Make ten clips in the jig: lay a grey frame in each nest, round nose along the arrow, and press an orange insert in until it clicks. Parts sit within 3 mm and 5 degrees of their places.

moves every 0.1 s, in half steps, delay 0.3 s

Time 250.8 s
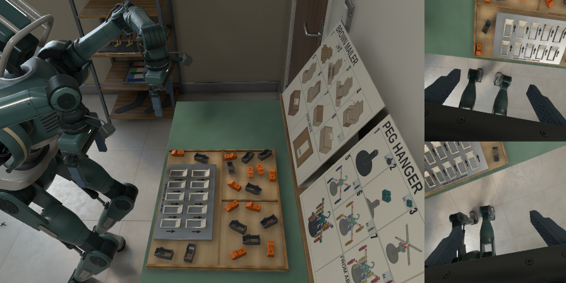C542 R418654401499600500484500401110e349607371 L453659471501600500485501401110e422618538

hold
B502498500
B506494501
B512488502
B518481504
B523476505
B527472505
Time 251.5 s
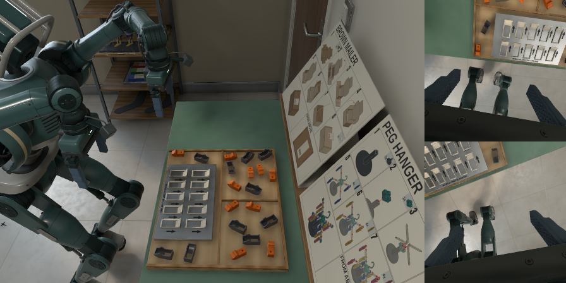C542 R419654399499600500485500401110e350607370 L454659470501600500485500401110e423618537

B531469505
B533466506
B533466506
B533467506
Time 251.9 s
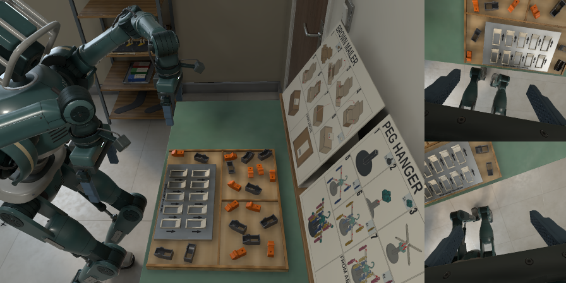C542 R428654389499600500486500401110e359607359 L462659460501600500486500401110e430618527

B532468506
B529470506
B526473505
B521478504
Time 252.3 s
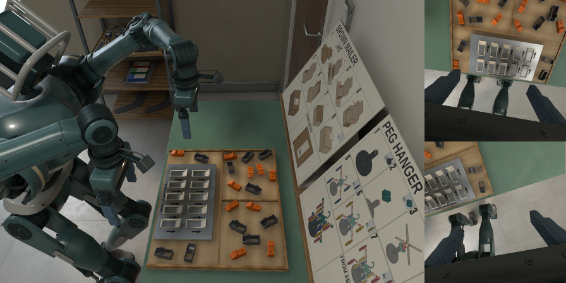C542 R443654372499600500488500401110e374607342 L476659444501600500488501401110e441618512

B517483503
B511489502
B505495501
hold
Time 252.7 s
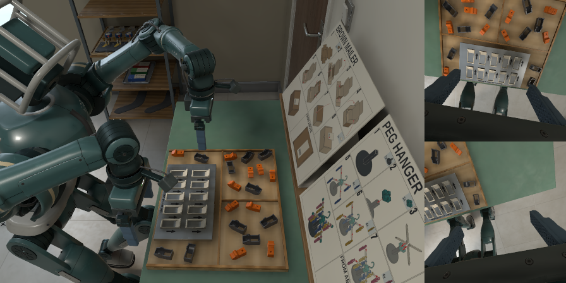C542 R454654361499600500489500401110e386607329 L486659433501600501490501401110e450618500

hold
hold
hold
hold
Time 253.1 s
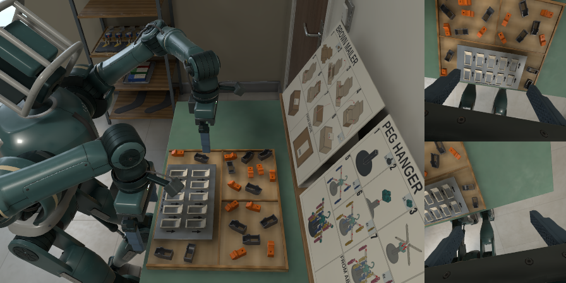C542 R456654359499600500490500401110e389607326 L488659431501600500490501401110e453618497

R500500498
R499500494500502500500
R495502485500506500500
R493502477500508498500
R489502470502510498500e475506491
R485506462502512498500e469506489
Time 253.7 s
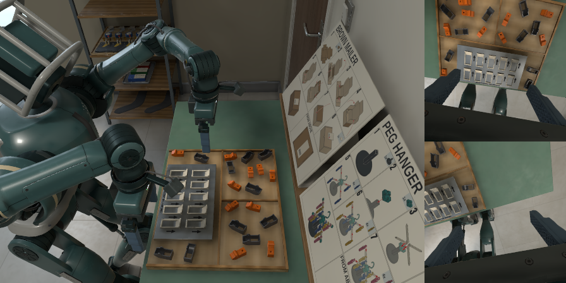C542 R456654358499600500489500401110e389607325 L488659431501600500490500401110e453618497

R484508456502516498500e468512485
R481512451502518498500e465518481
R476516448503518497500e461522480
R472520447503518497500e458528479
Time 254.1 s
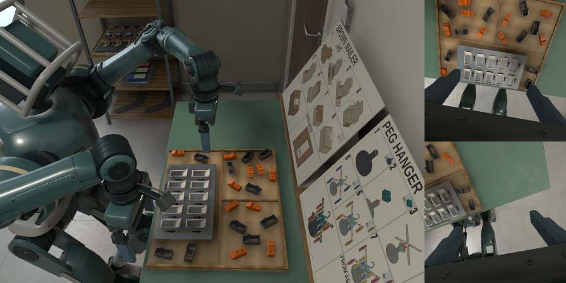C542 R454655352501600501481501402110e384608323 L488659431501600500490500401110e453618497

R470526449506520499500e458534477
R470534451508520500500e460538476
R469542456508518500500e462544476
R469548462511518502500e464552475
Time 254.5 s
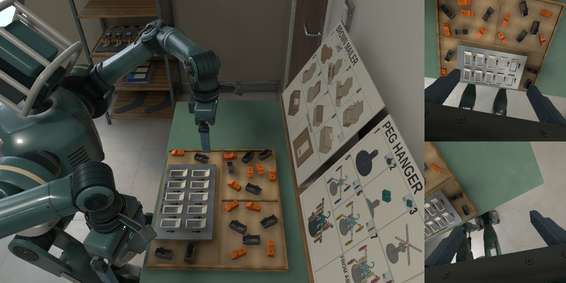C542 R449658340503600503468504405110e375614318 L488659431501600500490500401110e453618497

R473556471513516501500e468560475
R480560482513512501500
R486562493515510503500
R495562503517508502500e491568479
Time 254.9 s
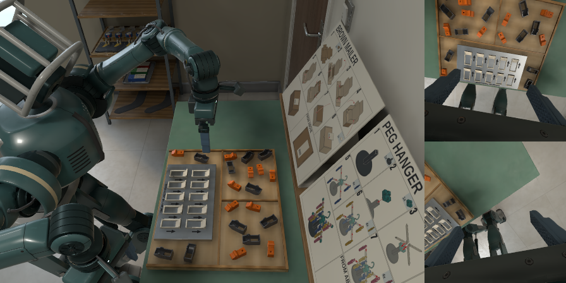C542 R442667330504599510454511412110e366624312 L488659431501600500490500401110e453618497

R504560516518506500500e499576480
R514556527518502498500e512572483
R523550536518498498500e524562486
R527546545516496498500e530560487
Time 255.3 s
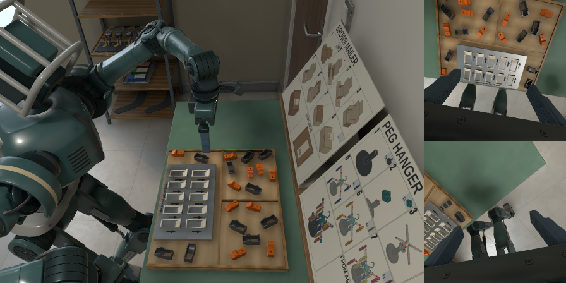C542 R439679328504598520447519417110e363638308 L488659431501600500490500401110e453618497

R531542555514492499500e539556493
R535536562510488498500e550550495
R535532566508486500500e557540497 Le498496502
R534524568506486499500e562526500
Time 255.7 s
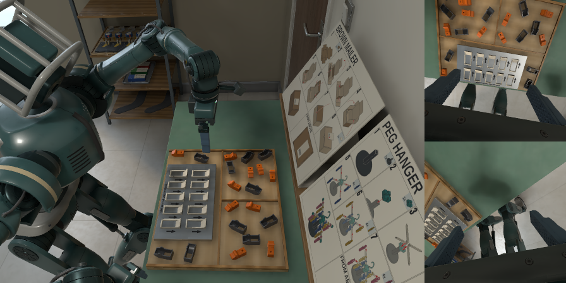C542 R442691335506594533447531421110e367653304 L488659431501600500490500401110e453618497

R537518574502482498500e568518503
R532516571498482498500e569508507
R527512564494482499500e563498508
R522508561491482498500e564488512
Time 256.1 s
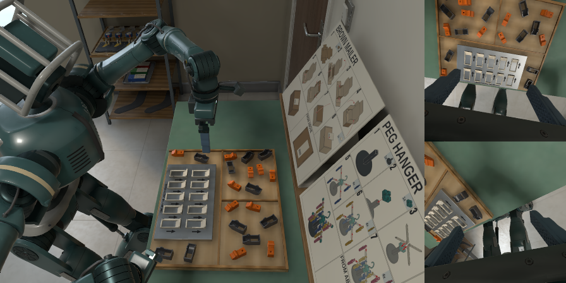C542 R450699350503591541455538419110e379662304 L488659431501600500490500401110e453617497

R521504555489482498500e563480514
R517504547485484499500e559476515
R515504538483486498500e551470517 Le498498502
R513502532483486496500e543464517
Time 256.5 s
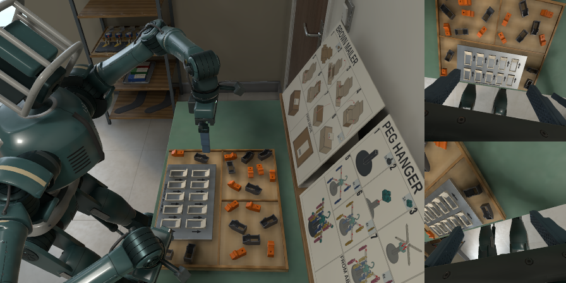C542 R456702365498593538468535412110e394662306 L488659431501600500490501401110e453617497

R512500524483488496500e537462516
R510500518483490496500e535460521
R509500510483492496500e529460520
R508498506483494498500e522464516
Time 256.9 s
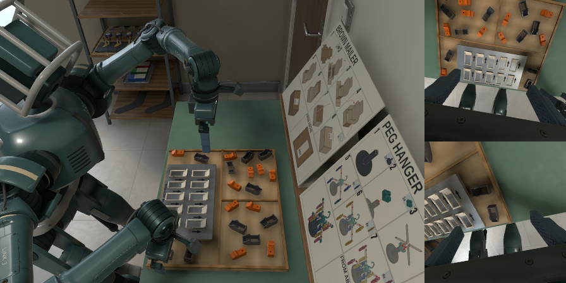C542 R460703374496597526479524405110e406655311 L488659431501600500490500401110e453617497

R507498503485494497500e520466518
R506498499485494497500e513468513
R506496499487496497500
R503496497489498496500e509478510
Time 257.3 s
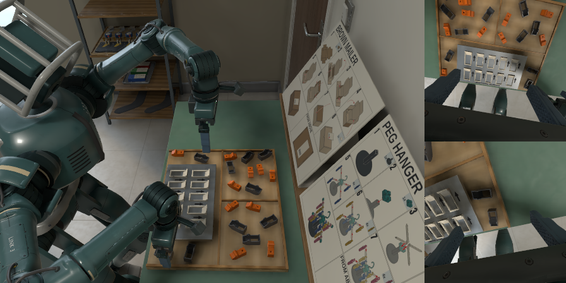C542 R462703376497599512486512402110e413647315 L488659431501600500490501401110e453617497

R503498497493498497500
R502498498496500499500e501484506
R502500498496500499500
hold
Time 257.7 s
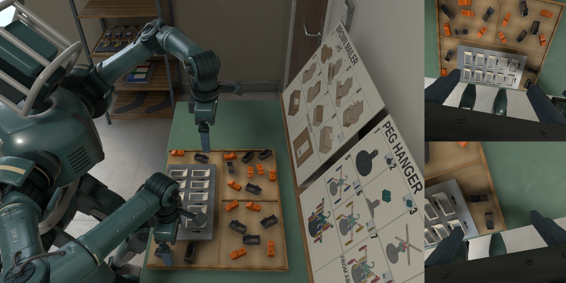C542 R463702376499600502489502401110e415641318 L488659431501600500490501401110e453617497

hold
R498502502502500500460 L500502502
R491512506502502500460 L499510515
R482528512500504500460 L499524531
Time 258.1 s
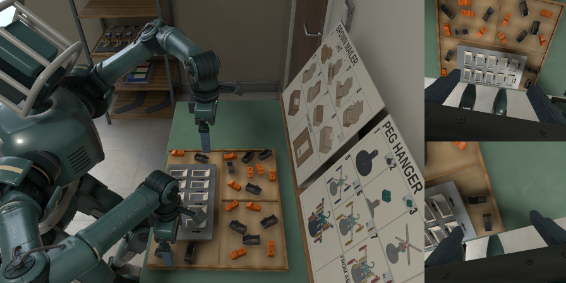C542 R463702376500600500489500401110e416639319 L488659431501600500490501401110e453617497

R469556526500510500460 L500544564
R455576537500514500460 L500564590
R452576540500514500460 L499574603
R459566534502512500460e521518512 L497576605
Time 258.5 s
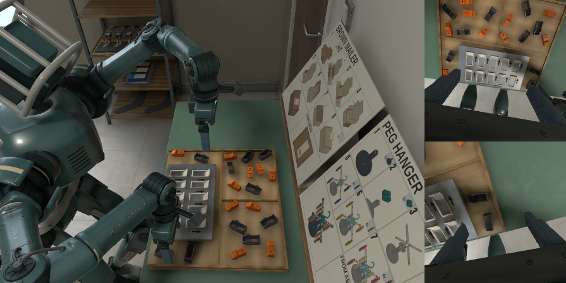C542 R462704377500600500488500401093e416640318 L488660433501600500490501401110e453618501

R472546521502508502500 L496576608
R486522509 L496576608
R495508503 L498576607e468542585
L499574605500500502500e462540578
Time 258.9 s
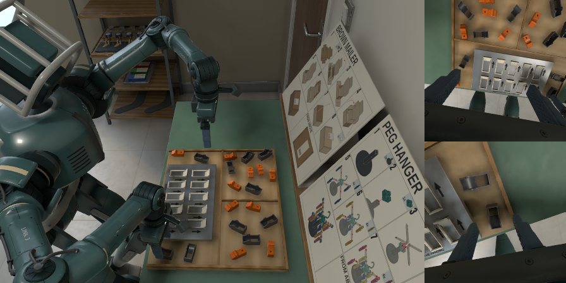C542 R451721385500600500478500402053e420645320 L487677456501600500490500401110e452626522

L498564591e463536564
L499556576
L499534549
L499516525
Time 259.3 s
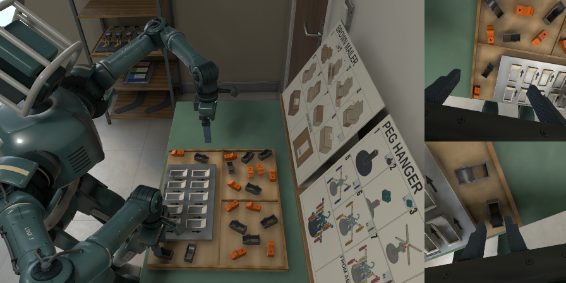C542 R449724386500600501477501403031e421646321 L487693479500600500490500401110e444635542

hold
L500502502
hold
hold
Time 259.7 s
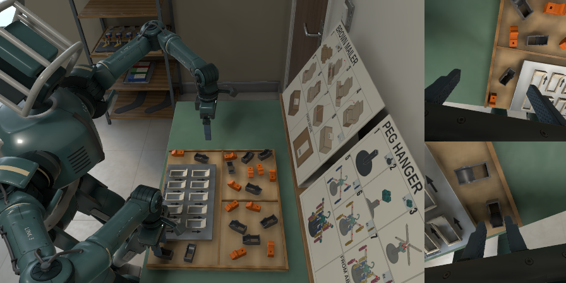C542 R449724386499600501477500403031e421646320 L487702491500600500490500401110e439640550

R502516500500502498500
R502530498
R500532498
R500526498
R500514500
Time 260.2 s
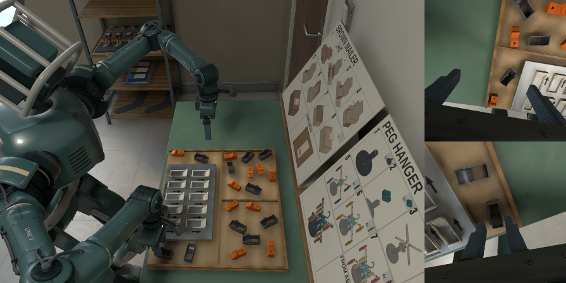C542 R450725386500600501476501403031e421647321 L487702492500600500490500401110e439641550

hold
hold
R500500500500500500488
hold
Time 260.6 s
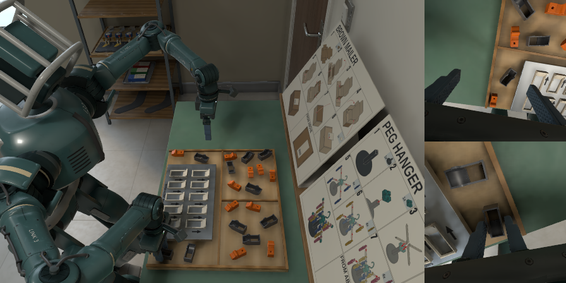C542 R450731386500600500476500403031e422650321 L487702492500600500490500401110e439641550

hold
hold
hold
hold
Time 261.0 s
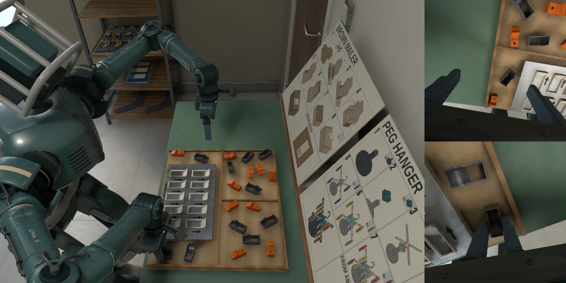C542 R449731386500600500476501403023e422650321 L487702492500600500490500401110e439641550

R500480500
R500460500500502500500
R501456506500514500500
R503464514500532502500
R504470528500562502500e521480522
R507474541500592500500e531476530
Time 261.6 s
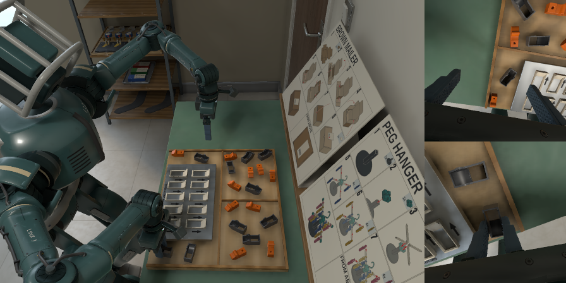C542 R450727386500600500475501403022e421648320 L487702492500600500490500401110e439641550

R509484547502606498500e535482535
R509494547502608500500e535488537
R509498547502606500500e535490537
R509500547502608500500e534492540
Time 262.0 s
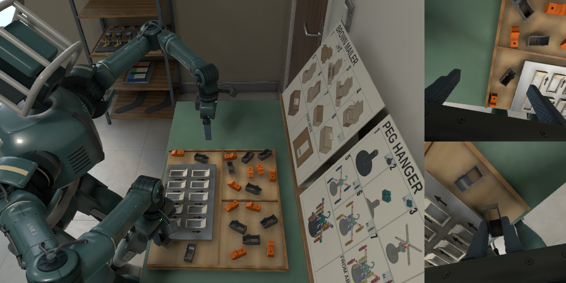C542 R451719391500600500435500424022e425643324 L487702491500600500490500401110e439640550

R509500547502608500500e532492540
R509500547502610500500e530492542
R509500547502610500500e528492543
R509500547502608500500e526492543
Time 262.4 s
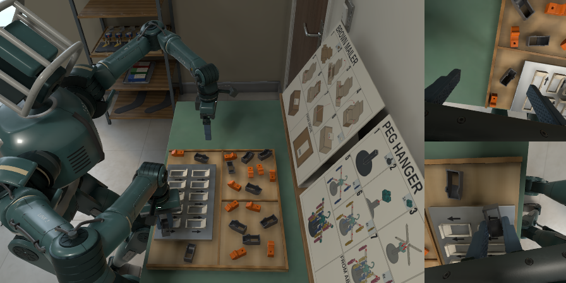C542 R452719402500600500400500495022e433641333 L487702492500600500490500401110e439640550

R509500547502608500500e524492544
R508500545502606500500e522492544
R507500539500596500500e520494541
R506500534500578500500e514492536
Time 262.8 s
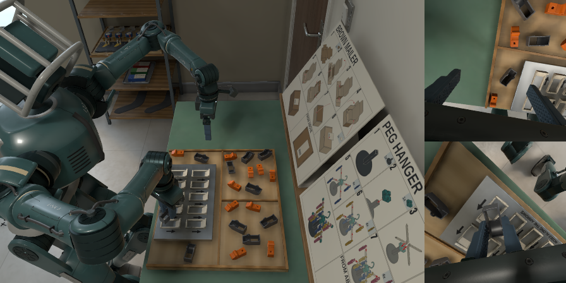C542 R454719412500600500429499570022e439639343 L487702492500600500490500401110e439640550

R503504522502550500500
R502504510502526500500
R500504502500510500500
hold
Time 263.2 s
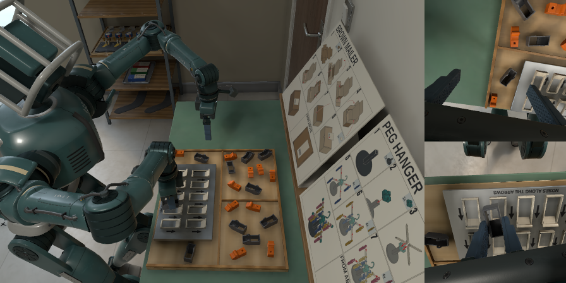C542 R456719421500600500492500600022e443637352 L487702492500600500490500401110e439640550

hold
R500500500500500500500
R500502500
R500514498498500502500
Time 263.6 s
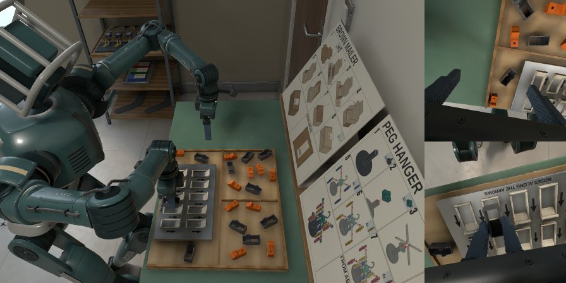C542 R456719422500600500504500600022e444637354 L487702491500600500490500401110e439640550

R501528496
R501532496500502502500
R500528498
R500520500500500500500
R500510502500500500510
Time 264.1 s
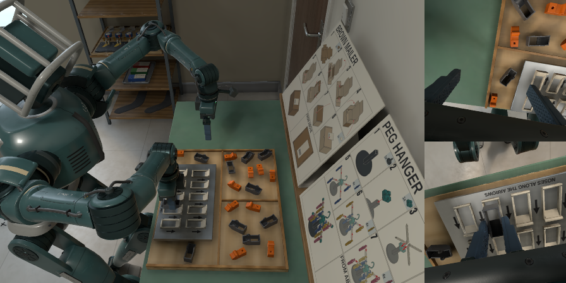C542 R456723422499600500504500600022e445639354 L487702492500600500490500401110e439640550

R500504500500500500506
hold
hold
hold
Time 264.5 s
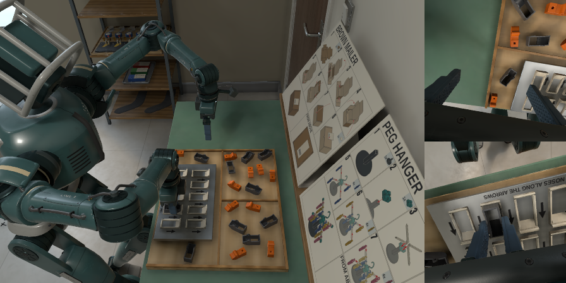C542 R456727422498600500505500600023e446642354 L487702492500600500490500401110e439640550

hold
R500482500
R502466498500498500500
R505470487500484500500
R512482471500466500500
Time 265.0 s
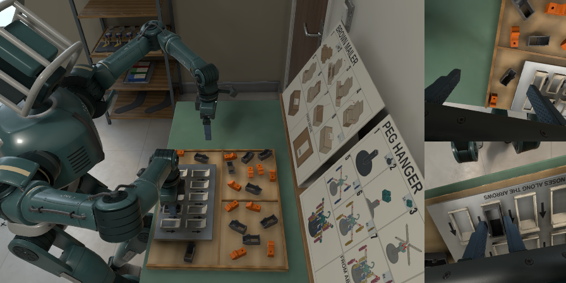C542 R456727422498600500505500600028e445642354 L487702492500600500490500401110e439640550

R524492443500438500500
R531498421500412500500
R534500408500400498500
R536500408500398498500e459510438
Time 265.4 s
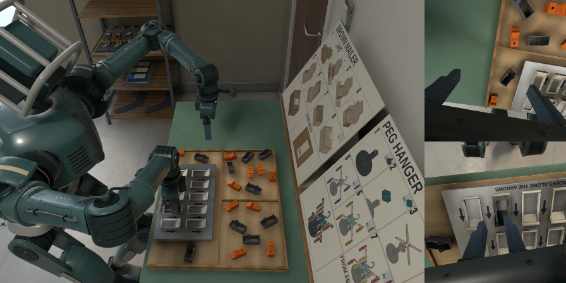C542 R458721417498600500486500599028e443640350 L487702492500600500490500401110e439640550

R534504414498404500500e464508451
R531510419498410500500e468514458 L500500500
R523514439500430500500e474514467
R514514464500458498500
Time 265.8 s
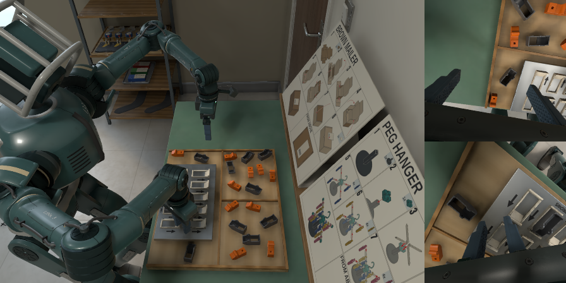C542 R466721398500600500423499564028e435642336 L487702491500600500490500401110e439640550

R505508485498480498500
R501504496
hold
hold
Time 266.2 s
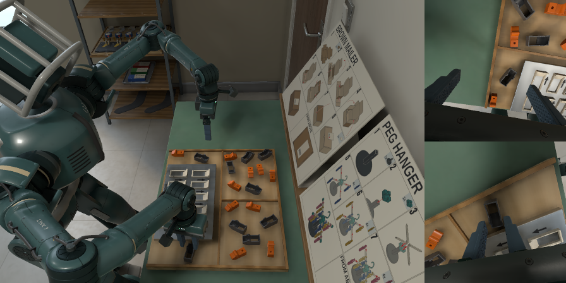C542 R470724386500600500403500525028e430645328 L487702491500600500490500401110e439640550

hold
R500514502
R499530504
R498532502502498502500
R500524502
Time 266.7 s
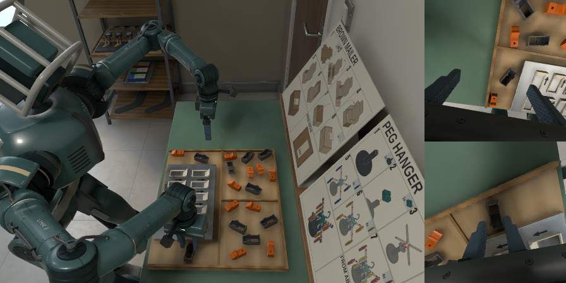C542 R470724386500600500403500524028e430645328 L487702491500600500490500401110e439640550

R500512500500500500500
R500504500
hold
R500500500500500500490
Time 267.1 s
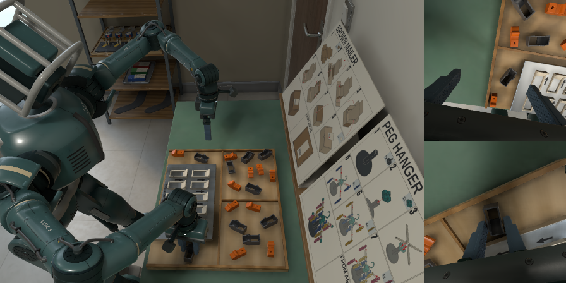C542 R470730387499600501403499523028e431648329 L487702491500600500490500401110e439640550

hold
hold
hold
hold
hold
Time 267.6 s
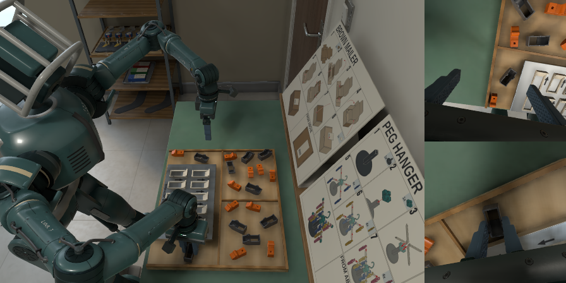C542 R470731387500600500403500523023e431649329 L487702491500600500490500401110e439640550

R500480500
R498460502500502500500
R494456510500516500500
R488464519500534500500
R477470536500564500500e507474515
R465476553502592500500e514472524
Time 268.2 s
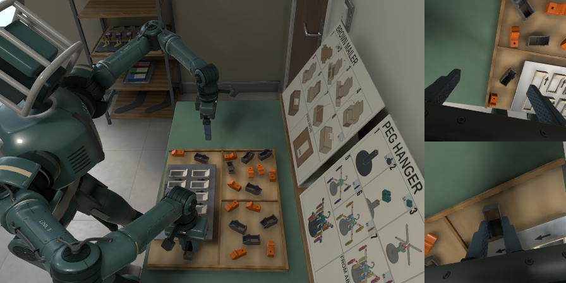C542 R470728387500600500403500524022e430647329 L487702491500600500490500401110e439640550

R460486560502606500500e519478529
R460494558502606500500e522484534
R465498553500598500500e524488535
R466500551502590500500e523488536
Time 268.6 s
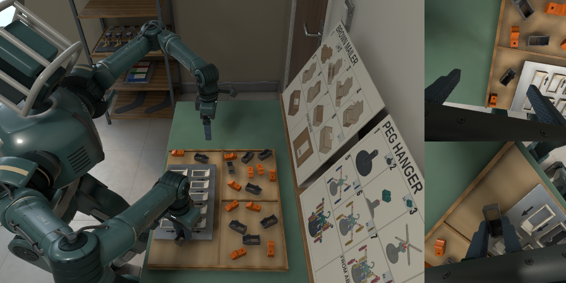C542 R466720393500600500418500557022e432642332 L487702491500600500490500401110e439640550

R477504536502564500500e514488524
R488506517500536500500e510500516
R495504507500516500500e505504505
hold
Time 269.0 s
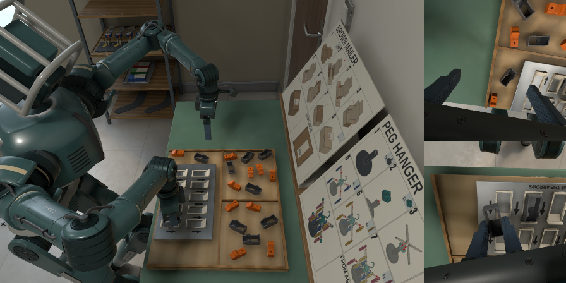C542 R457719406500600500488500599022e437638339 L487702491500600500490500401110e439640550

hold
R500516500500500502500
R500530502501502504500
R500532502
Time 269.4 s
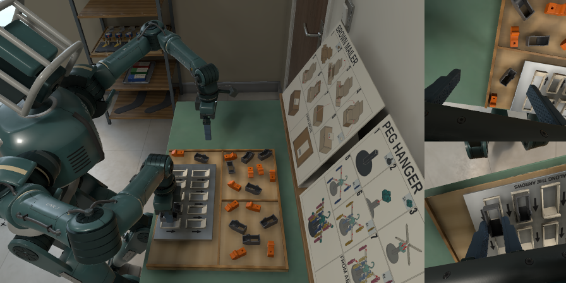C542 R455720409500600500505500600022e438638341 L487702491500600500490500401110e439640550

R500528500
R500520498
R500510500500500500510
R500504500500500500506
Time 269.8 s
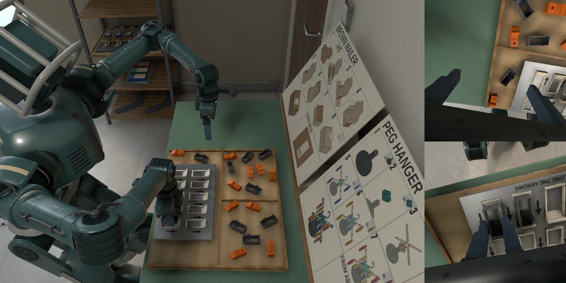C542 R455724409498600500506500600022e439641342 L487702491500600500490500401110e439640550

hold
hold
hold
hold
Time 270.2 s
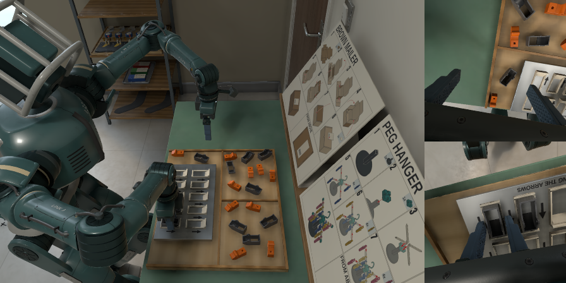C542 R455727409499600500506500600028e440643342 L487702491500600500490500401110e439640550

R500482500
R504466499
R518470496
R537482490500500498500e496488499
R574492481499498496500e500498502
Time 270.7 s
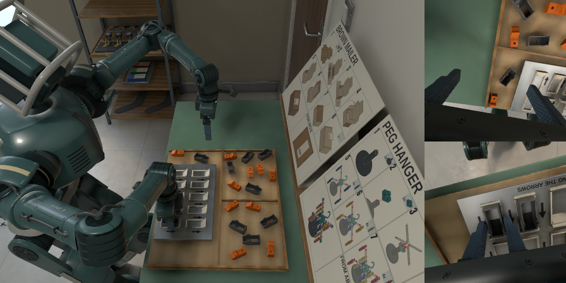C542 R455726409499600500506500600028e439642342 L487702491500600500490500401110e439640550

R608496471499498496500e508510508
R622500466501498496500e513518513
R627500465501498494500
R626500467499498494500
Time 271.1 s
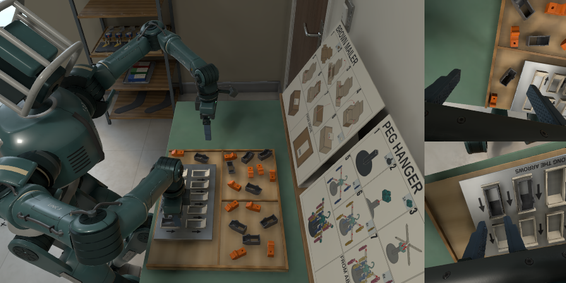C542 R462721407500600500505500600028e439640342 L487702491500600500490500401110e439640550

R626502467499496494500
R612508470
R593514475499498494500
R558514485
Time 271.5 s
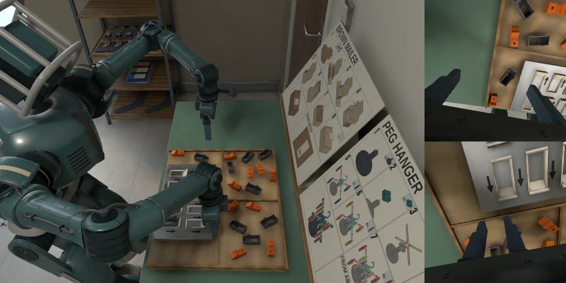C542 R492721400503600500504500600028e442645346 L487702491500600500490500401110e439640550

R529510493
R512506497
hold
hold
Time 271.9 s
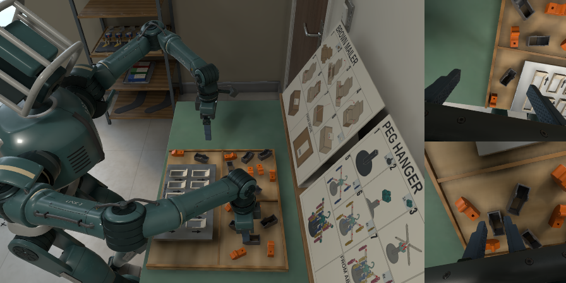C542 R512723394506600500502500600028e447651355 L487702491500600500490500401110e439640550

hold
R500516502
R503530503
R503534503
R500526500
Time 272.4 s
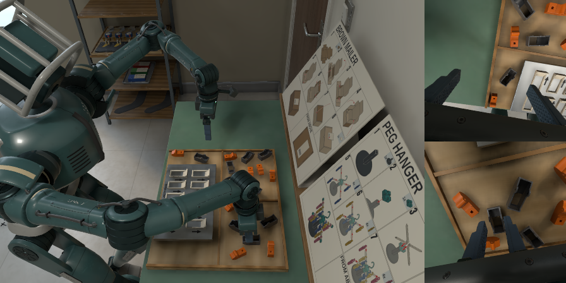C542 R513724394507600500502500600028e448652356 L487702491500600500490500401110e439640550

R500512500
R500504500
hold
R500500500500498500490
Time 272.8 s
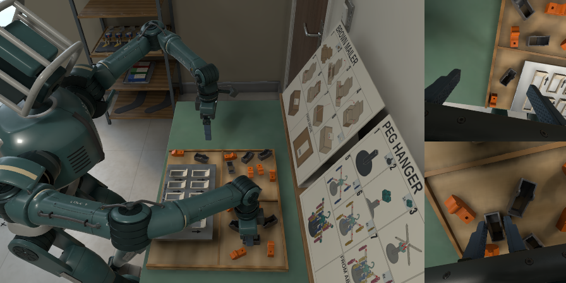C542 R514730394507600500502500600028e448655357 L487702491500600500490500401110e439640550

hold
hold
hold
hold
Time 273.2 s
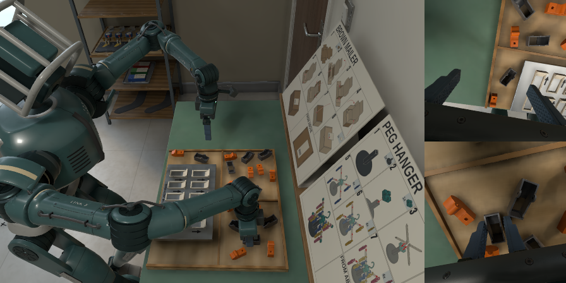C542 R514731394507600500501500600023e448656357 L487702491500600500490500401110e439640550

hold
R500480500
R498460500
R494458501500488500500
R487464505498470502500
R474470510497442503500
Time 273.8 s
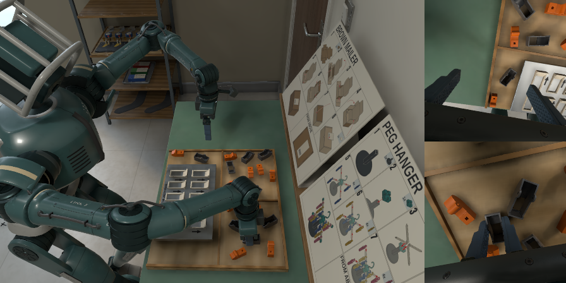C542 R514729394507600500501500600022e448655357 L487702491500600500490500401110e439640550

R464474512495418503500
R458484514495404505500e489486480
R456494516495400505500e493488485
R456500516495398505500
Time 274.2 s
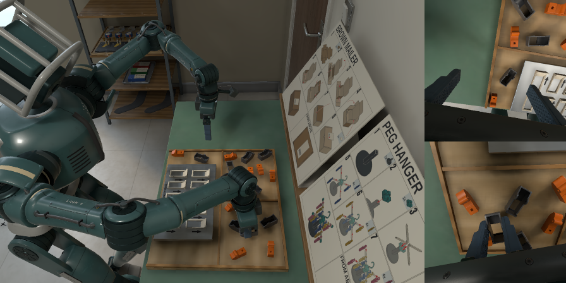C542 R512722395506600500485501599022e447650354 L487702491500600500490500401110e439640550

R458502514497400505500
R456502514499400506500
R456500516499400506500
R456500516499400504500
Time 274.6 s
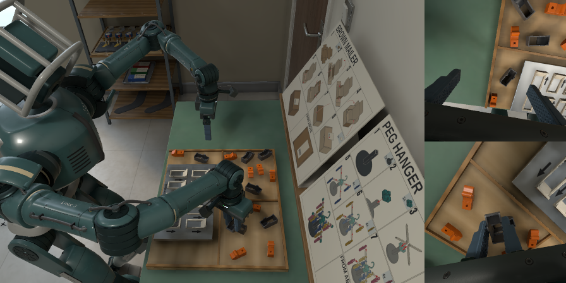C542 R502719398504600500422503563022e445648350 L487702491500600500490500401110e439640550

R456500516499400504500
R456502516501400506500
R456500516501398506500e496500493
R456500516503400505500e497498495
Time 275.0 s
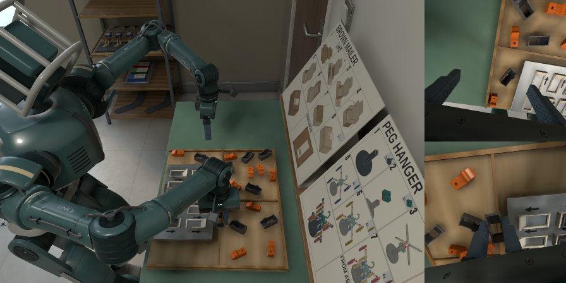C542 R491719402500600501402500482022e443649347 L487702491500600500490500401110e439640550

R458500516503402505500e497500495
R462500513503412505500
R470500511505428503500
R481504506502454502500
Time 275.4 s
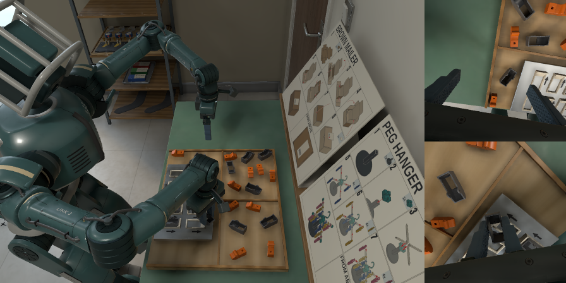C542 R482719405496600501441498419022e443649345 L487702491500600500490500401110e439640550

R491506504500476502500
hold
hold
hold
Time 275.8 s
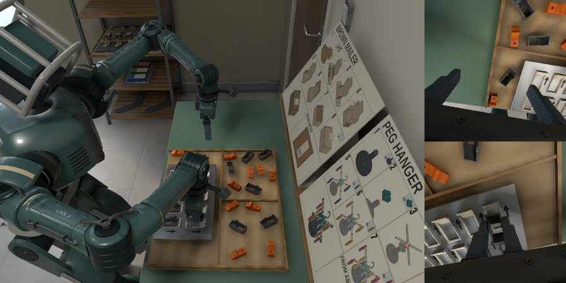C542 R475719408494600501488500401022e442650344 L487702491500600500490500401110e439640550

R500514500
R502526500500498502500
R502532500
R502528500502500500500
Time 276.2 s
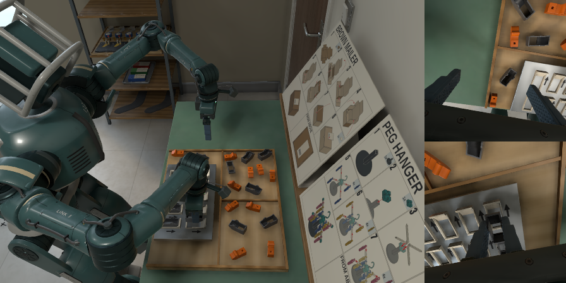C542 R475720408493600500495500400022e442651344 L487702491500600500490500401110e439640550

R500520500
R500508500500500500510
R500502500500500500506
R500502500
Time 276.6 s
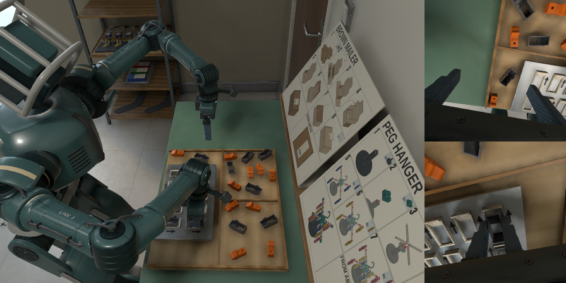C542 R475726408492600501495500400022e443654345 L487702491500600500490500401110e439640550

hold
hold
hold
R500482500
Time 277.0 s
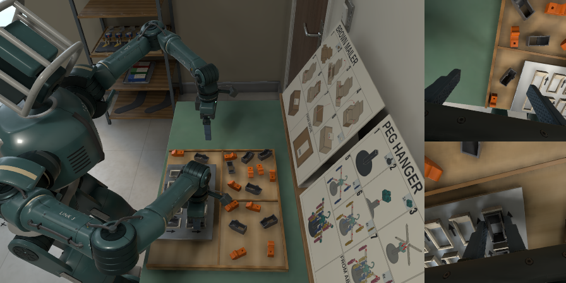C542 R475727408492600501495501400028e443655345 L487702491500600500490500401110e439640550

R502466500500502500500
R516468498498508498500
R536482498498518498500
R573492498499536494500
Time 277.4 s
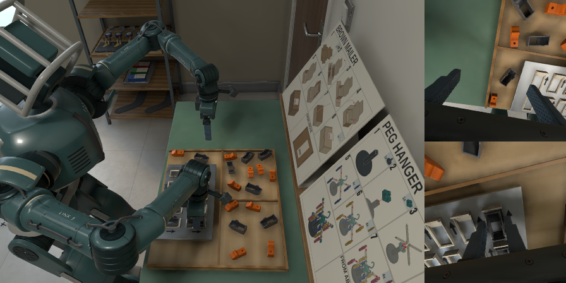C542 R475725408492600501495501400028e443654345 L487702491500600500490500401110e439640550

R603500495498552492500
R605508493496552493500e525506554
R593514493498546492500e522506552
R561514496499532494500e515510538
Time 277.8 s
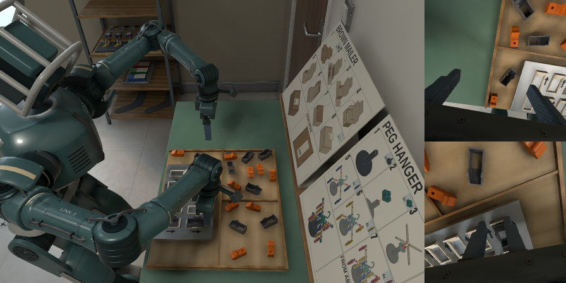C542 R484721408495600501480500402028e444652348 L487702491500600500490500401110e439640550

R529512500499516496500
R510508500
hold
R502500500
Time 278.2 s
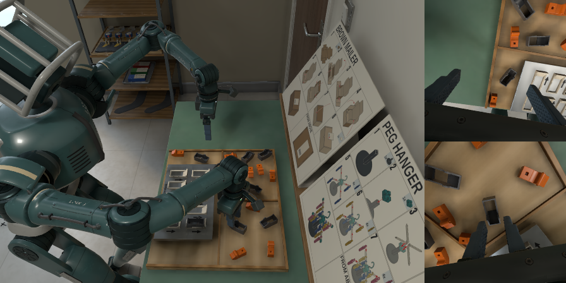C542 R504724407499600500448499415028e449654358 L487702491500600500490500401110e439640550

hold
hold
R500516500
R502532500
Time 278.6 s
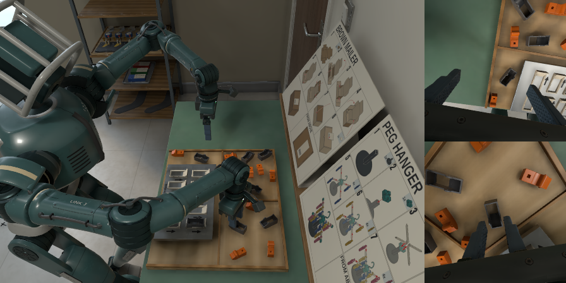C542 R505724406500600500447500415028e449655359 L487702491500600500490500401110e439640550

R502532500
R500524500
R500514500
hold
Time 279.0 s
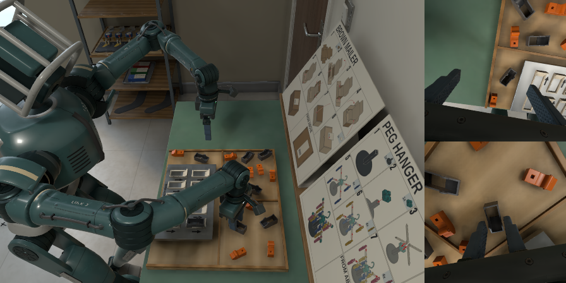C542 R505728406500600500447500415028e449657359 L487702491500600500490500401110e439640550

R500500500
R498500500500500500490
R500500500
hold
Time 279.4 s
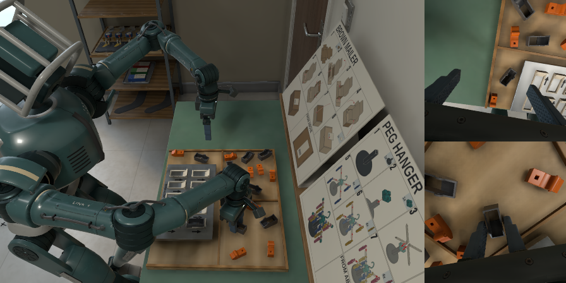C542 R505731406500600500447500415028e449659360 L487702491500600500490500401110e439640550

hold
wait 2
R500480500
R498460500500502500500
R495456503500514500500
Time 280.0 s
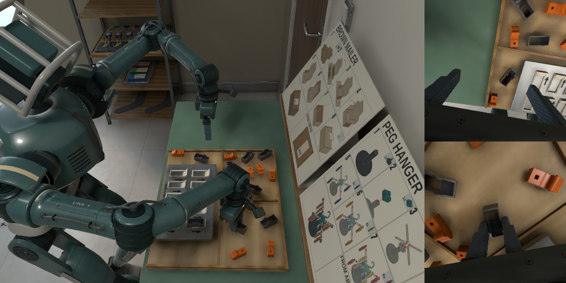C542 R505731406500600500447500415022e449659360 L487702491500600500490500401110e439640550

R487464507500534500500
R476470512500566500500
R465476516502594500500
R457484520502608500500
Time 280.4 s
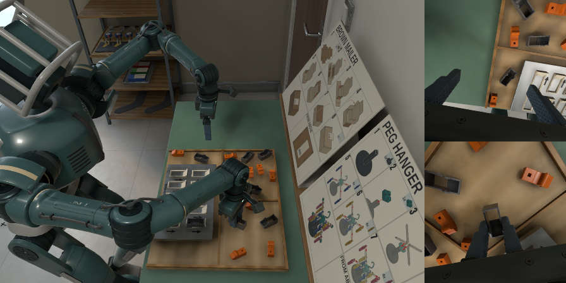C542 R504724407500600500443500418022e449655359 L487702491500600500490500401110e439640550

R456494522502614500500e494476491
R458498522500614500500
R458500522500614500500
R456500522502614500500
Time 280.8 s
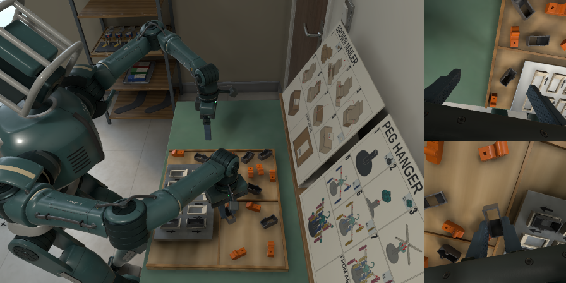C542 R497719410500600500405500467022e447651356 L487702491500600500490500401110e439640550

R458500522502614500500
R458500522502616500500e497476503
R458500522502610500500
R464500521502598500500
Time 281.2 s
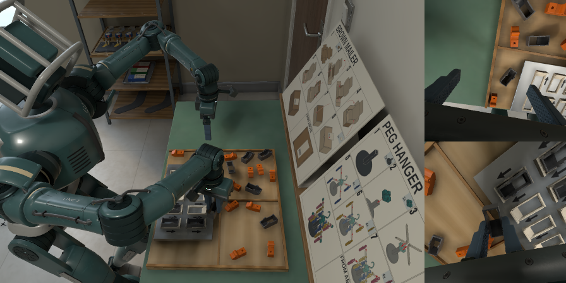C542 R487719415500600500414500550022e447646355 L487702491500600500490500401110e439640550

R471502517500582502500
R482502510500554502500
R489504505500528500500
R496504501500510500500
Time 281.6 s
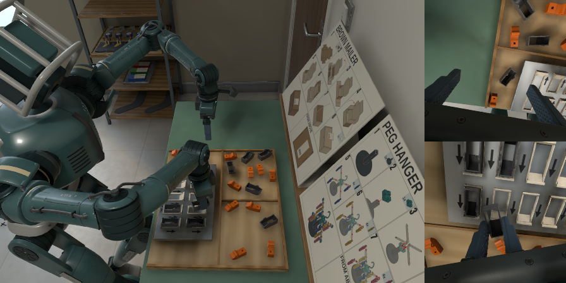C542 R478719420501600500478500598022e446642356 L487702491500600500490500401110e439640550

R500502500
hold
hold
R500516500
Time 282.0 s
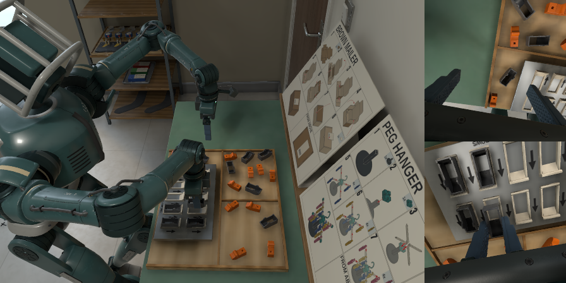C542 R476719421500600500505500600022e446641357 L487702491500600500490500401110e439640550

R500532500
R502534500
R502528500
R500518500
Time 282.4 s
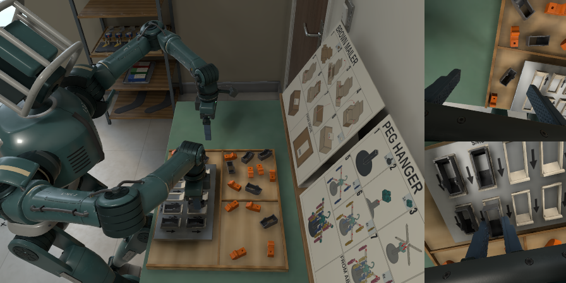C542 R475722421500600500505500600022e446642357 L487702491500600500490500401110e439640550

R500510500500502500510
R500504500500502500506
hold
hold
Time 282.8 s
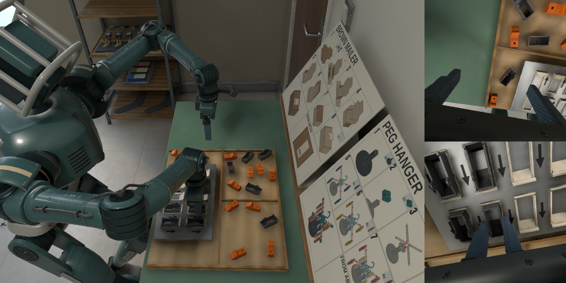C542 R476727421500600500505500600022e447645357 L487702491500600500490500401110e439640550

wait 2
R500482500
R502466500500498498503
R515468495501494496500
R533480491501490494500
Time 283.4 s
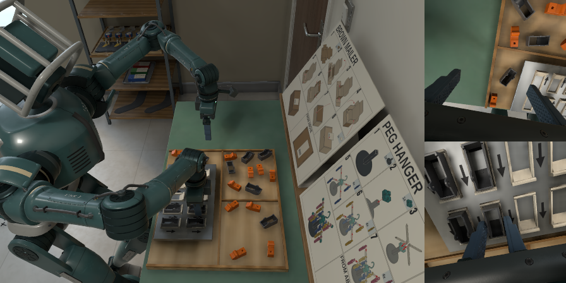C542 R476728421500600500506500600028e447645358 L487702491500600500490500401110e439640550

R566490483501480487500e500500498
R595496476502470481500e502506502
R612500470501466477500
R616500469499464476500
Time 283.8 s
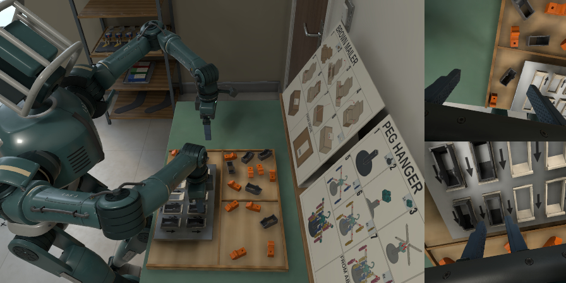C542 R479722420503600500501499600031e446643356 L487702491500600500490500401110e439640550

R613500472497464476500
R611500473497466476500
R599506475497470478500
R581514479496476480500
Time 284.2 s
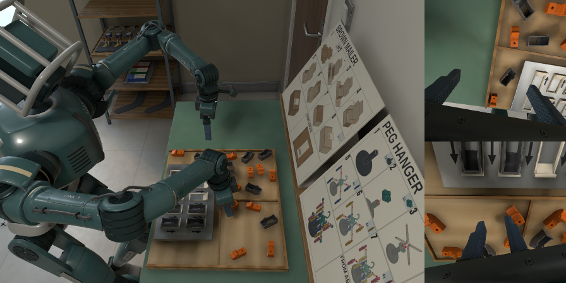C542 R502721414518598504477500597031e447646357 L487702491500600500490500401110e439640550

R553514488497484486500
R527510494498492492500
R510506498
R502502500500500498500
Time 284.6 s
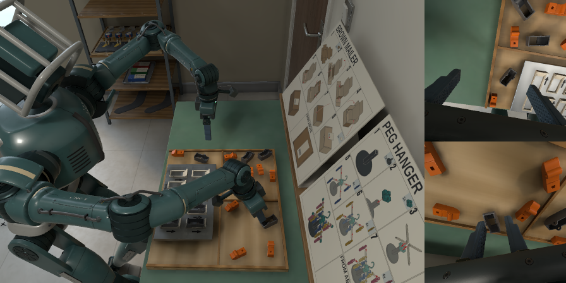C542 R524723409532595507456508590031e449652361 L487702491500600500490500401110e439640550

R500500500
hold
R500502500
R500514502
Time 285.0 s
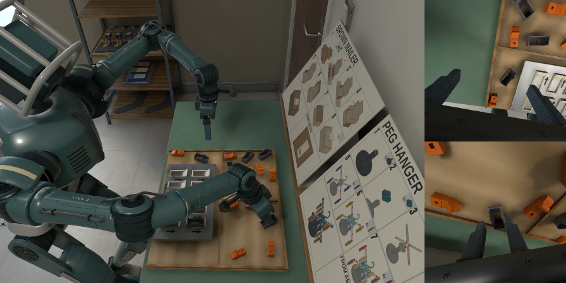C542 R528724408535593507453511588031e450654362 L487702491500600500490500401110e439640550

R501526504
R500528502
R500522500
R500512500
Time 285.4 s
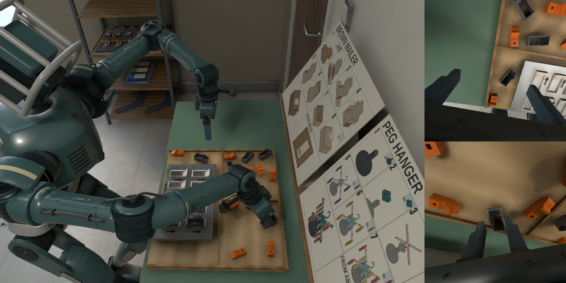C542 R528726408535593507453511588031e450655362 L487702491500600500490500401110e439640550

hold
hold
R500500500500500500487
hold
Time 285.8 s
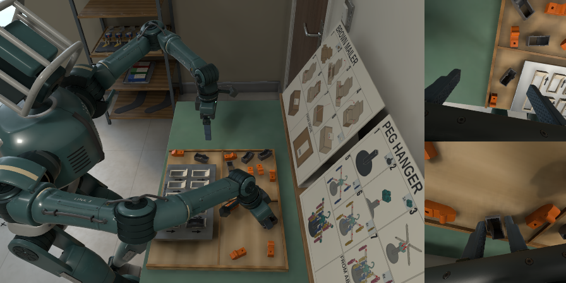C542 R528730408535593507453511588031e450658363 L487702491500600500490500401110e439640550

hold
hold
hold
hold
R500480500
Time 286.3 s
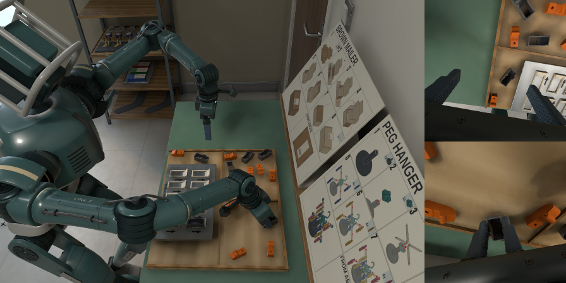C542 R528730408535593507453511588023e450658363 L487702491500600500490500401110e439640550

R498460500500498500500
R487456505497488503500
R474464510491472506500
R449470520484446512500
R425476529479422515500
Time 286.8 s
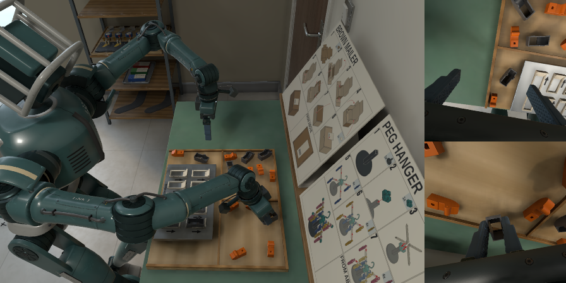C542 R527725409535593508452511587022e450655362 L487702491500600500490500401110e439640550

R413486534479412517500
R411496534482406519500e497486497
R411502534488404519500
R411502534492404518500
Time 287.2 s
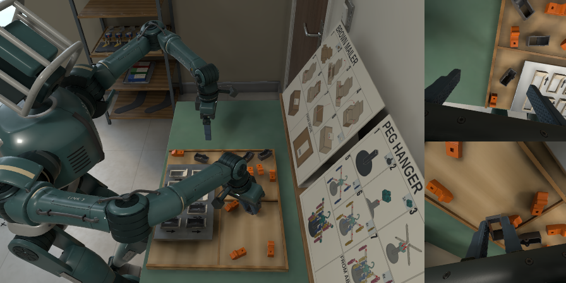C542 R514718414523597509417515554022e449650359 L487702491500600500490500401110e439640550

R411502534498404517500
R411502534502404516500
R411500534506404517500
R411500534510404516500
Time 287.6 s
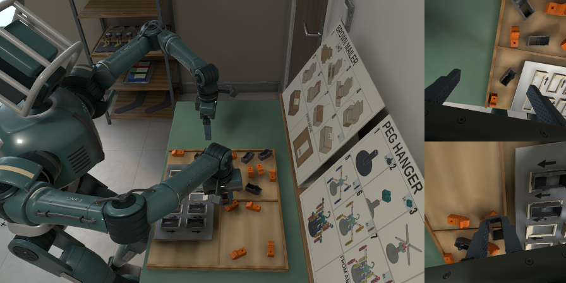C542 R497718420506599510400506493022e448649358 L487702491500600500490500401110e439640550

R411502534516404515500
R413502534520408514500
R423500530522418514500e504518509
R436500525519432512500
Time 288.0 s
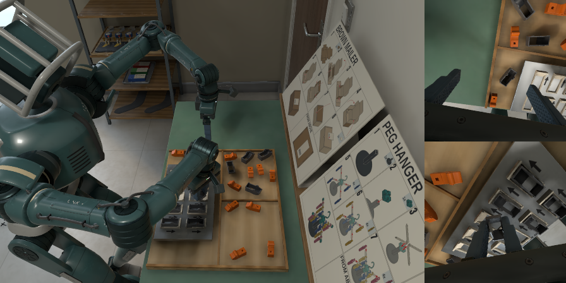C542 R475718428484598511438499422022e448652358 L487702491500600500490500401110e439640550

R460504515514456507500
R481506508507480505500
R493504504
R498500500500498500500
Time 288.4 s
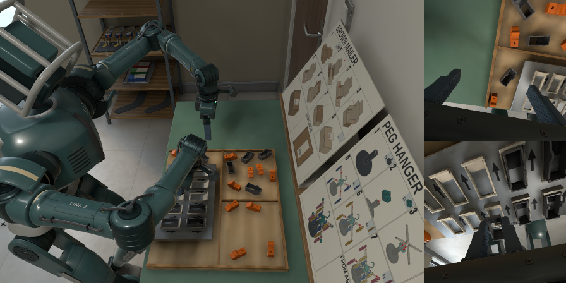C542 R460718434469594512486508401022e449657359 L487702491500600500490500401110e439641550

R500500500
hold
R502502500
R502514500490500500500
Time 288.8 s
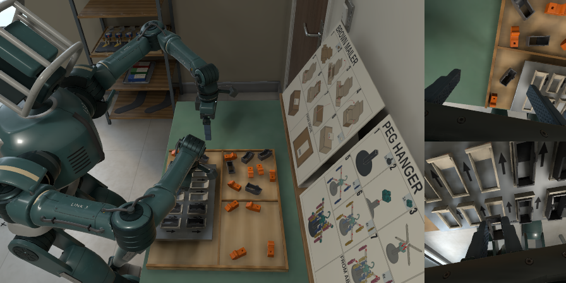C542 R457719435466593512495511401022e449658359 L487702491500600500490500401110e439640550

R502526500482498502500
R500530500
R500528498
R500520498500500500500
R500510500498500500510
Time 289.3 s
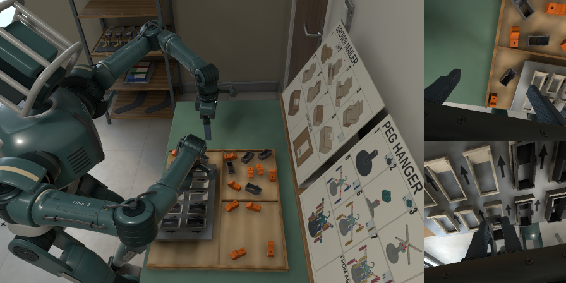C542 R458722435465594505496504400022e450659363 L487702491500600500490500401110e439640550

R500504502498500500506
hold
hold
hold
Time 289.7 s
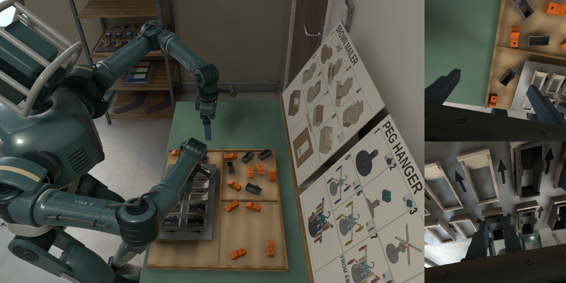C542 R458726435465594503496502400024e450661364 L487702491500600500490500401110e439640550

hold
R500480500 L518508496500492500460
R501464496 L541520493500482500460
R500472484501500496500 L581536486500468500460
R500488463501500494512 L616552480500452500460
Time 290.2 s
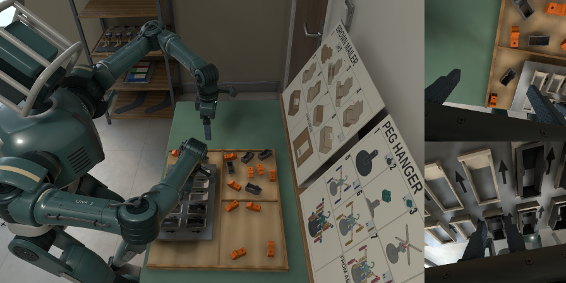C542 R458726435465594503496502400028e450661365 L487702491500600500491500400110e439640550

R501492434499500488500 L624556476500448500460e569526408
R502488409498500484500 L620554477502450500460e560532402
R499478398498500482500 L606546480502456498460e552538402
R501468395496500482500 L593542485502462498467
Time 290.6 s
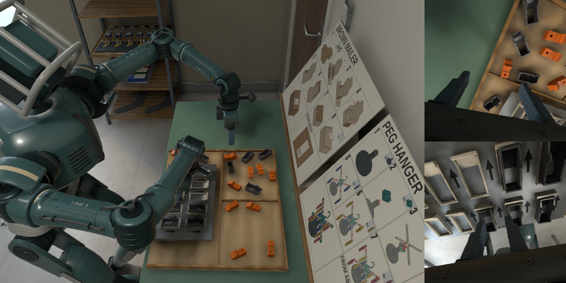C542 R458721431468595503496502400032e449657360 L503709489499600500514500401081e449644540

R500460393496500482500 L577534489502468498500
R501454387498500482500 L549522491500480498500
R500450381498500480500e410474410 L527510494500490498500
R499454389496500480500e411478424 L512504499502494498500
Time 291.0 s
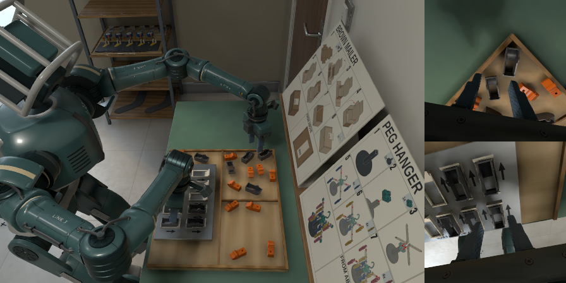C542 R458715407482598502496501400040e440652340 L529721484499600500549501413041e461652518

R500464410497500486500
R502478444498500492500
R500490473499500496500
R500496490
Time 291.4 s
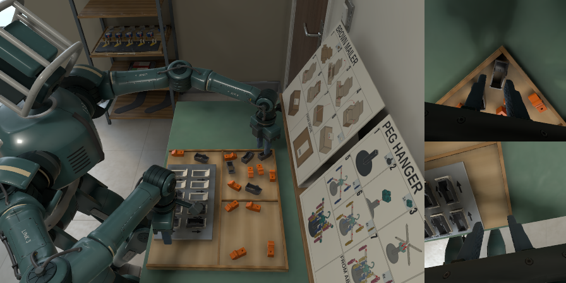C542 R458705382497600501496501400040e422647321 L534723483500600500555500417030e464657507

hold
hold
hold
hold
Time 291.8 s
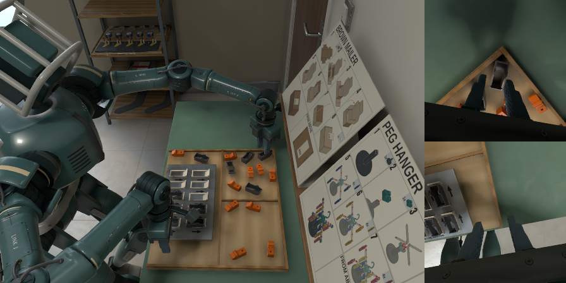C542 R458703377500600501496501400040e414647316 L534723483500600500555500417030e464657507

L503504495
L504510491
L502520491
L502524498
L502520500
L500516500
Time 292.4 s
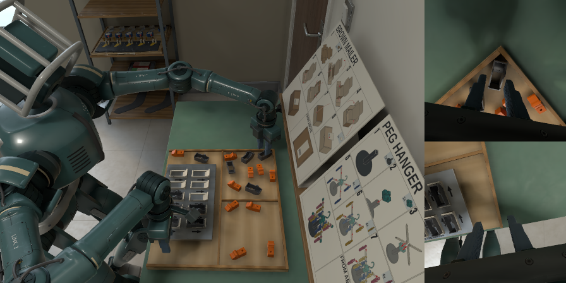C542 R458703377500600500496500400040e415647316 L534724482500600500555500417030e464658506

L500510500
hold
hold
L500498500500500500488
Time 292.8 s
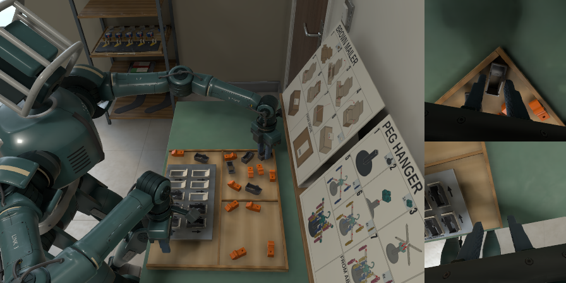C542 R458703377500600500496500400040e415647316 L535728482500600500555500417030e464661504

hold
hold
hold
hold
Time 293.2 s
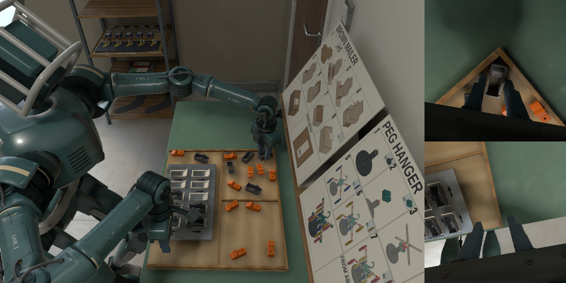C542 R458703377500600501496501400040e415647316 L535729482500600500555500417025e464661504

hold
L500480500
L498462498
L484458493498504500500
L464464488498510500500
L440474479500518500500
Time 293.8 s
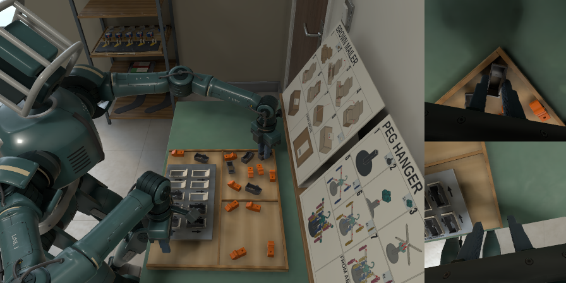C542 R458703377500600501496501400040e415647316 L535727482500600500555500417022e464660504

L418484472500526500500
L404488466498530500500e477464563
L388492460498534502500e475464553
L372498453500538502500
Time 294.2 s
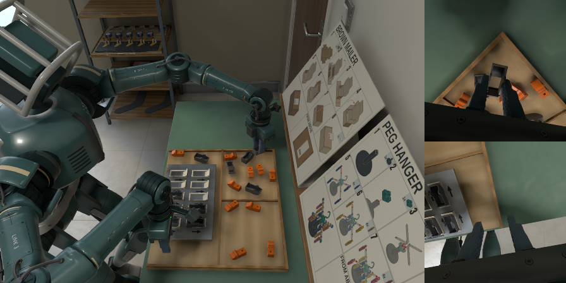C542 R458703377500600501496501400040e415647316 L529720480500600500551500414022e462652515

L366500452500540502500
L373500455498538502500
L386500458498534502500
L408500466498528502500
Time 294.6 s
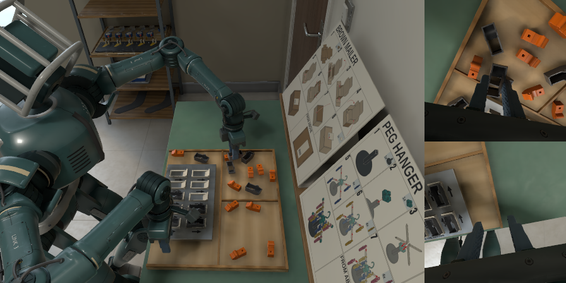C542 R458703377500600501496501400040e415647316 L503718470501600500525500403022e456645527

L444502478500518502500e501490494
L475506489500508500500
hold
hold
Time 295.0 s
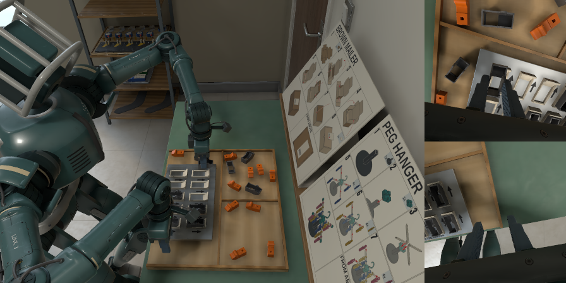C542 R458703377500600501496501400040e415647316 L479718462500600500500500400022e454642530

L500500500
hold
L500504500
L502516498
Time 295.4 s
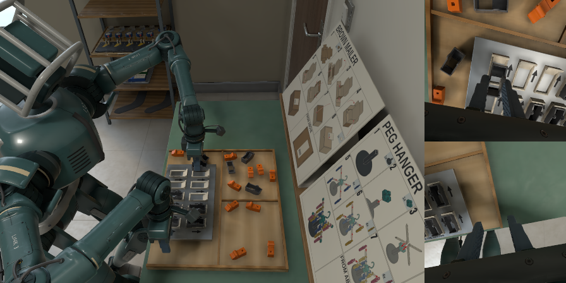C542 R458703377500600500496500400040e415647316 L475719461500600500496500400022e454642530

L503528497502502500500
L502530500
L500526500500500500500
L500518500
L500508500500500500510
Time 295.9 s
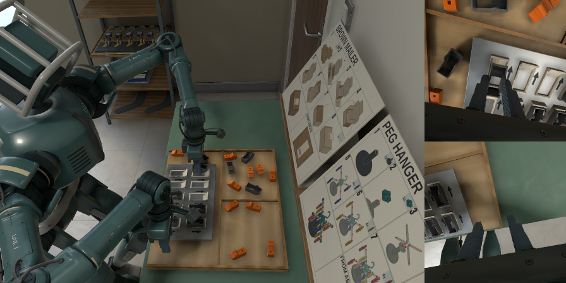C542 R458703377500600500496500400040e415647316 L476721460500600500496500400022e455643529

L500502500500500500506
hold
hold
hold
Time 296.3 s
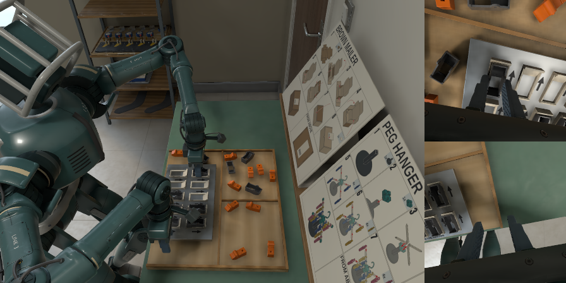C542 R458703377500600501496501400040e415647316 L476726460500600500496500400027e456645528

hold
L500482500
L500466502500502500500
L504470518500512500500
L505486542500526500500
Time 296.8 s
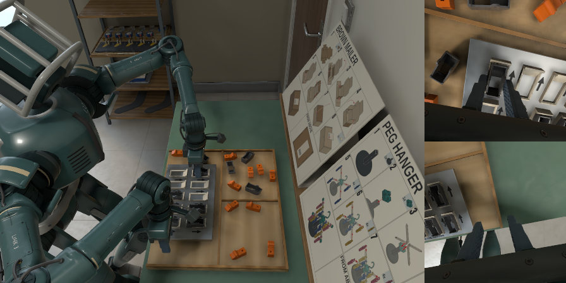C542 R458703377500600501496501400040e415647316 L476726460500600500496500400028e456645528

L511502573500546500500
L513512591500558500500e458510569
L508514572500546502500e466508551
L505510542500526500500e480508529
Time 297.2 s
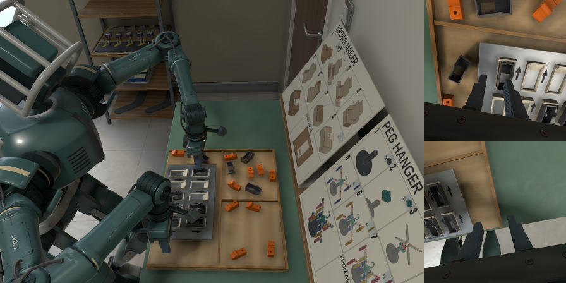C542 R458703377500600501496501400040e415647316 L477721467501600500481500402028e453643533

L504506516500510500500e492506512
L501502504500504500500e498502502
Le502500498
hold
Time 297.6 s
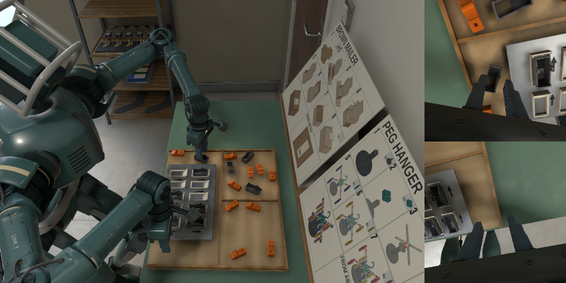C542 R458703377500600501496501400040e415647316 L478723480500600500454500411028e446646544

L500502500
L500514500
L500528502
L500530502
L500524500
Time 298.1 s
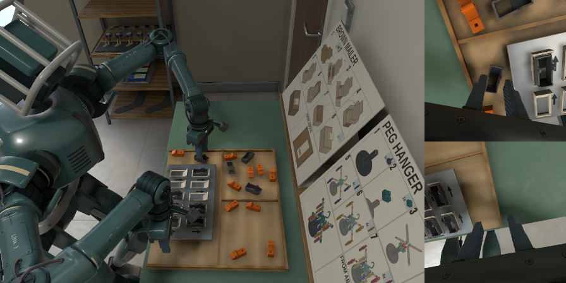C542 R458703377500600501496501400040e415647316 L478723480500600500453500412028e446646544

L500512500
hold
hold
L500500500500500500490
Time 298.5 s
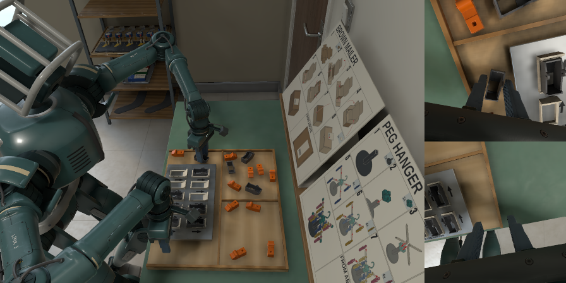C542 R458703377500600501496501400040e415647316 L479729480500600500453500412028e447649544

hold
hold
hold
hold
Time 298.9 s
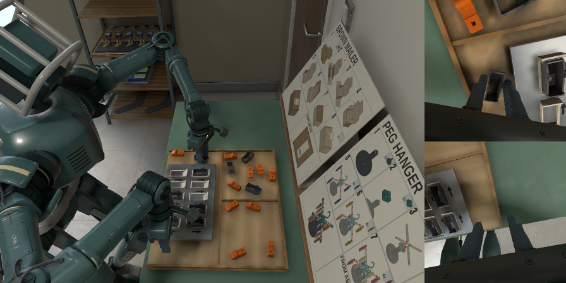C542 R458703377500600501496501400040e415647316 L479729481500600500453500411028e447649544

hold
L500480500
L498460498500498500500
L489458488500492500500
L476464475500484500500e503476487
L452470451500470502500
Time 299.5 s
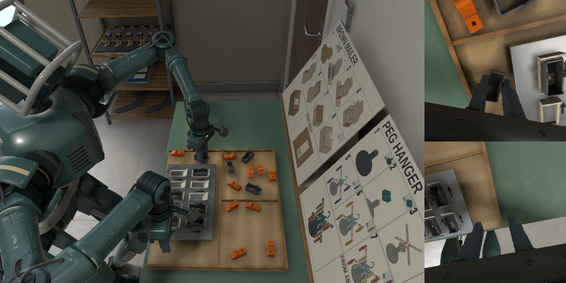C542 R458703377500600501496501400040e415647316 L479728481500600500453500412022e446648544

L431474432500456502500
L428484428500454500500
L439496438500460500500
L461504462498472502500
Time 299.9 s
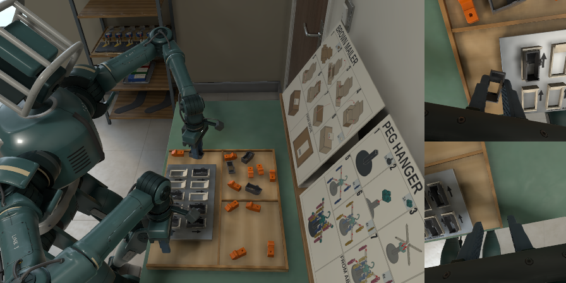C542 R458703377500600500496500400040e415647316 L473720475500600500466500406022e447643542

L479506480498484502500
L494504493
hold
L500500500
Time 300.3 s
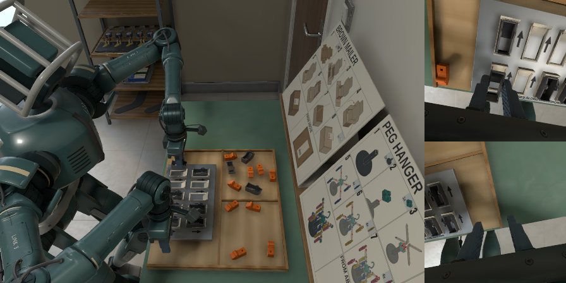C542 R458703377500600501496501400040e415647316 L460718462500600500494500400022e452641533

hold
L500502500
L500514500502500498500
L500528500501502496500e506504490
L500532500
L500528502
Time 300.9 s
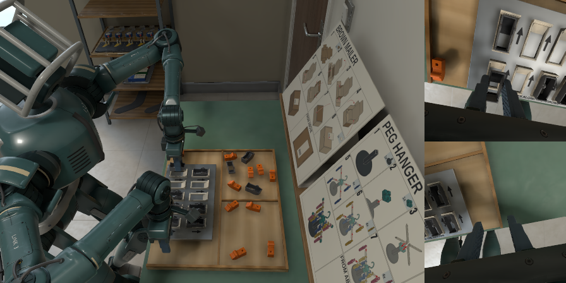C542 R458703377500600501496501400040e415647316 L459719461500600500496500400022e453641533

L500520502
L500510500500500500510
L500502500500500500506
hold
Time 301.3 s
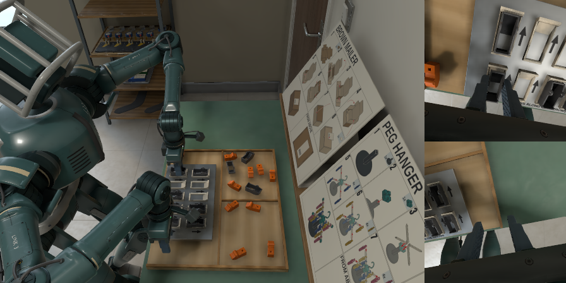C542 R458703377500600501496501400040e415647316 L459725461502600500496500400022e454643531

L500500500
hold
hold
L500484500
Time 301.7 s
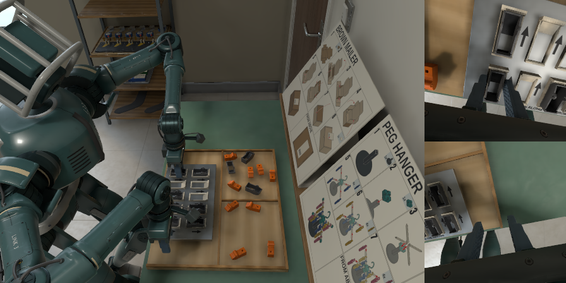C542 R458703377500600501496501400040e415647316 L459726461501600500496500400028e454644531

L502468502500498500500
L513470505500494500500
L533482511500486500500
L566494520500472500500
L593500530500462502500
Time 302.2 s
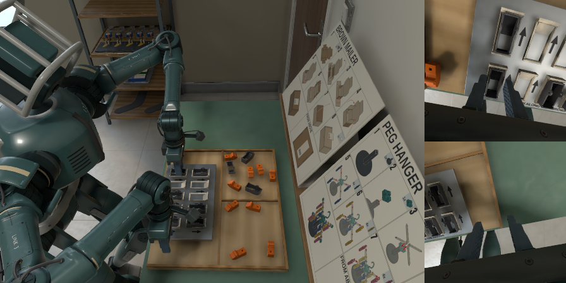C542 R458703377500600501496501400040e415647316 L459724461502600500496500400028e453642532

L606502535500456502500e500506502
L608502535500454500500e503504497
L608500535500454500500e508508490
L609502537500454500500e512514483
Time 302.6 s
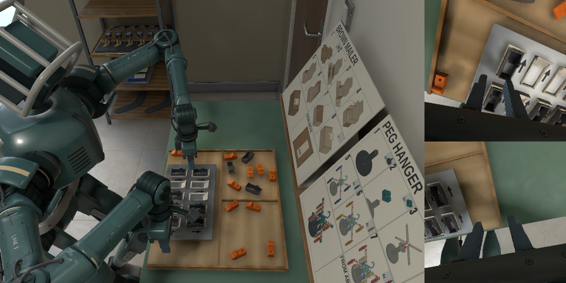C542 R458703377500600501496501400040e415647316 L473720465501600500516500401028e452643534

L611502536502454498500e517514474
L606502535502456500500e519514465
L595508532500460500500
L580516525500466498500
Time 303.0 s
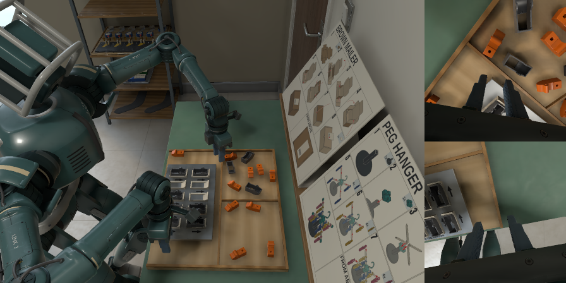C542 R458703377500600501496501400040e415647316 L497720473500600500549500413028e454645532

L551514515502478498500
L527510508502490498500
L509506502500496498500
hold
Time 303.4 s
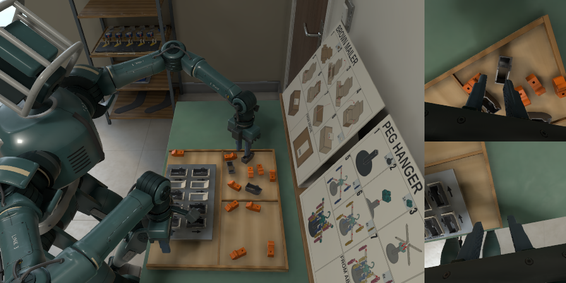C542 R458703377500600500496500400040e415647316 L517722480499600500573500431028e458649524

L500500500500500500500
hold
hold
L500514498
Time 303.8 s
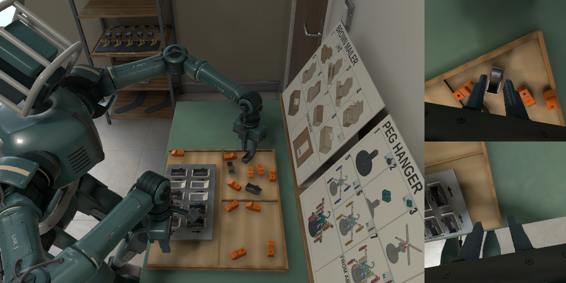C542 R458703377500600500496500400040e415647316 L521723481500600500576500436028e459651522

L502526498
L502528500
L500520500
L500510500
L500504500
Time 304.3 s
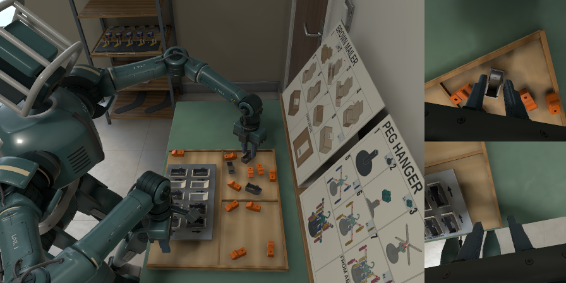C542 R458703377500600501496501400040e415647316 L521727481500600500576500435028e460652521

hold
L500500500500500500490
hold
hold
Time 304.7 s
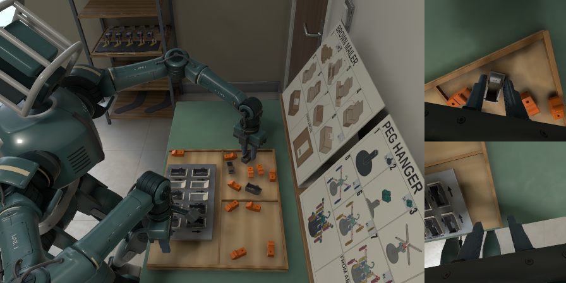C542 R458703377500600501496501400040e415647316 L521729481500600500576500435028e460654521

hold
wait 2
L500480500
L498460498
L488456491500508500500
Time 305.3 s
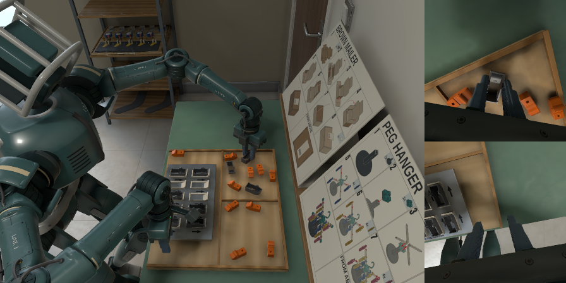C542 R458703377500600501496501400040e415647316 L521729481500600500576500435022e460654521

L472464478500518500500
L445472455500532500500
L420480436500548502500
L407488427500556500500e496476501
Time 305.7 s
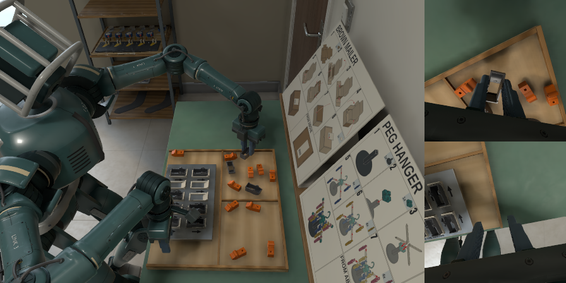C542 R458703377500600501496501400040e415647316 L519722480500600500573500432022e459650522

L405496427498558500500e499480494
L405500425498558502500
L407500427500556502500
L415500433500550500500
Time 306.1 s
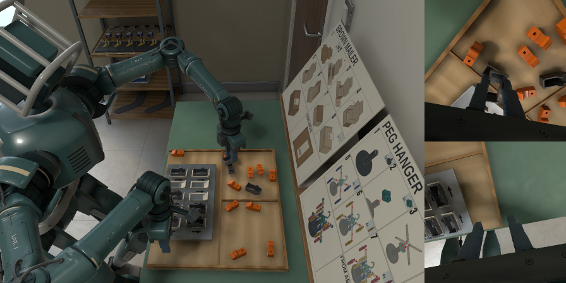C542 R458703377500600501496501400040e415647316 L504718468501600500549500413022e458645524

L433500448498540500500
L455502465498528502500
L480506482500514502500
L492504494
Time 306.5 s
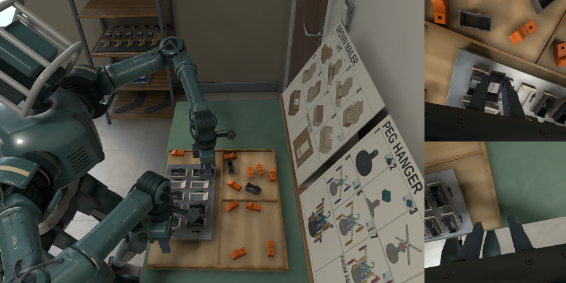C542 R458703377500600501496501400040e415647316 L482718451501600500506500400022e459643520

hold
hold
hold
L502514500
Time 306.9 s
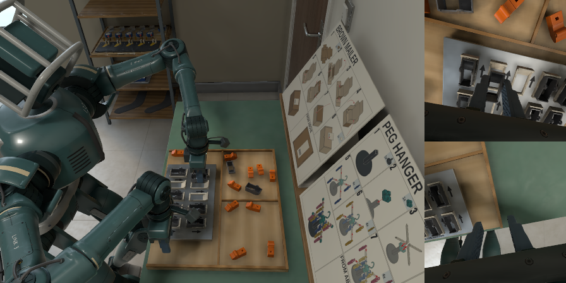C542 R458703377500600500496500400040e415647316 L478719447500600500496500400022e460643517

L502528498
L500532498
L500526500
L500518500
L500510500500500498510
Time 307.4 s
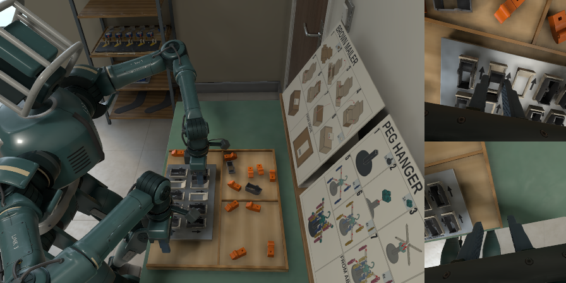C542 R458703377500600500496500400040e415647316 L478722447500600500496500400022e460644516

L500504500500500500506
hold
hold
L498500500
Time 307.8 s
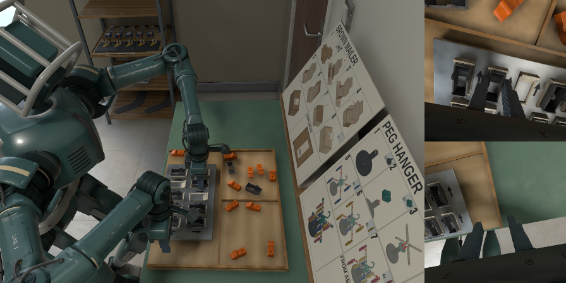C542 R458703377500600501496501400040e415647316 L478726447500600500496500400023e461647516

hold
hold
hold
L500482500e498484498
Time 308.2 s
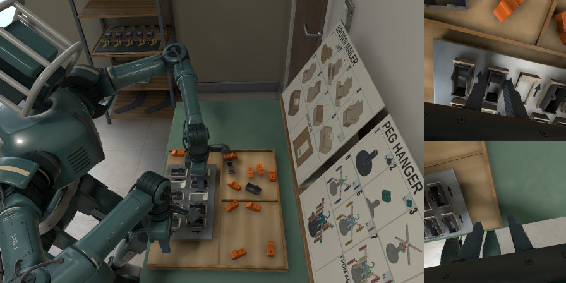C542 R458703377500600501496501400040e415647316 L478726447500600500496500400028e461647516

L504468499500502500503
L516470498500506498500
L536482498500512498500
L570494494499526496500
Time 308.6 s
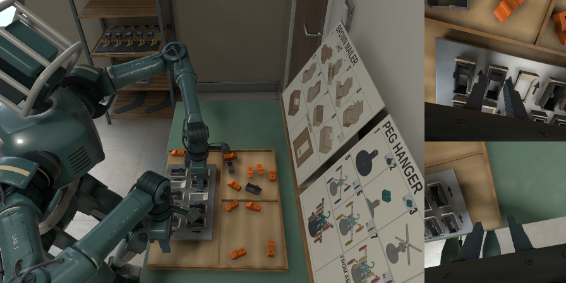C542 R458703377500600501496501400040e415647316 L478723447500600500496500400030e461645516

L601500491501538494500
L617502492501542494500
L619502489501542494500
L606508490500540492500
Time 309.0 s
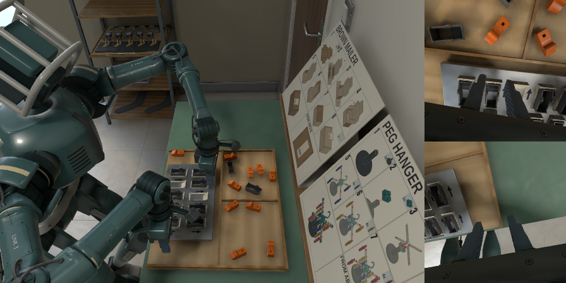C542 R458703377500600500496500400040e415647316 L487720446502600500485500401031e461645515

L588516492500532492500
L556514495501520496500
L530512497502512498500
hold
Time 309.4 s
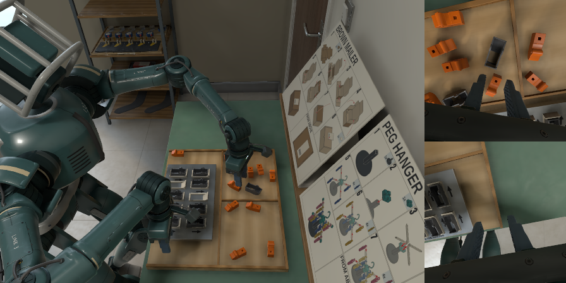C542 R458703377500600500496500400040e415647316 L514721444506600499453502412031e464651504

hold
hold
L502514500
L502526498500500498500
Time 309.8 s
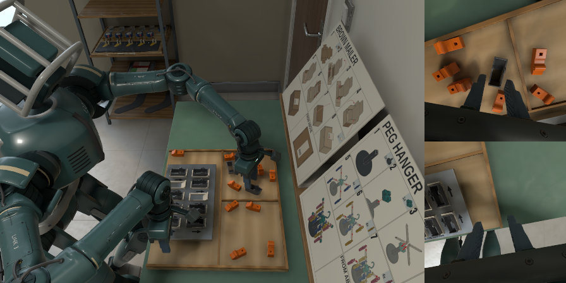C542 R458703377500600500496500400040e415647316 L519723444507600499446503416031e464655498

L500530498
L498522500
L500512500
L500504500
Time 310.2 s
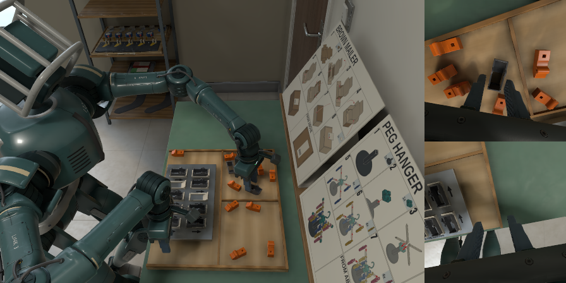C542 R458703377500600501496501400040e415647316 L520727443508600499446503416031e464657498

hold
L500500500500500500487
hold
hold
hold
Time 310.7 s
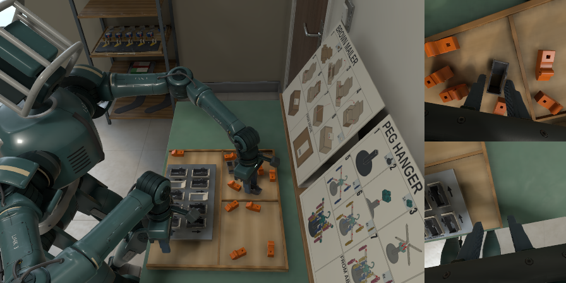C542 R458703377500600501496501400040e415647316 L520729444508600499446504416031e464658498

hold
hold
L500480500
L498460498
L483456496500494500500e497464513
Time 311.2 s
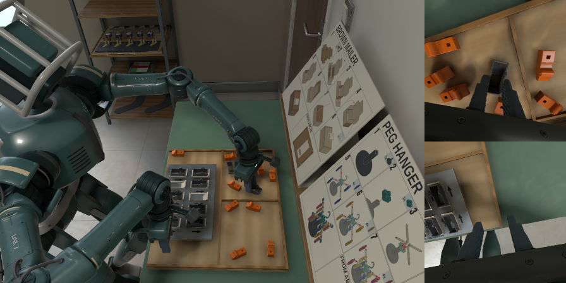C542 R458703377500600501496501400040e415647316 L520729444508600499446504416022e465658498

L459464493500486502500
L423470485498474502500
L386478477496464501500
L369486474496458501500
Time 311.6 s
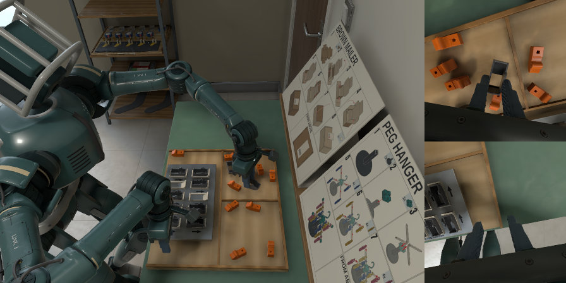C542 R458703377500600501496501400040e415647316 L517722443508600499449504414022e464654499

L367494475497456503500e492466512
L380500478499460504500e494470499
L399502480499468504500
L435504486498478502500
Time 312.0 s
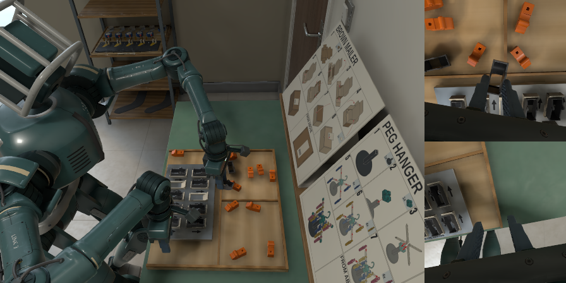C542 R458703377500600501496501400040e415647316 L496718439509600499471502404022e463645507

L468504493498488500500
L487504497
hold
hold
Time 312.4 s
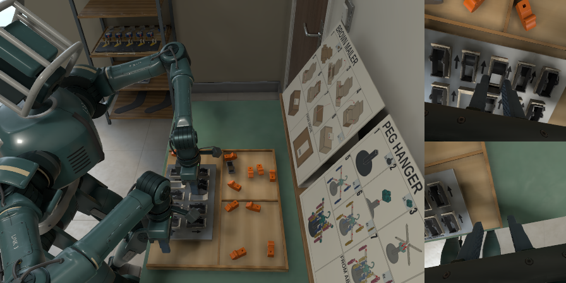C542 R458703377500600501496501400040e415647316 L474718434507600500495500400022e462640506

hold
L502514502504500501500
L502528502506500501500
L500532500
L500528500
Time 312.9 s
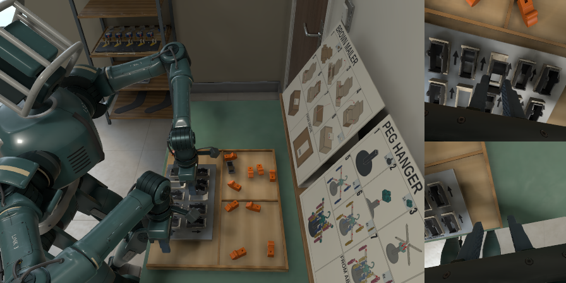C542 R458703377500600501496501400040e415647316 L473718434507600500496500400022e462640506

L500518500
L500512500500500500510
L500504500500500500506
hold
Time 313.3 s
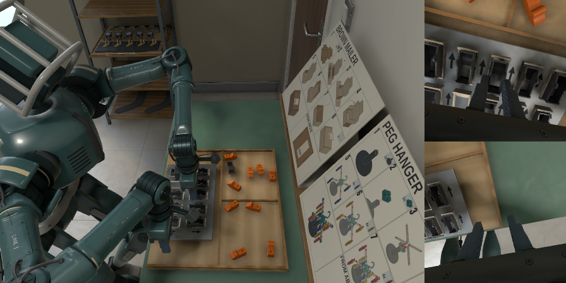C542 R458703377500600500496500400040e415647316 L473725434507600502496503400022e463644503

hold
hold
hold
hold
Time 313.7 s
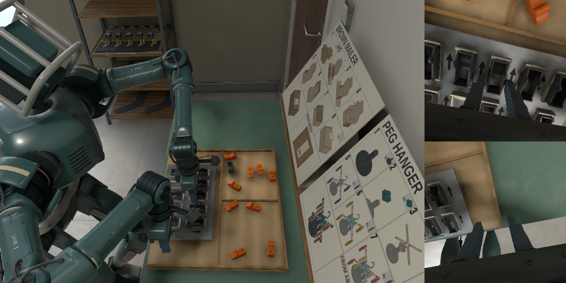C542 R458703377500600501496501400040e415647316 L473726434507600502496503400032e463644503

hold
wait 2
L500484500
L502468502500498500500
L508472508498486500500
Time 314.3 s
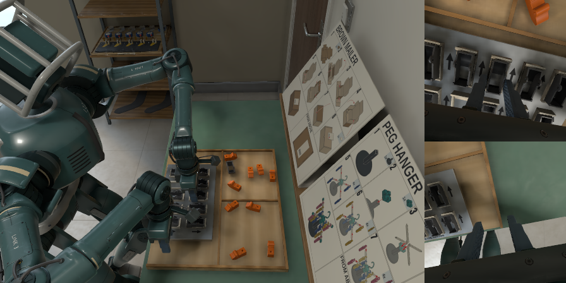C542 R458703377500600501496501400040e415647316 L473726434507600502496503400028e463644503

L519482520498468500500
L540492540496436501500e493492534
L558498559495404503500e492496545
L566502567495392503500e491500543
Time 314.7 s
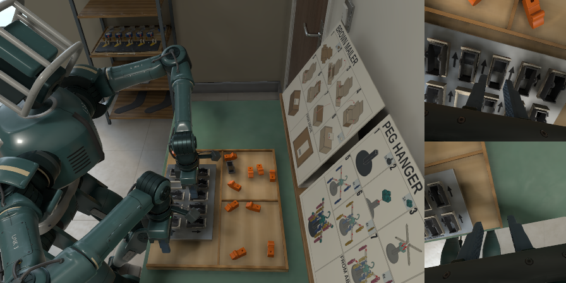C542 R458703377500600501496501400040e415647316 L474722435507600502498502400028e462642505

L569502568495388503500e491502541
L569500568497388503500
L567502569497390503500
L559510560498402502500
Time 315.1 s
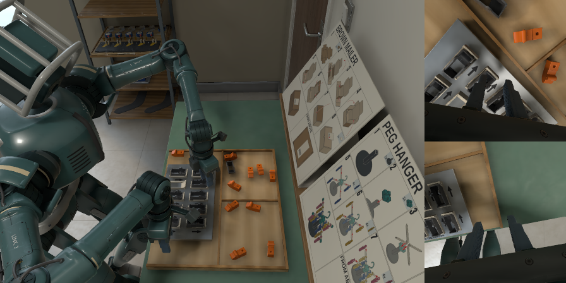C542 R458703377500600501496501400040e415647316 L485720447504600502560499420028e460641513

L548516551498418502500
L529514530500448502500
L516510517500472500500
hold
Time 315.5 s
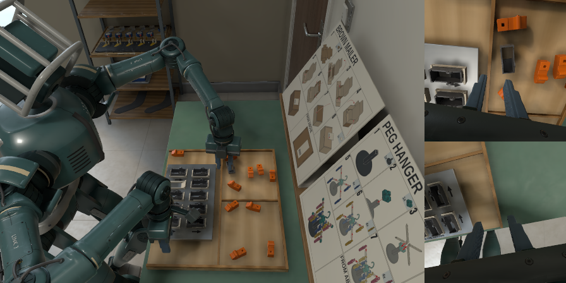C542 R458703377500600501496501400040e415647316 L500721461501600500599499490028e459643520

hold
hold
L500514500500500500500
L498528502
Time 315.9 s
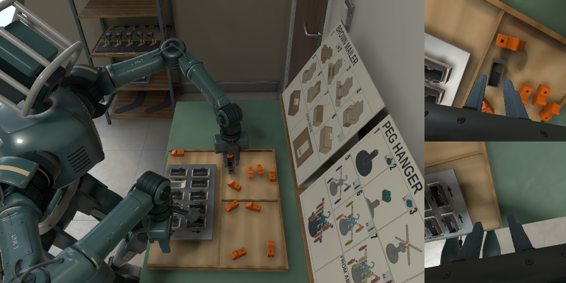C542 R458703377500600501496501400040e415647316 L504723466500600500599500517028e459645521

L498530502e505508493
L500524500
L500512498
hold
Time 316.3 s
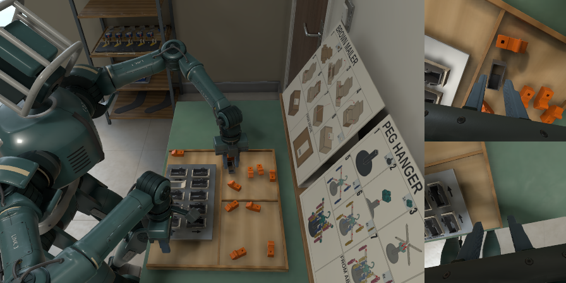C542 R458703377500600501496501400040e415647316 L504726466500600500599500517028e459646521

hold
L500500500500500500490
hold
hold
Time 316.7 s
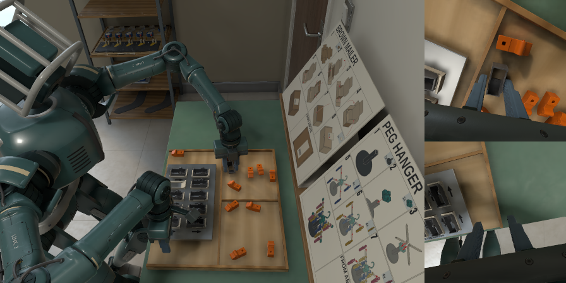C542 R458703377500600501496501400040e415647316 L504729466500600500599500516028e459647520

hold
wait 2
L500480500
L498460500500496500500
L484456493500484500500
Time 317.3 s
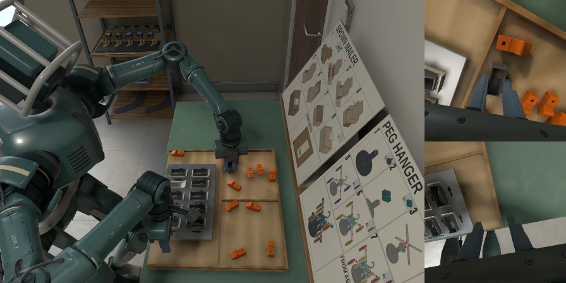C542 R458703377500600501496501400040e415647316 L504729466500600500599500516022e459647520

L463464484500468502500
L434472472500442500500
L405478462500420500500
L394486458500410502500e490454490
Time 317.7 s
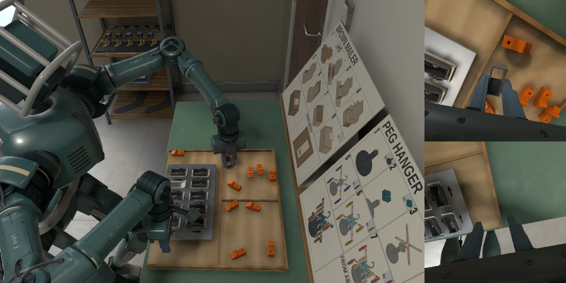C542 R458703377500600501496501400040e415647316 L502723465500600500598500522022e458644522

L394494458500408502500e493456477
L396498458500410502500e495460468
L398498459500412502500
L410500465500422502500
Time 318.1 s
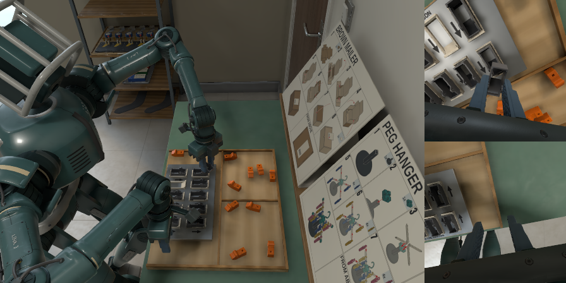C542 R458703377500600500496500400040e415647316 L484718458501600500572500570022e456635522

L442502478500448502500
L471504490500472502500
L491504496
hold
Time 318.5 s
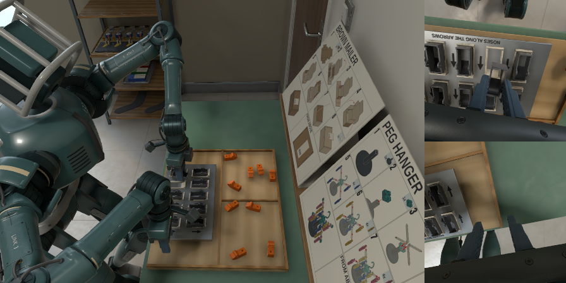C542 R458703377500600501496501400040e415647316 L462718449500600500516500599022e455626514

hold
L500502500
L500514500500500498500
L500528502
L500532502502500498500
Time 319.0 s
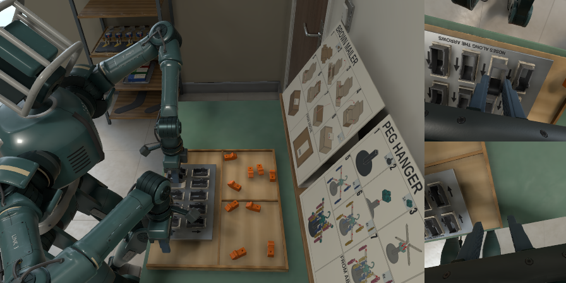C542 R458703377500600501496501400040e415647316 L458719448500600500504500600022e455626512

L500528500
L500520500
L500510500500500500510
L500504500498500500506
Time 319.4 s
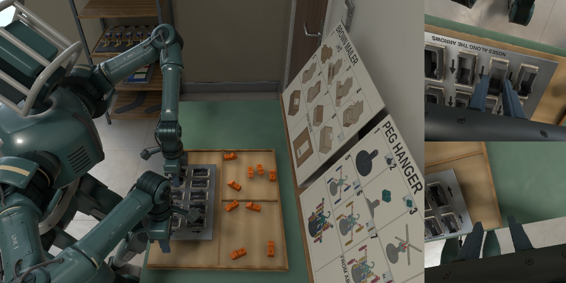C542 R458703377500600500496500400040e415647316 L458724448501600501504499600022e456628511

hold
hold
hold
hold
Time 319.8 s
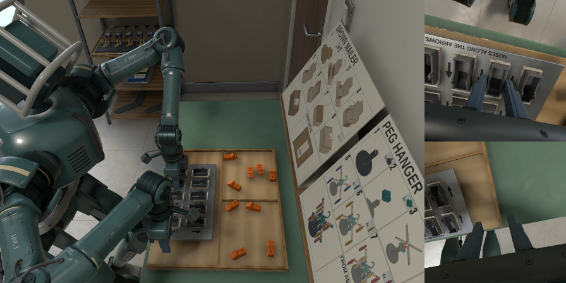C542 R458703377500600501496501400040e415647316 L458727448501600501504499600028e457629510

L500482500
L504466501500502500496
L517470504500510500500
L537482510502520500500
L574492518500540500500
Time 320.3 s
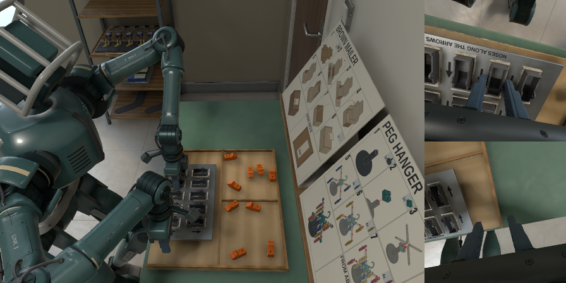C542 R458703377500600501496501400040e415647316 L458725448501600500504500600028e457628510

L607500527500560500500
L624502533500570500500e508536519
L626502533500572500500
L626502533500572500500
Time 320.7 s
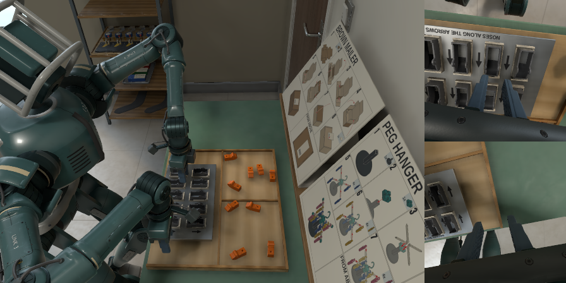C542 R458703377500600501496501400040e415647316 L467720450501600501521499598024e456629515

L627502535500574500500
L624502533500574500500
L624502531500572498500
L613510528500564498500
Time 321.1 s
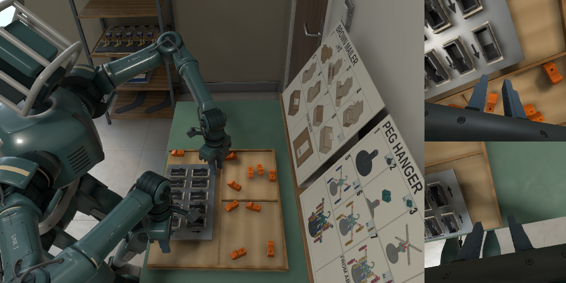C542 R458703377500600501496501400040e415647316 L491720457500600500563500578024e458638518

L593516522502554498500
L558514513502536498500
L528510506500518498500
L510506500
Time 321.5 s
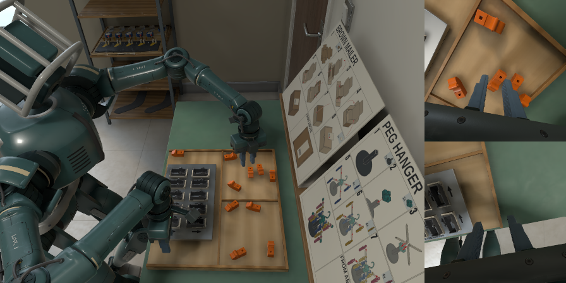C542 R458703377500600500496500400040e415647316 L521721465499600500595501530024e463650509

hold
L502500498
hold
L500502500
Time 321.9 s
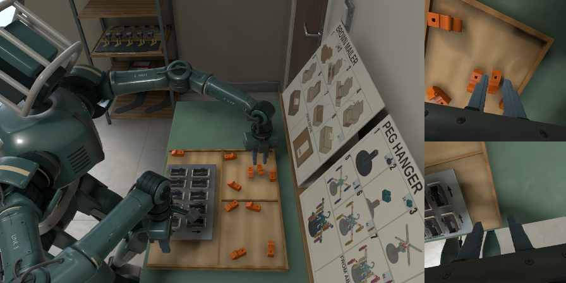C542 R458703377500600500496500400040e415647316 L529723467500600500599501513024e464655503

L502512498500502500500
L501522496
L499524496500502500500
L500520500
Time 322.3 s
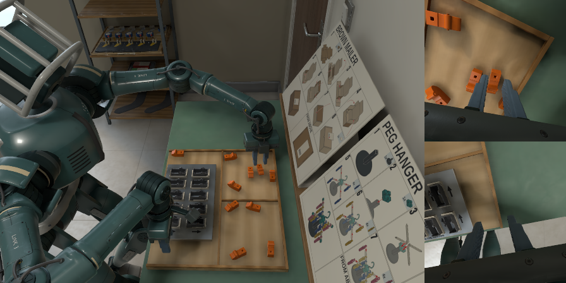C542 R458703377500600501496501400040e415647316 L529724467500600500599500513024e464655502

L500512500
hold
hold
L500500500500500500488
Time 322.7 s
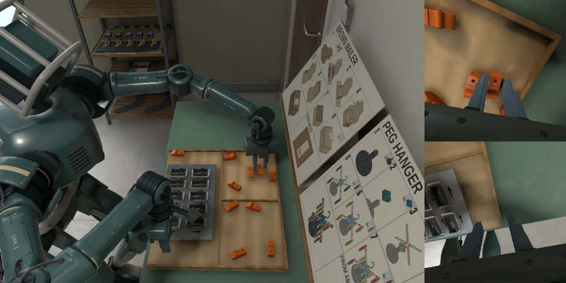C542 R458703377500600500496500400040e415647316 L529729466500600500599500512024e464658501

hold
hold
hold
hold
hold
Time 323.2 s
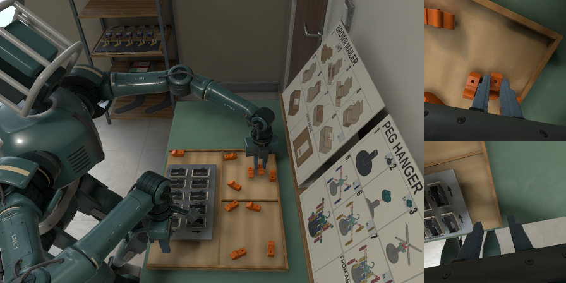C542 R458703377500600501496501400040e415647316 L529729466500600500599500512017e464658501

L500478500
L498460498500498500500
L485456497500488500500
L467464497500474500500
L438472496500454500500e486446556
L410480492500434500500
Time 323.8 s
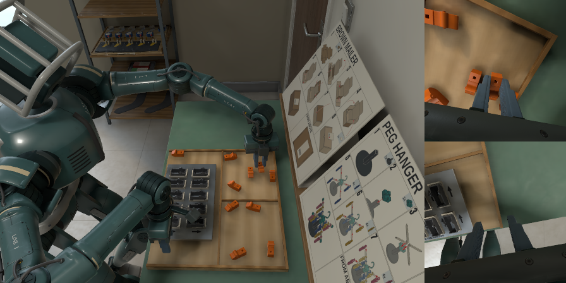C542 R458703377500600501496501400040e415647316 L529724466500600500599500512017e464656502

L395488489500422502500
L389496488500418502500
L382500488500412502500
L380498488500410502500e476454528
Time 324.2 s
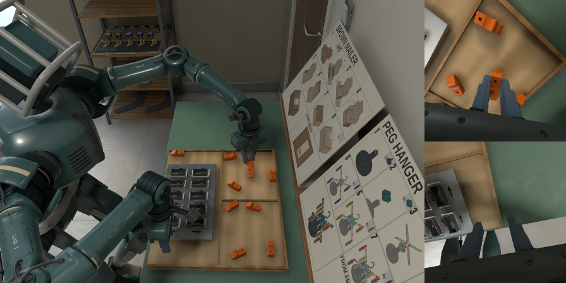C542 R458703377500600501496501400040e415647316 L516718465501600500589499545017e461645514

L387498489498416502500e477454517
L403500489498428502500
L431502493500448502500
L462506496500472502500e499500504
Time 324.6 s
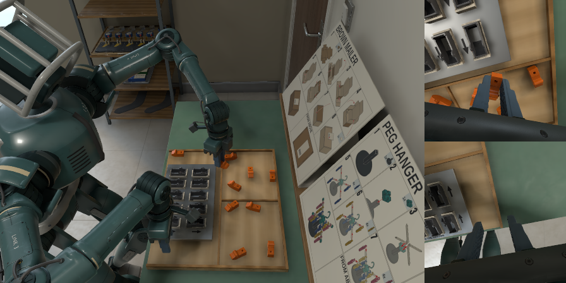C542 R458703377500600501496501400040e415647316 L494718463501600501552499586017e455635523

L483506498500486500500e503512503
Le500506502
L502500500500500500500
hold
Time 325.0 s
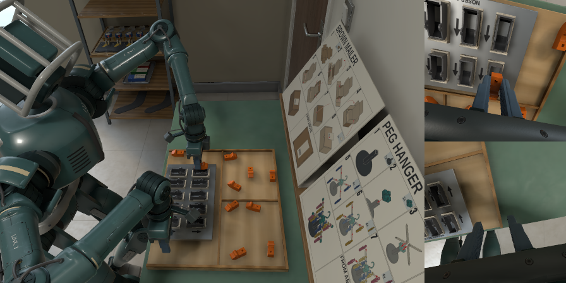C542 R458703377500600501496501400040e415647316 L475718461500600500506500600017e453630524

L500500500
L500502498
L503506497500500498500
L503510497
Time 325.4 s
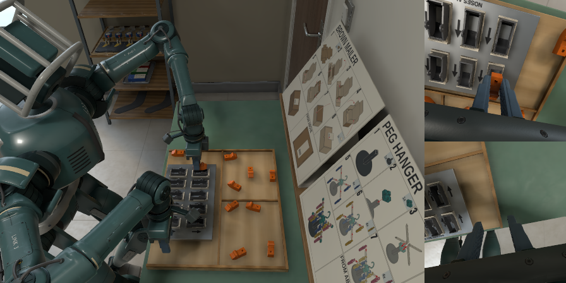C542 R458703377500600500496500400040e415647316 L475718461500600500504500600017e453631525

L502512498
L500512500
L500512500
L500512500
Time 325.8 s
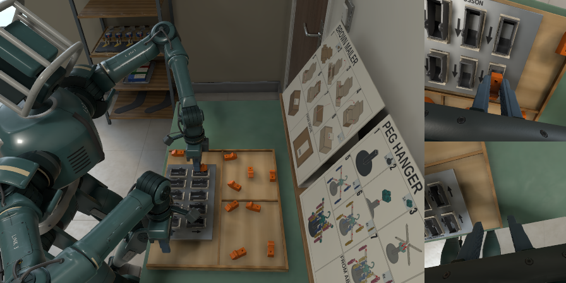C542 R458703377500600501496501400040e415647316 L475720460501600500504500600017e453631524

L500512500
L500508500
L500504500
L500502500500500500510
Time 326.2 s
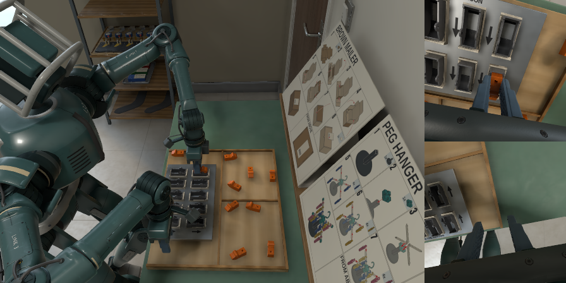C542 R458703377500600501496501400040e415647316 L475723460501600500504500600017e454632523

L500502500500500500505
hold
hold
hold
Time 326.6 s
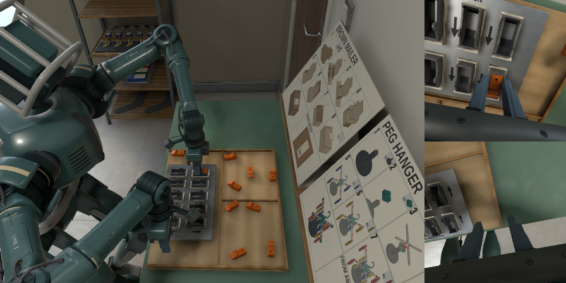C542 R458703377500600501496501400040e415647316 L475724460501600500504500600027e455633523

hold
L500494500
L501490504
L500494516
L499498521
hold
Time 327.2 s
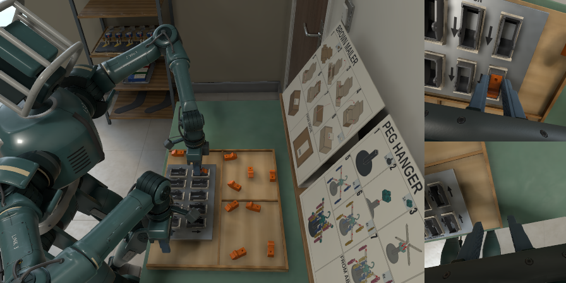C542 R458703377500600501496501400040e415647316 L475723460501600500504500600022e455633523

hold
hold
L501500504
L499502506500500502500e500514510
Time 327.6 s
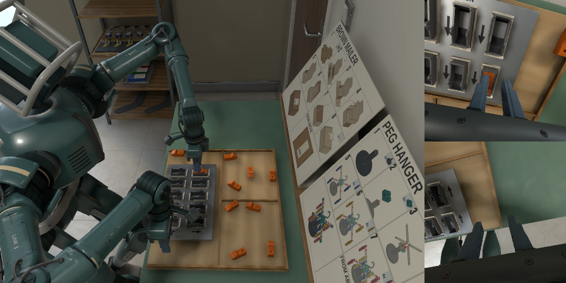C542 R458703377500600500496500400040e415647316 L475722463501600500504500600022e453632526

L499508504e503522512
L500514502e504522509
L500518500
L500526502
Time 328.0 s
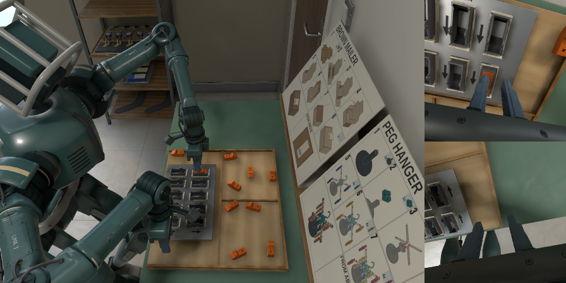C542 R458703377500600501496501400040e415647316 L475722464500600500504500600022e453634527

L498532502
L500534502
L500536502
hold
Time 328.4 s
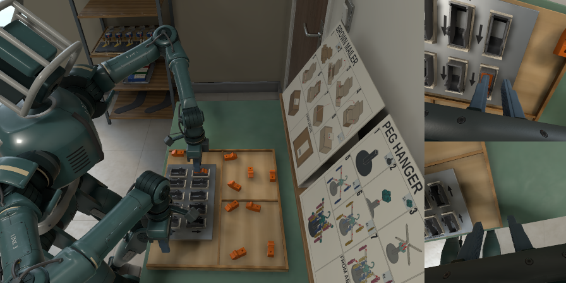C542 R458703377500600501496501400040e415647316 L475724464501600499504501600021e453637529

hold
L500506502
L503482503505500503503
L516476509502496502500
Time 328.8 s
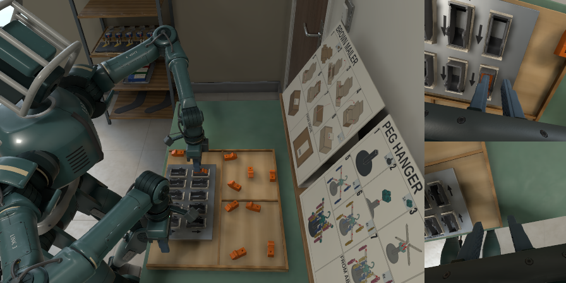C542 R458703377500600501496501400040e415647316 L475724464501600498504502600021e453637529

L532482522502492500500
L567494544502486500500
L596502560500480500500
L596510562500480500500
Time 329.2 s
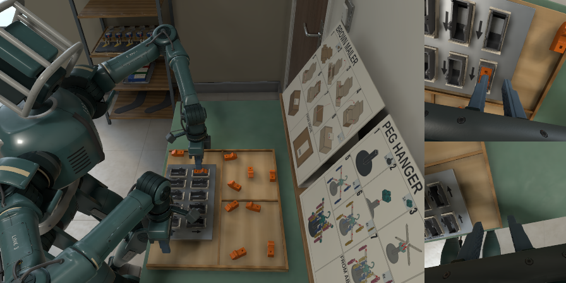C542 R458703377500600501496501400040e415647316 L477721465500600500502500600024e453636530

L582516555500482500500
L553514535500488500500e505508495
L526510517e505502493
L511504504
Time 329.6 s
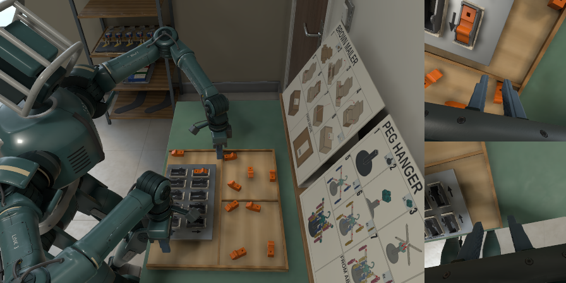C542 R458703377500600500496500400040e415647316 L496721478500600500488500599024e452639533

hold
hold
hold
L500514500
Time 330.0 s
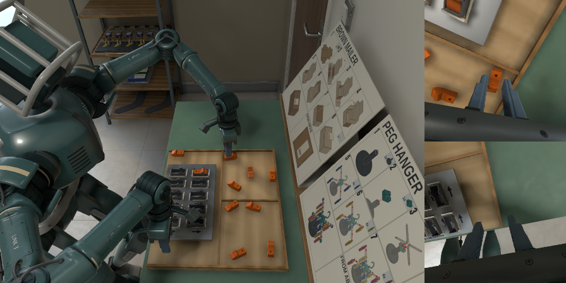C542 R458703377500600501496501400040e415647316 L502723481500600500484500599024e453641532

L500526500
L500528500
L500520500
hold
hold
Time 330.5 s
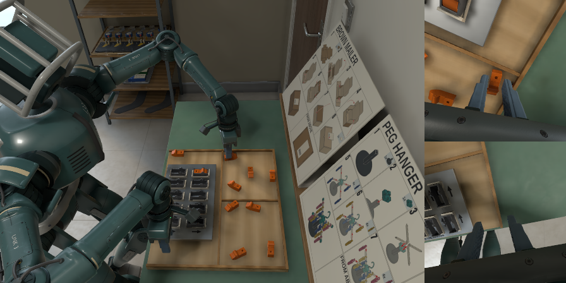C542 R458703377500600501496501400040e415647316 L502726481500600500485500599024e454643532

L500500500502500500489
hold
hold
hold
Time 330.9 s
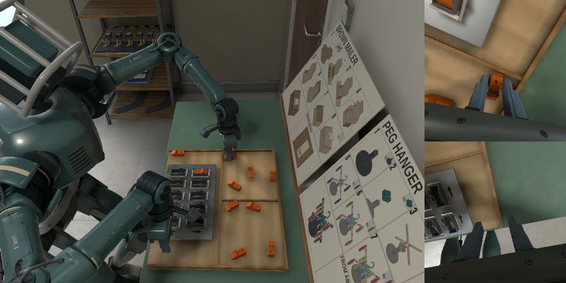C542 R458703377500600501496501400040e415647316 L502729481500600500485500599024e454644531

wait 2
L500480500
L498460498
L487456495
L470466486500504500500
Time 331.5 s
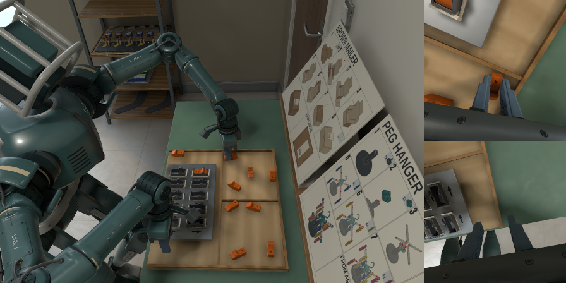C542 R458703377500600501496501400040e415647316 L502729481500600501485499599017e454644531

L442472472498508500500
L413478462498510500500
L400486457500512500500
L398496456500512500500e493476497
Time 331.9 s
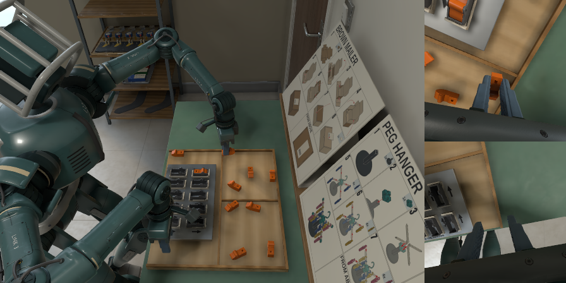C542 R458703377500600501496501400040e415647316 L498721480500600501486499599017e452639533

L400500455500512502500e499478488
L400500457498512502500e502482483
L411500461498512502500e505484478
L427500469500510502500
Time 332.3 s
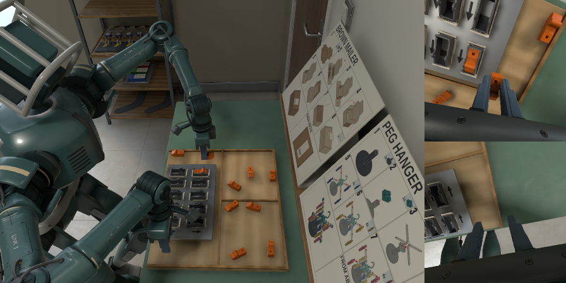C542 R458703377500600501496501400040e415647316 L478718471501600500494500600017e449634534

L452502480
L477504489498502500500
L491504496
hold
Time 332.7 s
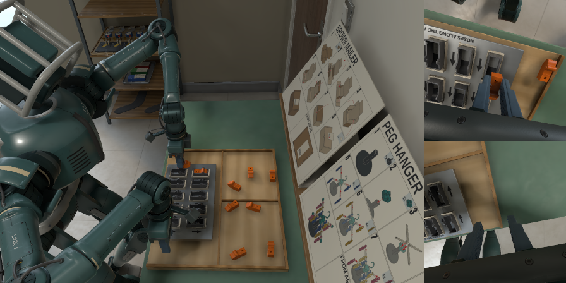C542 R458703377500600500496500400040e415647316 L459718462500600500503500600017e450631530

hold
hold
L500506502502500500500
L500510502
L500510500
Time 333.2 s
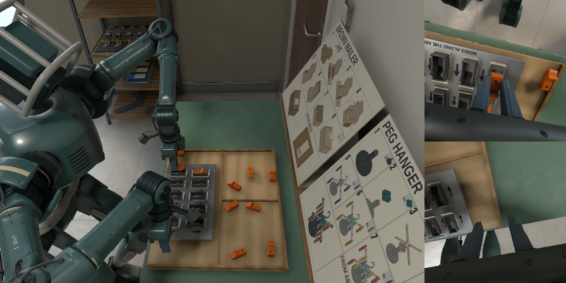C542 R458703377500600501496501400040e415647316 L455718461500600500504500600017e451631529

L500510500
L500512500
L500512500
L500512500
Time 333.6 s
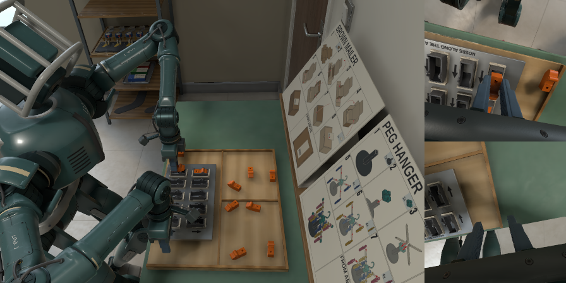C542 R458703377500600501496501400040e415647316 L455720461500600500504500600017e452631528

L500510500
L500508500
L500506500
L500502500500500500510
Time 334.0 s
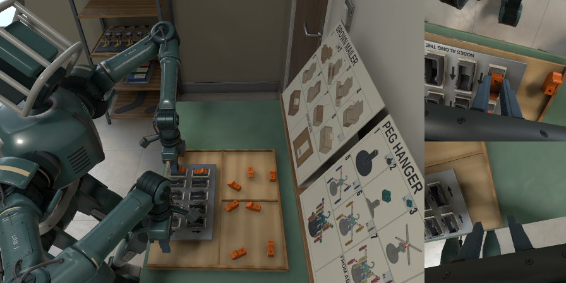C542 R458703377500600501496501400040e415647316 L455723461500600500504500600017e452633528

L500500500500500500505
hold
hold
hold
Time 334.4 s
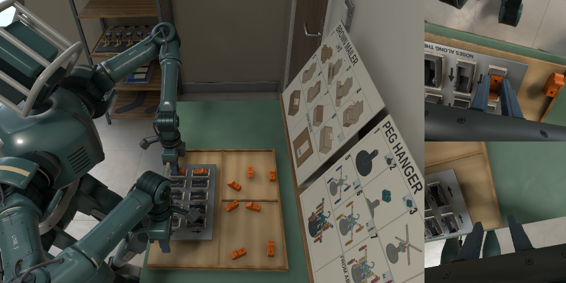C542 R458703377500600501496501400040e415647316 L455724461500600500504500600023e453633527

hold
L500496500
L500492502
L499494515
L500500527
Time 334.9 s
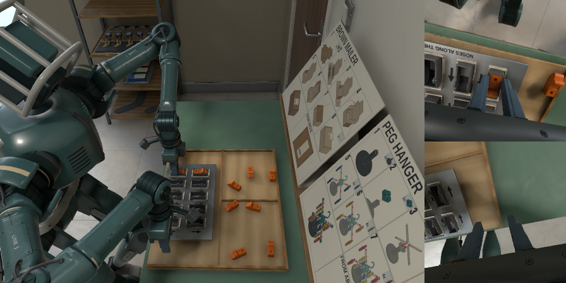C542 R458703377500600501496501400040e415647316 L455724461500600500504500600022e453633527

L501508520
L499514506
L500518500
L500526500
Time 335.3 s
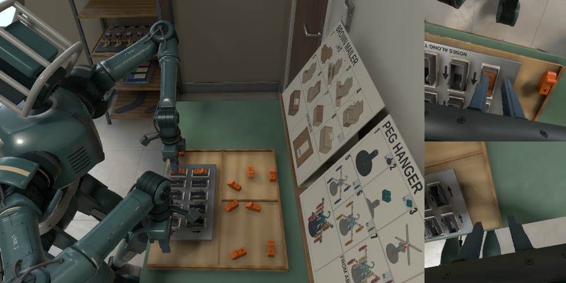C542 R458703377500600501496501400040e415647316 L455723465500600500504500600022e451633531

L498530500
L498536500
hold
Le513522493
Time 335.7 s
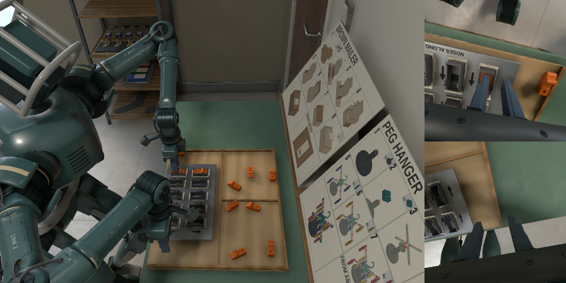C542 R458703377500600501496501400040e415647316 L455724465502600500504500600021e451634532

hold
hold
L500508500
L501484504505500503504
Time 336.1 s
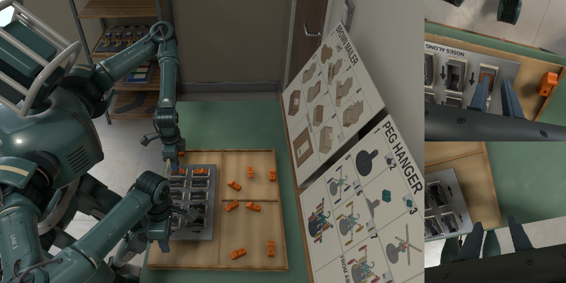C542 R458703377500600501496501400040e415647316 L455724465502600499504501600021e451635532

L501476512
L500482529
L505494558500502502500e464516566
L508500582e445538592
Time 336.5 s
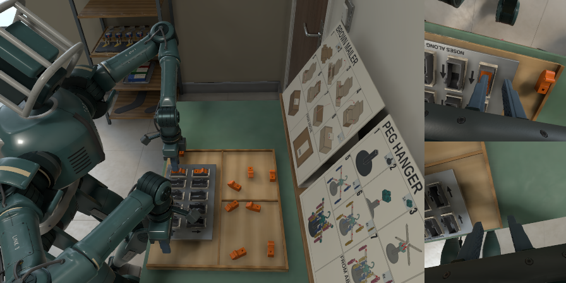C542 R459703377500600501496501400040e415647316 L456722466501600500504500600025e450635533

L505508585e440552587
L504514573e444546570
L505514548
L501512524
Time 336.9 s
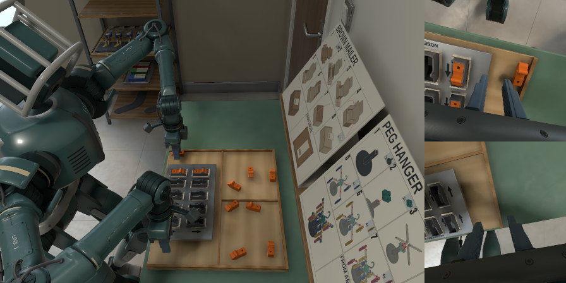C542 R458703377500600501496501400040e415647316 L457721480500600500504500600025e442638546

L500506508
L500502502
hold
hold
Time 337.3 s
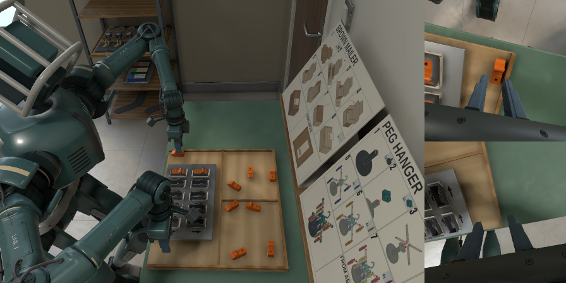C542 R458703377500600501496501400040e415647316 L457723489500600500505500600025e433645556

L502512502e501514504
L502526502500498500500e504526501
L500528502
L500520500
L500512500
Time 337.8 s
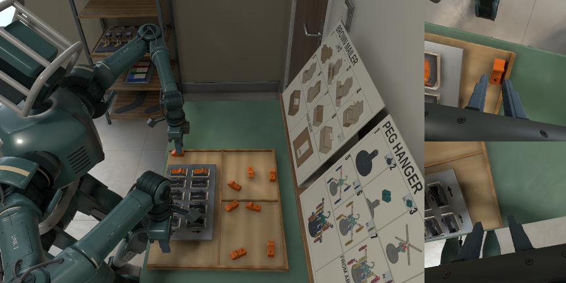C542 R458703377500600501496501400040e415647316 L457725489500600500504500600025e433646556

hold
hold
L500500500500500500488
hold
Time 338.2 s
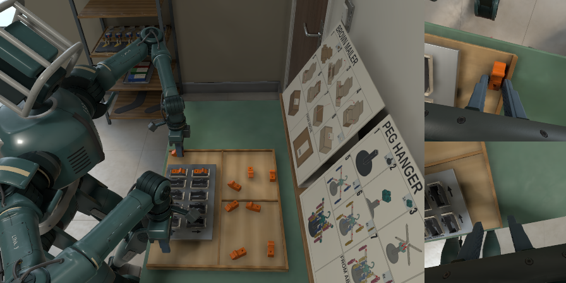C542 R458703377500600500496500400040e415647316 L457729489500600500504500600025e434649556

hold
hold
hold
hold
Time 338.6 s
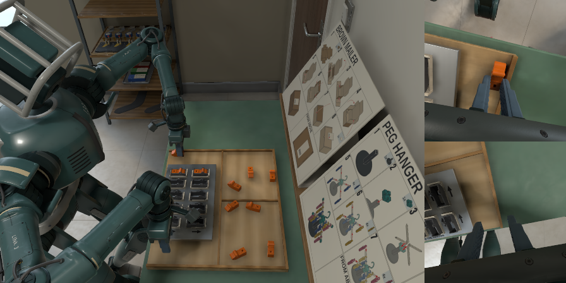C542 R458703377500600501496501400040e415647316 L457729489500600500504500600017e434649556

L500478500
L500460500500502500500
L501458494500514500500
L499464486500530500500
L498472472500558500500
L497478462498586500500e528482471
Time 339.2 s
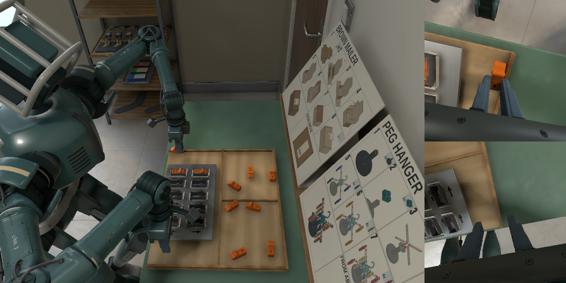C542 R458703377500600501496501400040e415647316 L457725489500600500504500600017e433648557

L498488455498598500500e534484468
L498496453498600498500e535488463
L498500453500600498500e536492461
L498500455500602500500e534494461
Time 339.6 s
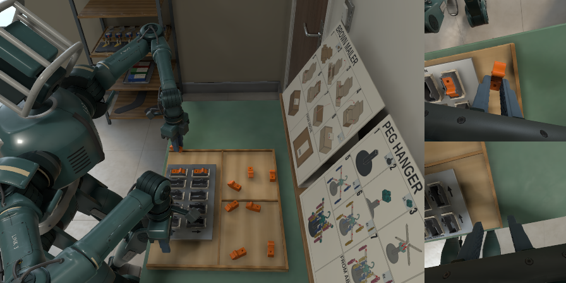C542 R458703377500600500496500400040e415647316 L457718482500600500554500584017e436644553

L496500456498602500500e530496462
L496500456498600500500e530500460
L496500456500602500500e530500460
L498500455498600498500e526498459
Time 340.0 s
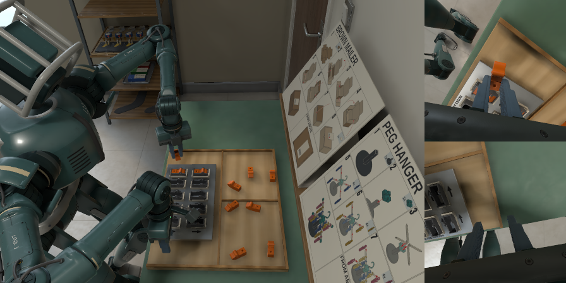C542 R458703377500600500496500400040e415647316 L457718472500600500597500523017e445642545

L498500453498602498500
L498500453500602500500
L498500455500600500500
L496500456498600500500e519502459
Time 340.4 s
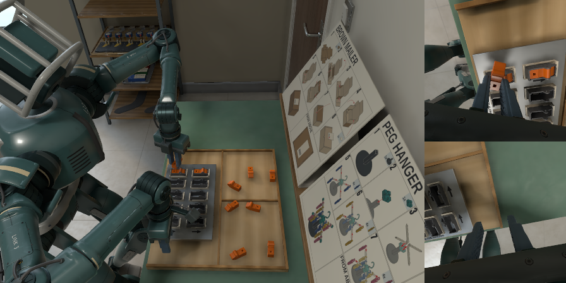C542 R458703377500600500496500400040e415647316 L456718463500600500590500457017e451642536

L497500462498588498500e516502462
L499500467498572498500e512502471
L499504480500546500500
L498506490500524500500
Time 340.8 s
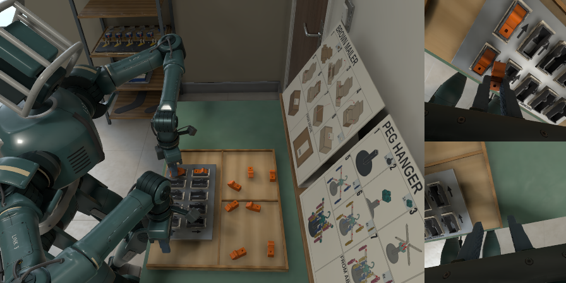C542 R458703377500600500496500400040e415647316 L455718452500600500527500404017e456643526

hold
L500500500500502500500
hold
hold
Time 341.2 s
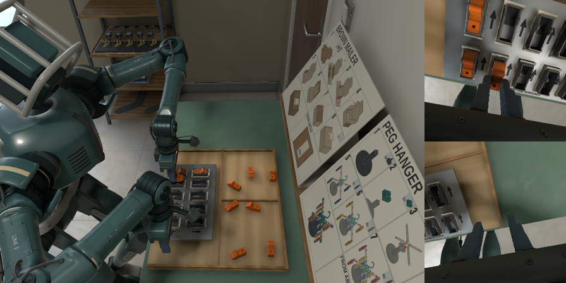C542 R458703377500600500496500400040e415647316 L455718448500600500497500400017e459643521

L500502500
L500506500
L500510500502500498500
L500510500
L498510500
L500512500
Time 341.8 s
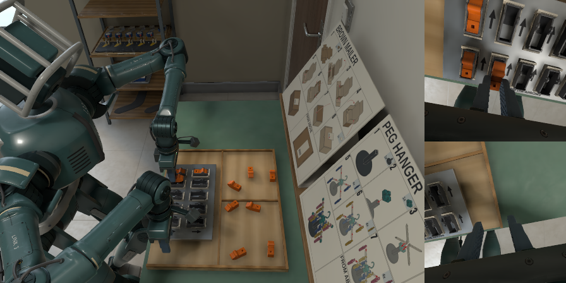C542 R458703377500600501496501400040e415647316 L455719448500600500497500400017e459644521

L500512500
L500512500
L500512500
L500508500
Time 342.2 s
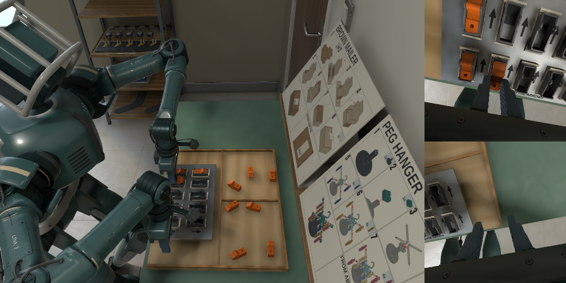C542 R458703377500600500496500400040e415647316 L455721448501600501496501400017e459645520

L500504502
L500502502500502500510
L500500500500502500505
hold
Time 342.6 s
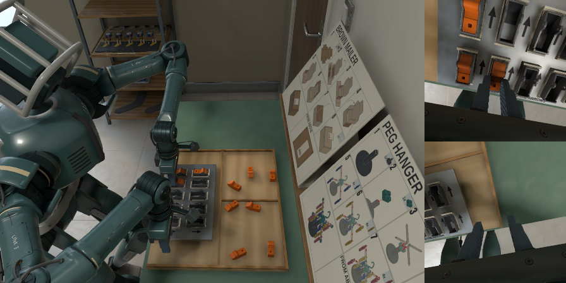C542 R458703377500600501496501400040e415647316 L455723448501600500497501400017e459646520

hold
hold
hold
L500496500
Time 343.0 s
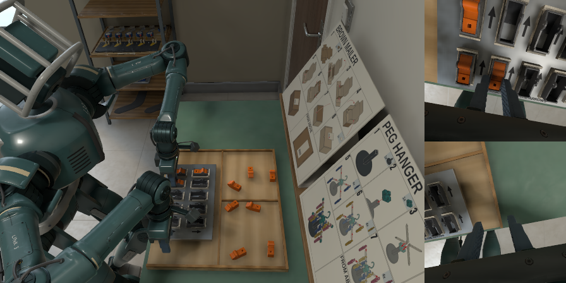C542 R458703377500600501496501400040e415647316 L455724448501600500496501400022e459646520

L500492502
L501494514
L499500525
L500506518
L501512506
L500518500
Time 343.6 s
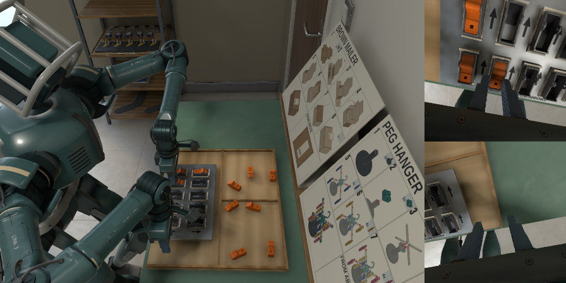C542 R458703377500600501496501400040e415647316 L455723449501600501496501400022e459646521

L498524500
L498528502
L500534502
hold
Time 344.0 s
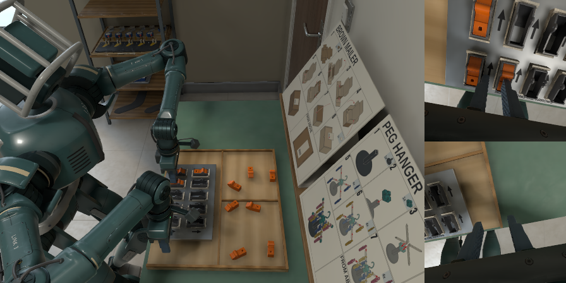C542 R458703377500600501496501400040e415647316 L455724452502600500496500400021e458647524

hold
hold
hold
L500506502
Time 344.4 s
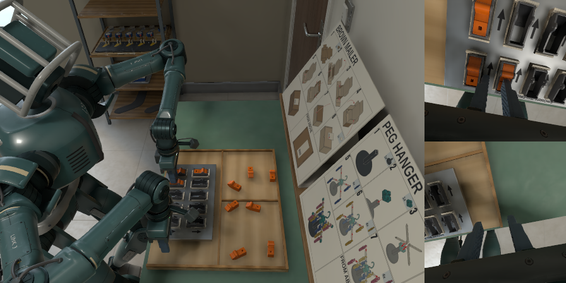C542 R458703377500600500496500400040e415647316 L455724452503600499496499400021e458647524

L502482502505498505503
L515476503505488503500
L534480507502476500500e496484501
L568494511500454500500e496492509
L600500516500432500500e498504509
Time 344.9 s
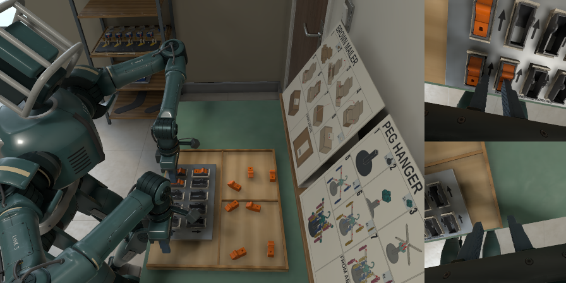C542 R459703377500600501496500400040e415647316 L455723452501600500496500400023e458647524

L613502519500422500500e500508502
L618502522500418500500e505510493
L618502522500418500500e507508486
L617500520500418498500
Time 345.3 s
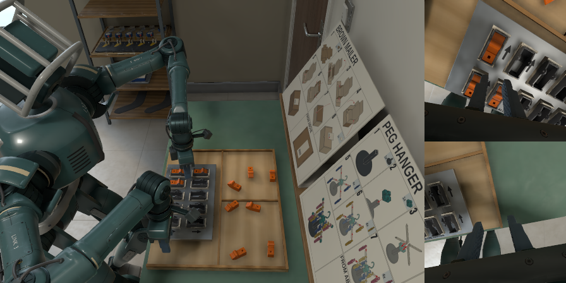C542 R458703377500600501496501400040e415647316 L466720454500600500522500403024e457645526

L617500519502418498500
L613502517502422500500
L600510516500430500500
L586516515500442498500
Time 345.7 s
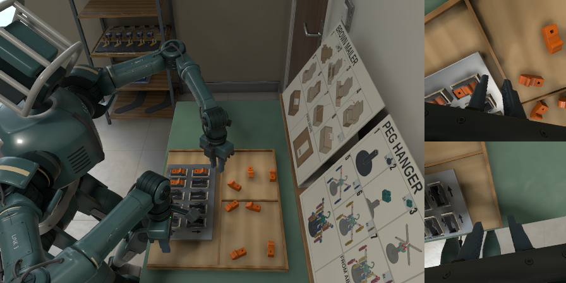C542 R458703377500600500496500400040e415647316 L495720459500600500580500441024e459647523

L556514510502462498500
L527510502502482498500
L510506500500494498500
hold
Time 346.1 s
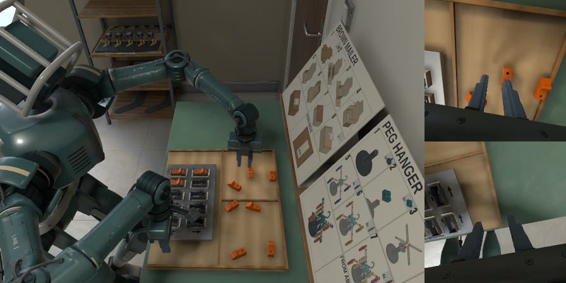C542 R458703377500600500496500400040e415647316 L517722463499600500599501490024e462652512

hold
hold
L498512498
L498526498
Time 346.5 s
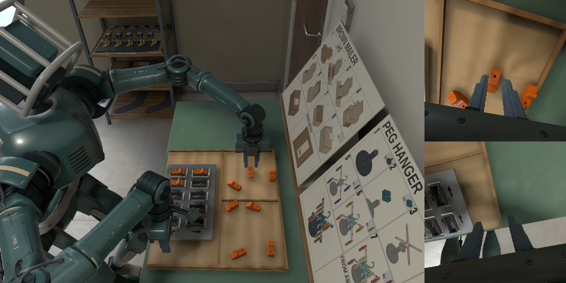C542 R458703377500600500496500400040e415647316 L521723464500600500600500499024e463654510

L498528498
L500520498
L500512500
L500504500
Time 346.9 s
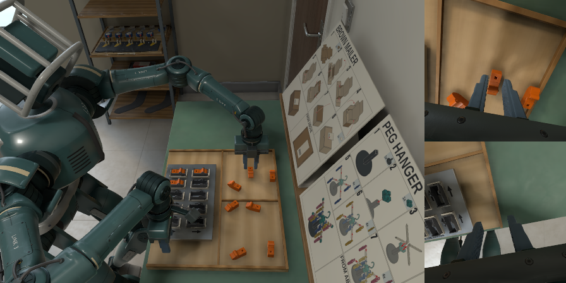C542 R458703377500600501496501400040e415647316 L521726464500600500600500498024e463655510

hold
L500500500500500500489
hold
hold
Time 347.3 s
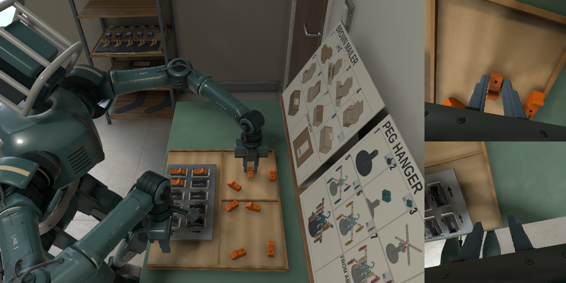C542 R458703377500600501496501400040e415647316 L521729464500600500600500498024e463657509

hold
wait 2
L500480500
L498460498500498500500
L487454495500488500500
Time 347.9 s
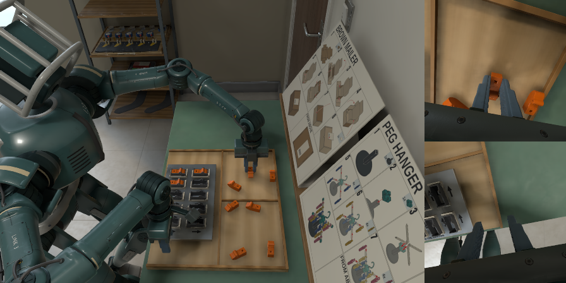C542 R458703377500600501496501400040e415647316 L521729464500600500600500498017e463657509

L471464490500472500500
L444472480500444500500e491462525
L420480471500422500500e488456527
L404486466500410502500e487458523
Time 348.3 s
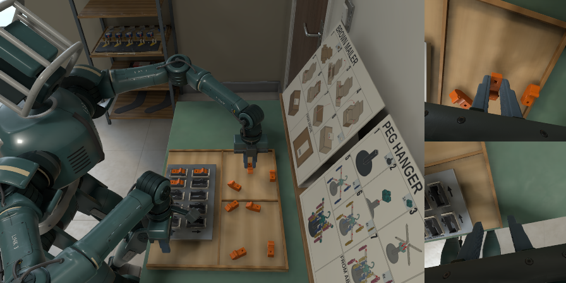C542 R458703377500600501496501400040e415647316 L519722463500600500600500502017e463653511

L402494467500406502500
L402500467500404502500
L404500466498406502500
L411500469498410502500
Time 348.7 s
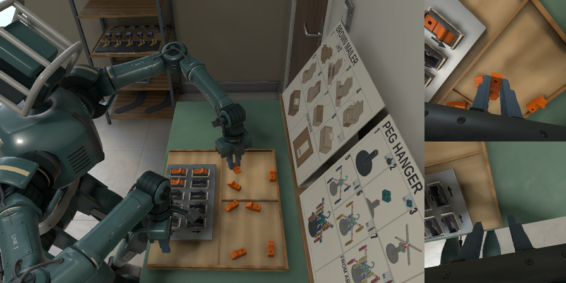C542 R458703377500600501496501400040e415647316 L506718458501600500590499545017e460644516

L420500473500420502500
L444502480500446502500
L471504488500470500500e499486488
L489504496500486500500
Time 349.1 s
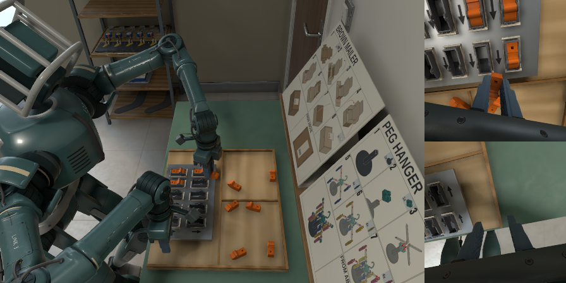C542 R458703377500600501496501400040e415647316 L483718450500600500531500595017e458638517

hold
hold
hold
L500504498
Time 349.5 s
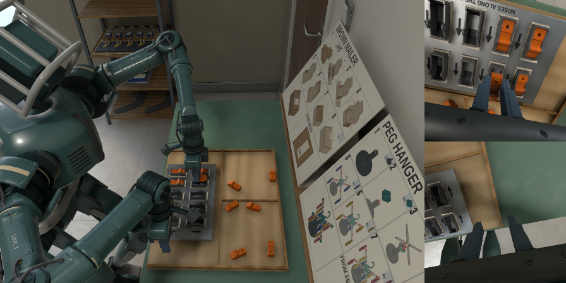C542 R458703377500600501496501400040e415647316 L475718447500600500504500600017e458635515

L500508498
L500510498500500498500
L500512498
L498512500
L500510500
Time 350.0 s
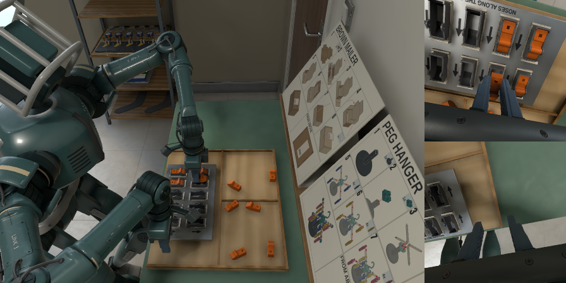C542 R458703377500600501496501400040e415647316 L474719447500600500504500600017e458635515

L500510500
L500512500
L500510500
hold
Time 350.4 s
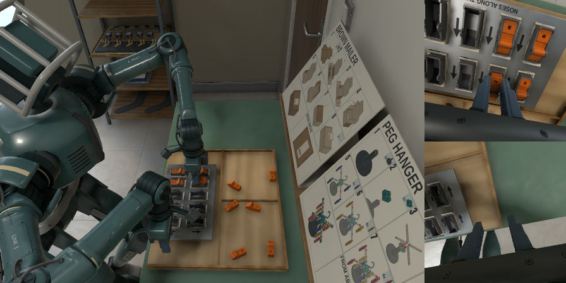C542 R458703377500600501496501400040e415647316 L474722447501600500504500600017e459636514

L500502500500500500510
L500500500500500500505
hold
hold
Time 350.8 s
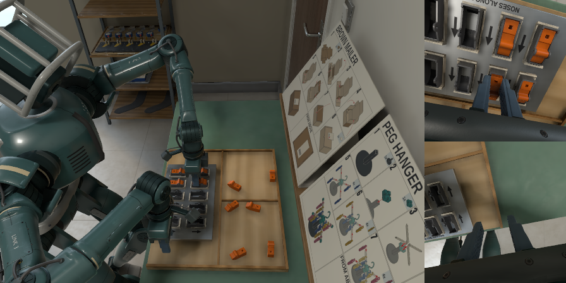C542 R458703377500600501496501400040e415647316 L474724447501600500504500600017e459638514

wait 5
L500496500
L500492502
L499494515
L498500525500500502500
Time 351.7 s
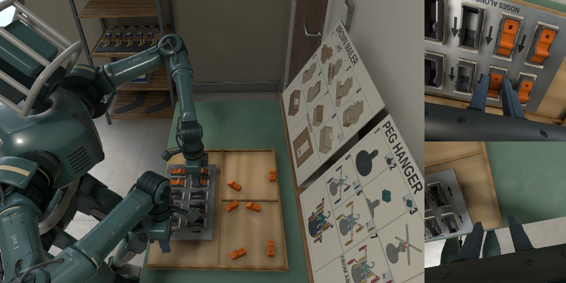C542 R458703377500600501496501400040e415647316 L474724447501600500504500600022e459638514

L499508521
L500514508
L500518500
L500526500
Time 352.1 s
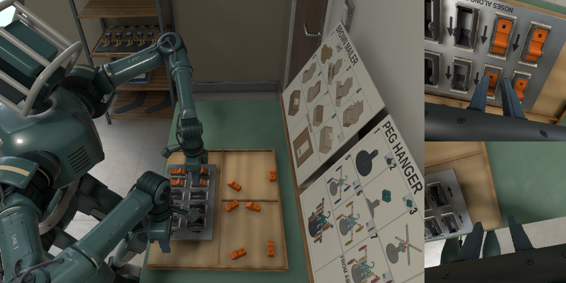C542 R458703377500600501496501400040e415647316 L474723450500600500504500600022e458637517

L500532500
L498534502
L498536502
hold
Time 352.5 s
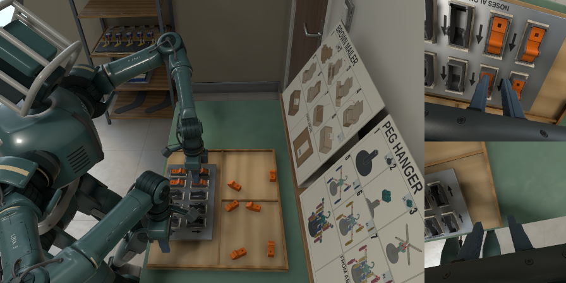C542 R458703377500600501496501400040e415647316 L474724451501600499504501600021e458638518

hold
L500506502
L502482502505498503509
L515476501502488500500
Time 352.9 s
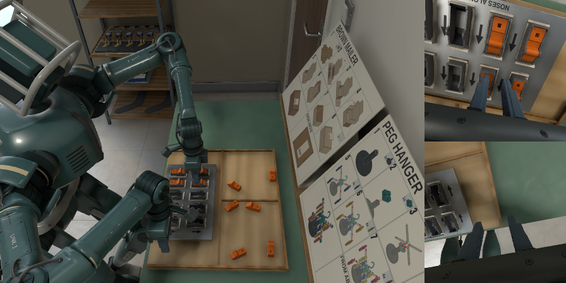C542 R458703377500600500496500400040e415647316 L474724451502600498504502600021e458638518

L533480501498474498500
L566496503494448499500
L598502506491424498500
L612502507489414498500e507510486
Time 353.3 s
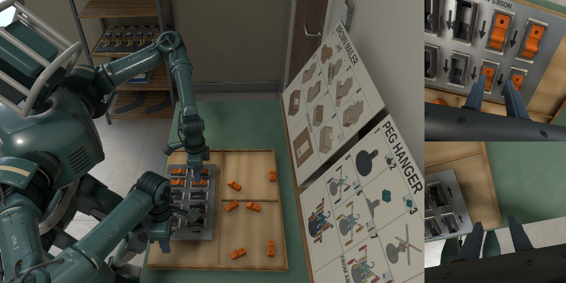C542 R458703377500600501496501400040e415647316 L476721451501600499497501600030e458637518

L612500507487414499500
L614500507485412499500
L616502506486410501500
L618502506484412504500
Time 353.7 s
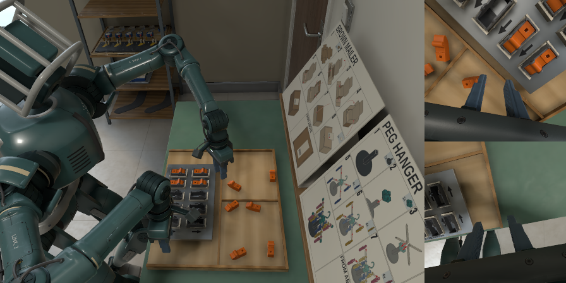C542 R458703377500600500496500400040e415647316 L498720452504600493444508583030e459639517

L614502507482414504500
L602510506485422505500
L585516503487436505500
L554516502490460502500
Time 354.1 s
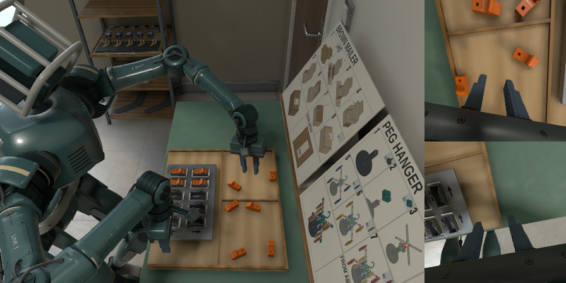C542 R458703377500600500496500400040e415647316 L520720454509599487408513536030e462645510

L525510502496480499500
L508504500
L503502497500500500500
hold
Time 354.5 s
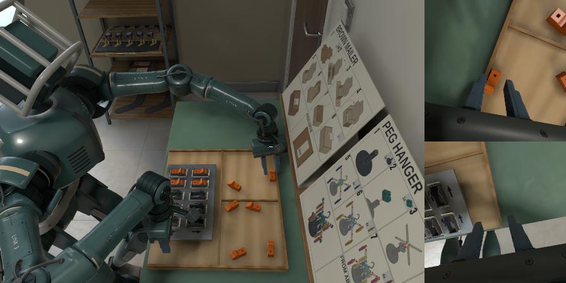C542 R458703377500600500496500400040e415647316 L538723455513597481401510487030e464656498

hold
L500504498500502500500
L501510494500504500500
L501518494
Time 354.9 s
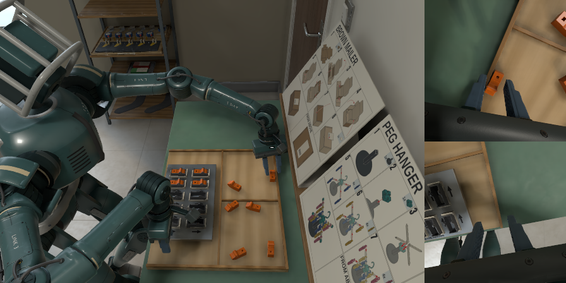C542 R458703377500600501496501400040e415647316 L539723455513597481402510485030e465657496

L500522498
L500520500
L500514502
L500508500
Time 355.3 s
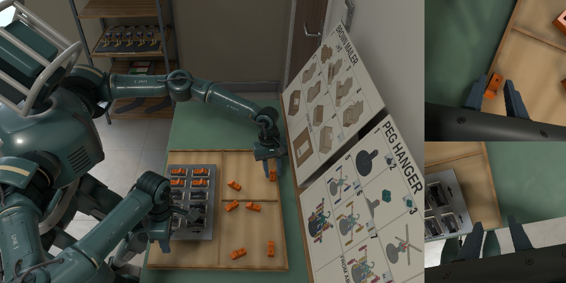C542 R458703377500600501496501400040e415647316 L539726454512597481401510487030e465659494

hold
hold
L500500500500500500483
hold
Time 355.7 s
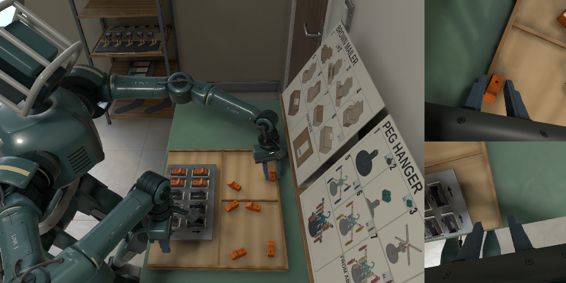C542 R458703377500600501496501400040e415647316 L539729454513597481401510487030e465661494

hold
hold
hold
hold
hold
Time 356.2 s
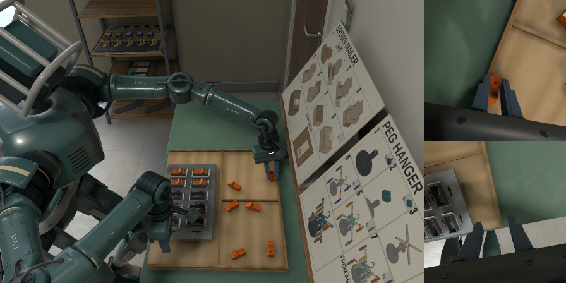C542 R458703377500600501496501400040e415647316 L539729454512597481401510487017e465661494

hold
L500480500
L498460500500502500500
L487456495502512500500
L464464488506526501500
L432474481511550502500
L404480473513574503500
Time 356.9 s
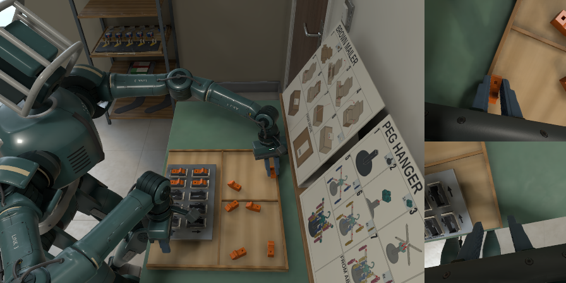C542 R458703377500600501496501400040e415647316 L539724454513597481401510488017e465658495

L388488466513584503500
L381496463512588506500
L383500465508588508500e494476510
L381500465505590511500
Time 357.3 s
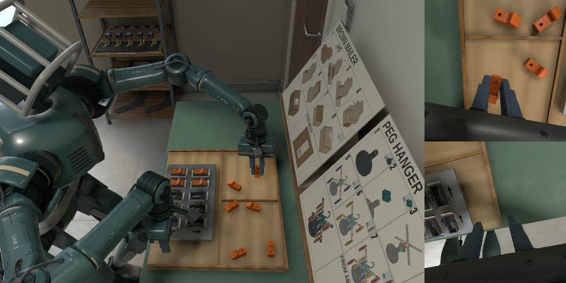C542 R458703377500600501496501400040e415647316 L522718449504599486406509533017e464649503

L381498465503590512500
L385500465501588514500
L399500470499578513500
L414500474497564513500
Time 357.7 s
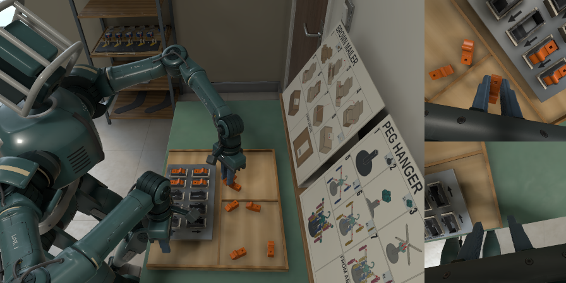C542 R458703377500600501496501400040e415647316 L496718441491599494447501585017e462643506

L445502484496540509500
L473506492497520505500
L491504498
hold
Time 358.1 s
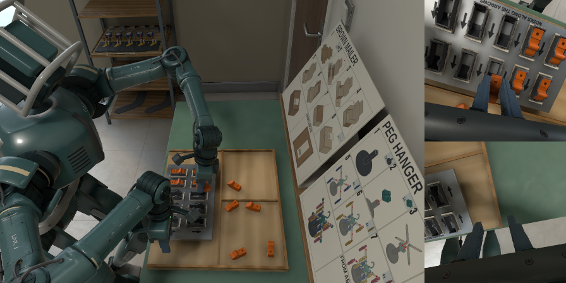C542 R458703377500600501496501400040e415647316 L476718435481598500498499600017e463643504

L500500500
L500500500500500500500
L500500500498500500500
L500502498489500498500
L497506497481498498500
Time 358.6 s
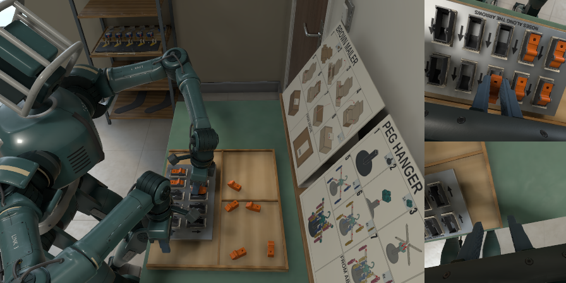C542 R458703377500600501496501400040e415647316 L474719434480598500503500600017e463644503

L496508499485498499500
L498510500
L500510500
L500510500
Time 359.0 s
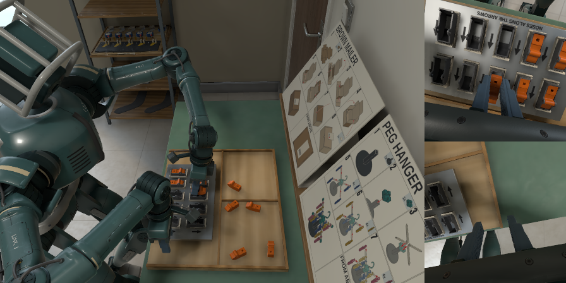C542 R458703377500600501496501400040e415647316 L473719434481598492503509600017e462645507

L500510500
L500508500
L502506500
L502504500500500498510
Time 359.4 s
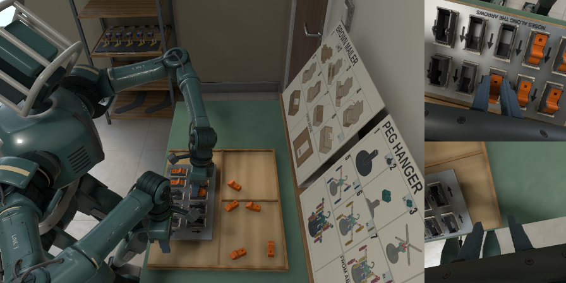C542 R458703377500600501496501400040e415647316 L473721434480598491503510599017e462647508

L500502500500500500505
hold
L500500500500500500500
hold
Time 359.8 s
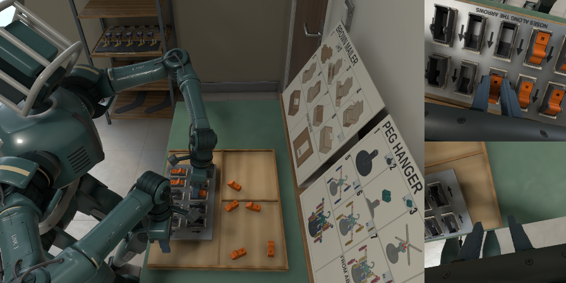C542 R458703377500600501496501400040e415647316 L473723434481598491503510599018e463647508

hold
L500494500
L500492502501500496500
L501496514511500477500
L501504524518500463500
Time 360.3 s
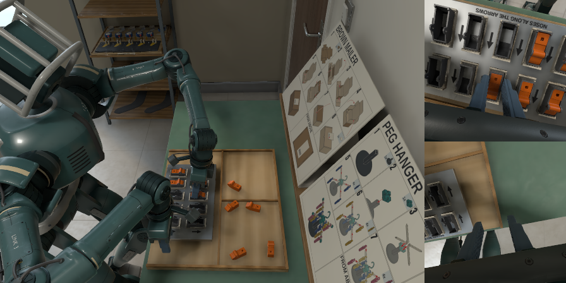C542 R458703377500600501496501400040e415647316 L473723434481598491503510599022e463647508

L500508518512500473500
L499514506e498486490
L500518502502500498500e502502489
L500522500e503508495
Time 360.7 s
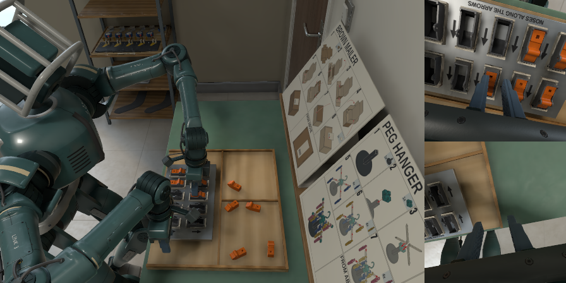C542 R458703377500600501496501400040e415647316 L473722437496600498504502600022e462641507

L500528502
L498534502
hold
hold
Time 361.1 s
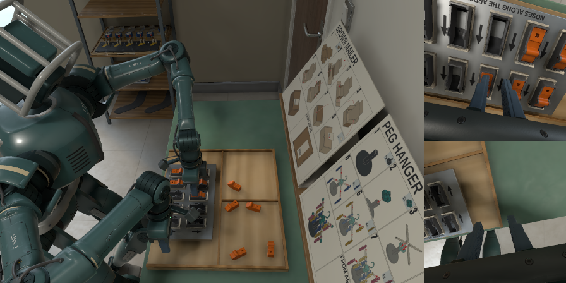C542 R458703377500600500496500400040e415647316 L474724438502600500504500600022e461640506

L500504502
L502480502503500505503
L513474503503506503500
L528482506502516500500
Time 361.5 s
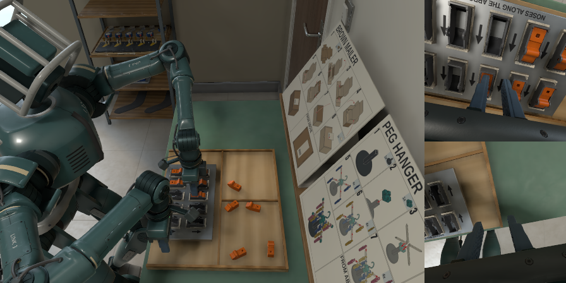C542 R458703377500600500496500400040e415647316 L473724438503600499504501600021e461640507

L558494511500530500500
L586500517500540500500
L599502523500546500500
L601502520500550500500
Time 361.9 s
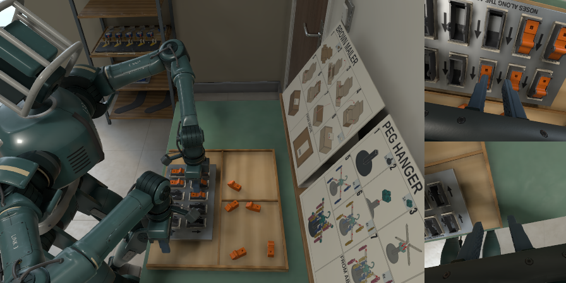C542 R458703377500600500496500400040e415647316 L477720439501600500509499600024e461639507

L588508517500544500500
L571514515500536500500
L545514510500524498500
L524512505500512498500
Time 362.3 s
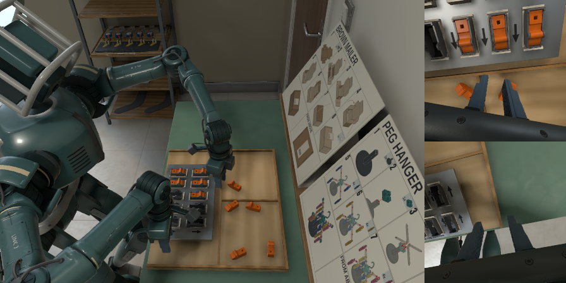C542 R458703377500600500496500400040e415647316 L494720442500600500537500593024e463645507

hold
L502502500500502500500
hold
L500500500
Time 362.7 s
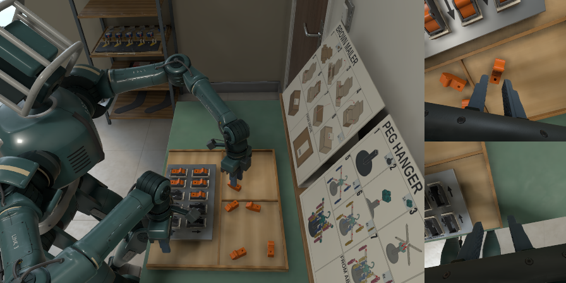C542 R458703377500600500496500400040e415647316 L507722445500600500558500581024e464650504

L500502500
L498514500
L496526501
L498526500
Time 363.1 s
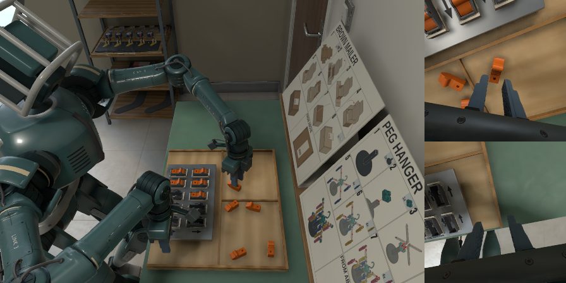C542 R458703377500600501496501400040e415647316 L508723445500600500559500581024e464650503

L500522500
hold
L500504500
hold
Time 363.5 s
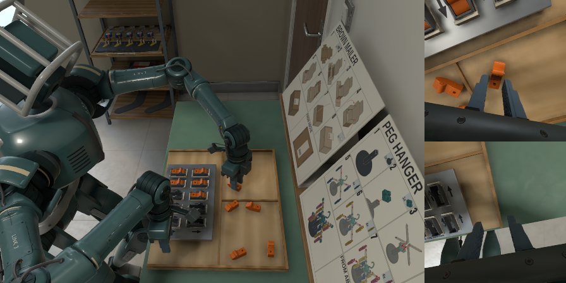C542 R458703377500600501496501400040e415647316 L508727445500600500559500581024e464652503

L500500500500500498488
hold
hold
hold
hold
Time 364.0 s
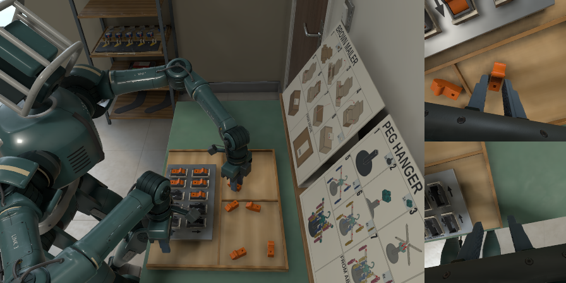C542 R458703377500600501496501400040e415647316 L508729445500600500559500581022e464653503

hold
L500480500
L498460498500502500500
L489456496500514500500
L476464495500532502500
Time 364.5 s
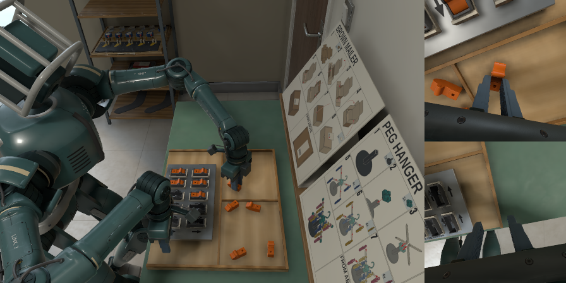C542 R458703377500600501496501400040e415647316 L508728445500600500559500581017e464653503

L455472492500564502500e494476518
L433476486500592500500e493474522
L423486485500604500500
L423496485498606500500
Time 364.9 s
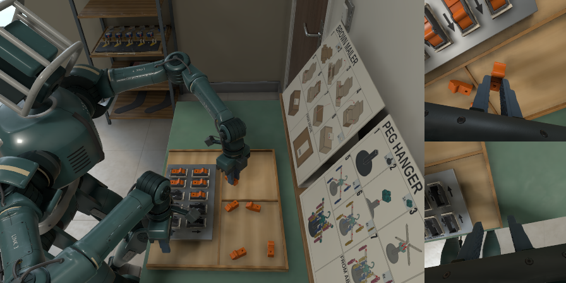C542 R458703377500600501496501400040e415647316 L504720444500600500573500569017e463649505

L421500485498608502500
L421500485500608502500
L421500485500608500500e498496502
L421500485500608500500e500496498
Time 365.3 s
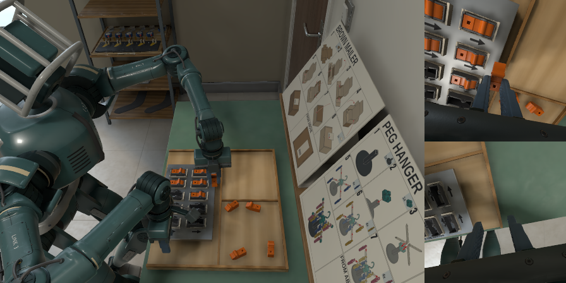C542 R458703377500600501496501400040e415647316 L489717442501600500600499506017e462645510

L420500483500610500500e501498496
L422500483498606500500e502500489
L431500487500594502500
L444500490500578502500
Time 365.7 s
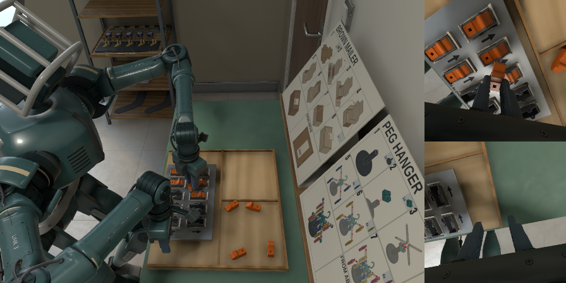C542 R458703377500600501496501400040e415647316 L470717438501600500564500423017e462645511

L463502492500550500500
L483504496500524500500
L494504499500510502500
hold
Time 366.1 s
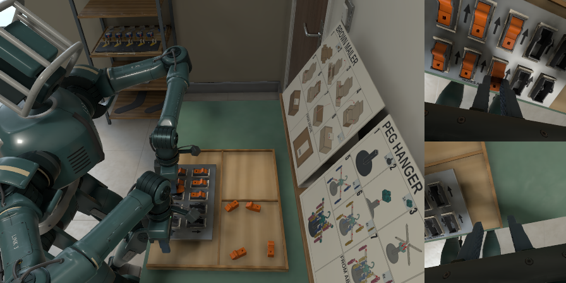C542 R458703377500600501496501400040e415647316 L457717435500600500508500400017e462645508

hold
hold
L500506502
L501510504500500498500
L501510504
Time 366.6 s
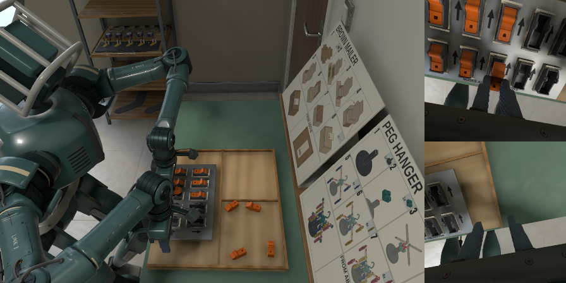C542 R458703377500600501496501400040e415647316 L454718435500600500496500400017e462646507

L500510502
L500512500
L500512500
L500510500
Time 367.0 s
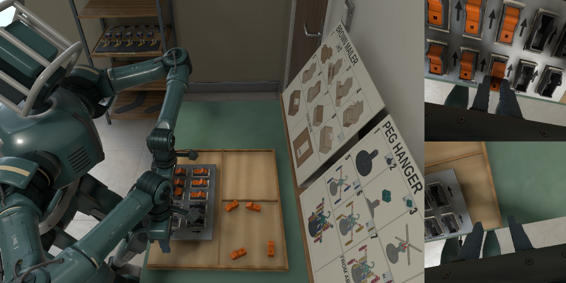C542 R458703377500600501496501400040e415647316 L454720435501600500496500400017e463646508

L500512500
L500512500
hold
L500502500500500500510
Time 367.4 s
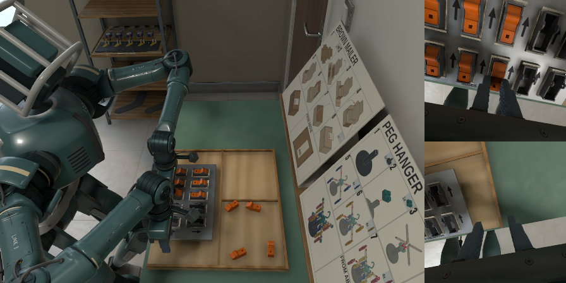C542 R458703377500600501496501400040e415647316 L454722435501600500496500400017e463648508

L500500500500500500505
hold
hold
hold
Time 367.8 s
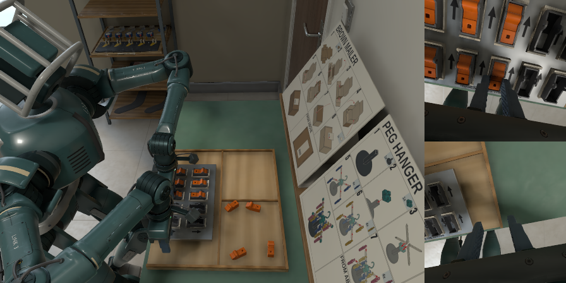C542 R458703377500600501496501400040e415647316 L454724435501600500496500400025e463649507

hold
hold
L500496500
L500492502
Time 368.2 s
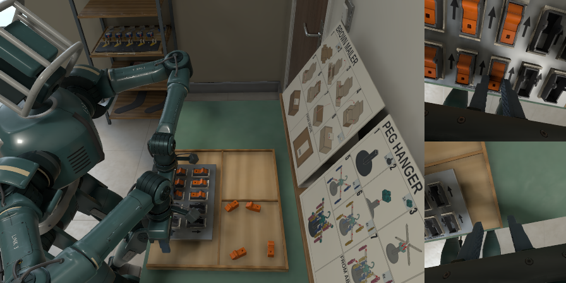C542 R458703377500600501496501400040e415647316 L454724435501600500496500400022e463649507

L501494514
L501500524
L500508518
L499514506
L500518500502500500500
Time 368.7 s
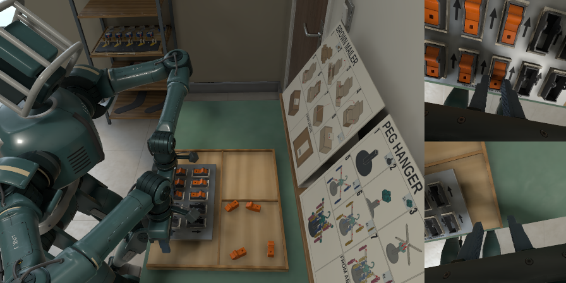C542 R458703377500600501496501400040e415647316 L454723436501600500496500400022e463648509

L500524500
L500530502
L500534502
L500536502
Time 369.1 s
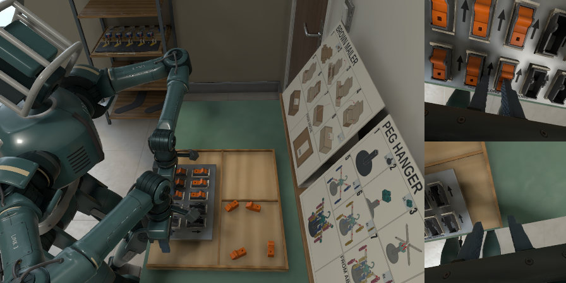C542 R458703377500600501496501400040e415647316 L455724439501600500496500400021e462649511

hold
hold
R520506499500512500485 L500504502
R542512503502526500500 L501480504e498480500
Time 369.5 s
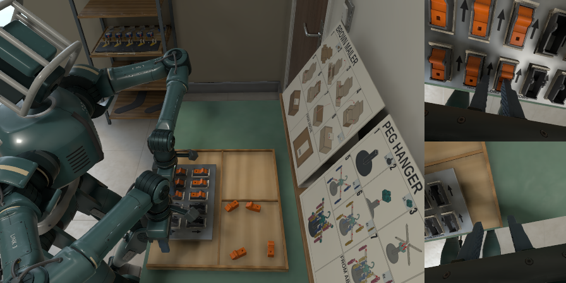C542 R458703377500600500496500400040e415647316 L454724439502600499496499400021e462649511

R574522508503548497500 L504474516
R603528511503570495500 L506484534502500500518
R620536514505582495500 L514496569500500500500
R624538513507586494500e567512559 L521496600
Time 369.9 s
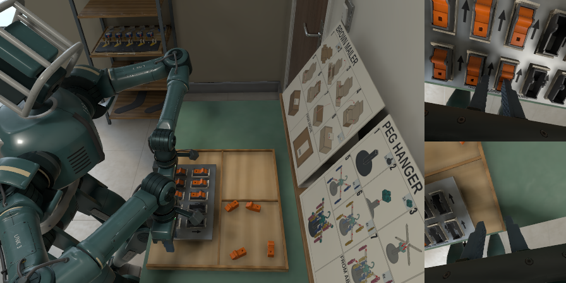C542 R463705377500600501487501401028e417647317 L455723439501600500496500400022e462648511

R624538513507586494500e564514563 L522474614
R626538512507586494500e561520570 L525454617
R626540512509586496500 L525444619
R622536513509582496500 L522444616500500502500
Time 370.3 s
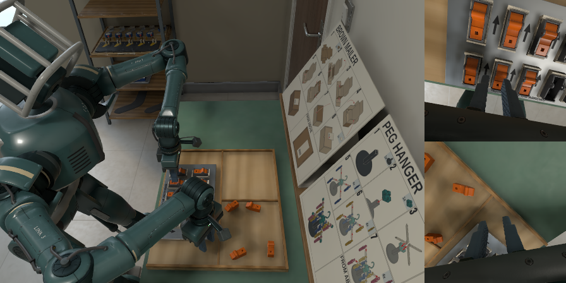C542 R484711379503600503441504419025e430650328 L457720450501600500496500400022e457646526

R605530513509572496500 L518452598
R589524511507560496500 L517460582
R559518505505540497500 L512474555
R531512503503522497500 L507486529
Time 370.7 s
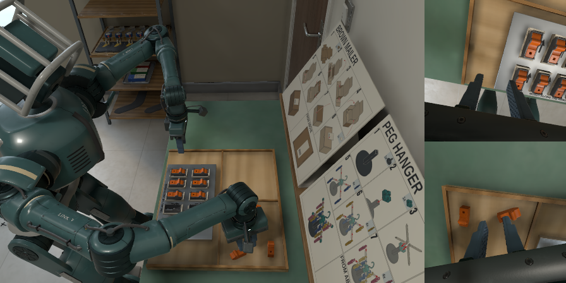C542 R514720383508600505403509479025e444656346 L462709479501600500496500400040e439644551

L502494510
R504502501
R502500500500500500500
hold
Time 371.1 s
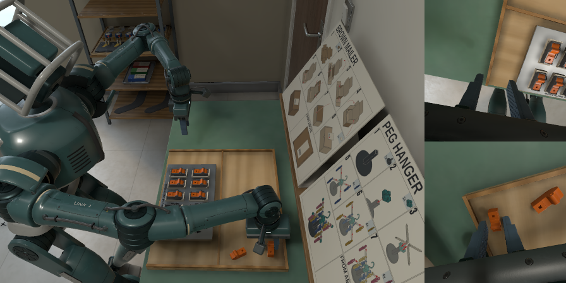C542 R527724384511599506401510511025e450661362 L464703492500600500496500400040e429646559

hold
R500516502500502500500
R500530502
R500532500500502500500
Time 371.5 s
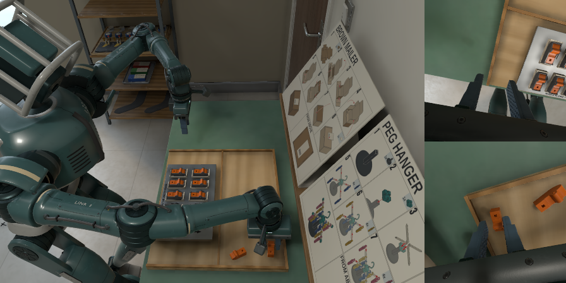C542 R529724384511599506401510513025e450661363 L464702492500600500496500400040e429646559

R500524500
R500514500
hold
hold
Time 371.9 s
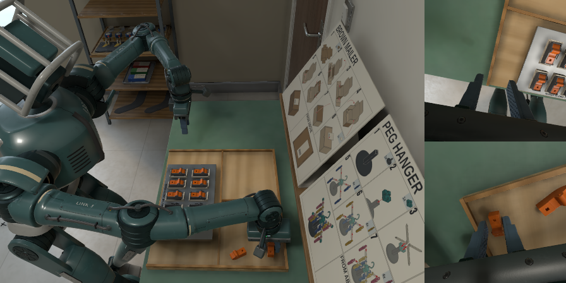C542 R529729384511599506402510514025e450664364 L465702492500600500496500400040e429646559

R500500500500500500487
hold
hold
hold
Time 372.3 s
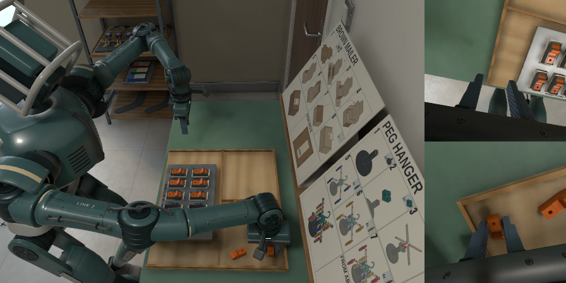C542 R529731384511599506402510514025e450665365 L465702492500600500496500400040e429646559

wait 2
R500480500
R498460500500502500500
R485456505500512500500
R467464516498526502500
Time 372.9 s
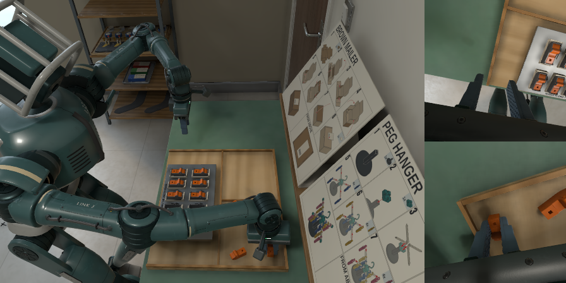C542 R529731384511599506402510514017e450665365 L465702492500600500496500400040e429646559

R440472526498544502500
R420478535500558502500
R410484537501568504500
R399490543501576504500e479464464
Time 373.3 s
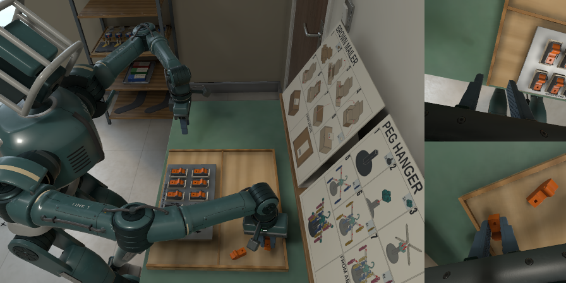C542 R526723385511599505403510521017e449659359 L465702492500600500496500400040e429646559

R392496547500582502500 Le498494500
R388500548500584500500
R388500548500584500500
R396502546500580498500
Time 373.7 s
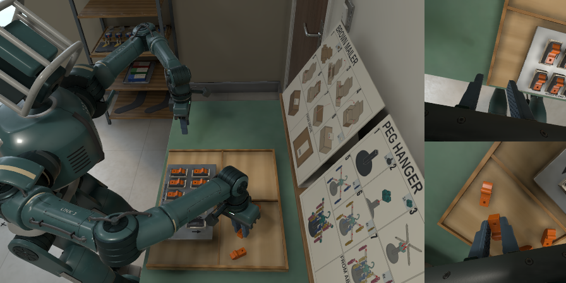C542 R505719394510599499427509567017e444651347 L465703492500600500496500400040e429646559

R407502542500570498500
R435504529500550498500
R465504516500528500500
R487504507
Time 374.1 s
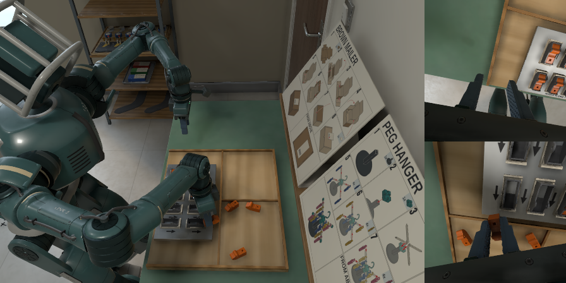C542 R481718404508599492479510597017e442646345 L465702492500600500496500400040e429645559

R497502503
R500502500500500500500
hold
hold
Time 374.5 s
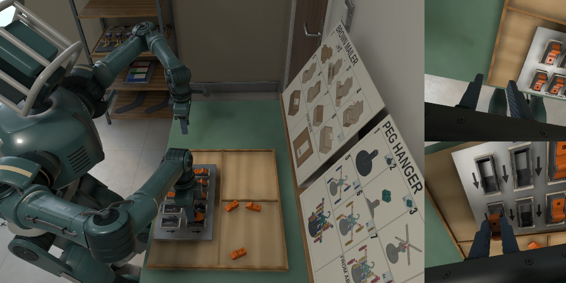C542 R471719408507599490504510599017e442645346 L465702492500600500496500400040e429645559

R500504502502500500500
R500508502504502501500
R500510500504502501500e496500493
R500510500504500501500
R500510500
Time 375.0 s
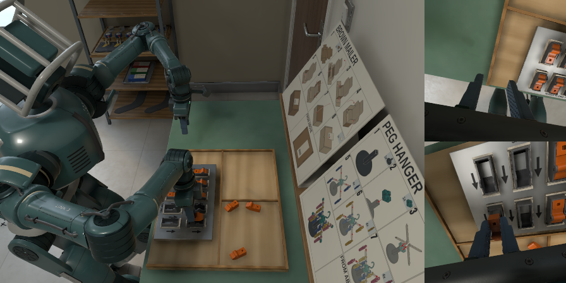C542 R471720408507599491504509599017e442646346 L464702492500600500496500400040e429645559

R500510500
R500510500
R500510500
R500510500
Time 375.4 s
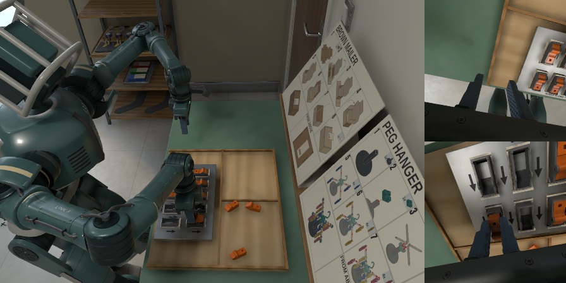C542 R471722408506600493505507600017e442647345 L464702492500600500496500400040e429645559

R500508500
R500504500500500500510
R500500500500500500505
hold
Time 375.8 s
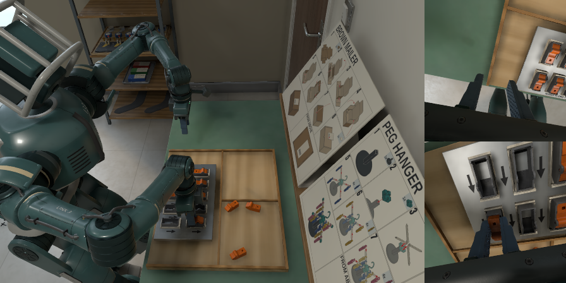C542 R471724408506600493505507600017e442648345 L465702492500600500496500400040e429645559

hold
hold
hold
R500496500
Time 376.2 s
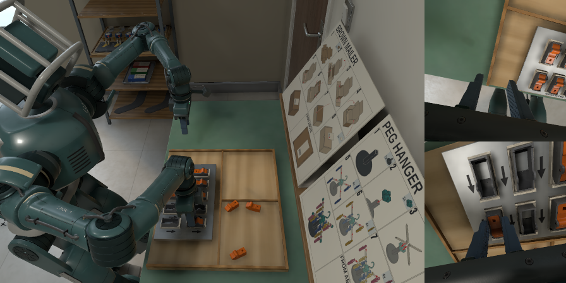C542 R471725408506600493505507600022e443648345 L465702492500600500496500400040e429645559

R500492498
R497494486508500506500
R497502476515502513500
R498510480510502510500
R498514492
R500518500 L500500502
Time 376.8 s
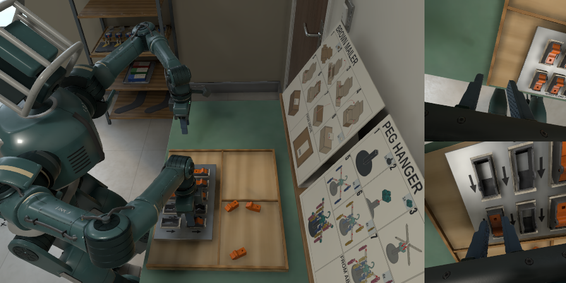C542 R471723407504600495504505600022e441648343 L464702492500600500496500400040e429645559

R500526500
R500532498
R500536498
hold
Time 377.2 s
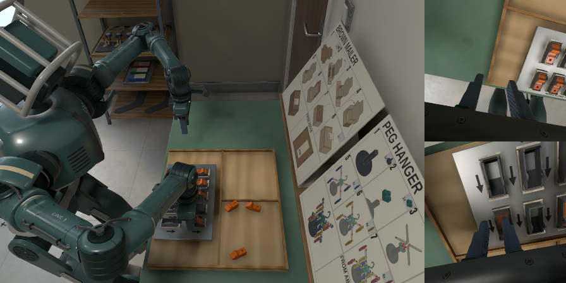C542 R471725405500600500505500600022e440650340 L464702492500600500496500400040e429645559

hold
R498508498
R502482498497498503503
R513476493497494503500
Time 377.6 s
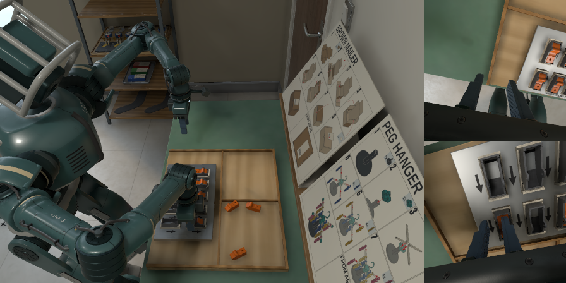C542 R471725405501600501505499600021e439651339 L464702492500600500496500400040e429645559

R529480483498488500500
R560494466500476500500
R589500449500466500500
R600500442498460500500
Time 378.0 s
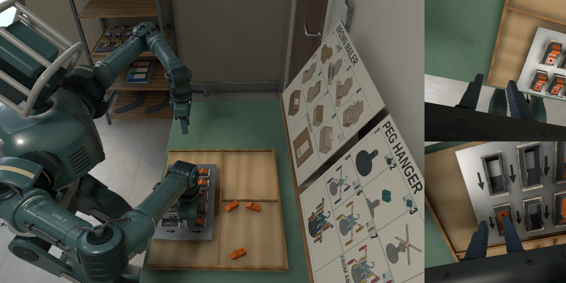C542 R472722404499600500503500600024e439649339 L465702492500600500496500400040e429645559

R602500442500460498500
R592508446500464498500
R576514456500470498500
R549514472500480498500
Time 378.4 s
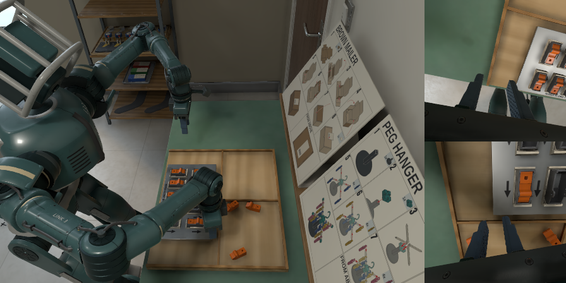C542 R489721394499600500480500598024e440651341 L465702492500600500496500400040e429645559

R526510486500488498500
R509506496
hold
hold
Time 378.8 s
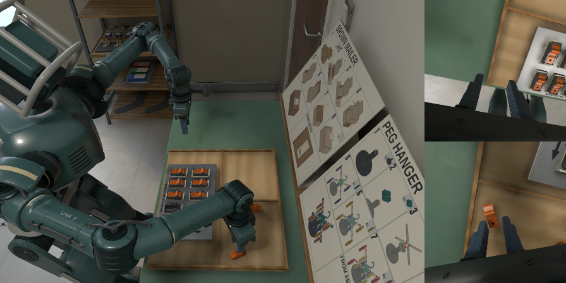C542 R506724385500600500459500591024e444656346 L465702492500600500496500400040e429645559

hold
R502514502
R502526502
R500528500
R500522500
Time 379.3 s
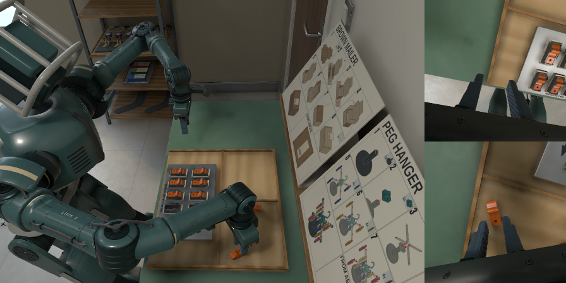C542 R507724384500600500457500590024e444656346 L465702492500600500496500400040e429645559

R500514500e505502505
Re502496502
hold
R500500502500500500488
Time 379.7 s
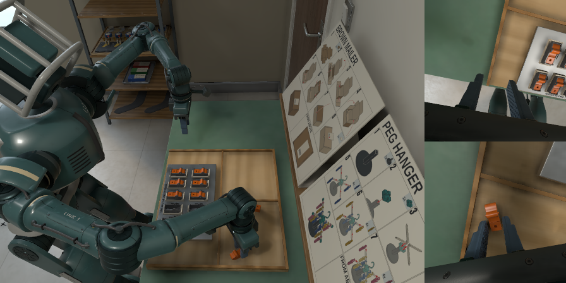C542 R507730384500600500457500590024e444659347 L465702492500600500496500400040e429645559

hold
hold
hold
hold
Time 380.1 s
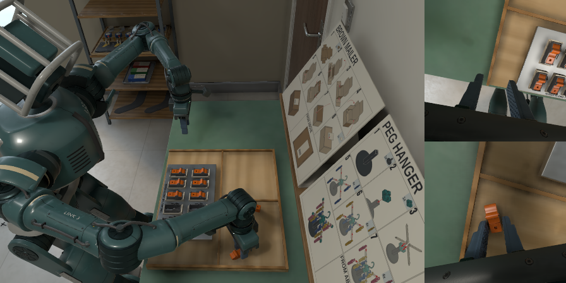C542 R507730384500600500457500590024e444658348 L465702492500600500496500400040e429645559

hold
R500480500
R498460500500498500500
R489456505500486500500
R476464510500466500500
R453470521498434500500
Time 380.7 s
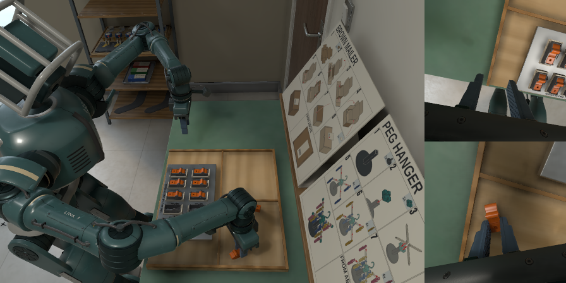C542 R507729385500600500457500590017e444658347 L465702492500600500496500400040e429645559

R431476532498406502500
R422486536498392502500
R420498535500390502500
R416502538500386502500e482492475
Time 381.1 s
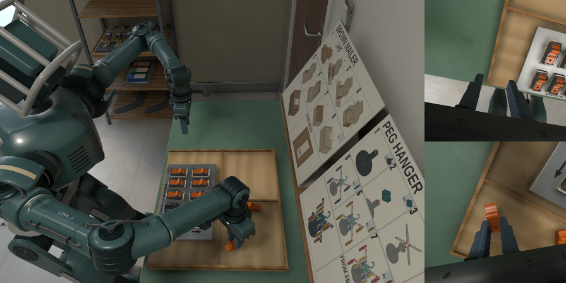C542 R501720387501600500433501575017e442653343 L465702492500600500496500400040e429645559

R420500537498388502500
R418500537498386502500
R418502537498388502500
R418502537500388502500
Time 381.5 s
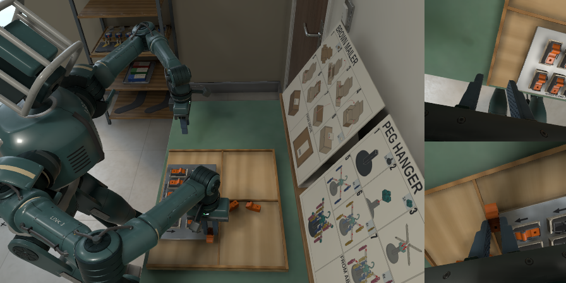C542 R483719395501600500400501500017e438651337 L465702492500600500496500400040e429645559

R421500539500390502500e500492502
R429500532498400500500
R443502527498420500500
R463504517500448502500
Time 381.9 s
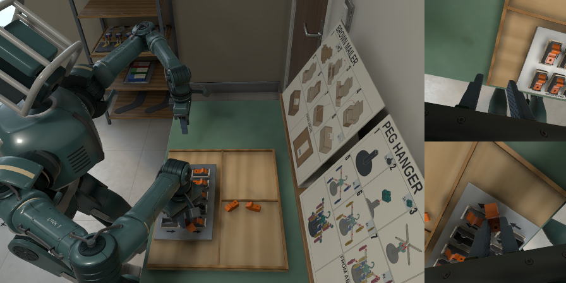C542 R465719403500600500435500424017e437651335 L465702492500600500496500400040e429645559

R481506508500474502500
R495504503500490500500
hold
hold
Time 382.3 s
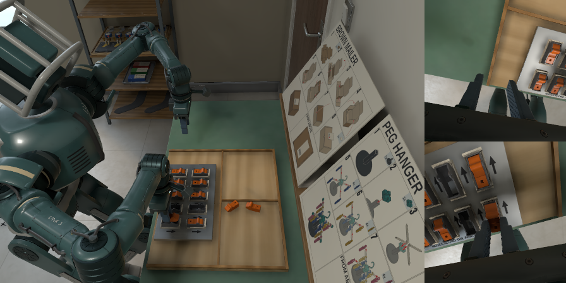C542 R452719409500600500490500400017e438650337 L465702492500600500496500400040e429645559

R500502500
R500506500500500502500
R498510500
R498512500
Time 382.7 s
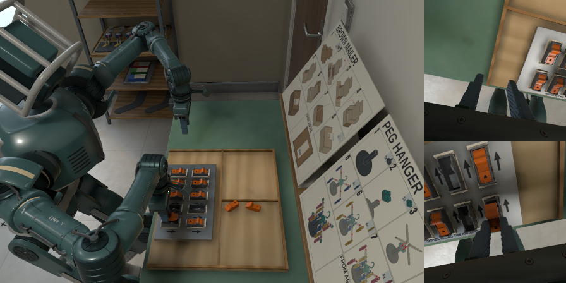C542 R452720409500600500495500400017e438650337 L465702492500600500496500400040e429645559

R500512500
R502512500
R502512500
R500510500
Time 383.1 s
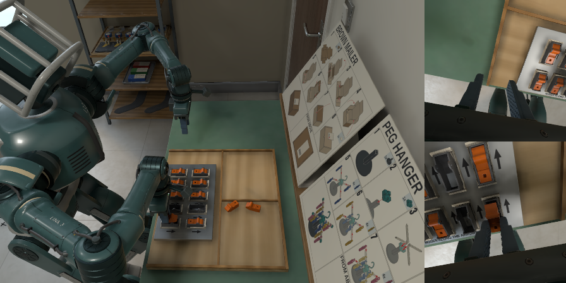C542 R451721409499600500495500400017e438652337 L465702492500600500496500400040e429645559

R500508500
R500506500
R500502500500500500510
R500500500500500500505
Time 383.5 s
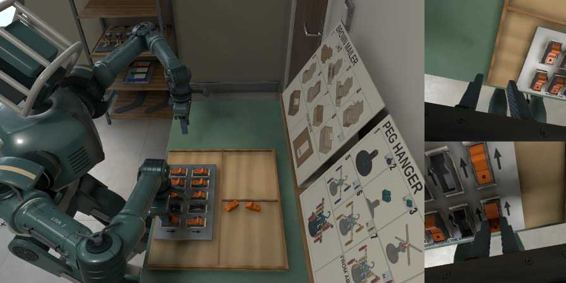C542 R452724409499600500495500400017e438653337 L465702492500600500496500400040e429645559

hold
hold
hold
hold
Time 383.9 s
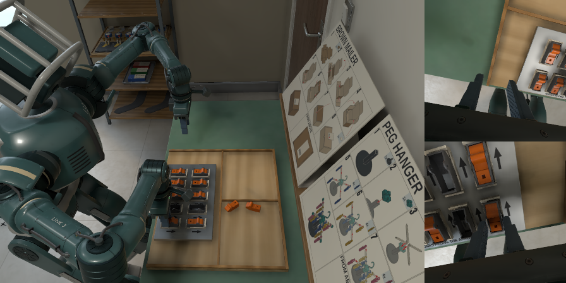C542 R452725409499600500495500400026e438653337 L465702492500600500496500400040e429645559

R500496500
R500492498
R498494484
R498500474500498500500
R498506480
R499512494
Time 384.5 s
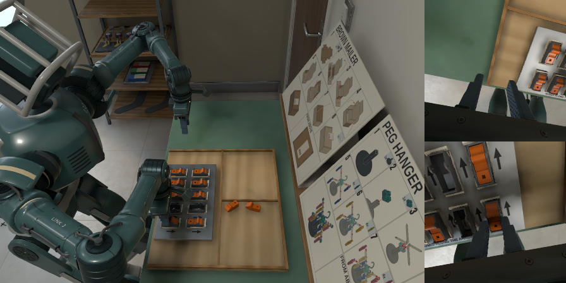C542 R452724409499600500495500400022e438653337 L465702492500600500496500400040e429645559

R500518500
R500526500
R500532498
R500534498
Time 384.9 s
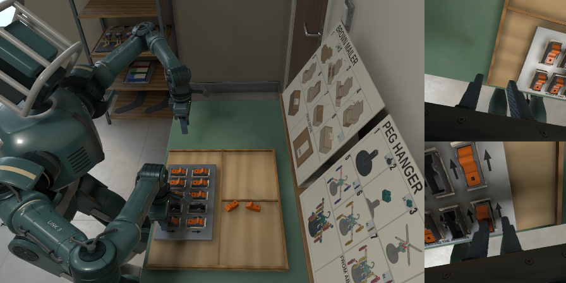C542 R451724405500600500496500400022e436653334 L465702492500600500496500400040e429645559

R500536498
hold
hold
R500508498
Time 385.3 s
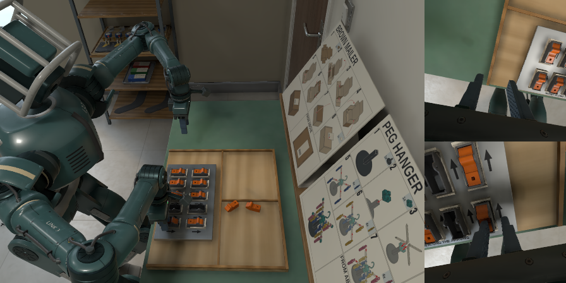C542 R451725405501600501496501400021e435654333 L464702492500600500496500400040e429645559

R502482500497502503503
R517476504496502501500
R537482510498504498500
R571494517497510497500e524486534
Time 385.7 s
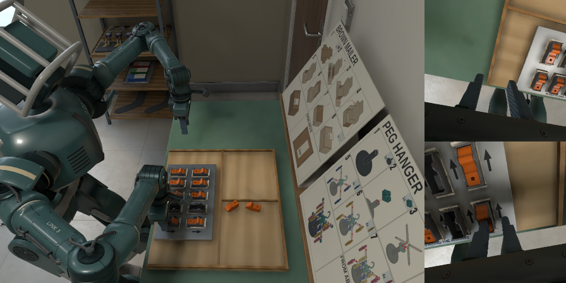C542 R451725405500600502496502400022e435654333 L464703492500600500496500400040e429645559

R604498526497514495500
R618498531496516493500
R624500531498516492500
R626500531500516492500
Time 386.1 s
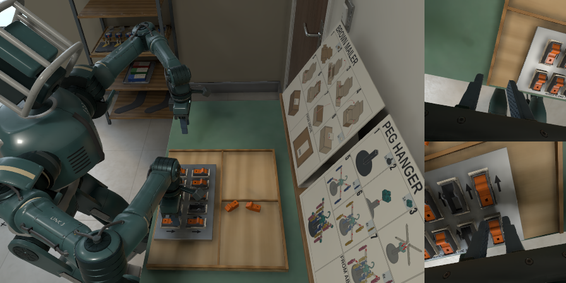C542 R463721408501600499490499400024e438652338 L465702492500600500496500400040e429645559

R626500531500516490500
R624500531498516490500
R622500530498514492500
R607506527500514492500
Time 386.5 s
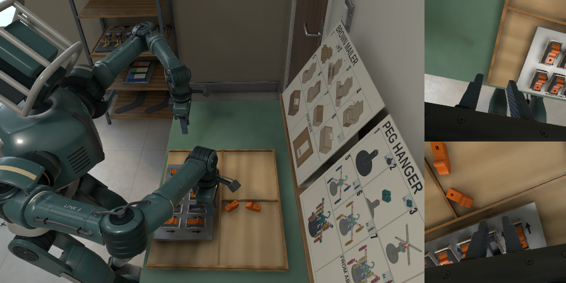C542 R487721414505600498479499402024e447653353 L465702492500600500496500400040e429645559

R587514521500512492500
R558514513
R530510507499502496500
R513506503499502496500
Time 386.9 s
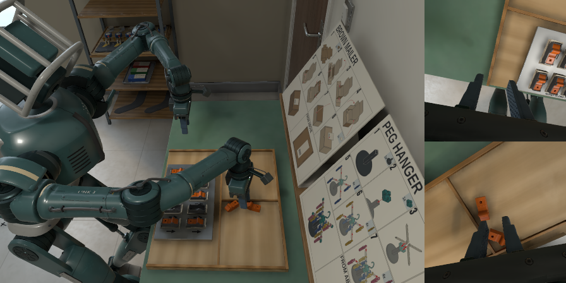C542 R515722422511599496467499406024e452657374 L465702492500600500496500400040e429645559

hold
R502502500
hold
hold
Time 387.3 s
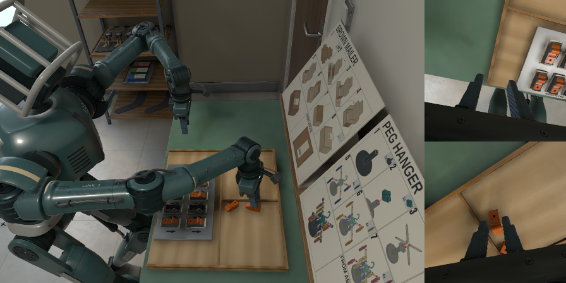C542 R521724423513599495465500406024e452660385 L465702492500600500496500400040e429645559

R502504500
R506510499
R504518499
R502524500500498500500
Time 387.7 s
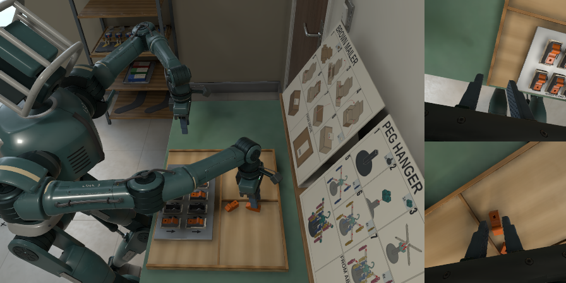C542 R521724423513599495465500406024e452661385 L465702492500600500496500400040e429645559

R500522500
R500516500
R500510500
hold
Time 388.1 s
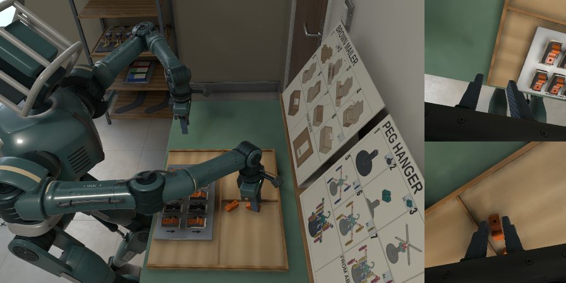C542 R522728423513599495466500406024e452663386 L465702492500600500496500400040e429645559

hold
R500500500500500500489
hold
hold
hold
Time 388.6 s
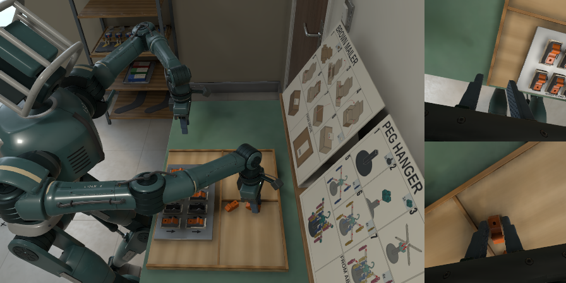C542 R522730423513599495466500406024e452664387 L465702492500600500496500400040e429645559

hold
hold
R500480500
R498460500500502500500
R492456500502514502500
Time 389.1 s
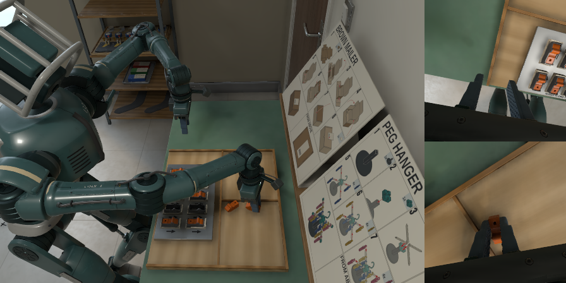C542 R522730423513599495466500406017e452664387 L465702492500600500496500400040e429645559

R482462500505532503500
R463470500509560502500
R446476498511586504500
R438484498512600506500
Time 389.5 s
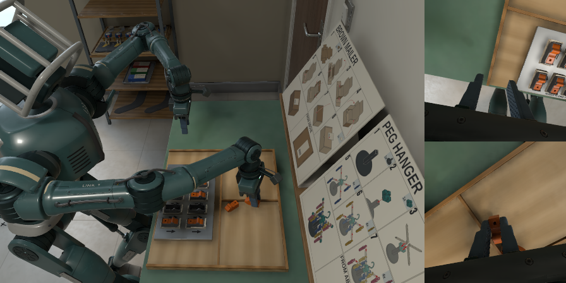C542 R521723423512599495459501409017e452660385 L465702492500600500496500400040e429645559

R436494498512606506500
R436500498508606506500e492484457
R436500498506606507500
R436500500504606507500
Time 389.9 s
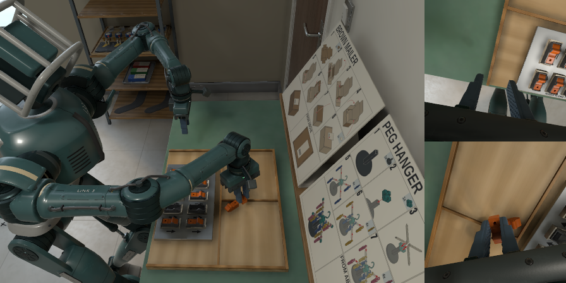C542 R509718423506600496412504453017e452656375 L465702492500600500496500400040e429645559

R436502498504606507500
R438500498500606508500
R438500498498606509500
R436500498496606509500e493486477
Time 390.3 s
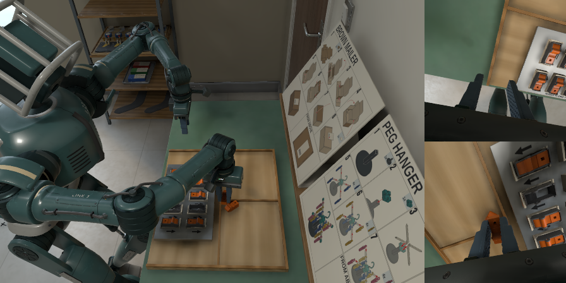C542 R495718422499600498405500531017e450653366 L465702492500600500496500400040e429645559

R436500500496604509500e490484476
R447500500494592510500e492486481
R456502498494576508500e495494487
R471502500495548505500e496496491
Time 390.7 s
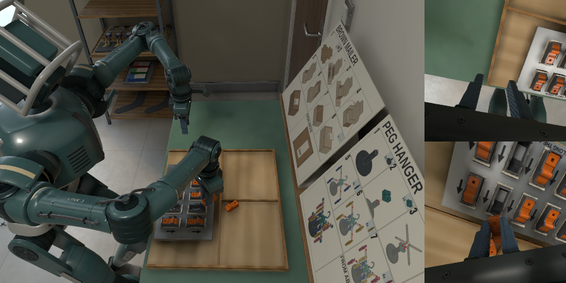C542 R481718422491600499456497590017e449651359 L465702492500600500496500400040e429645559

R484504500498526502500
R496504499498510502500
R500502500
R500500500500500500500
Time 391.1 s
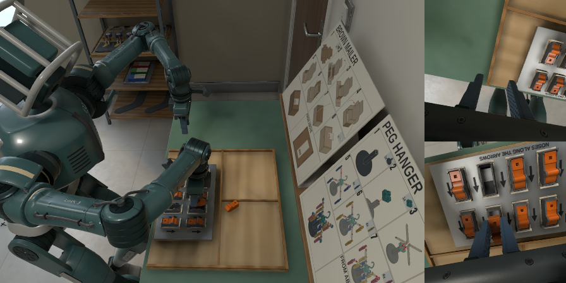C542 R472719421486599501502500600017e447649356 L465702492500600500496500400040e429645559

R500500500
hold
R500506500
R500510500
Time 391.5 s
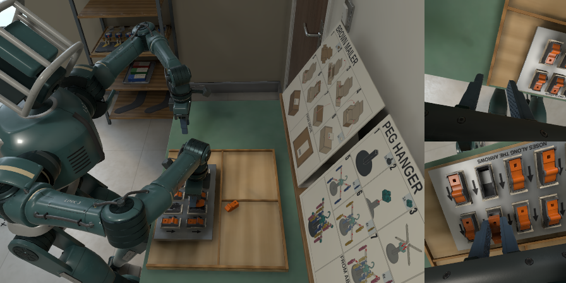C542 R472719421486599501505500600017e447649356 L465702492500600500496500400040e429645559

R500512500
R500510500
R500510500
R500512500
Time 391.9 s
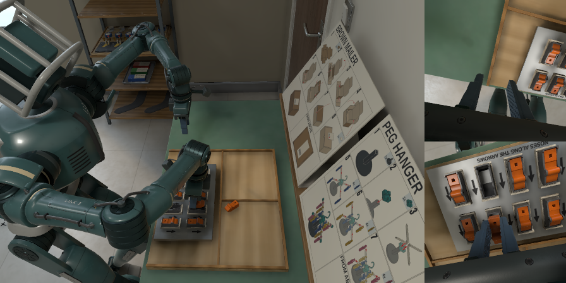C542 R472720421486599501505500600017e447650356 L465702492500600500496500400040e429645559

R500512500
R500510500
R500508500
R500504500500502500510
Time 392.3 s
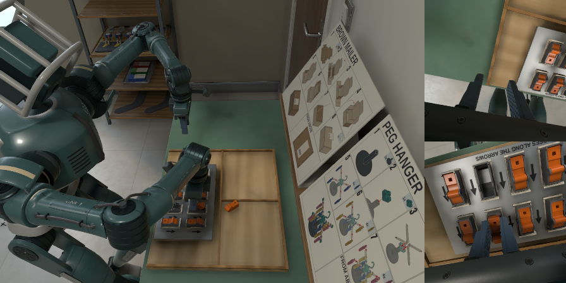C542 R472723421486599501505500600017e447651356 L465702492500600500496500400040e429645559

R500502500500502500505
R500500500500500500500
hold
hold
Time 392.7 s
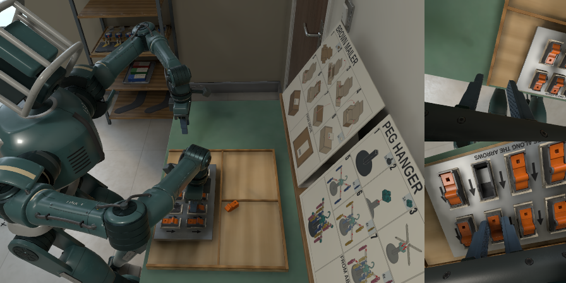C542 R472724421486599501506500600025e448652356 L465702492500600500496500400040e429645559

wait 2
R500496500
R502492498500500498500
R501496485498500484500
R500502473498500474500
R500508482500500482500
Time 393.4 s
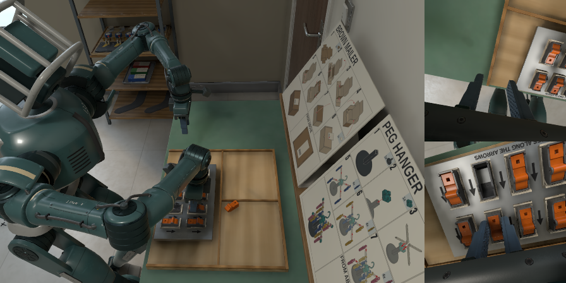C542 R472724421486599501506500600022e448652356 L465702492500600500496500400040e429645559

R501512494
R500518500
R498526500498500500500
R498532498
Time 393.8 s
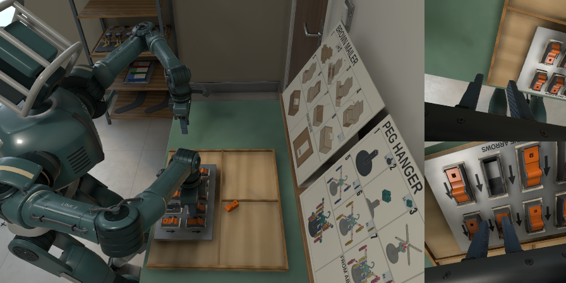C542 R472724417499600500506500600022e445649351 L464702492500600500496500400040e429645559

R498534498
R498536498
hold
hold
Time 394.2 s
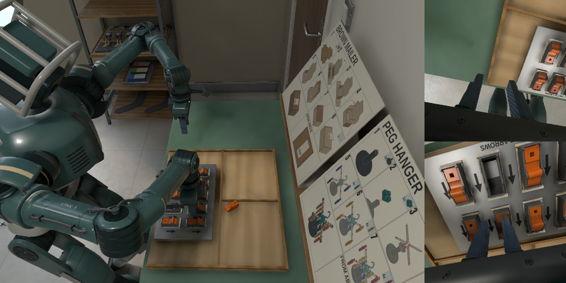C542 R472725418501600501506499600021e445649351 L464702492500600500496500400040e429645559

R498508498
R502482500497498505503
R515476505497488503500
R538482512498474500500
R581494523500452500500
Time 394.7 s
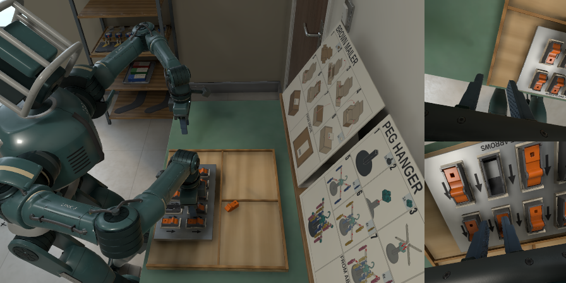C542 R472725417500600501505499600022e445650350 L465703492500600500496500400040e429645559

R614500532500432500500
R616508533500428500500
R599514529500438498500
R564514518500460498500
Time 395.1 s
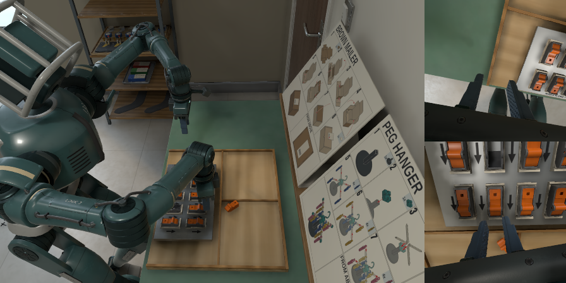C542 R485721421499600500478500598024e448650356 L465702492500600500496500400040e429645559

R533510509500478498500
R515506503
hold
hold
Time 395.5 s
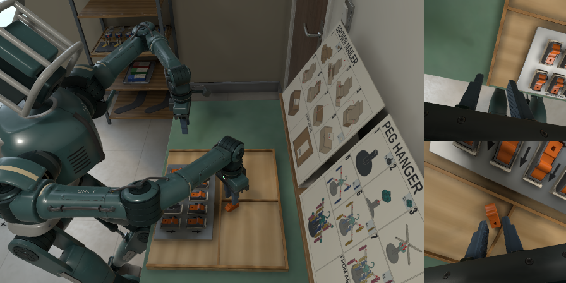C542 R502724426499600500444500583024e452656373 L465702492500600500496500400040e429645559

hold
R500514500500498500500
R500526500
R500528500
R500522500
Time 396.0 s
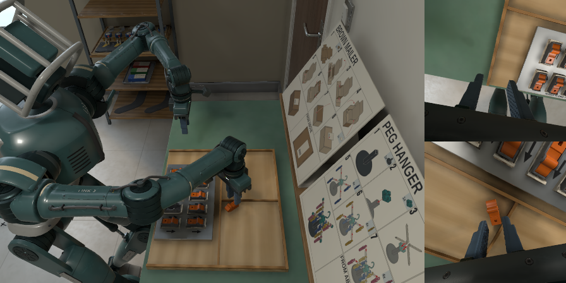C542 R504724427500600500441500581024e452657375 L465702492500600500496500400040e429645559

R500514500
hold
hold
R500498502500500500489
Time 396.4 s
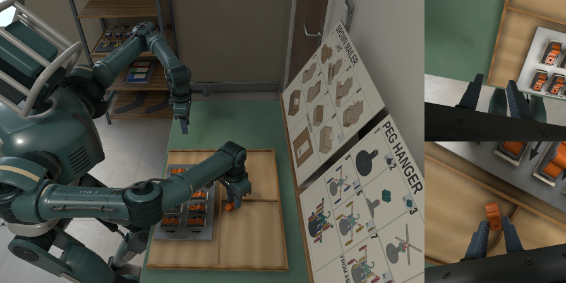C542 R504730427500600500440500580024e452660375 L465702492500600500496500400040e429645559

hold
R500500500
hold
hold
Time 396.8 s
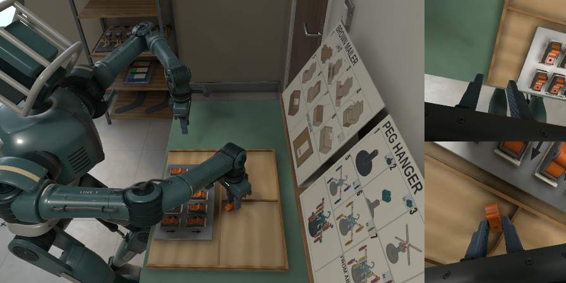C542 R504730427500600500440500580021e452660376 L465702492500600500496500400040e429645559

hold
R500480500
R498460500500498500500
R489456498500486500500
R477464497500468500500
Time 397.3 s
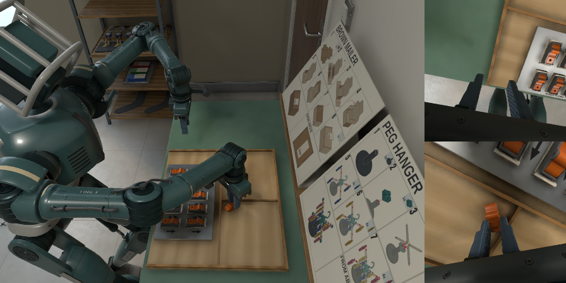C542 R504730427500600500440500580017e452660376 L465702492500600500496500400040e429645559

R456470496500440500500
R436476496500412500500
R425488495498398500500e489482451
R424496493498398502500e488486456
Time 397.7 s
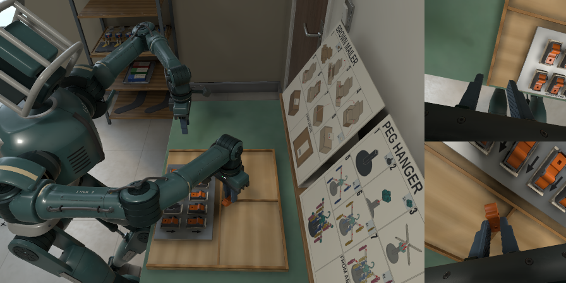C542 R502722427500600500431500572017e452655372 L465702492500600500496500400040e429645559

R423500493498396502500e489494459
R423502495498394502500e487496462
R425502495498396502500
R424500493498396502500
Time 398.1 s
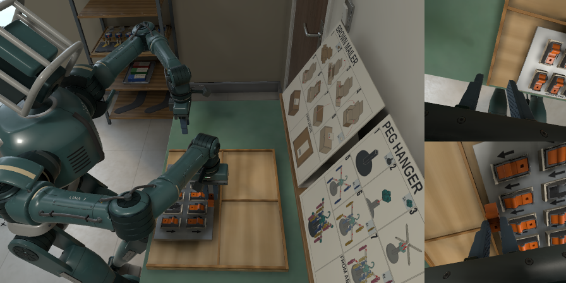C542 R486719425501600500400501509017e449651361 L465702492500600500496500400040e429645559

R423500493500394500500
R427502494500398500500
R436500496498410502500
R446500496498426502500
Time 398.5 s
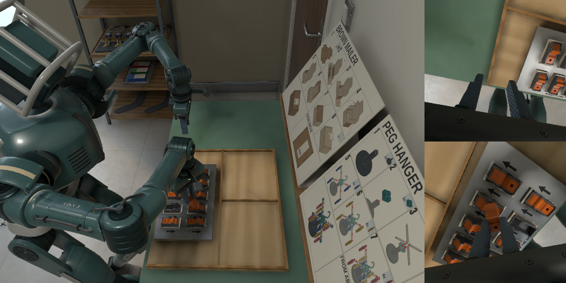C542 R467719423501600500432500427017e447651354 L465702492500600500496500400040e429645559

R465504498498450500500
R484506500500476500500
R494504499
hold
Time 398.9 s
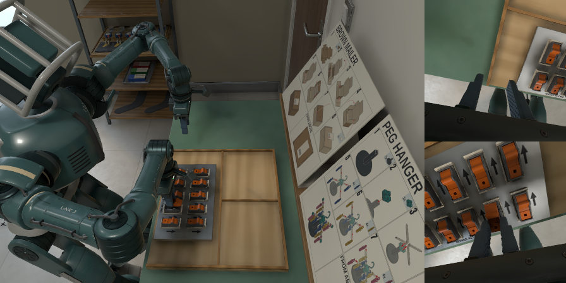C542 R454719422500600500489500401017e445651349 L465702492500600500496500400040e429645559

R500500500500500500500
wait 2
R502504500
R502510500500500502500
R500512500
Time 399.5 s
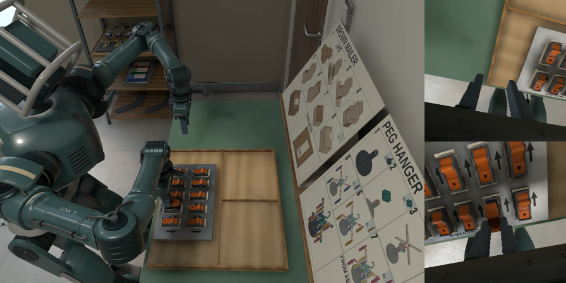C542 R452719422500600500495500400017e445652349 L465702492500600500496500400040e429645559

R500512500
R500512500e501496506
R500512500e501496506
R500510500e501504504
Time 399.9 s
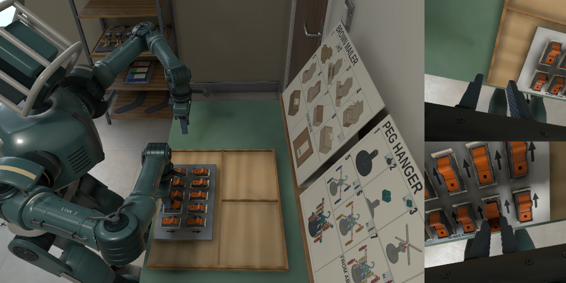C542 R452721422499600501495501400017e445653349 L465702492500600500496500400040e429645559

R500510500e500508500
R500508500 Le500494500
R500504500500500500510
R500502500500500500505
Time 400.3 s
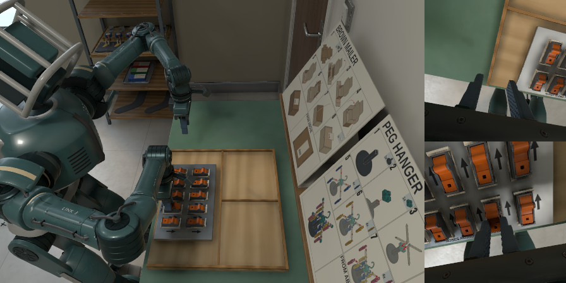C542 R452724422499600500495500400017e445653349 L465702492500600500496500400040e429646559

hold
hold
hold
hold
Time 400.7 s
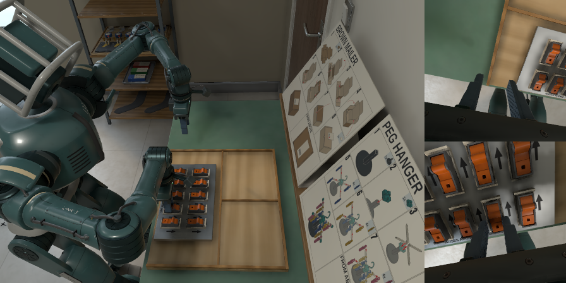C542 R452725422499600501495501400024e445653349 L465702492500600500496500400040e429645559

hold
R500496500
R499492496
R498494484
R498500472
R498508480
R499512494
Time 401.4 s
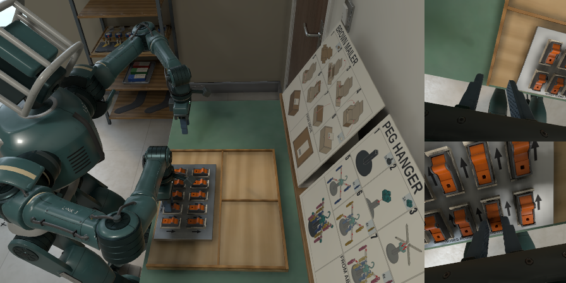C542 R452724422499600501495500400022e445653349 L465702492500600500496500400040e429645559

R500518500
R500526500
R500532498
R500534498
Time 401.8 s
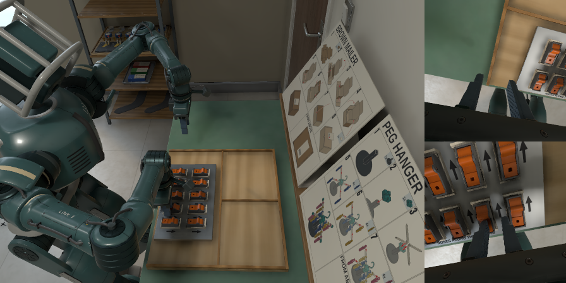C542 R452724418499600501495501400021e443653345 L465702492500600500496500400040e429645559

R500536498
hold
hold
R500506498
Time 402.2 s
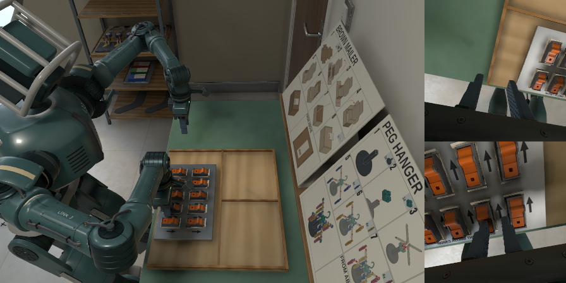C542 R452725418501600502495502400021e443653345 L464702492500600500496500400040e429645559

R499480496
R496474484
R491480461498500500538
R484466422
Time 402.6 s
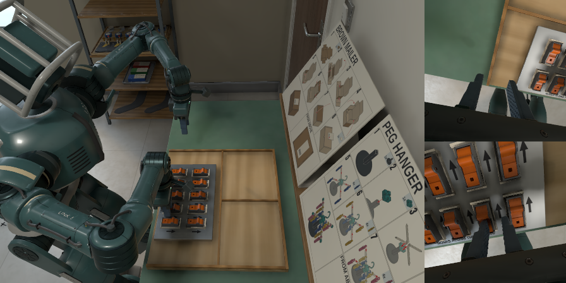C542 R452724418499600502495502400022e443653345 L465703492500600500496500400040e429645559

R479442390498502498500
R477428388
R481428406
R488448437
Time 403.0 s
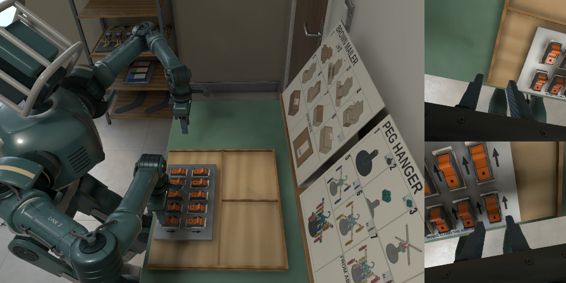C542 R450717405499600501495501400039e437650336 L465702492500600500496500400040e429645559

R492472467
R497490488
hold
R500500500
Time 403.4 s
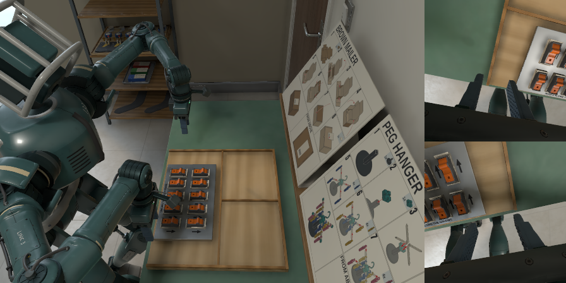C542 R446704388500600501495501400060e419646319 L465702492500600500496500400040e429645559

hold
hold
hold
hold
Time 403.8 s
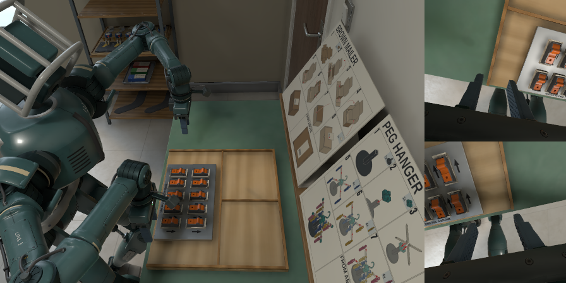C542 R446703387500600500495500400060e418646318 L465702492500600500496500400040e429645559

hold
hold
hold
hold
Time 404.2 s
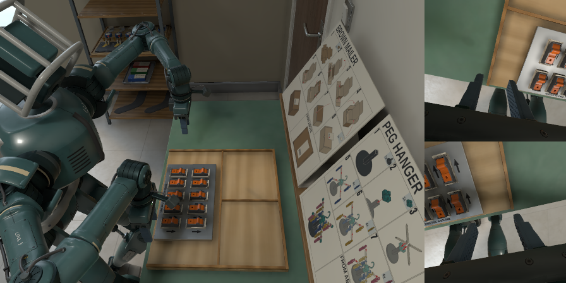C542 R446703387500600500494500400060e418646318 L465702492500600500496500400040e429645559

done
